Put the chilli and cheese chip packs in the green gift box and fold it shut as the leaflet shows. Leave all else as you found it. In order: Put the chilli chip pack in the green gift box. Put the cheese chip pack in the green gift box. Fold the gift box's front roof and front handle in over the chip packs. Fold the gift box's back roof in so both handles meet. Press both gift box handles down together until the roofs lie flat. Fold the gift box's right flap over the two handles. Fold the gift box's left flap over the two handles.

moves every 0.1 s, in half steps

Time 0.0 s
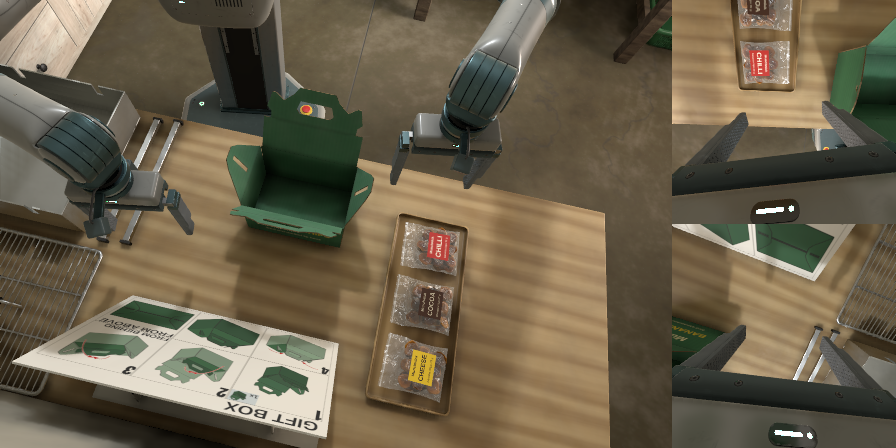C567 R424687326500600500400500503128e355630376 L552677348500600500400500503128e587623425

R498498502 L498498502
hold
L496496504 B500501499
R496498504 L496496506 B501502499
L496496510 B501504498
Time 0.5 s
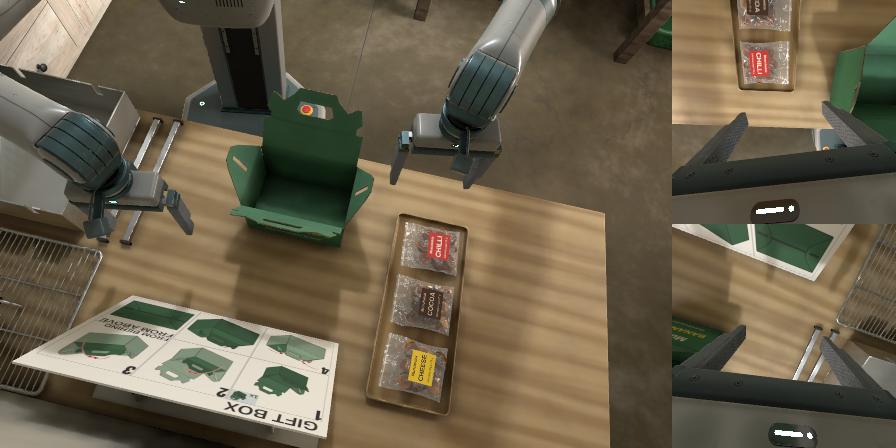C567 R424687326500600500400500503128e356630376 L552677348500600500400500503128e587623425

R494498506500498500500 L494498512500498500500 B501505497
R494498506 L491498514 B501506496
R492498508 L489498516 B502507496
R492498508500498500500 L489496518500498500500 B503508496
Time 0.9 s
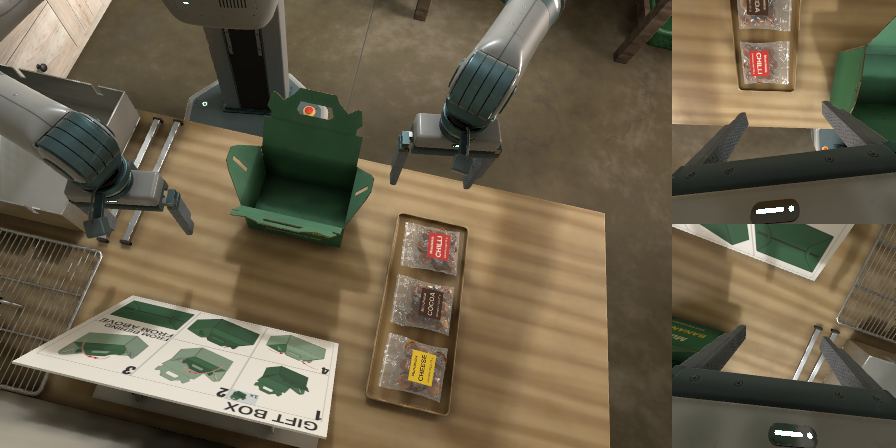C567 R424687326500600500400500504128e356630377 L552677348500600500400500504128e590624424

R492498508 L489498518 B503509495
R490498508500496500500 L489498522500496500500 B503510495
R488498510 L487498524 B503512494
R488498510500496500500 L485496525500496500500 B503513493
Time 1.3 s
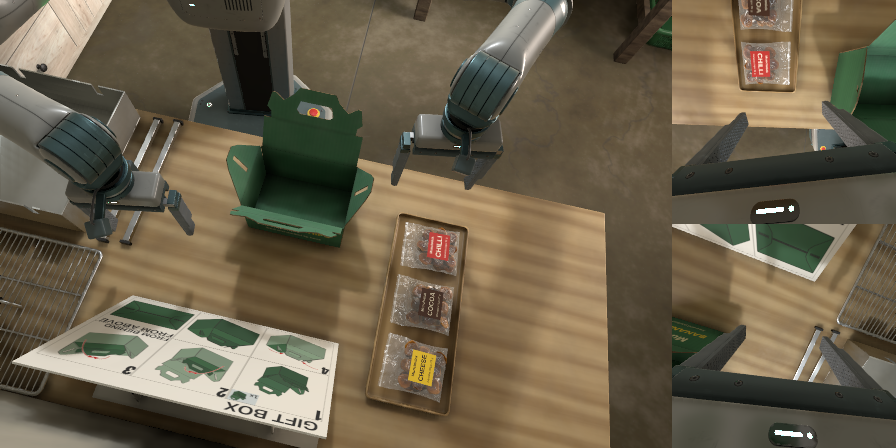C567 R424687326500600500400500504128e357630377 L553677348500600500400500503128e594624421

R488498510500496500500 L483498527500496500500 B503513492
R486498511 L483498527500496500500 B503513492
R484498511500496500500 L481498529500496500500 B504514492
R483498513500496500500 L481496531500496500500 B504515492
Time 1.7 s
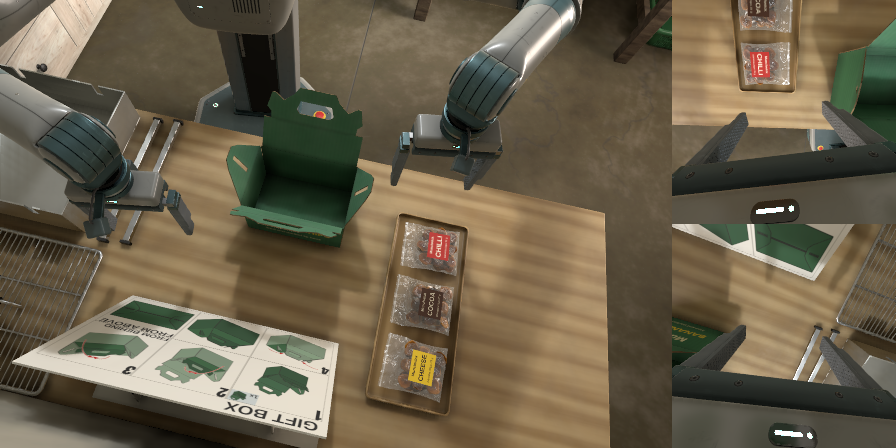C567 R424687326500600500400500504128e357630378 L552677348500600500400500504128e598624418

R486498511500494500500 L481498533500496500500 B505516492
R486498511 L481498533500494500500 B504516491
R483498513500494500500 L479498535 B505517491
R483498513 L479496535500494500500 B504517490
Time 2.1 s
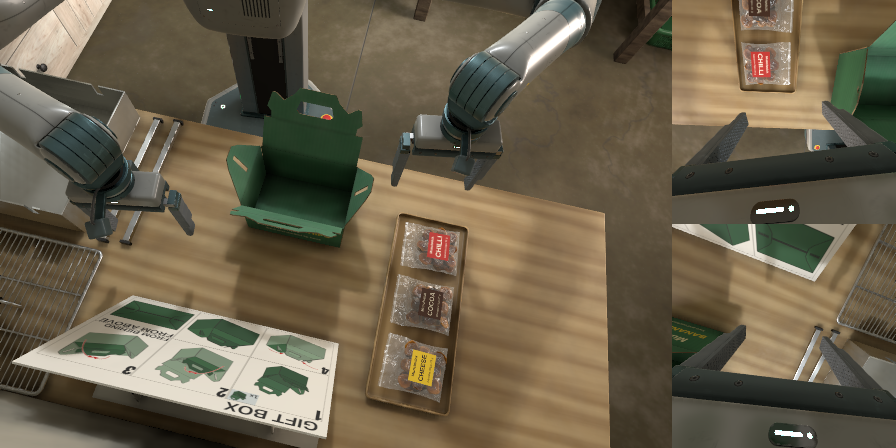C567 R424686326500600500400500504128e358630379 L553677348500600500400500503128e604625414

R483498513500494498500 L479496535 B505517490
R483500513 L479498535500496500500 B504517490
R481498513500494500500 L479496537500496500500 B505517491
R483500513 L479498537502494500500e502494506 B505518491
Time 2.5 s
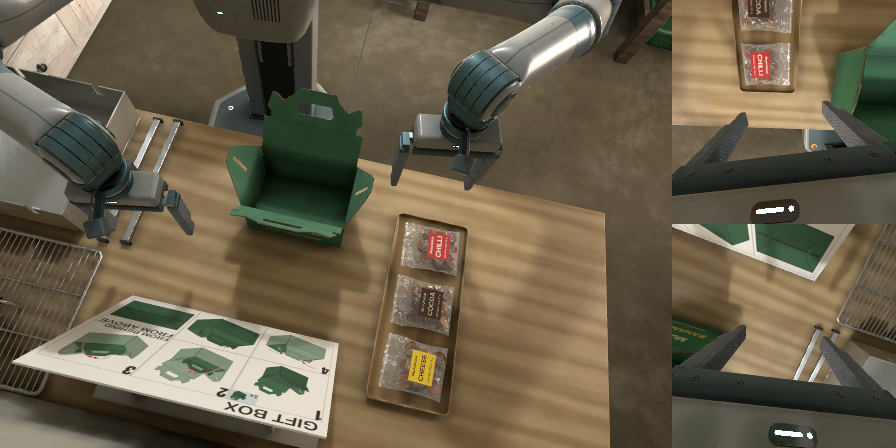C567 R424687326500600500400500504128e359631380 L552677348500600499400500504128e610625409

R483498513500494500500 L481498537502494500500 B505517490
R484498511 L481498535502494500500 B504517490
R481498513500496500500 L479496535 B504517491
R483498513500496500500 L477496537500496500500 B505517491
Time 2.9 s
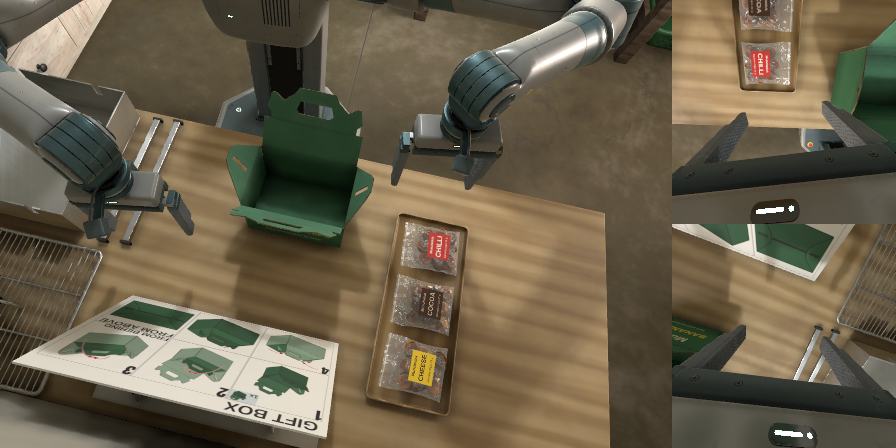C567 R424687326500600500400500504128e360631382 L553677348500600500400500504128e615625403

R485498513500494500500 L481498535500496500500 B505516491
R486498511 L481500531500494500500 B504515491
R484498511500496500500 L481498531 B504515492
R485496513500496500500 L481496531500496502500 B504514492
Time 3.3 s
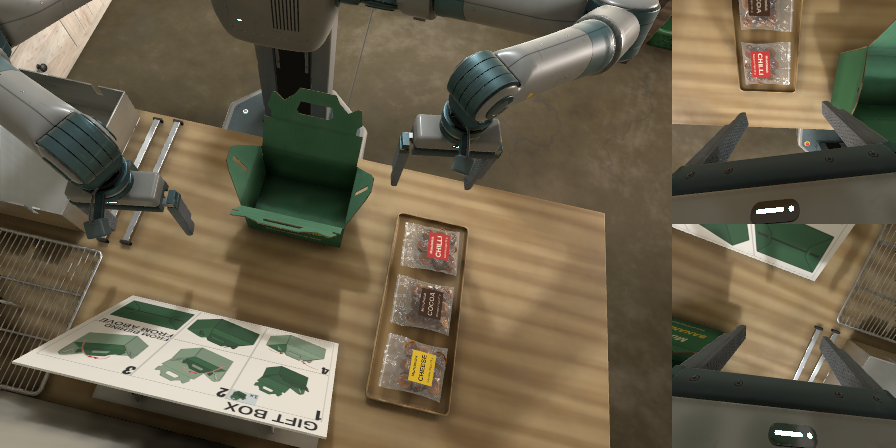C567 R424687326500600500400500504128e361631383 L552677348501600500400501503128e620625397

R488498512500496500500 L483496529500496502500 B504514492
R488500510500496500500 L483498527 B503513493
R488500510500496500500 L485498527500496500500 B503512494
R488498510 L487498526 B503511494
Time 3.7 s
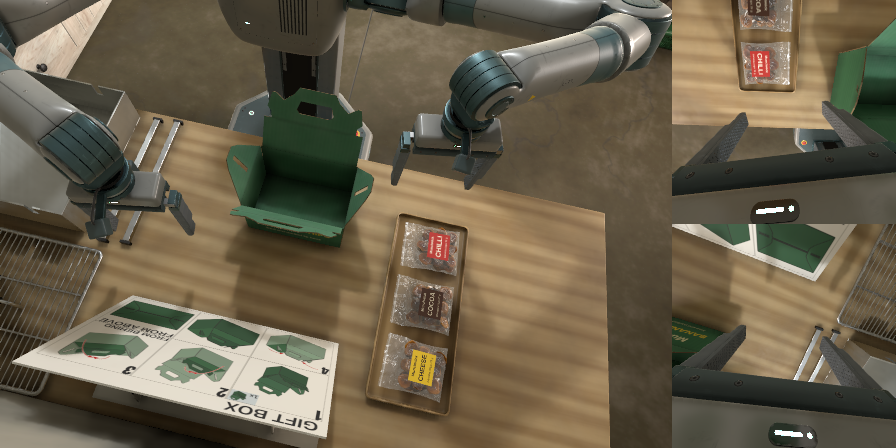C567 R424687326500600500400500504128e363631384 L553677348500600500400500503128e623625393

R488498510500496500500 L487498524500496500500 B503510494
R490498508 L487498520 B502509495
R492498508 L489498520 B502507496
R494498508500498500500 L491496518500498500500 B502507496
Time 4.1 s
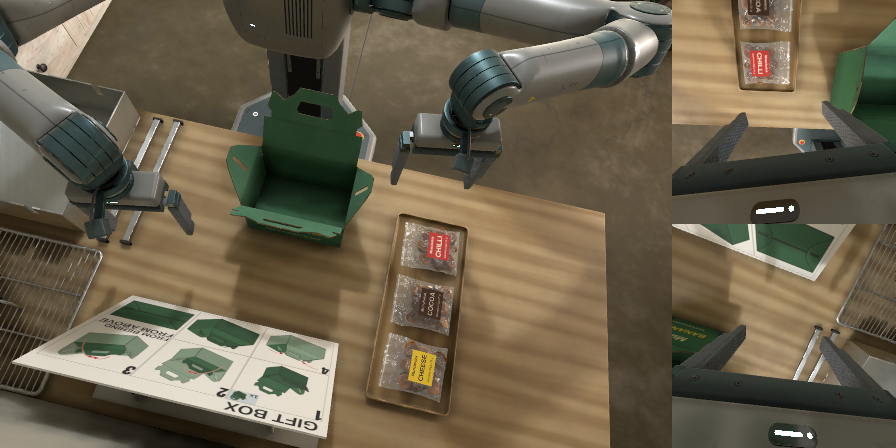C567 R424687326500600500400500503128e363631385 L552677348500600500400500503128e626624389

R494498508 L491496516 B501506497
L494498512 B501505497
R496498506 L496498510
L494498508 B501502499
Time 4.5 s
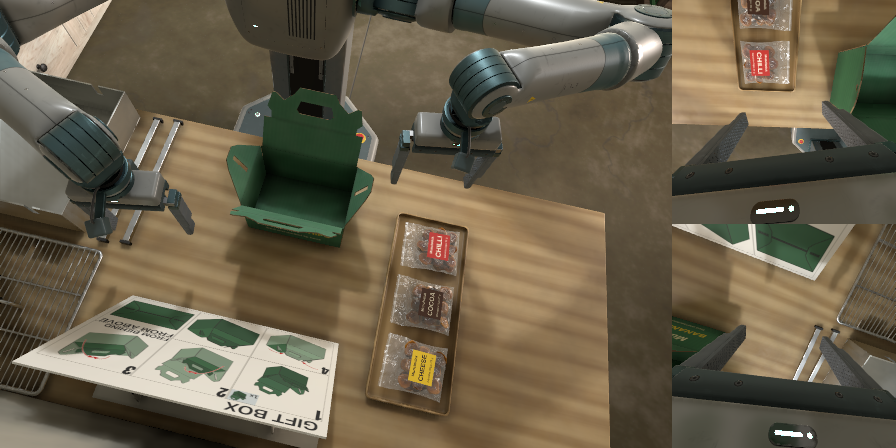C567 R424687326500600500400500504128e364631385 L552677349500600500400500503128e627624387

hold
hold
L500498502
hold
hold
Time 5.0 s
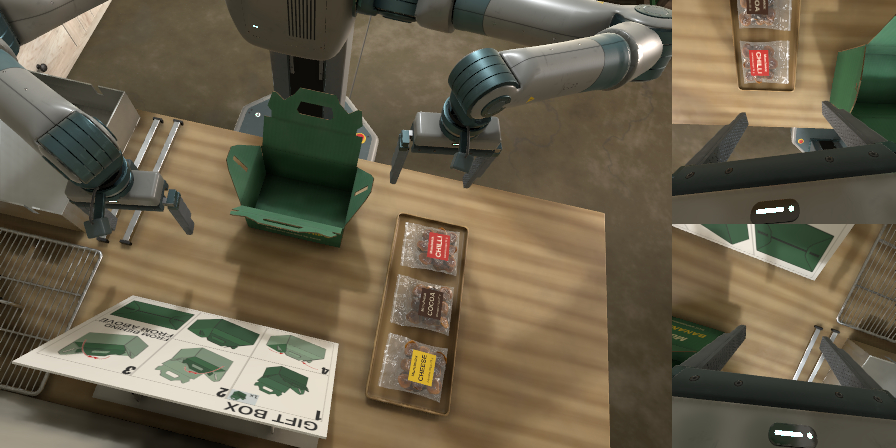C567 R424687326500600500400500504128e364631385 L552677349500600500400500503128e627624387

R511488518498502494500 L500502498500508500500
R525474537498504488491 L500506494500518500500
R544456564497508480500 L502510488500532500500
R557440582497510472475 L505512484500542500500
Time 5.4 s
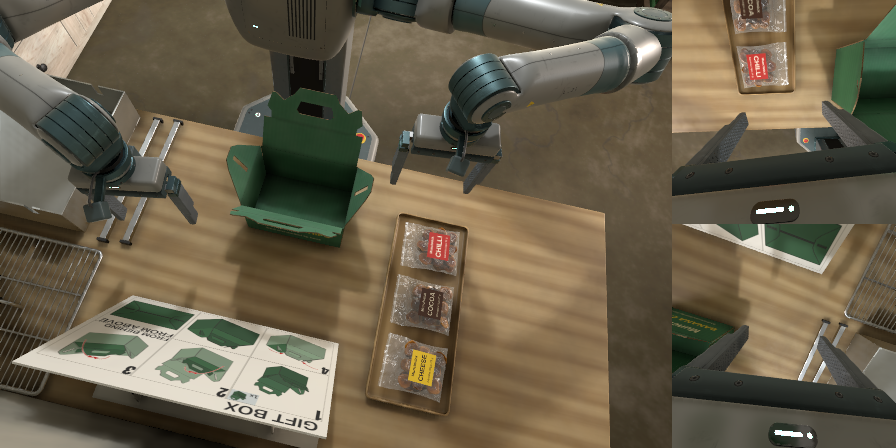C567 R428683332506600499400506506105e361631387 L552678347500600500401500514128e627625386

R568430597495512468500 L507516482500548500500
R574426603495514464482 L507518480500550500500
R576424607495514464500e458484540 L507518478498552500500
R576422607497514462481 L507518476498552500500
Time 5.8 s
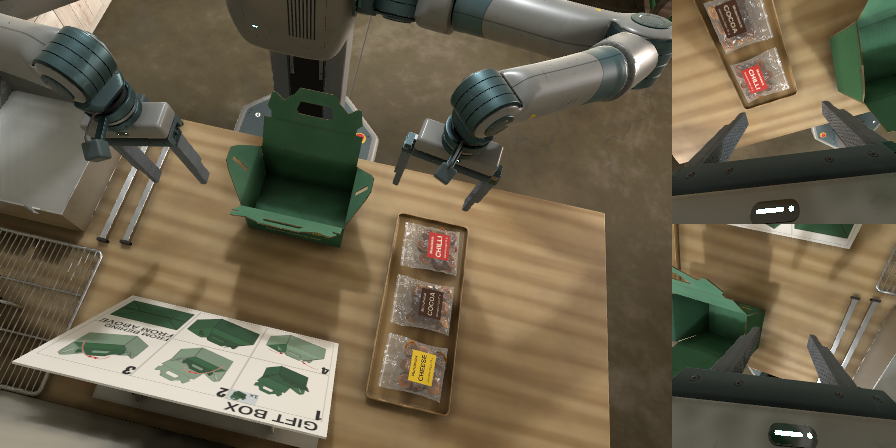C567 R439672347524597494404524513068e354629393 L554681344500600500408499540128e627627385

R574422605497512464500 L507518478498554500500
R570426601497512464476 L507520478498554500500
R561438584499510470500 L507520476500554500500e496506492
R547452568499508476500 L507520476500552500500
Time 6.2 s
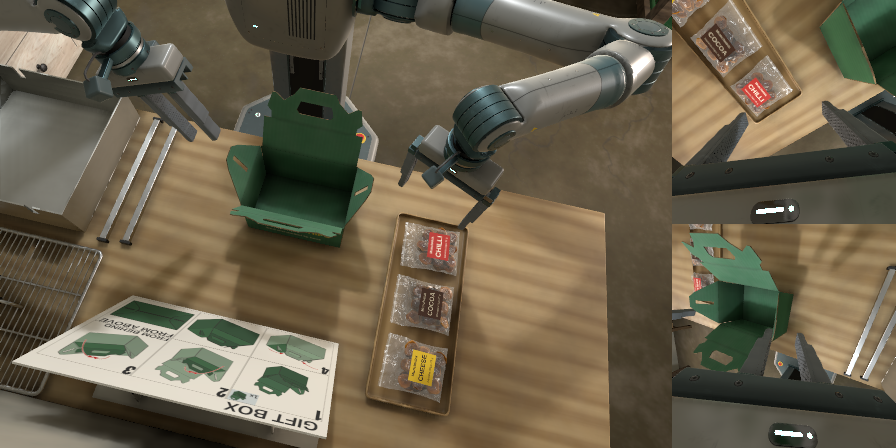C567 R450661361540591490411541518040e349627399 L555684340499600500424499565128e627629384

R528468543 L507520476500552498500
L507520478498552498500
L507520478498552500500
L507520478498552500500
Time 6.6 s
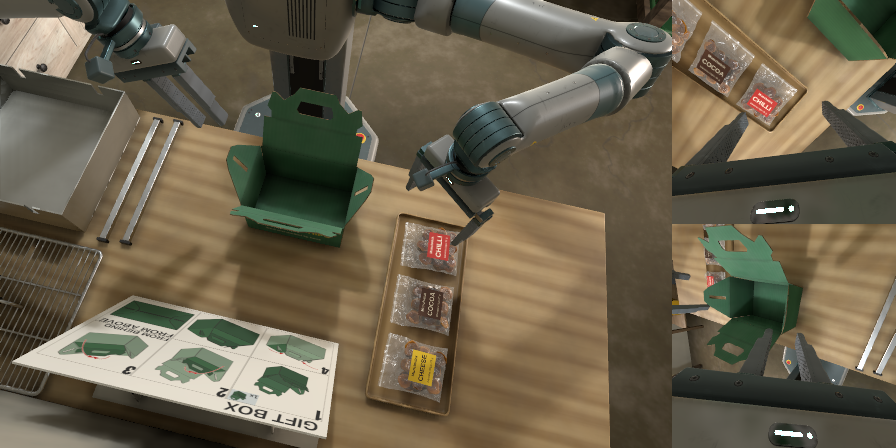C567 R453658365544589490413545520040e348626400 L556688336500600500446500584128e626630383

R500498504 L507522478500552500500
L507522478500554500495
L507524478500554500500e496508492
L507524476498554500500e494504492
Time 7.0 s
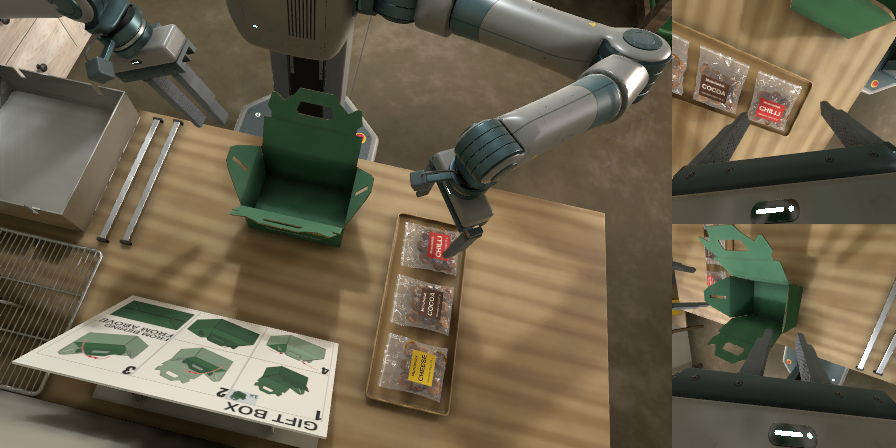C567 R453658365544589490413545520040e348626400 L557692332500600501472499596123e626632382

L507524476498552500500
L507526478498552500493
L507528478498552500500
L507530480498550500489
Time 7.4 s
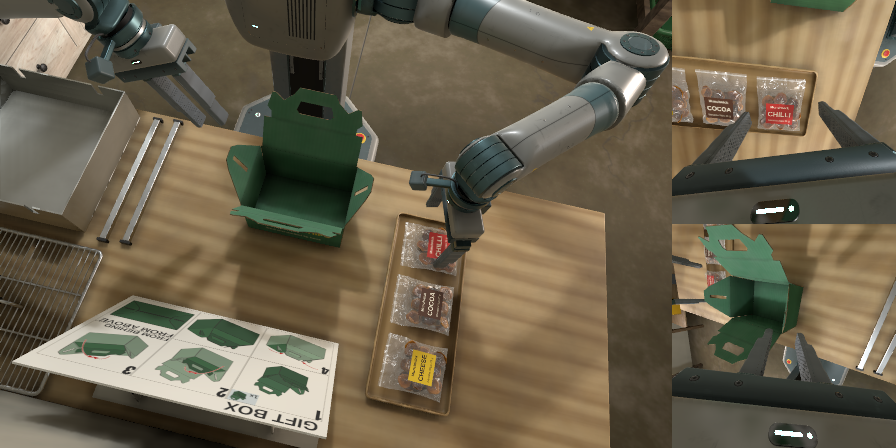C567 R453658365544589490413545519040e348626400 L559696328500600500500500600105e625634381

L507528482500542500500
L505524486500532500500
L502514492500520500500
hold
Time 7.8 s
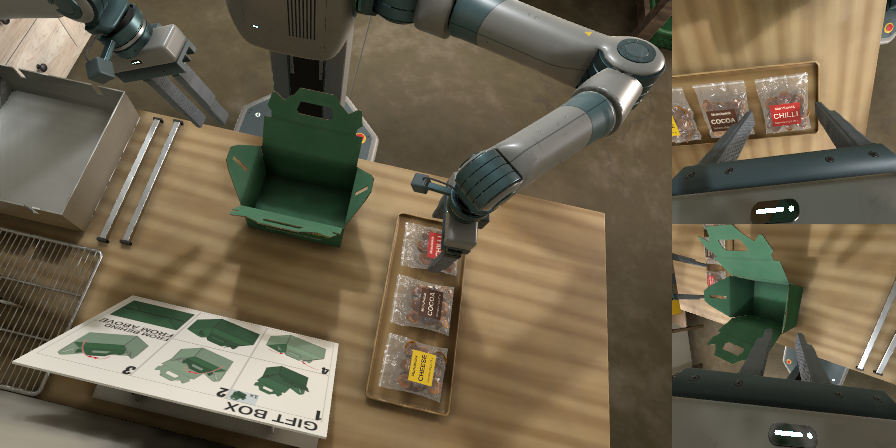C567 R453658365544589490413545519040e348626400 L560700326500600501518499598105e625635380

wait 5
R498498504 L498496504
hold
hold
R498498504 L498520504
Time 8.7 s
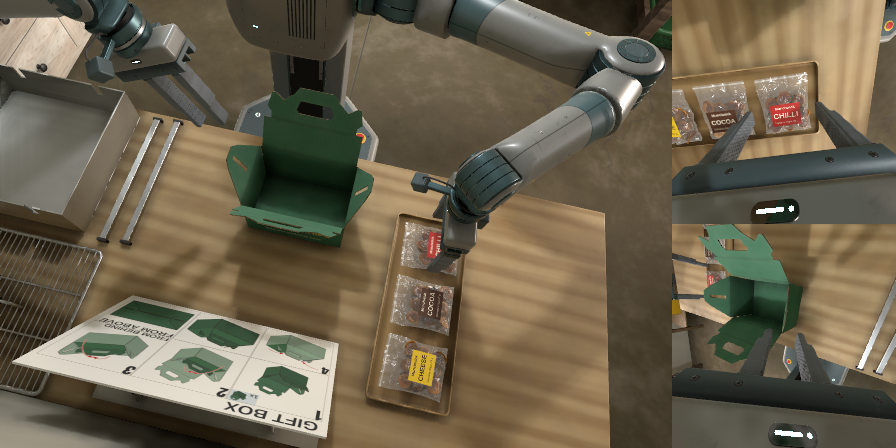C567 R453658365544589490413545519040e348626400 L559700326500600500518500598105e625636380

L498546506
L498564506
L498566504
L498548504e496508494
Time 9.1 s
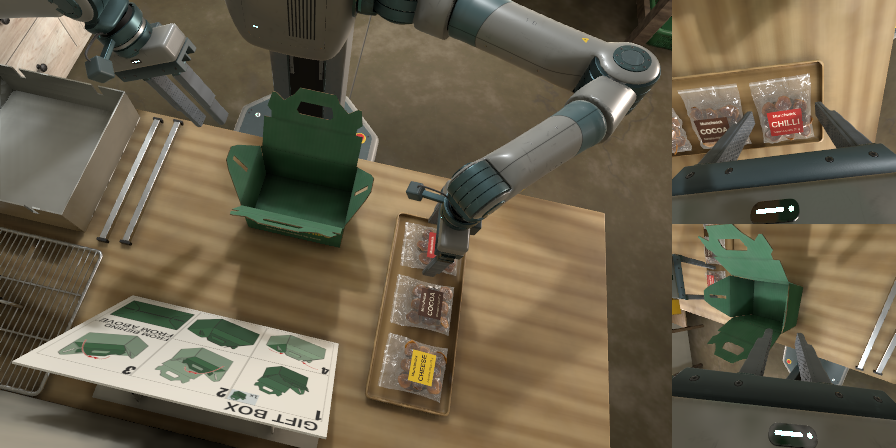C567 R453658365544589490413545519040e348626400 L559710327500600501518499598105e625638380

L498530504498500500489e496502496
L498512502e496498496
L498504502498500500486
L500502502
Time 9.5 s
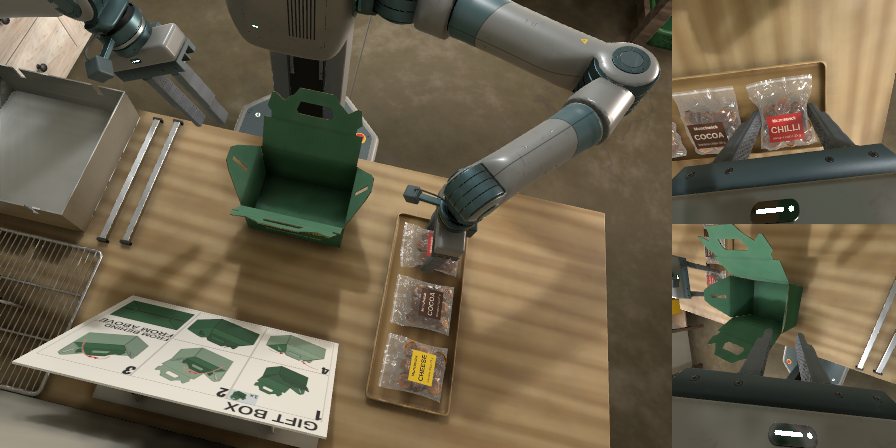C567 R453658365544589490413545519040e348626400 L559712327500600500519500598080e625639380

L500504502500500500490
L500502502500500500490
L500502502500500500494
hold
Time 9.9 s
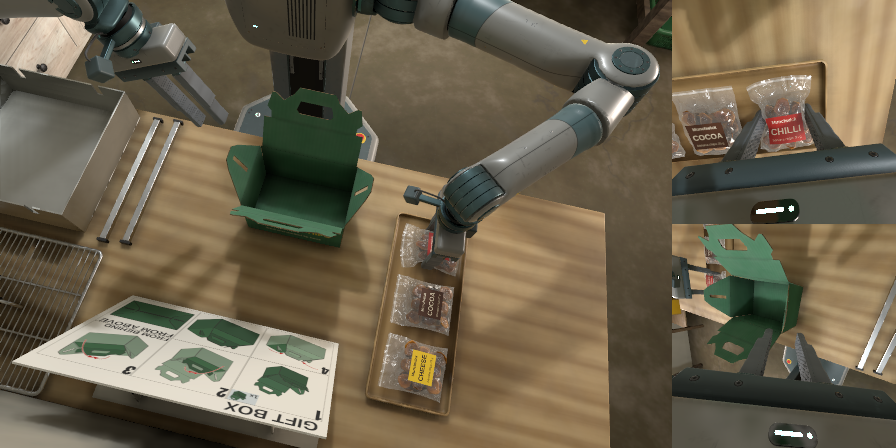C567 R453658365544589490413545519040e348626400 L559713327500600500519500598065e626639380

hold
hold
L498476502
L498450502
L498420502
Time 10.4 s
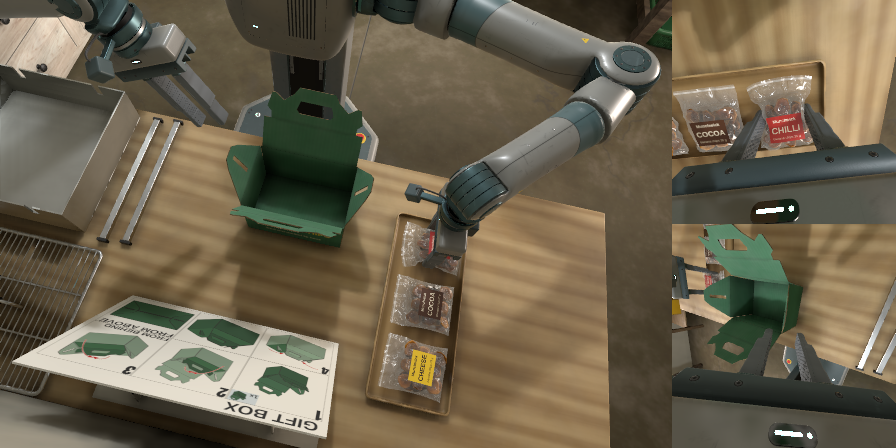C567 R453658365544589490413545520040e348626400 L559710327500600500519500598065e626639380

L498406502500498500500
L498404502500492498500
L498408502500482498500
L498404502500470500500e488462496
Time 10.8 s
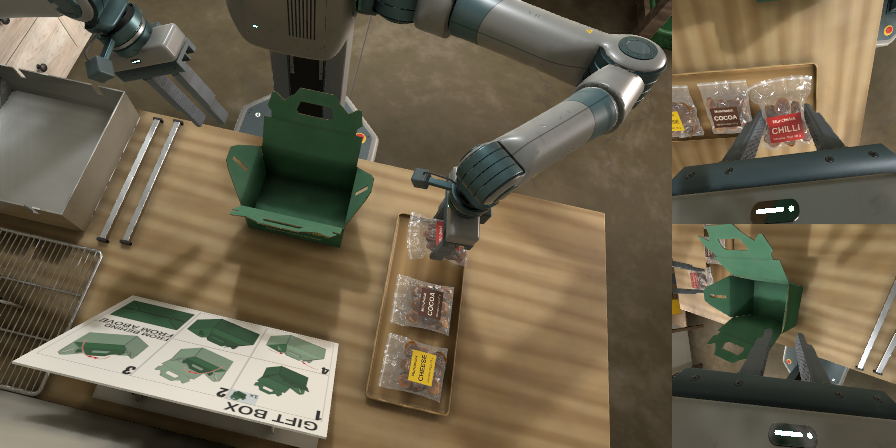C567 R453658365544589490413545519040e348626400 L559695327500600500513500599065e625634380

L498394502500460500500e488456498
L494386506500452500500e484450495
L488386510500450500500e478450491
L475394515500448500500e474452487
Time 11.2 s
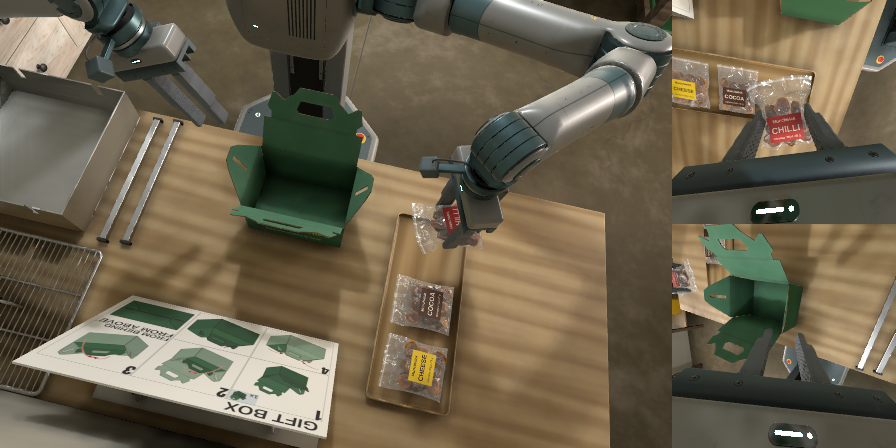C567 R453658365544589490413545519040e348626400 L558678327500600500488500599065e623628380

L463404521500448498500e471448485
L445418532500448498500e465446481
L426430539500448500500e459444476
L412444547502450500500e455446474
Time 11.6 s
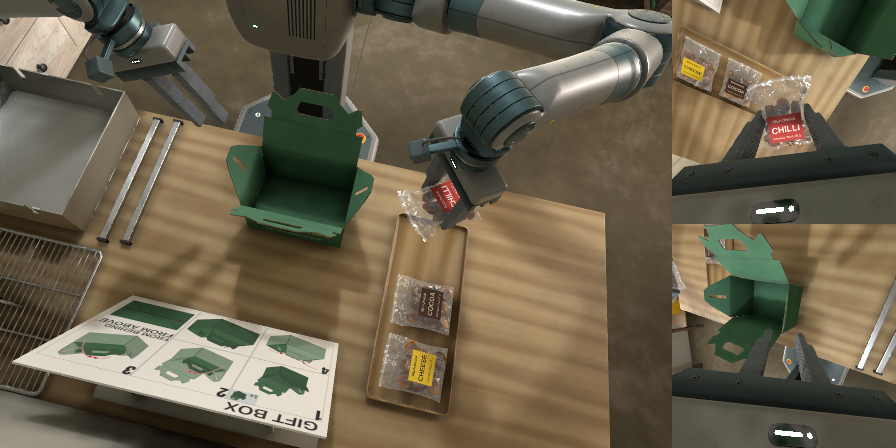C567 R453658365544589490413545519040e348626400 L550666331500600499461501592065e619619378

L402456548502450500500e447444470
L394470548502450500500e441444468
L390478546500448500500
L386488544500448500500
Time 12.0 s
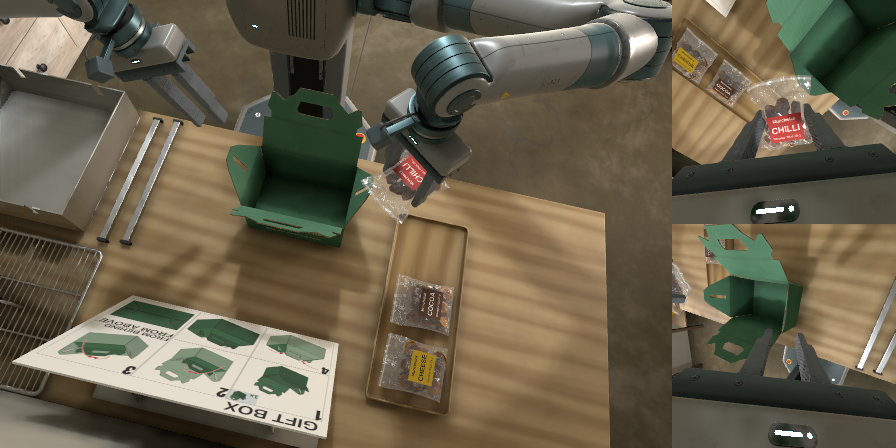C567 R453658365544589490413545519040e348626400 L534661338501600500437501578065e610610374

L384494542500448502500
L382500540500448502500e417448463
L382502538500448502500e413448467
L382506538500448502500e407446468
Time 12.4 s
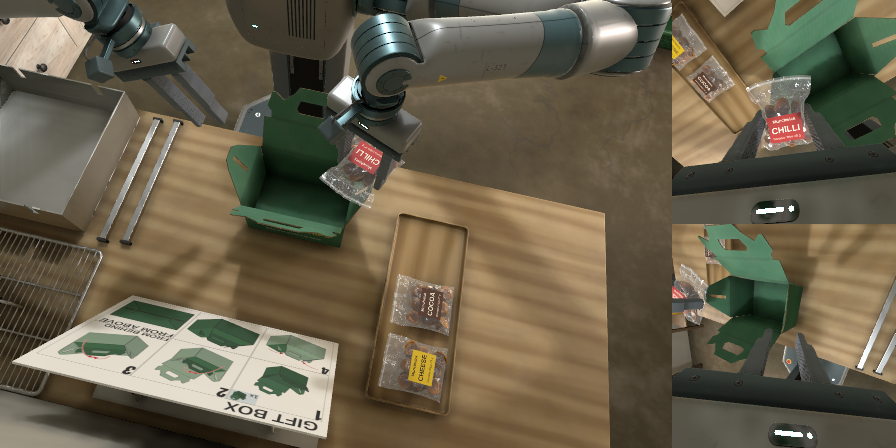C567 R453658365544589490413545519040e348626400 L515661344501600500418501557065e598602368

L383510536500448502500e403452468
L385514534500450502500e401456470
L391516530500452502500e403462472
L409516525500460502500e415470479
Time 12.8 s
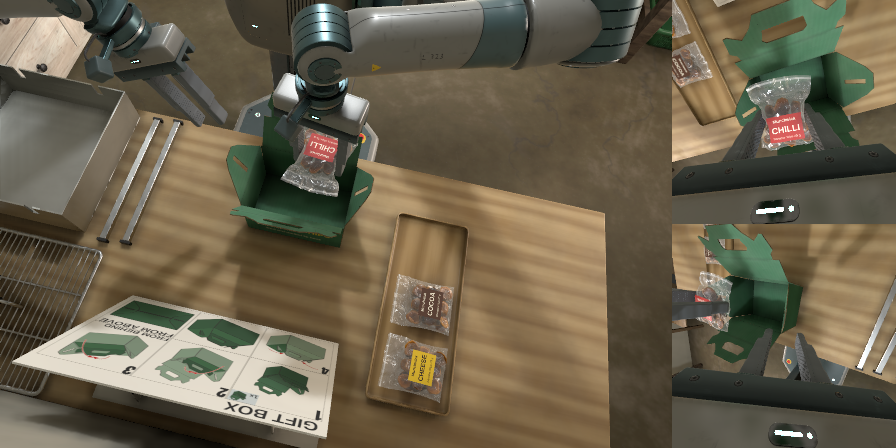C567 R453658365544589490413545519040e348626400 L498664349501600500406501533065e583594364

L429514519500468502500
L457508512500480502500
hold
L494500504
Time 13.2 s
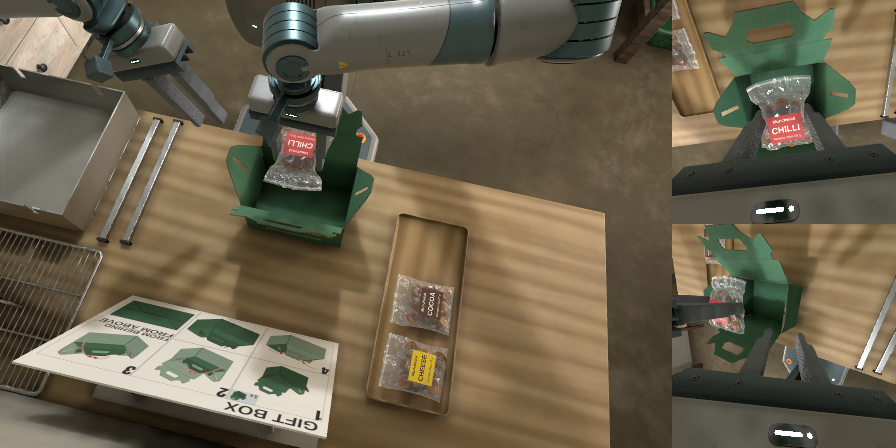C567 R453658366544589490413545519040e348626400 L491665351500600500402500522065e575591362

hold
hold
hold
L500498502
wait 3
L502518502
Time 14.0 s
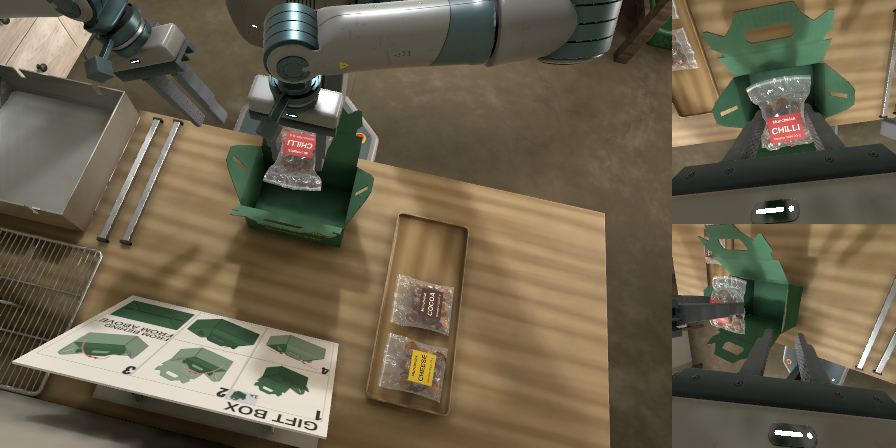C567 R453658365544589490413545519040e348626400 L490665351500600500402500522065e575591362

L502542502
L502576502
L502600502e491542470
L502618500e489550464
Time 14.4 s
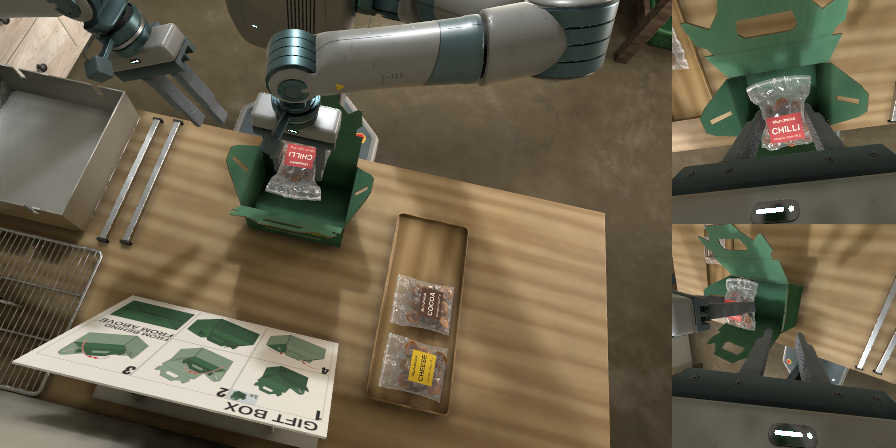C567 R453658365544589490413545519040e348626400 L491677351500600500402500522065e574595359

L502626502e485556461
L502630502500500500500e484560459
L500632504e482564459
L500624504e479564461
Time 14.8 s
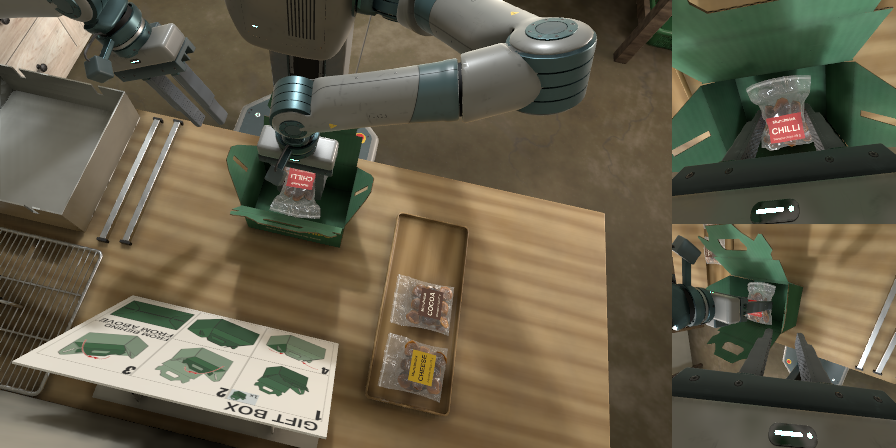C567 R453658365544589490413545519040e348626400 L491698351500600500402500522065e572604353

L500614504e481560465
L502592502
L502568502
L502540502
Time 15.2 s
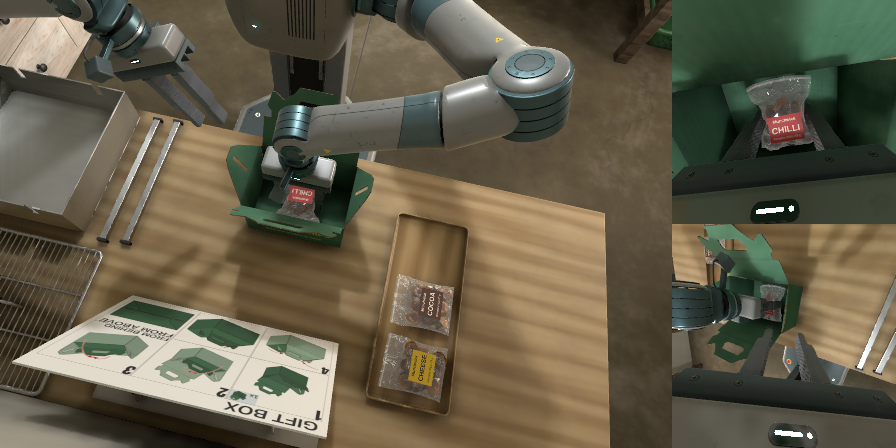C567 R453658365544589490413545519040e348626400 L491712351500600500402500522065e569612349

L500520502500500500539
L500506502
hold
hold
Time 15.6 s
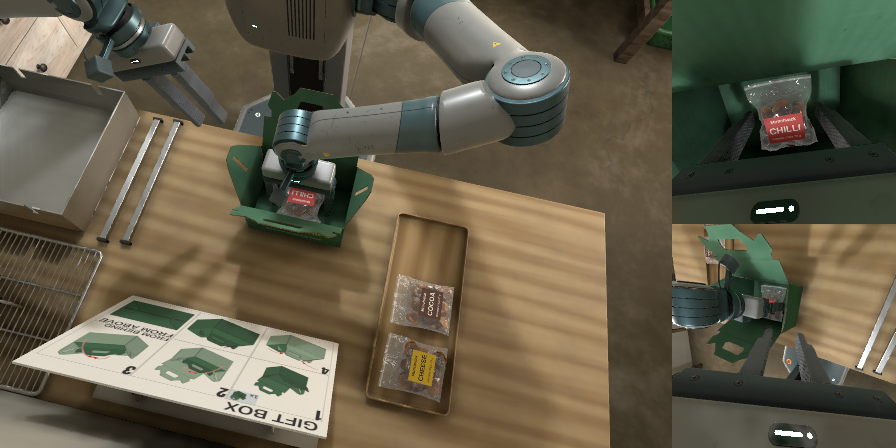C567 R453658366544589490413545519040e348626400 L491714351500600500402500522104e569614348

hold
hold
L500474502
L500448502
L500408502
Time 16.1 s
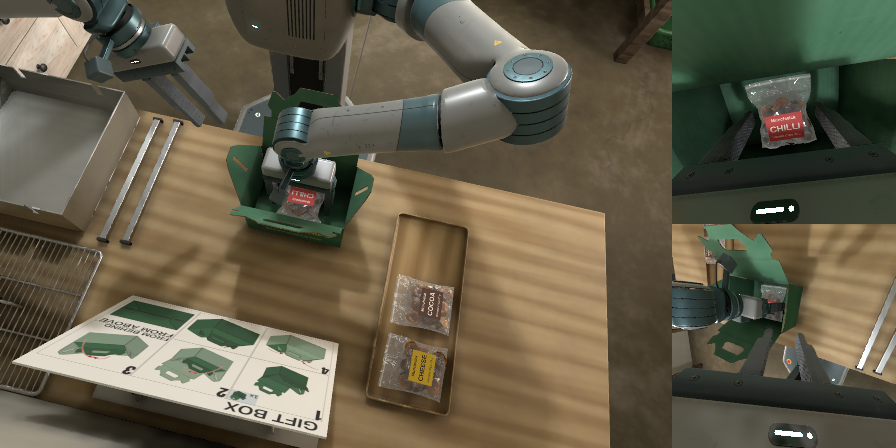C567 R453658365544589490413545519040e348626400 L491711351500600500402500522104e569612349

L500382502e519440533
L500362502e519432539
L500354502500502500500e516430543
L502352502500514500500e516440541
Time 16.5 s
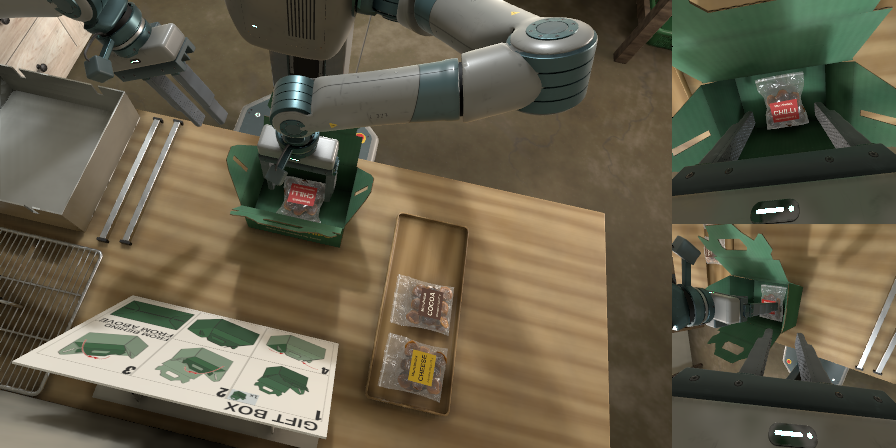C567 R453658366544589490413545519040e348626400 L491692351500600500402500522104e573602354

L506356500500528500500e519450537
L520372497500538500500
L536390493500542500500
L559418486500542500500
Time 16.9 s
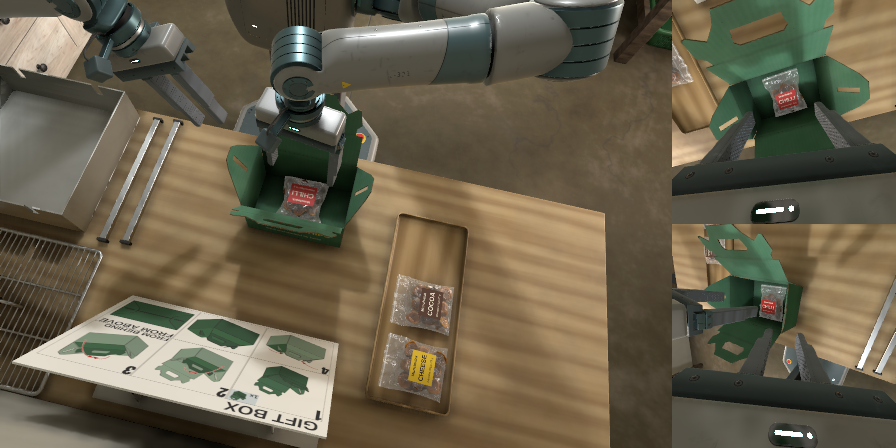C567 R453658366544589490413545519040e348626400 L493671350500600500407500538104e577595360

L579440479500544500500
L605464470500544498500e587532525
L625480465500546498500e601546532
L638494461500546498500e607556536
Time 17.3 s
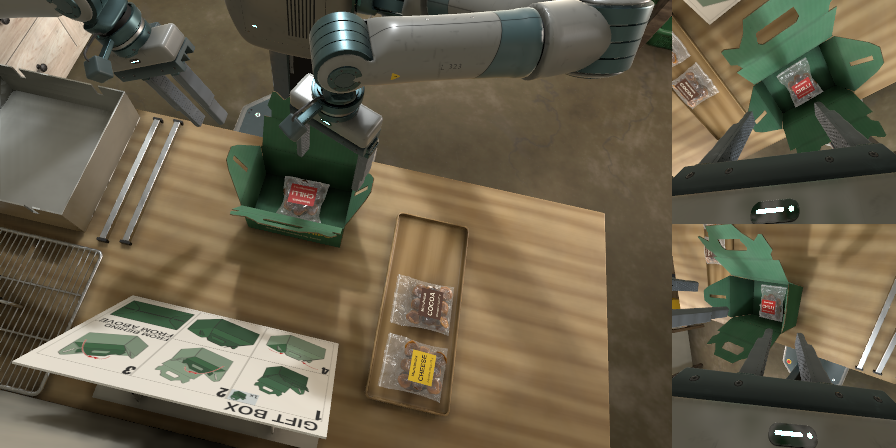C567 R453658365544589490413545519040e348626400 L507663346500600500419500559104e590599365

L642500457500548498500e605562538
L636506447500548498500e591564533
L627512435500550498500e575562527
L609520420500550498500e552558514
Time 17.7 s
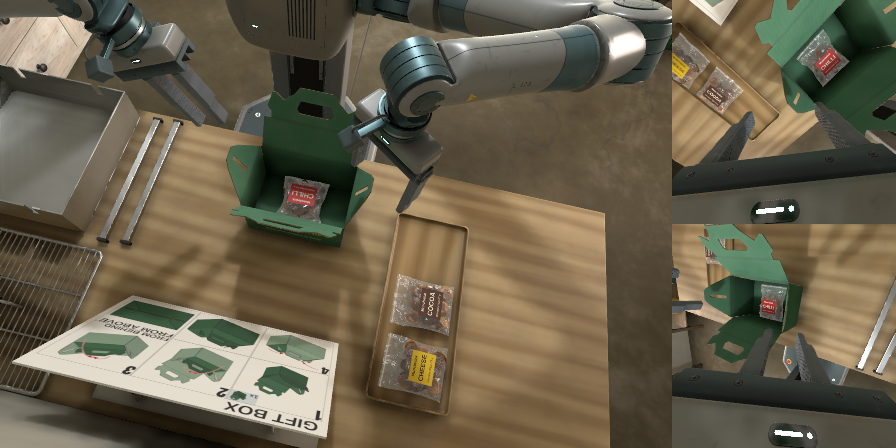C567 R453658366544589490413545519040e348626400 L528664338499600500437499578104e606609370

L590528407498550498500e530550501
L568538391498550498500e507542484
L549546380498550498500
L531552369498550498500
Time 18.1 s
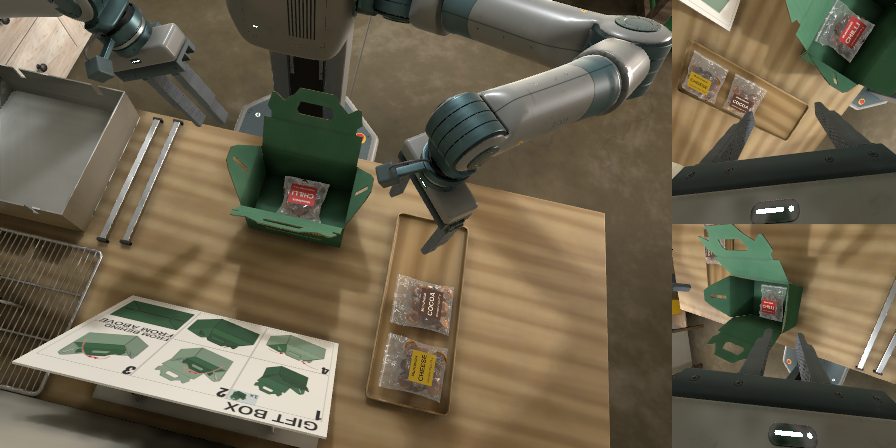C567 R453658365544589490413545519040e348626400 L541669322499600501461499592104e610617370

L519556365498548498500
L511556362498548498500e440528442
L509558362496548498500e432526439
L507558360496548500500e424528437
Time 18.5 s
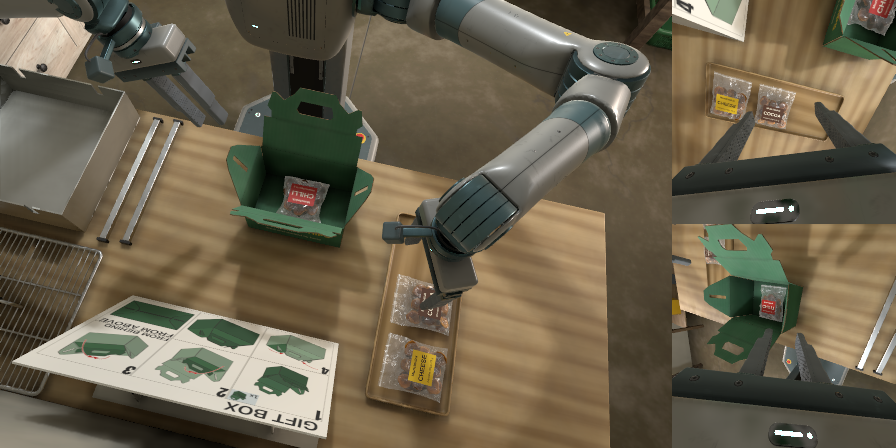C567 R453658365544589490413545520040e348626400 L544678301500600502486498599104e602621362

L507558360496546500500e416534435
L507556362496546500500e408538434
R500498502500500498500 L505556370496542500500e400536436
L502560392496536498500
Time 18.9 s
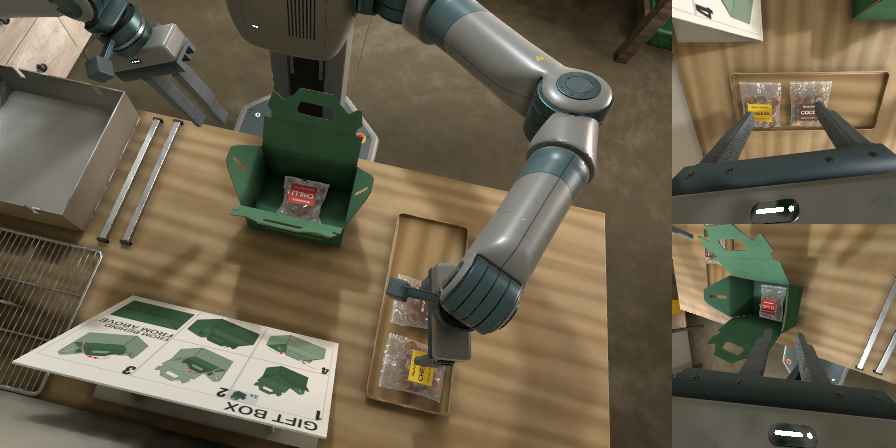C567 R453658365544589490413545519040e348626400 L545687279499600502511498599104e589626352

L501564416496528498500
L500568446496518498500
L499564468
L499546486496506500500
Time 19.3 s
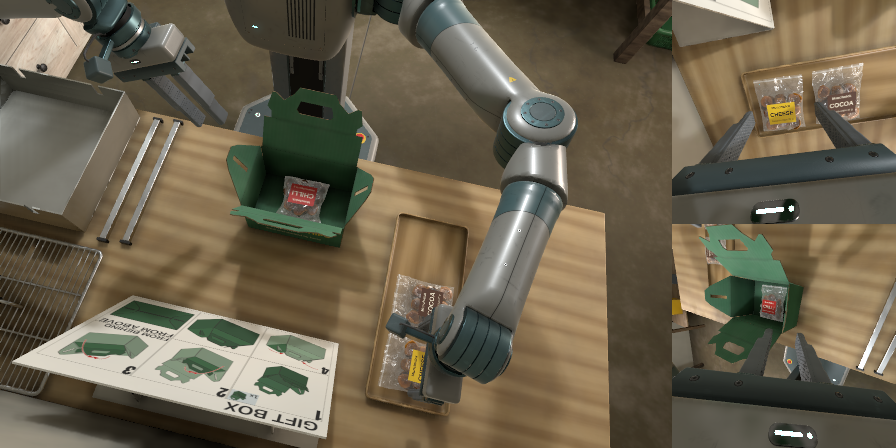C567 R453658365544589490413546520040e348626400 L546697268500600501524499597104e580632346

hold
hold
hold
hold
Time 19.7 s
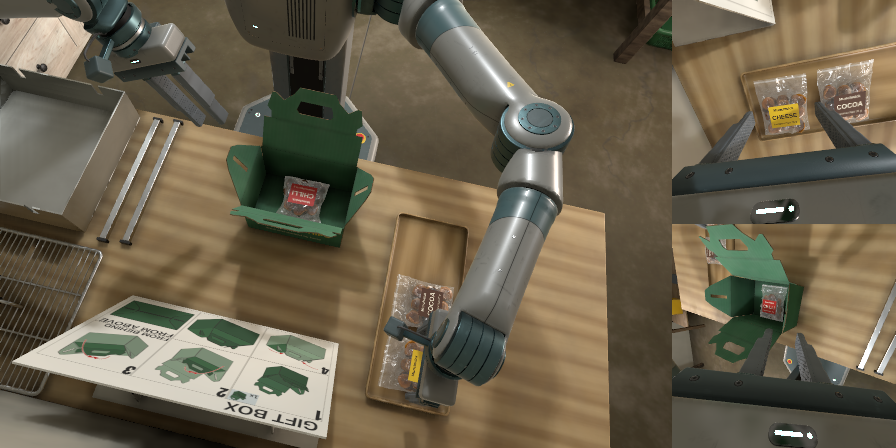C567 R453658365545589490413546520040e348626400 L546700268500600500525500597104e580634346

L502522504
L504546506
L504564506
L502562506
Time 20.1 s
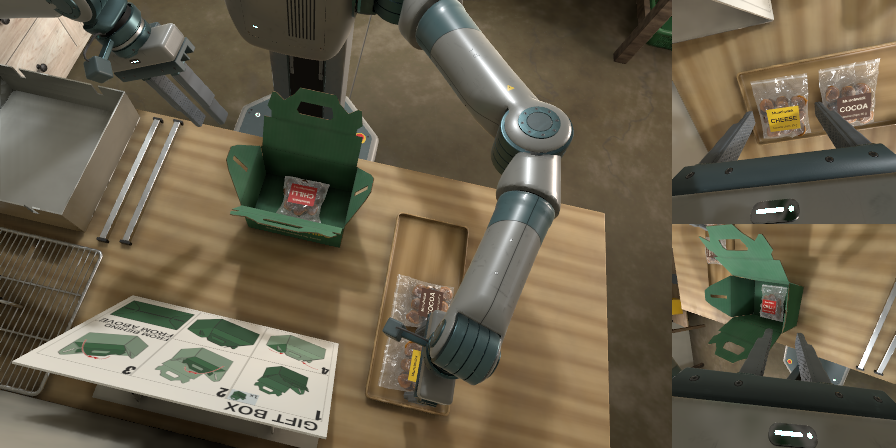C567 R453658365545589490413546520040e348626400 L546706268500600500525500597104e581637346

L500546504
L498526504500500500490
L498512502
L498506502500500500486
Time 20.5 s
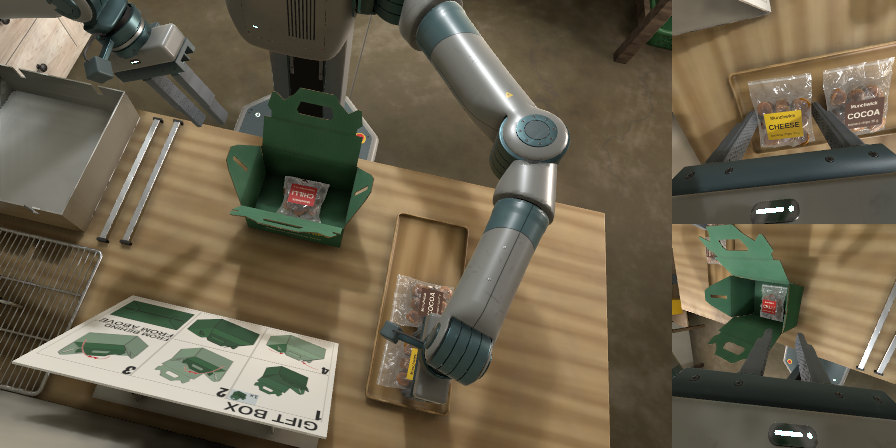C567 R453658365545589490413546520040e348626400 L546712268500600500525500597094e582640346

hold
L500502502500500500490
L500502502500500500490e492500498
L500502502500500500494e492496500
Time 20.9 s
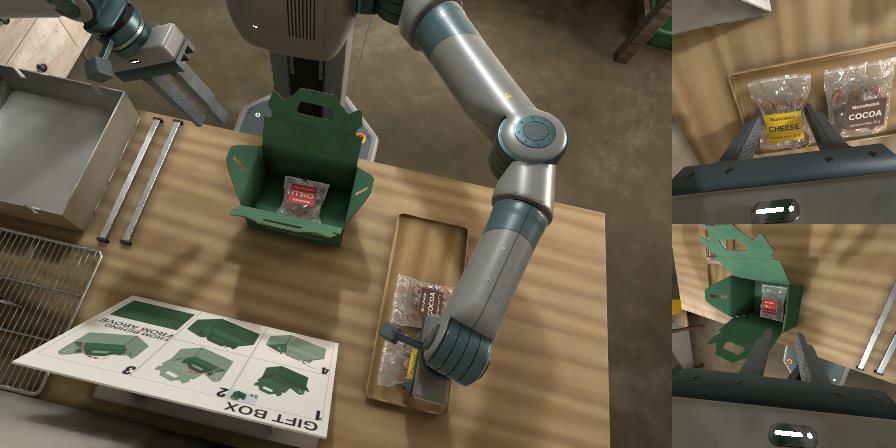C567 R453658365545589490413546520040e348626400 L546713268500600500525500597071e582641346

Le492500498
hold
hold
hold
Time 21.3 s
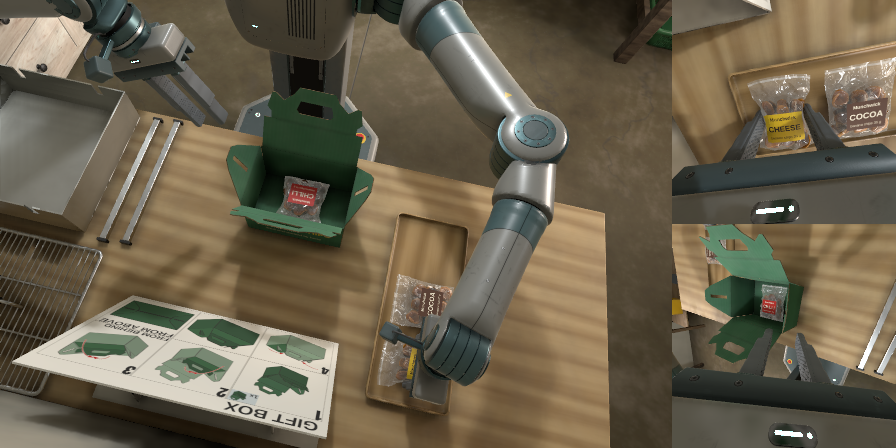C567 R453658365545589490413546520040e348626400 L546713268500600500525500597065e582640346

hold
L500474504
L500446504500498500500
L500406502498496500500
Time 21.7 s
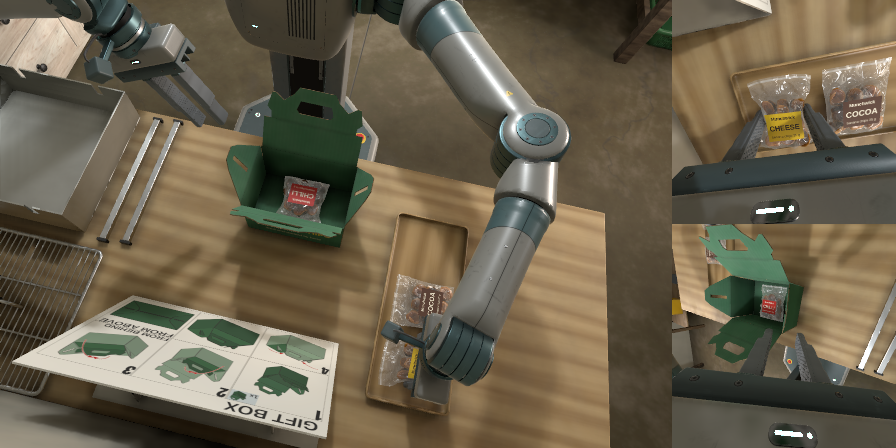C567 R453658365545589490413546520040e348626400 L546709268500600500525500597065e582639346

L498380504498490500500e484444501
L497368516500480500500e488438506
L497372530500468500500e499432514
L496390554500458500500
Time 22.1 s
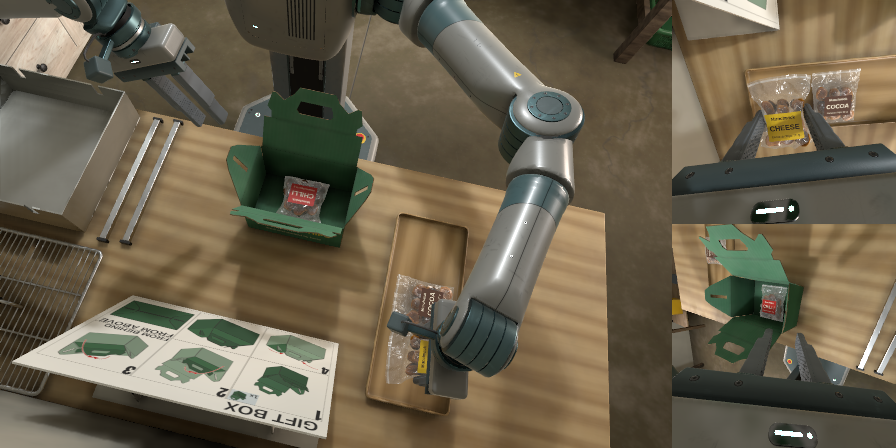C567 R453658365545589490413546520040e348626400 L546690270500600500513500599065e582630348

L497408578500454498500
L496424608502452500500
L495434628502450500500
L495442642502450500500e584470561
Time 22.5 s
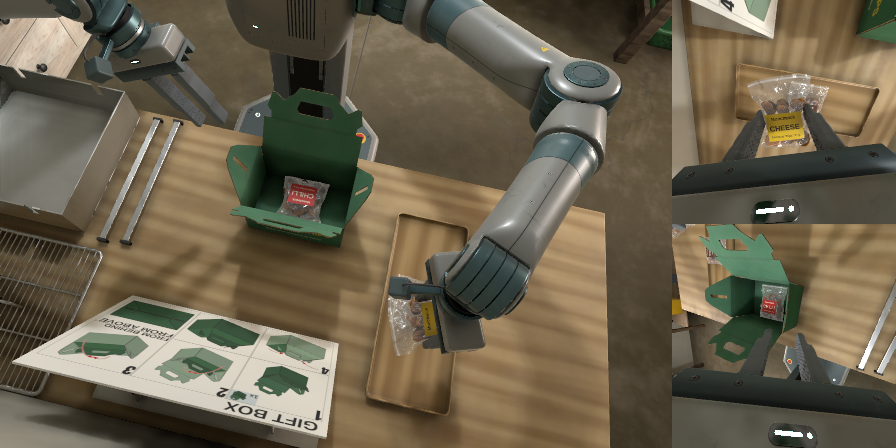C567 R453658365545589490413546520040e348626400 L546678286500600499487501599065e592622355

L492446646502450500500e578472561
L492446648502450500500e570472561
L490448648502450500500e562476558
L486448648502448500500e554478554
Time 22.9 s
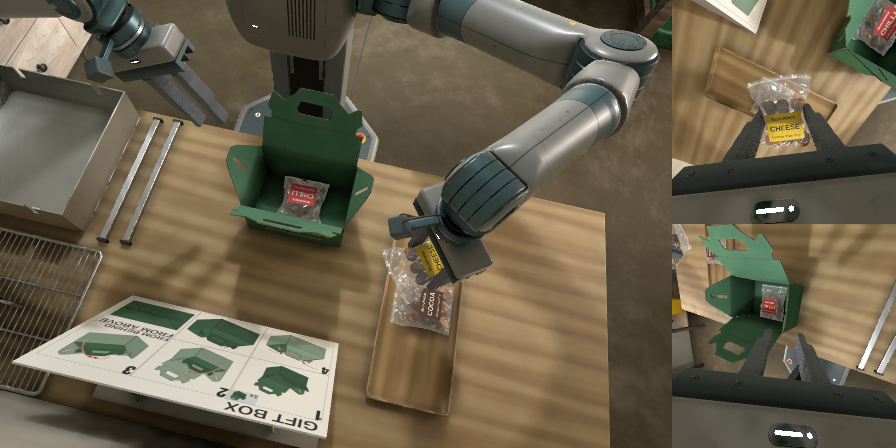C567 R453658365545589490413546520040e348626400 L544670308501600499461502592065e604618365

L480452645504448500500e542476548
L465456637504448502500
L449462626504448502500
L428470611502448500500
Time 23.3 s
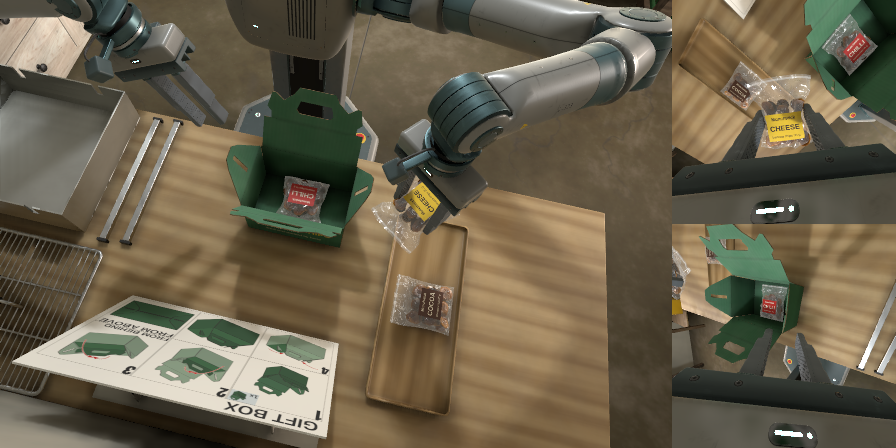C567 R453658365545589490413546520040e348626400 L539663329500600499437501578065e610614372

L408476597502448500500e462452493
L387486582502448500500e437442478
L369492571502448502500e417438469
L360500563502448502500e401436462
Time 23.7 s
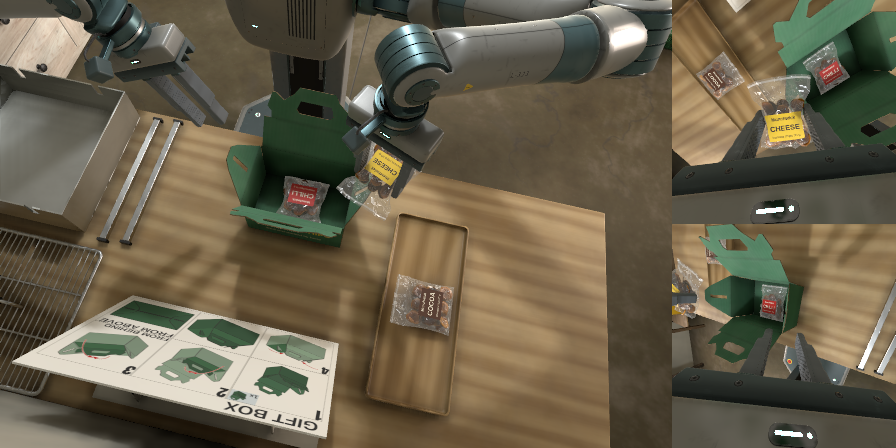C567 R453658365544589490413546520040e348626400 L522661341501600499418501557065e603605370

L354504556502448502500
L354510550502450502500
L360516545502452502500
L381520535502460502500e393462468
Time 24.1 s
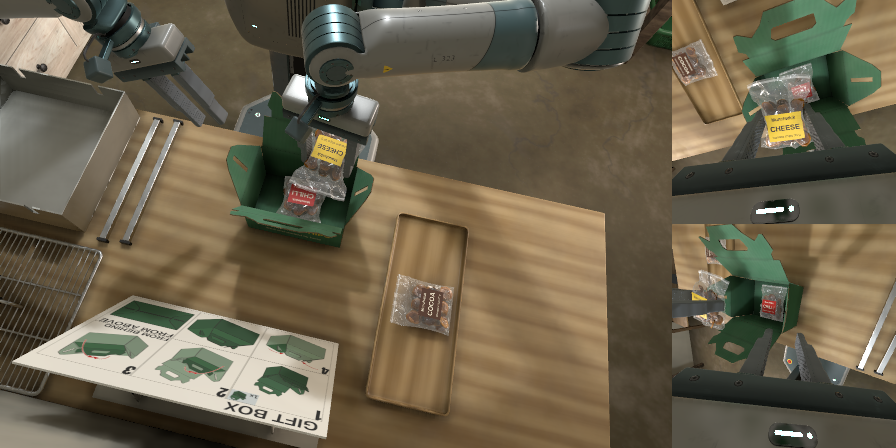C567 R453658365545589490413546520040e348626400 L501663348501600500405501533065e586596364

L407518526500468502500
L439512516500480502500
L470506509
hold
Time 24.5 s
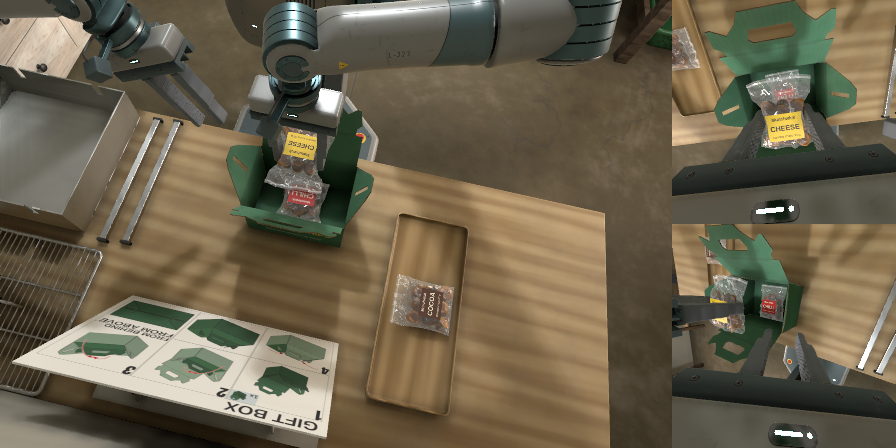C567 R453658366545589490413546520040e348626400 L491665351501600500402501522065e575591362

hold
hold
hold
R508516500 L500518502
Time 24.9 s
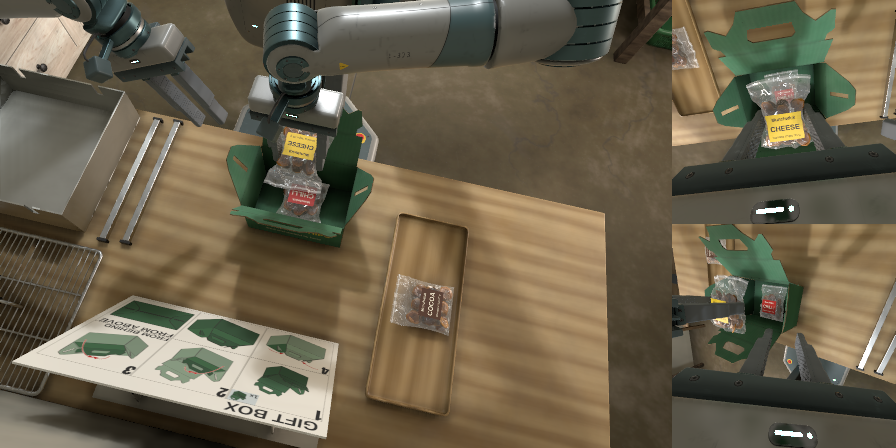C567 R453658365545589490413546520040e348626400 L491665351500600500402500522065e575592362

R516536499 L500542502
R528560495e515526479 L500576502
R536574491e517532475 L500602502
R540580494 L502620502
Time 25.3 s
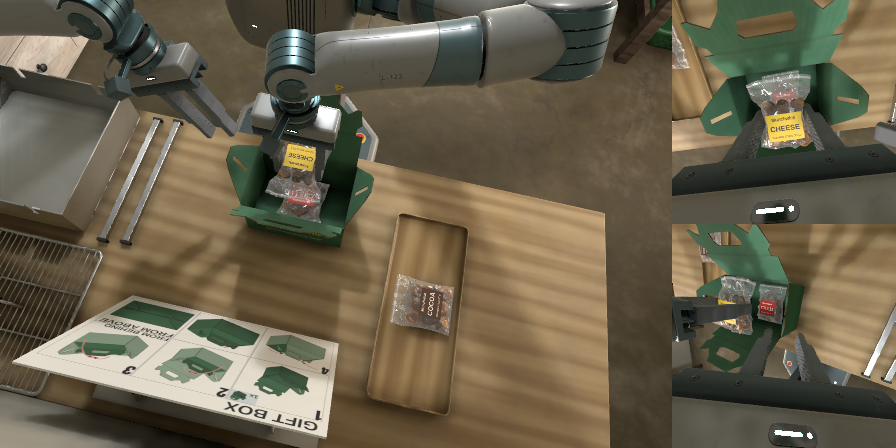C567 R457667364544589490413545520040e349629398 L491677351501600500402501522065e574596359

R540578494500500500492 L502628502e489556462
R536568495 L502624504e487556463
R530556497 L500616504e485554465
R520536499 L500594504e487548471
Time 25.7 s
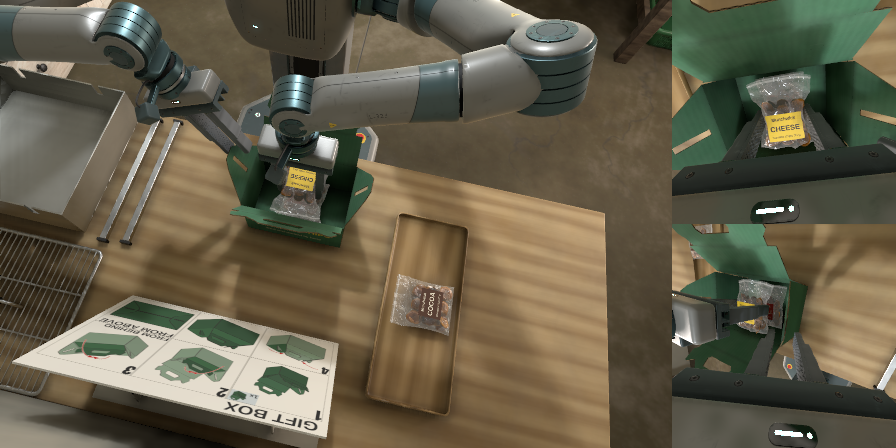C567 R462678363544589490413545520032e353634393 L491697351501600500402501522065e572604353

R510518500 L500572502e489538478
L500542502
L500520502
hold
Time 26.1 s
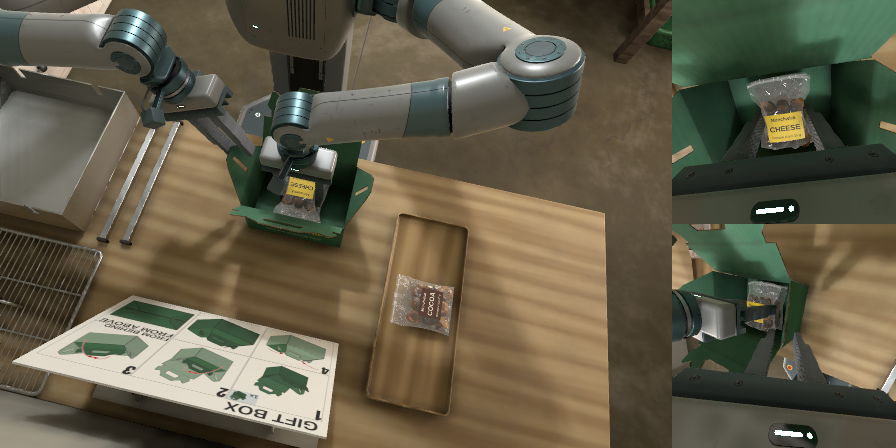C567 R463680363544589490413545520032e353636392 L491704351500600500402500522065e571609351

hold
hold
R500498502500500500468 L500498502500500500539
hold
hold
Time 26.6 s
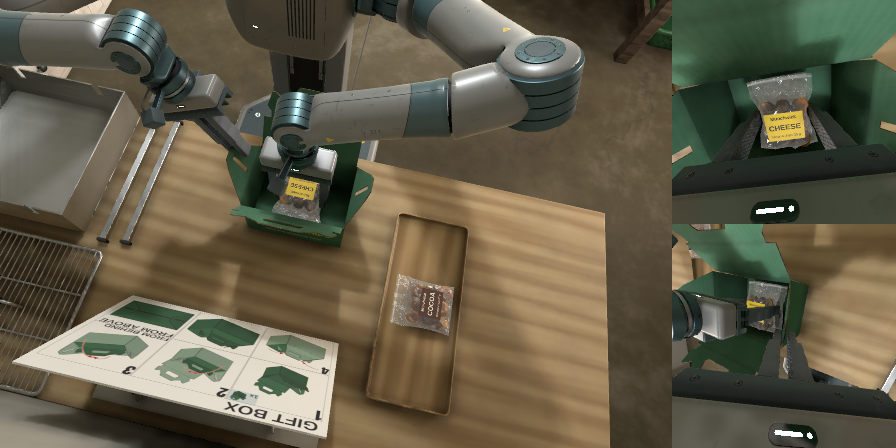C567 R463679363545589490413546520002e353636392 L491704351500600500402500522098e571609351

hold
R500500502
hold
hold
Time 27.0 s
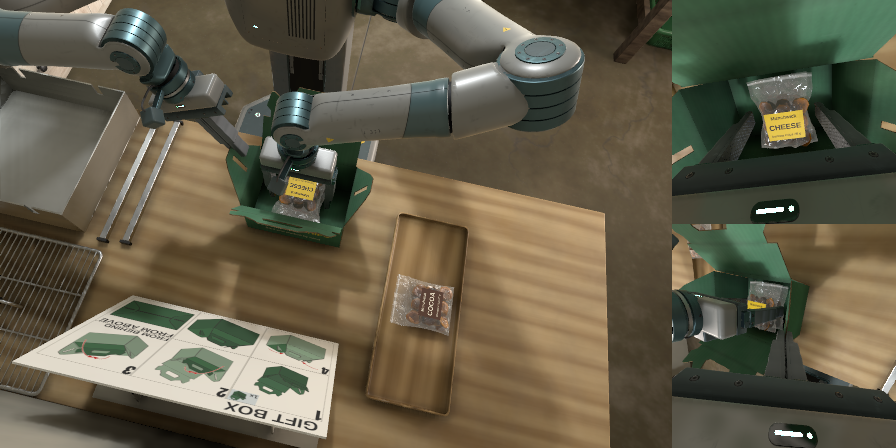C567 R463679363545589490413546519001e353636392 L491704351500600500402500522104e571609351

hold
hold
hold
L500476502
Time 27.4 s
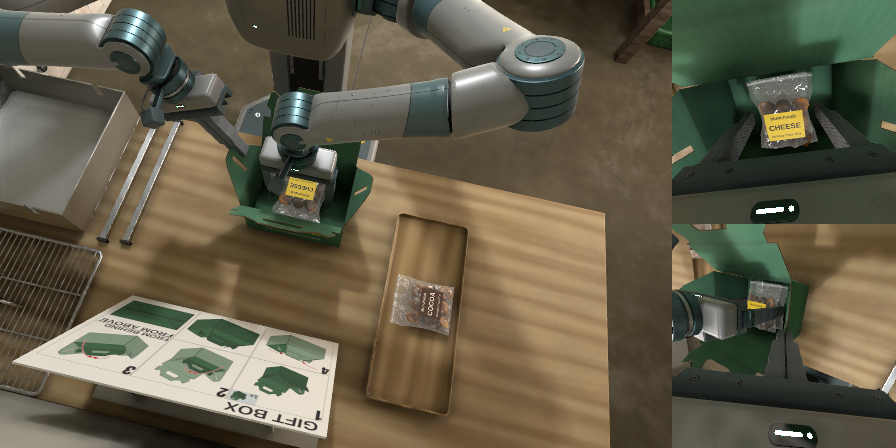C567 R463679363545589490413546519001e353636392 L491704351500600500402500522104e571609351

L500448502
L500410502
L500386504500504500500
L502382506500512500500e515450533
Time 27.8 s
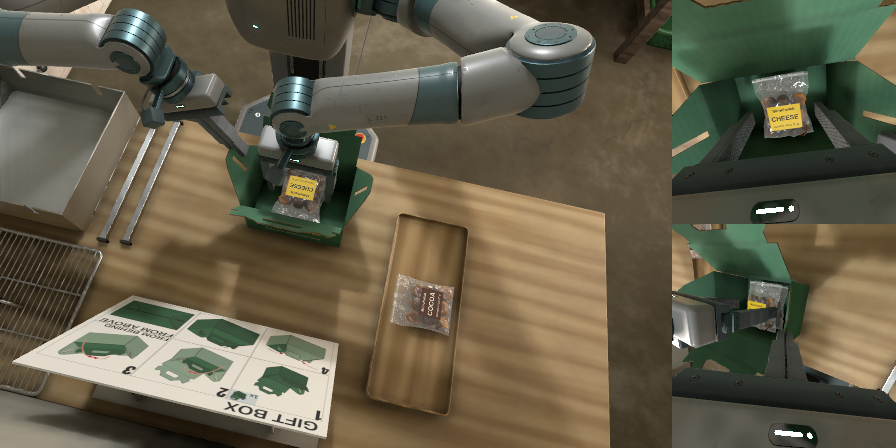C567 R463679363545589490413546519001e353636392 L491693351500600500402500522104e573604354

L504392512500522500500e515456531
L507404516500532500500e515466527
L511410520500542500500e517474523
L513412521500548500500
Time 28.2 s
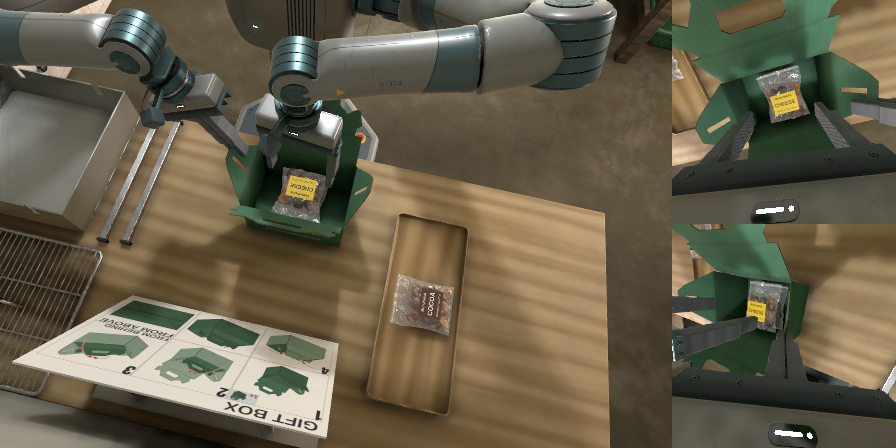C567 R463679363545589490413546519001e353636393 L491677353500600500407500536104e575597358

L513412523500550500500
L513412525500552498500
L513416525500552498500
L515426527500552498500
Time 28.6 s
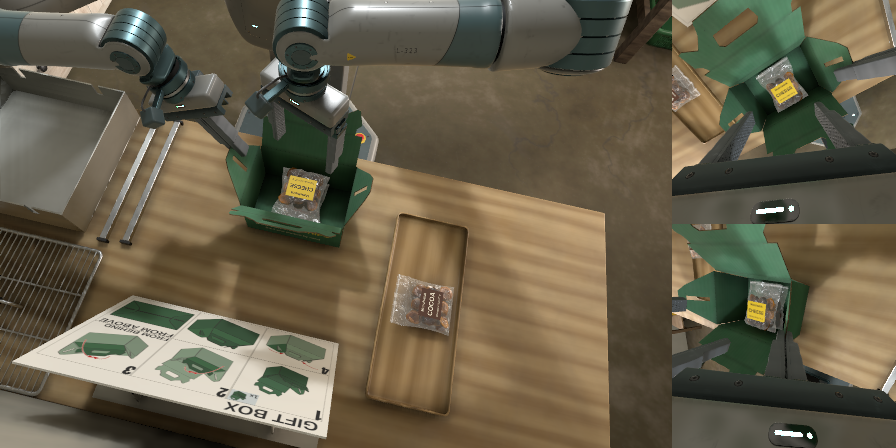C567 R463679363545589490413546519001e353636392 L493664356500600500420500560104e578594362

L517436529502552500500e514490513
L517450533502552500500
L519462535500552500492
L519474539500552500500
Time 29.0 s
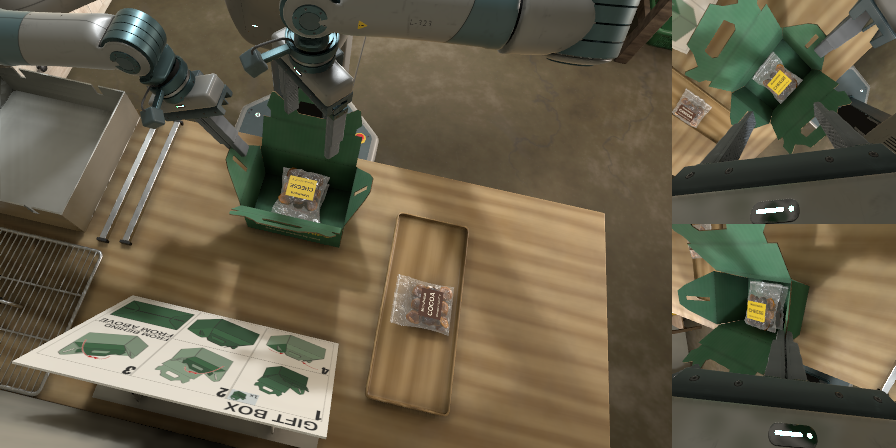C567 R463679363545589490413546519001e353636392 L496655361500600500440500580096e581593364

L521482539500550500494
L520488541500550498500
L520494543500552498494
L520498545500552498500
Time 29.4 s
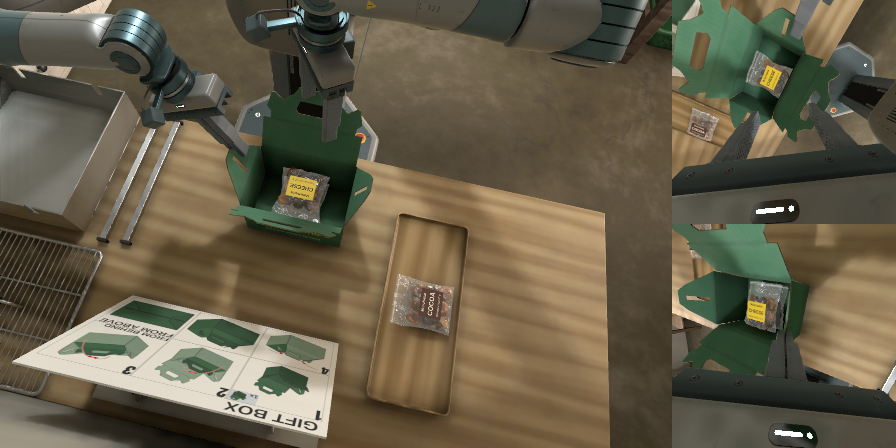C567 R463679363545589490413546520001e353636392 L499653366500600500465500594084e583594364

L522500545500552500493e516514501
L522500543500552500500e518512503
L522500543502552500493
L520500543502550500500
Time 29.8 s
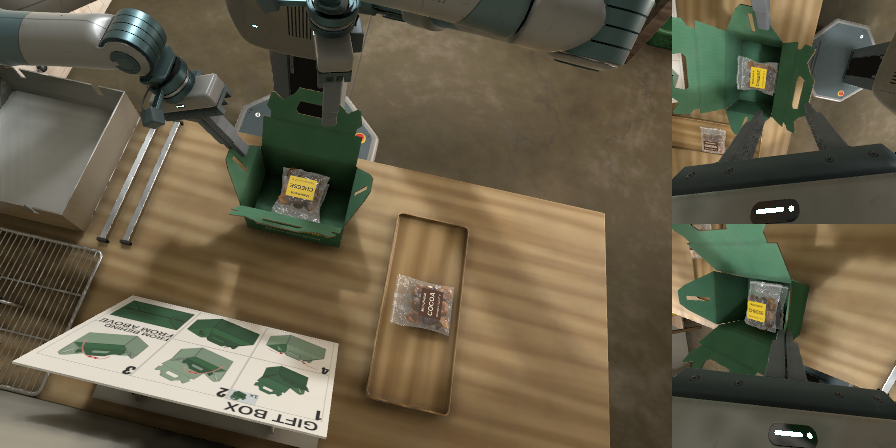C567 R463679363545589490413546520001e353636392 L503653373500600499493501600070e586596364

L520500543502548500493
L517506537500542500500
L515512529500534500497
L509530520
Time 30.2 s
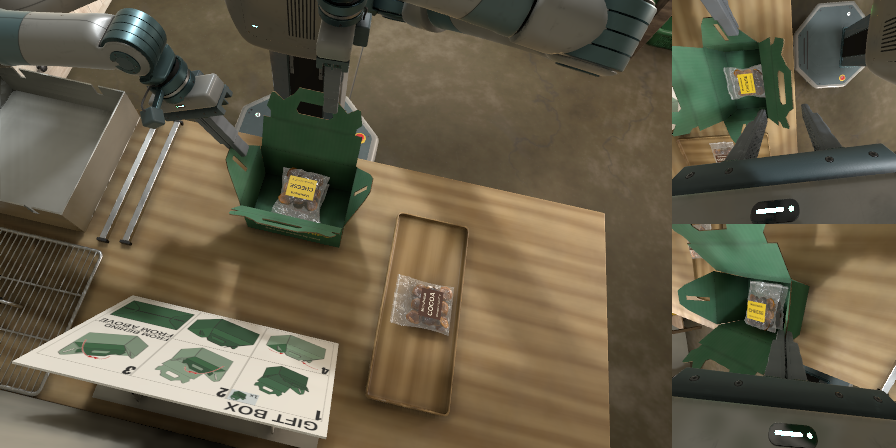C567 R463679363545589490413546520001e353636392 L506654379500600500517500599060e588598364

L506544512500512500500
L502554506
L500556504e499526484
L500540502e498516490
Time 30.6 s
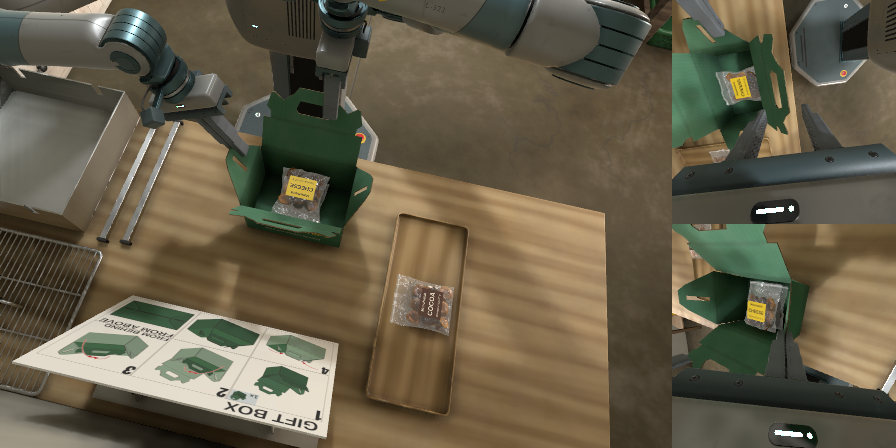C567 R463679363545589490413546520001e353636392 L506661380500600500522500598060e588602362

hold
hold
hold
L500500502
hold
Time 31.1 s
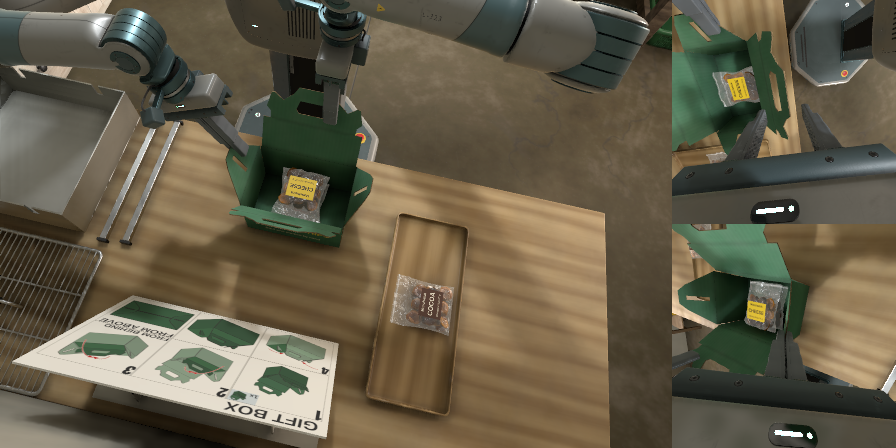C567 R463679363545589490413546520001e353636392 L506664380500600500522500598060e588603361

hold
hold
L495502480
L490504458
L483510425
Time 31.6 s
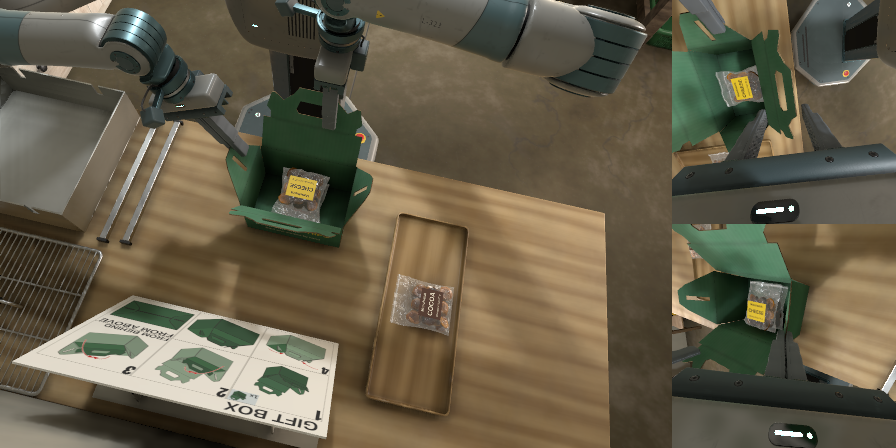C567 R463679363545589490413546520001e353636392 L505665376500600500522500598060e588604361

L478514405
L476522397e483538473
L478530401500500498492e481536473
L481538413
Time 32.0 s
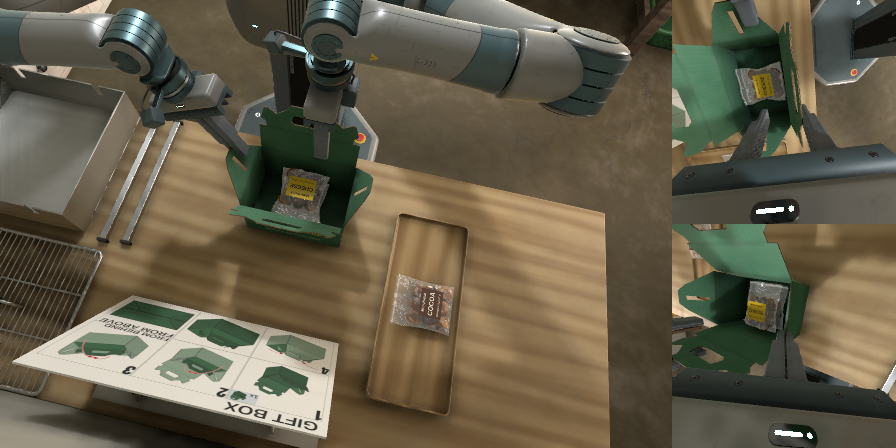C567 R463679363545589490413546520001e353636392 L502668361500600501522499598052e586609357

L485542429498500500482
L488548446
L490560456496500502483
L493568468
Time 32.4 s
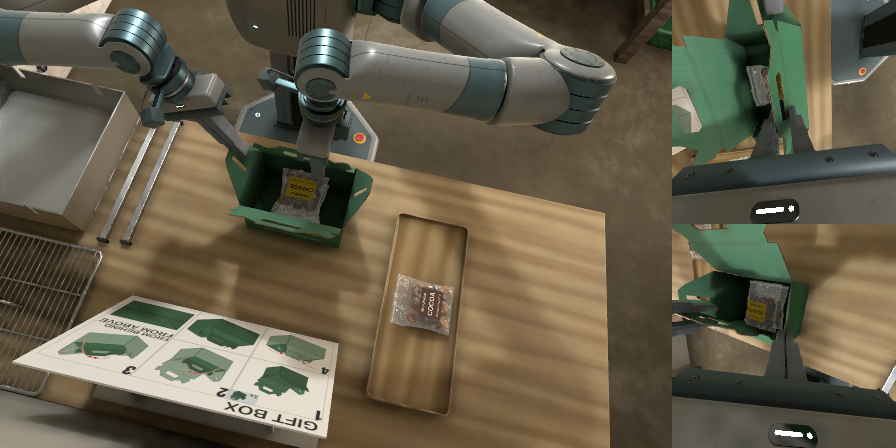C567 R463679363545589490413546520001e353636392 L500676352500600501522499598018e584615353

L495574476498500500491
L498570488
L498560494498500500497e498532488
L500542500e500518494
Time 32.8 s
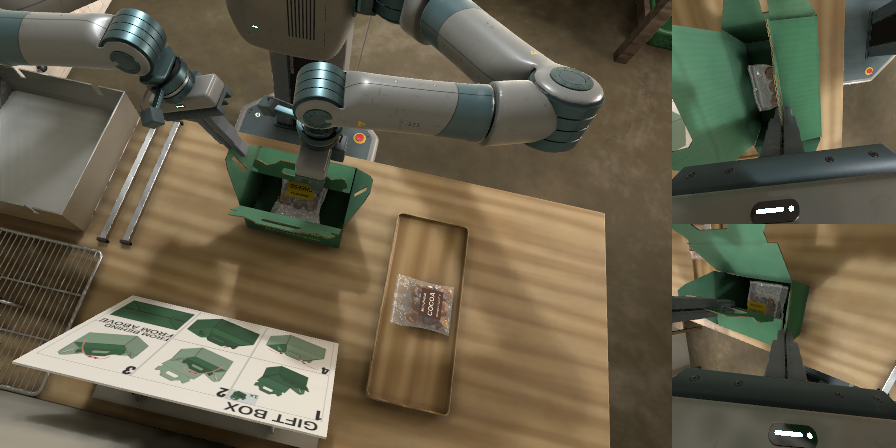C567 R463679363545589490413546520001e353636393 L499686349500600500522500598002e584621351

L500520502498500500507
L500496504
L500476504500500500516
L500454504
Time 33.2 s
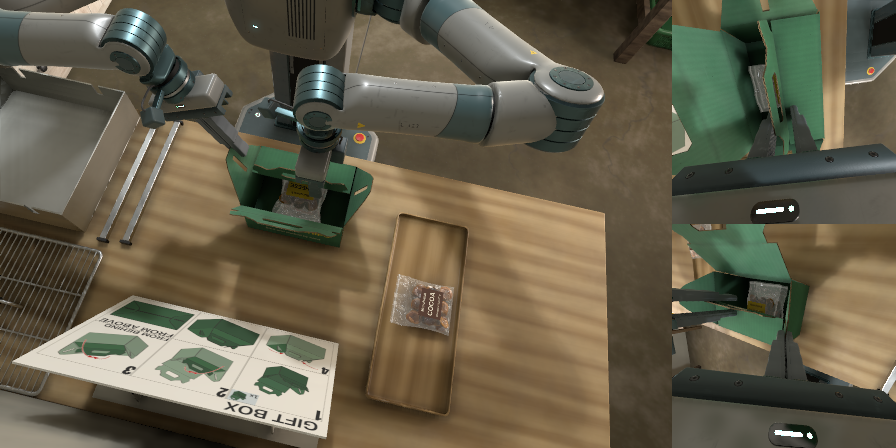C567 R463679363545589490413546519001e353636392 L499686349500600500522500598023e584621351

L500438504500500500530
L500424504
L500418504500500500531
L500418506
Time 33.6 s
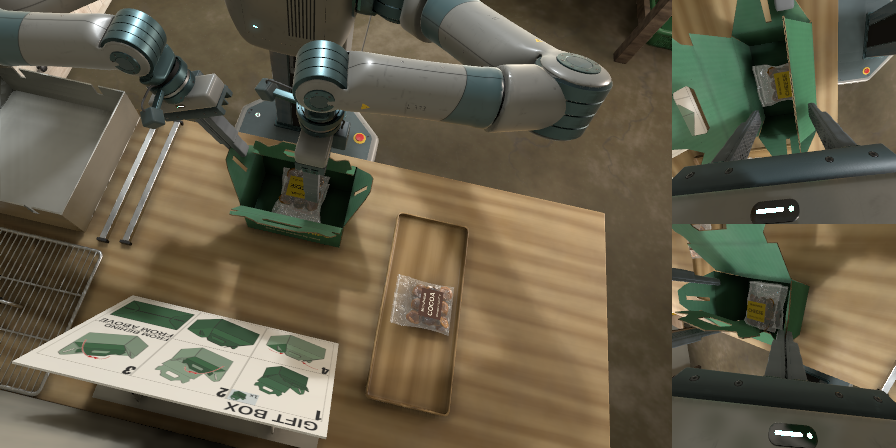C567 R463679363545589490413546519001e353636392 L499675349500600500522500598083e584617352

L502416504500500500529e493458514
L500416504e491454516
L500412498500500500516
L496414492
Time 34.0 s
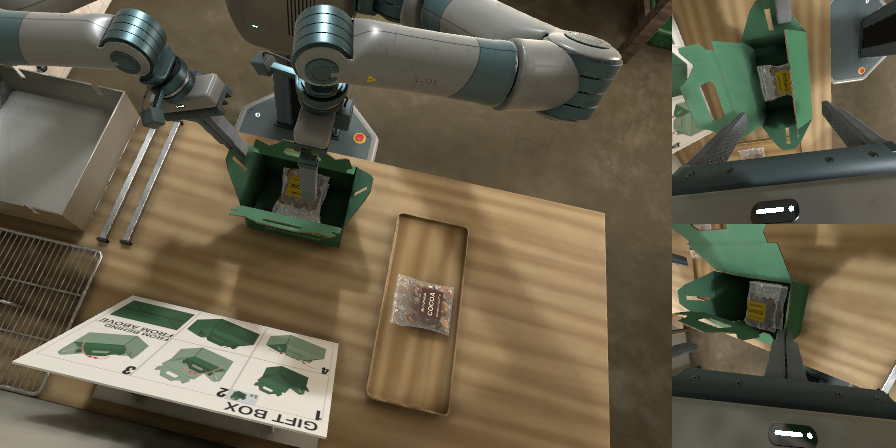C567 R463679363545589490413546520001e353636392 L499662349500600500522500598128e583610355

L495418482
L489434462
L486452439
L481472413
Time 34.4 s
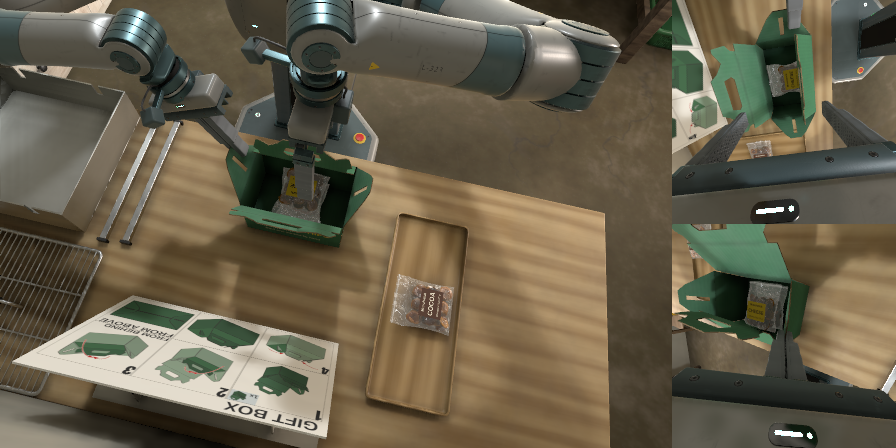C567 R463679363545589490413546520001e353636392 L498652343500600501522499598128e580606356

L478490399e453506478
L480506405
L483520425
L490538454
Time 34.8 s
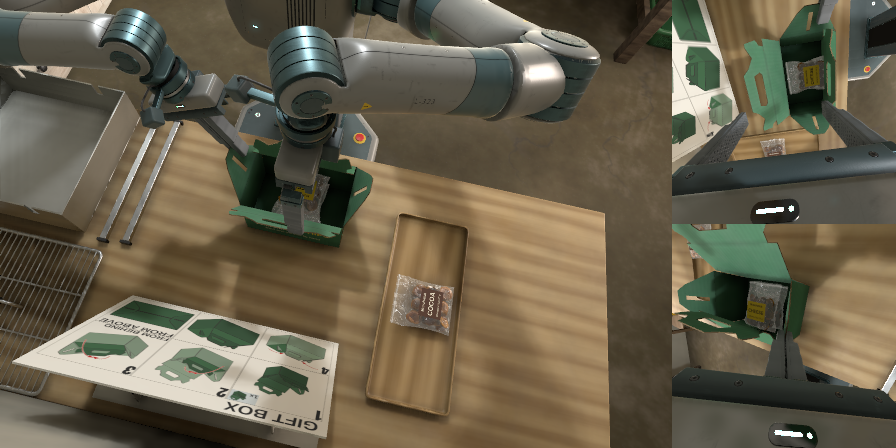C567 R463679363545589490413546520001e353636392 L494653328500600501522499598128e573607352

L495552478
L498558496
L502556504
L502540506
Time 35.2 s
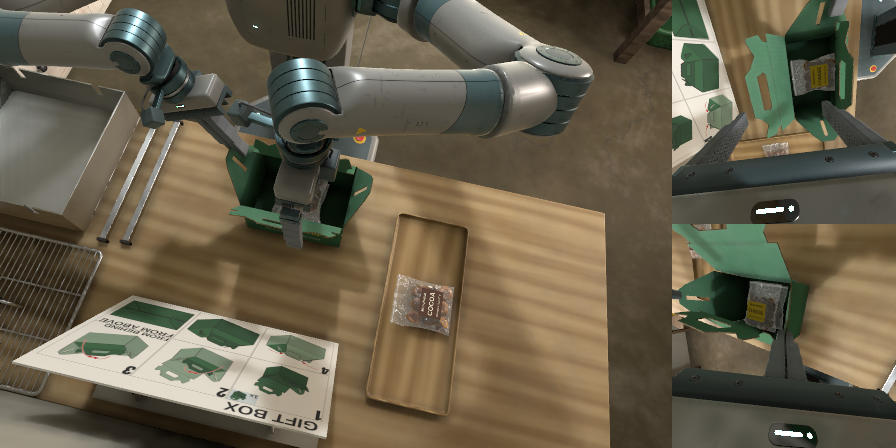C567 R463679363545589490413546520001e353636392 L494662327500600500522500598128e574611350

hold
hold
hold
hold
L502488512506500498500
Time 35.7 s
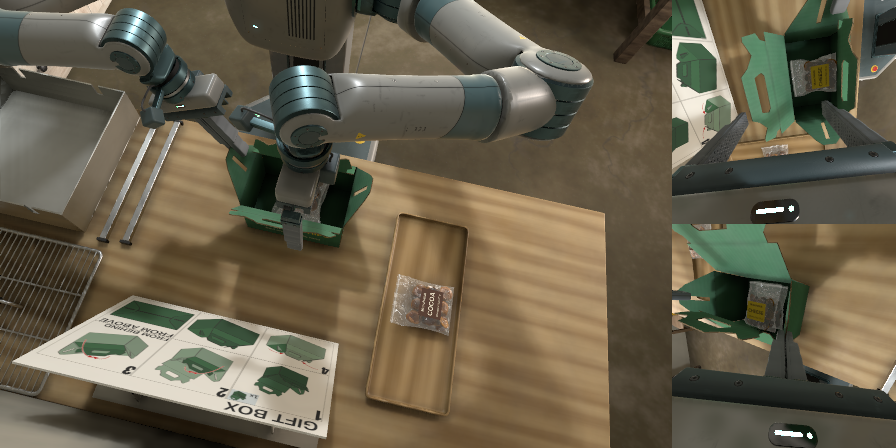C567 R463679363545589490413546520001e353636392 L494664327500600500522500598128e574613350

L503478522514500497500
L507464534524500495500e478484499
L508460542528500493500e478470505
L512462554526500493500e489462514
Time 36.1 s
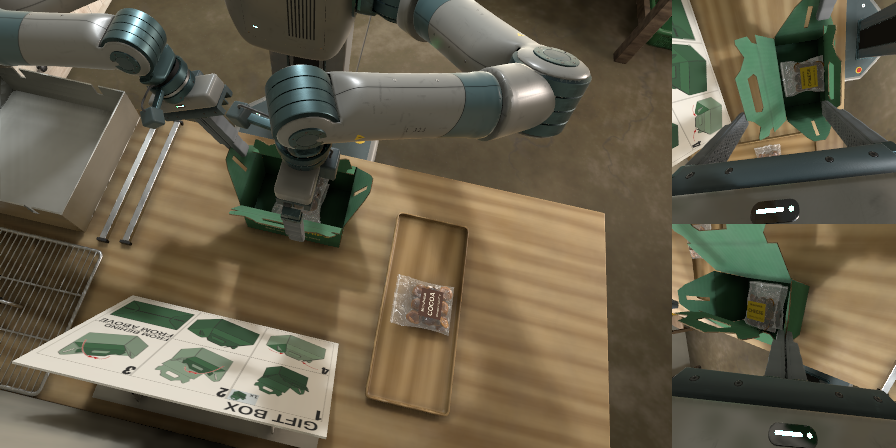C567 R463679363545589490413546520001e353636392 L495660331502599510522490597128e572611350

L514470565518500495500e503466516
L517480577e519476519
L519490583e531484519
L517504575498500500500
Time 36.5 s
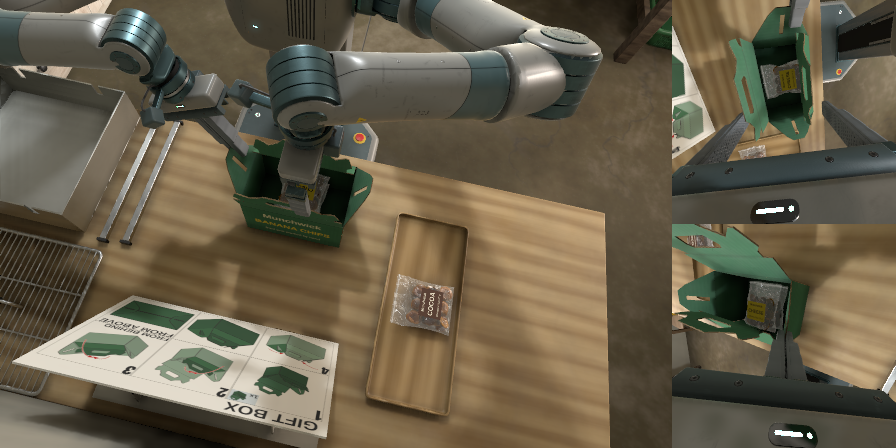C567 R463679363545589490413546520001e353636392 L497656341504598518522482596128e575606353

L514520559492500502500
L507542536484500505500
L503560518478500507500
L502564508476500507500
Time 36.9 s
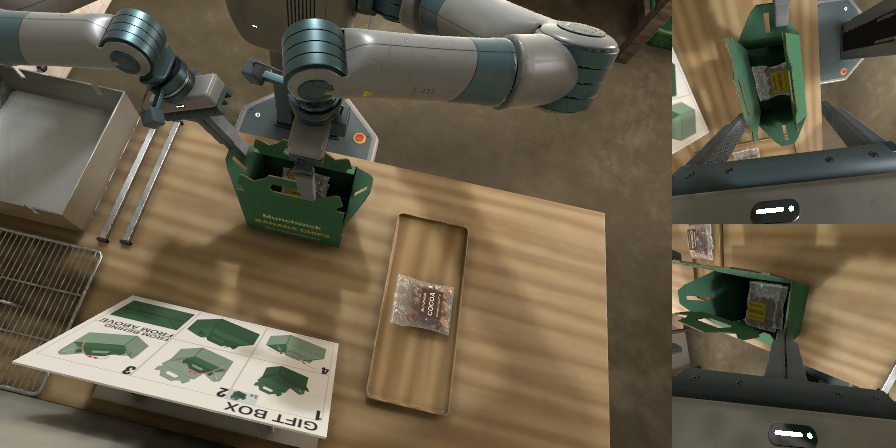C567 R463679363545589490413546520001e353636392 L499661348502599510522490597128e580606355

L502564506480500505495
L500546502486500503500
L500532502492500502479
L500526502
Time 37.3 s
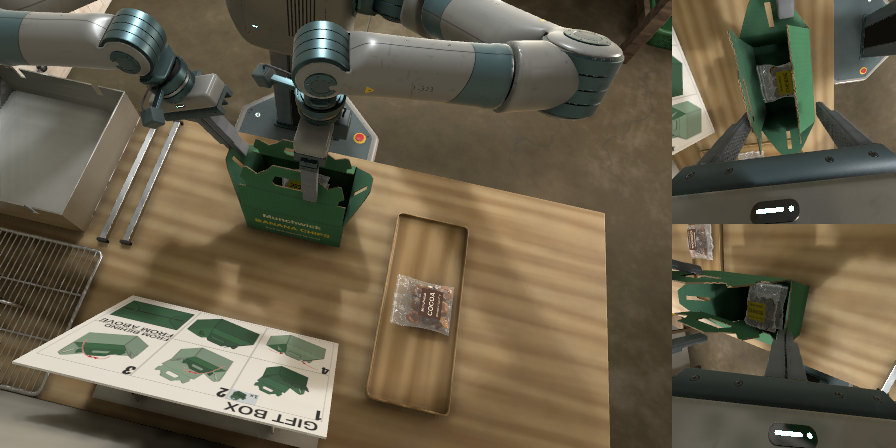C567 R463679363545589490413546520001e353636392 L499669349500600500522500598102e583609355

L500528502500500500470
L500530502e500512494
L500534502500500500469
L500542504
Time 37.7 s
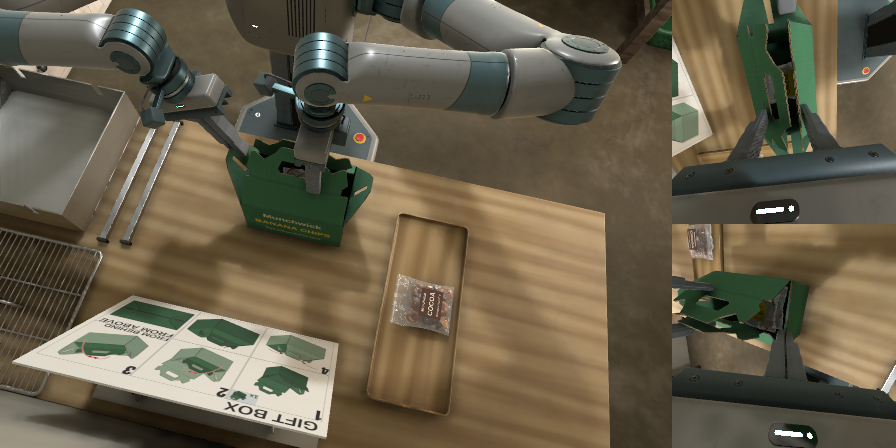C567 R463679363545589490413546519001e353636392 L499674349500600500522500598043e584611355

L500548504500502500476
L500556502
L500556500500500500490
L500556502
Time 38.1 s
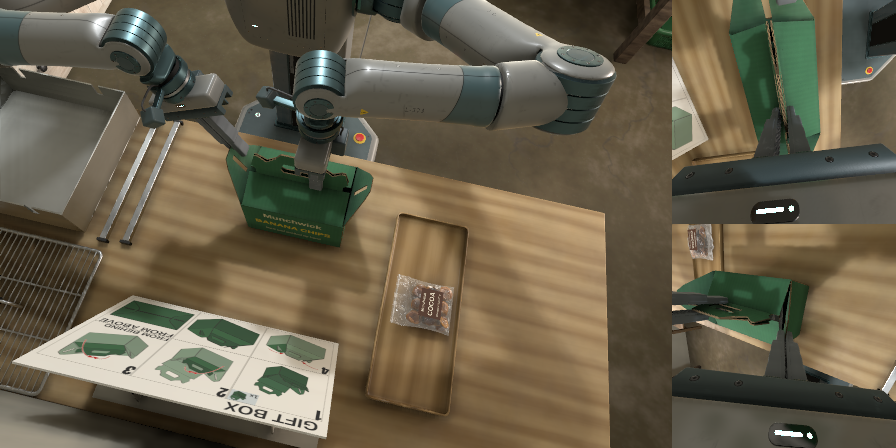C567 R463679363545589490413546519001e353636392 L499682349500600500522500598010e584615353

L500550504
L500536502
hold
hold
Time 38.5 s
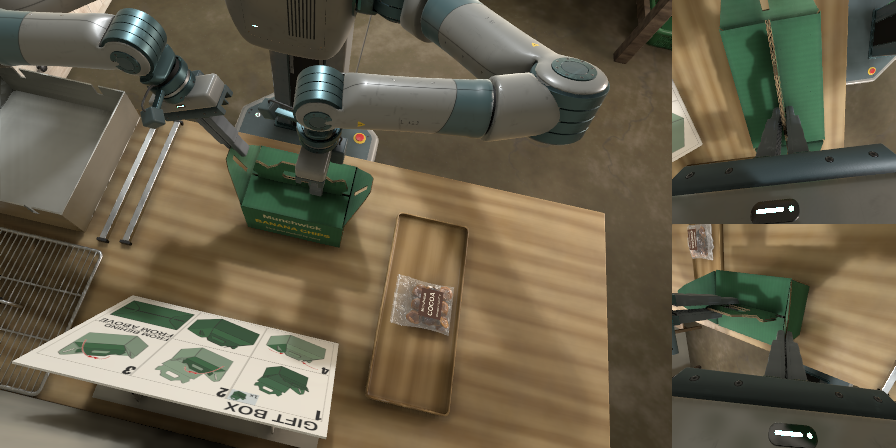C567 R463679363545589490413546519001e353636392 L499688349500600500522500598009e584618352

L500504502502500500491
hold
hold
L500502502
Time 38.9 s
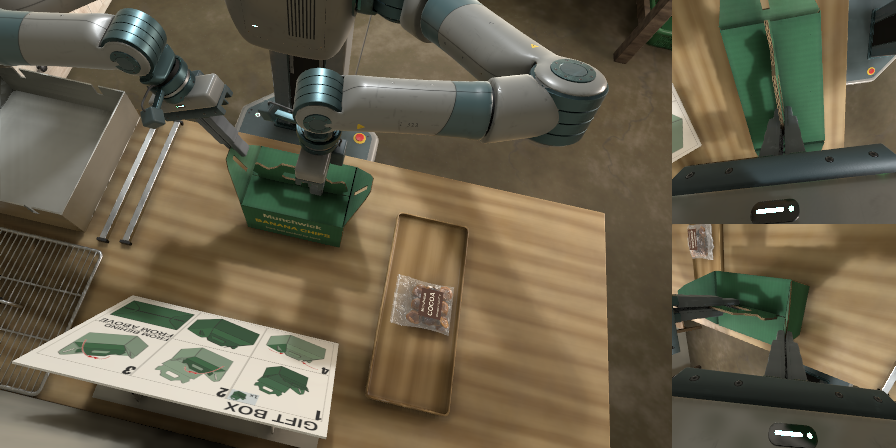C567 R463679363545589490413546519001e353636392 L499688349500600500522500598004e584619352

hold
hold
R504494500498500496500
R510488500496500492514
R524478497495500482500
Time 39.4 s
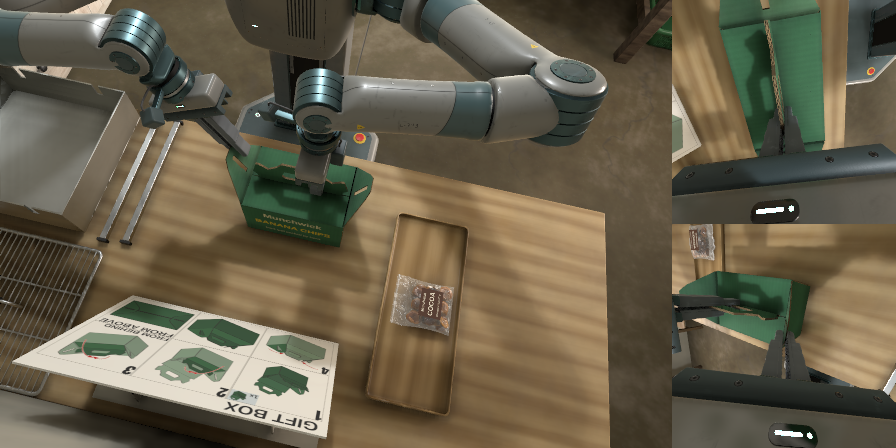C567 R464679363546588490414547519015e353636393 L499689349500600500522500598004e584619352

R538470495493500474516
R550470492493500468500
R556476488493500466511
R556488488493500468500
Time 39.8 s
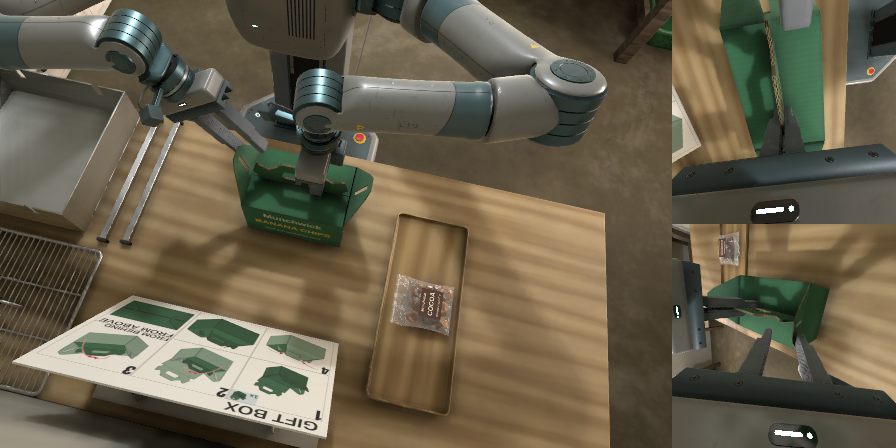C567 R470675362559580487422560517042e352641393 L499689349500600500522500598004e584619352

R550502490495500474500
R540512494495500482500
R530516495497500486500
R520512499
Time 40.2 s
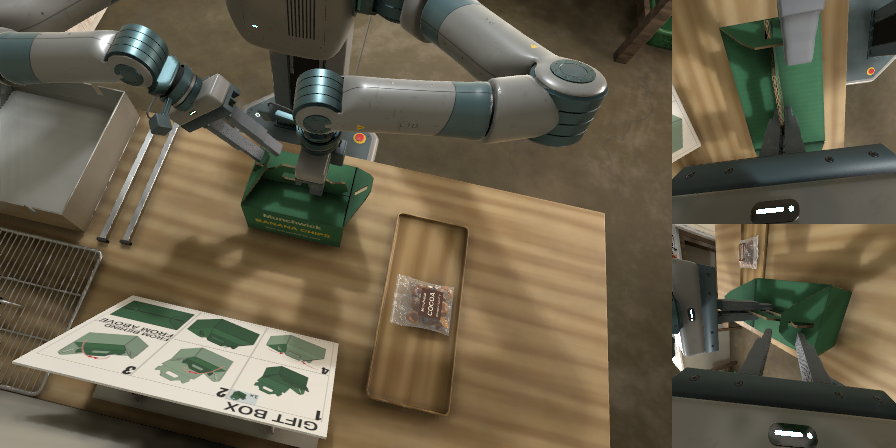C567 R477676360568572485430569516042e352648392 L499689349500600500522500598004e584619352

hold
hold
hold
R504502502
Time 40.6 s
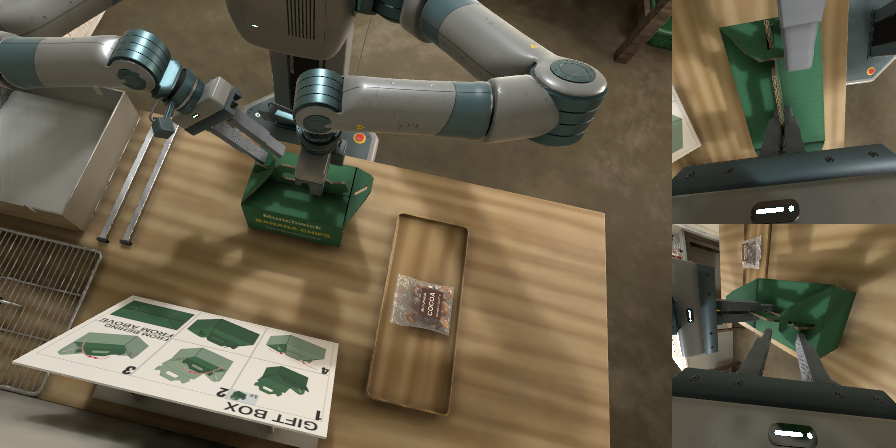C567 R478677360569571485431571515042e352649392 L499689349500600500522500598004e584619352

hold
L500500502
L500492502
L502482504500500500512
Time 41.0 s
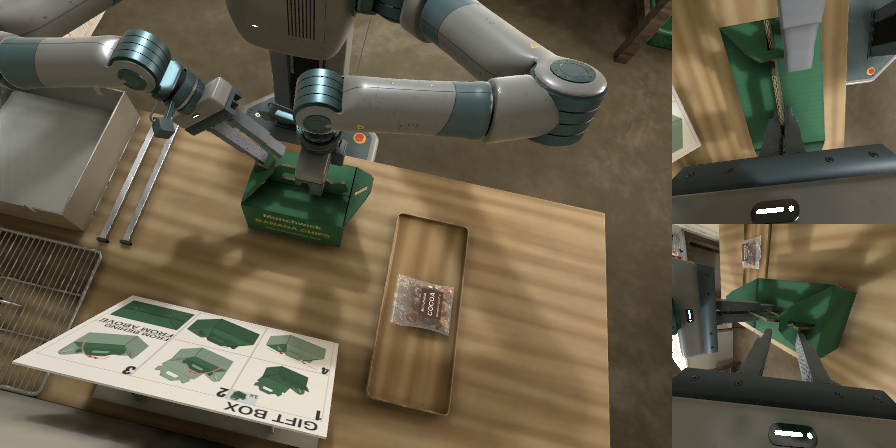C567 R478677360569571485431571515042e353649392 L499689349500600500522500598004e584619352

L506472502e504482508
L512460500500500500506
L526440497
L540422494
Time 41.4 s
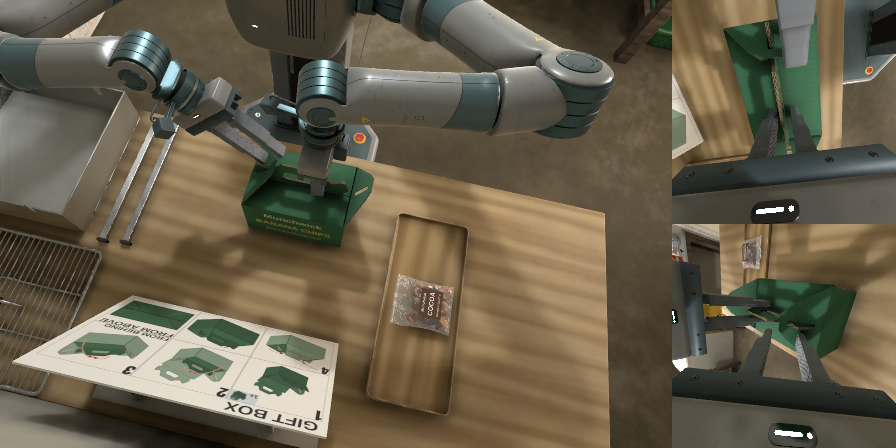C567 R478677360569571485431571515042e353649392 L501684349500600500522499598022e585616353

L556404488
L569400487
L585414483e562484546
L595436482e570496549
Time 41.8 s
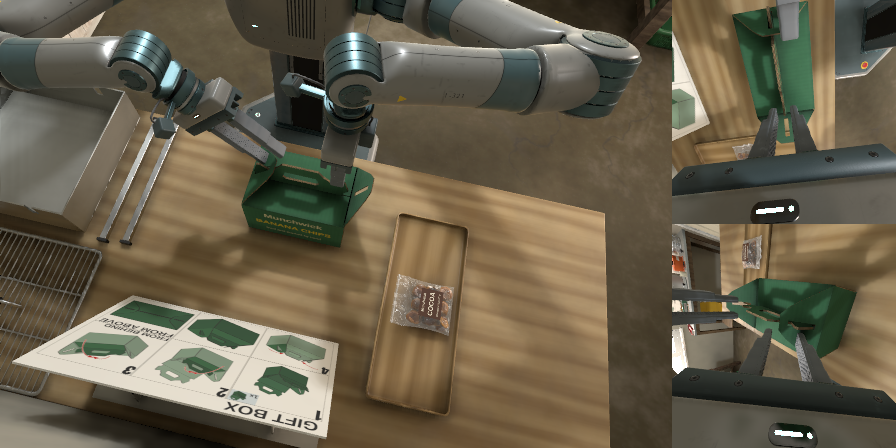C567 R478677360569571485431571515042e353649392 L510669346500600500522500598022e594612360

L607462478
L609484478
L595506482
L571526487
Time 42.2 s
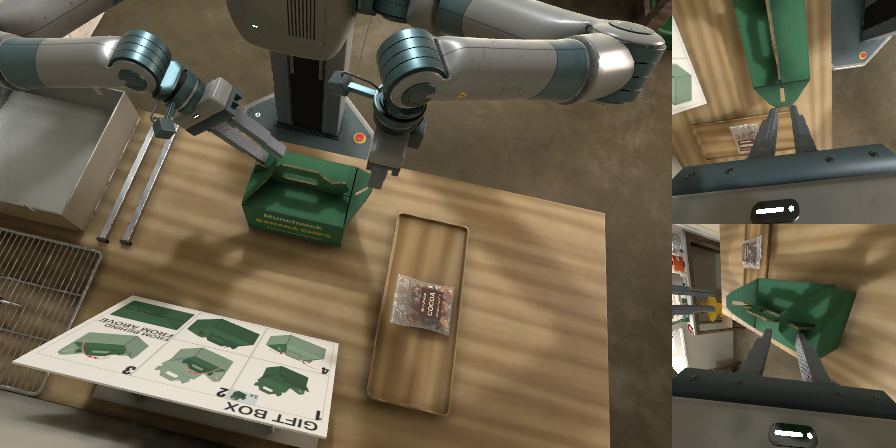C567 R479677360569571485431571515042e353650392 L527665343499600501522500598022e606615367

L538548493
L510562500
L478560507
L452546512e471502473
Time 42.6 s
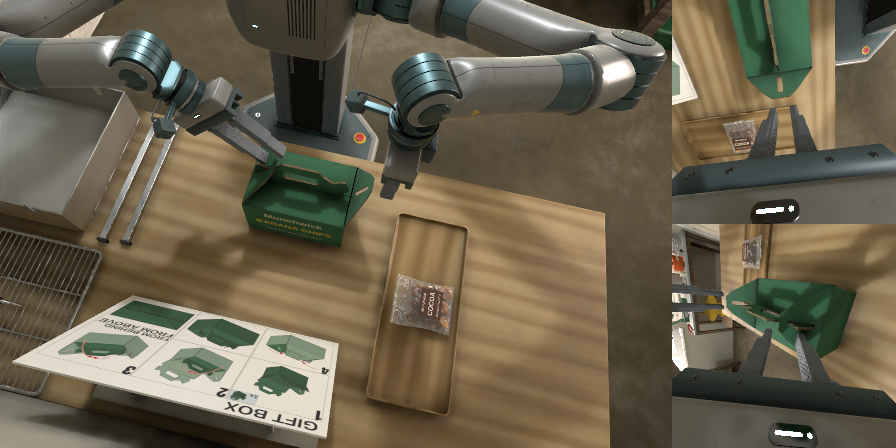C567 R479677360569571485431571515042e353650392 L531673342500600501522499598022e610621368

L425528519
L409516523
L409508523
L417504521
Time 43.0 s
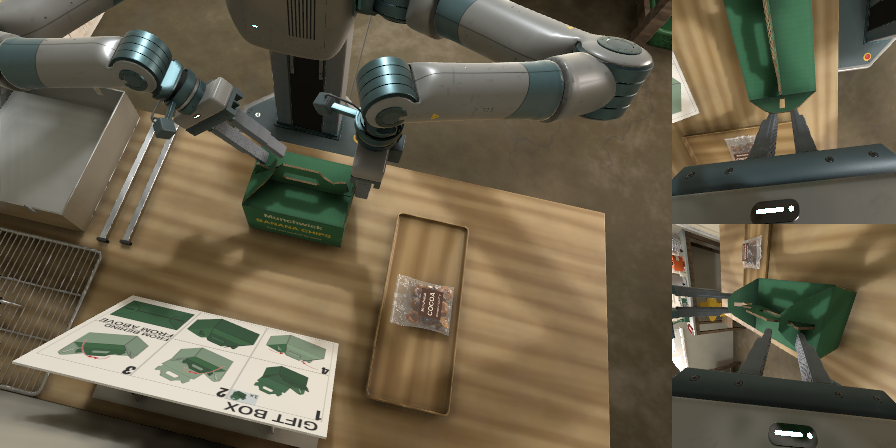C567 R479677360569571485431571515042e353650391 L519677345501600500522499598022e601618362

L431500517
L443498516
L462498511
L478498507
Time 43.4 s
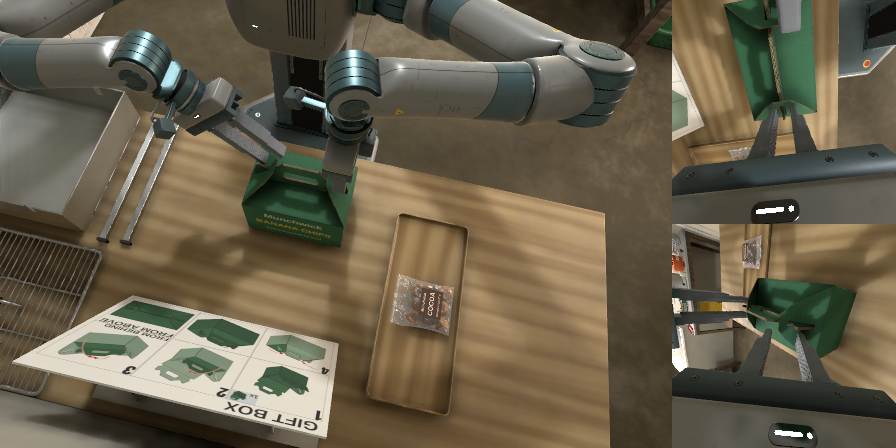C567 R479677360569571485431571515042e353650391 L509677347501600500522500598022e593616357

hold
hold
hold
R486484505 L514482499e514494511
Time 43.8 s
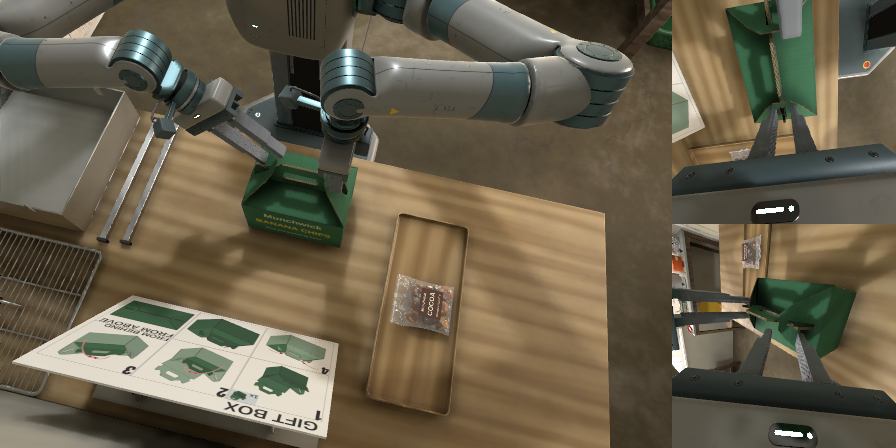C567 R478677360569571485431571516042e353649392 L508677347501600500522500598022e592616357

R468464509 L534464495e531490523
R441438516 L564436488
R423418521500500500515e446462556 L585416485500500500525
R411408525e441456566 L597402480
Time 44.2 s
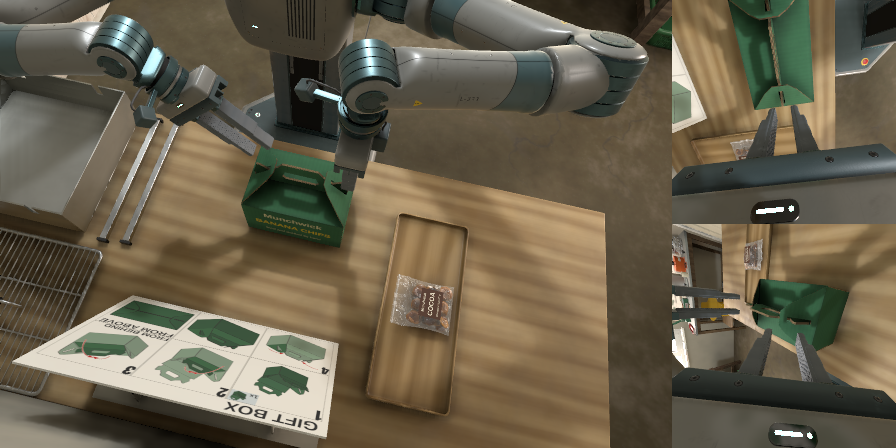C567 R471670361569571484431571516054e347646397 L516670345500600500522500598040e598614362

R409406523500500500536 L597400482500500500540
R421418521 L585412483500500500540
R437436516 L566430489500500498513
R462460511 L542456492
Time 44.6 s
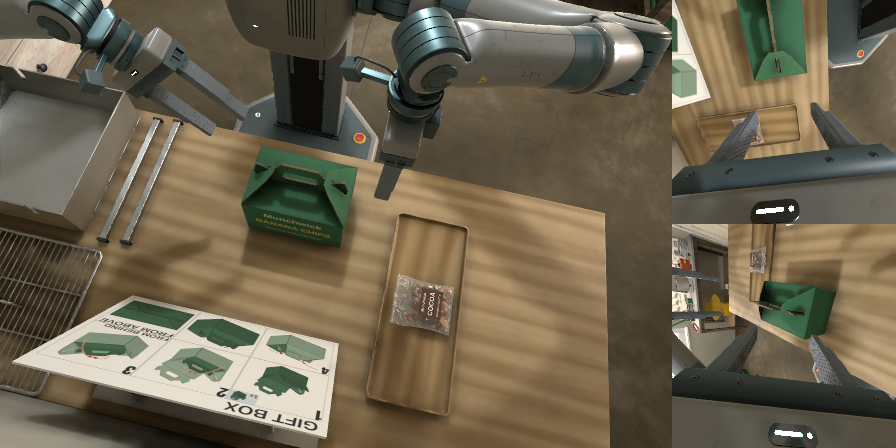C567 R459657364569570484431571516090e340640406 L529656342499600500522500598090e606612369

hold
R494492504
hold
hold
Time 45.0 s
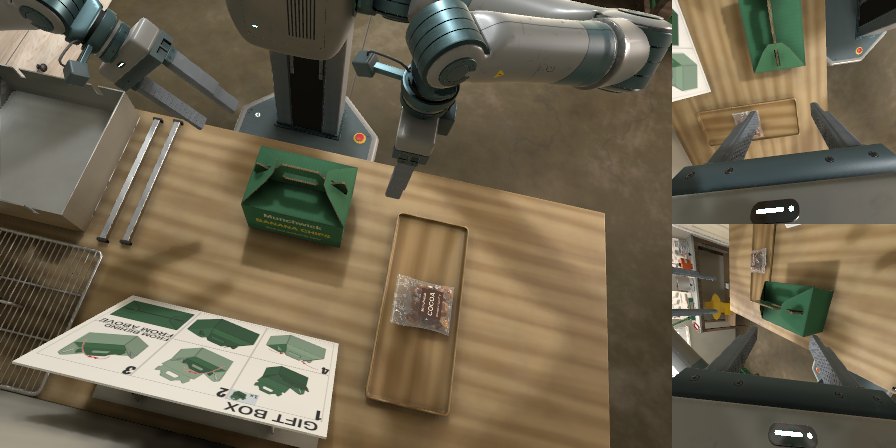C567 R456654365569571484431571516090e339639408 L532653341500600501522499598090e607612370

hold
hold
hold
hold
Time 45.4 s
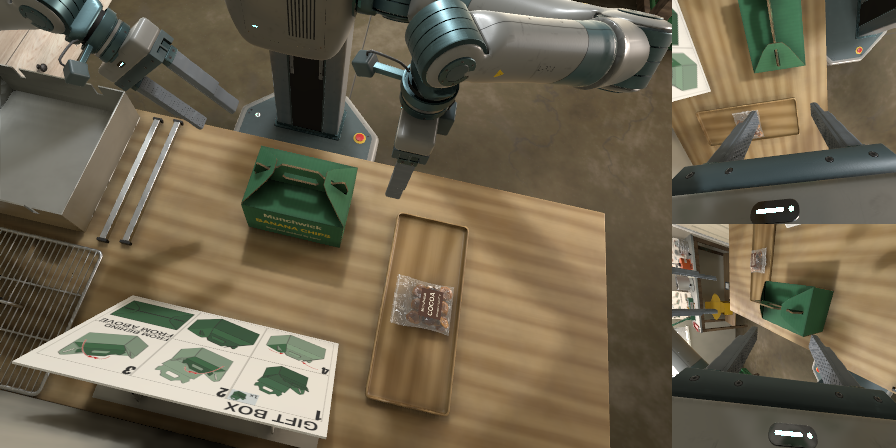C567 R456654365569571485431571516090e339639408 L532653341500600501522499598090e607612370

hold
hold
hold
hold
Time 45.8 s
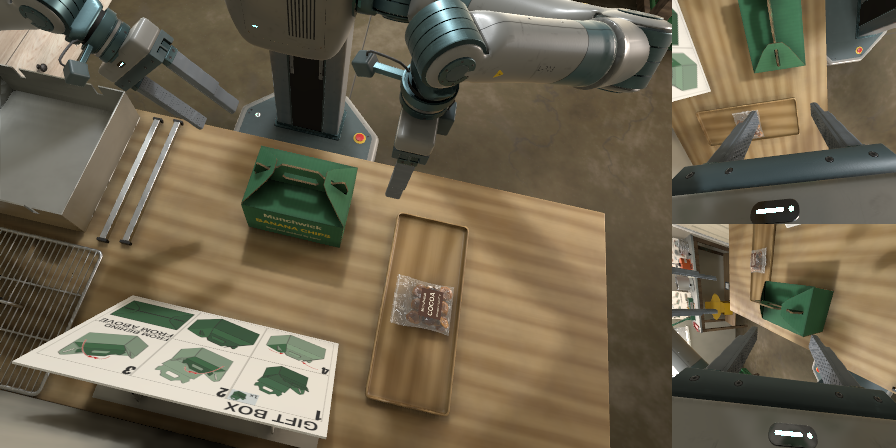C567 R456654365569571485431571516090e339639408 L532653341500600501522499598090e607612370

done
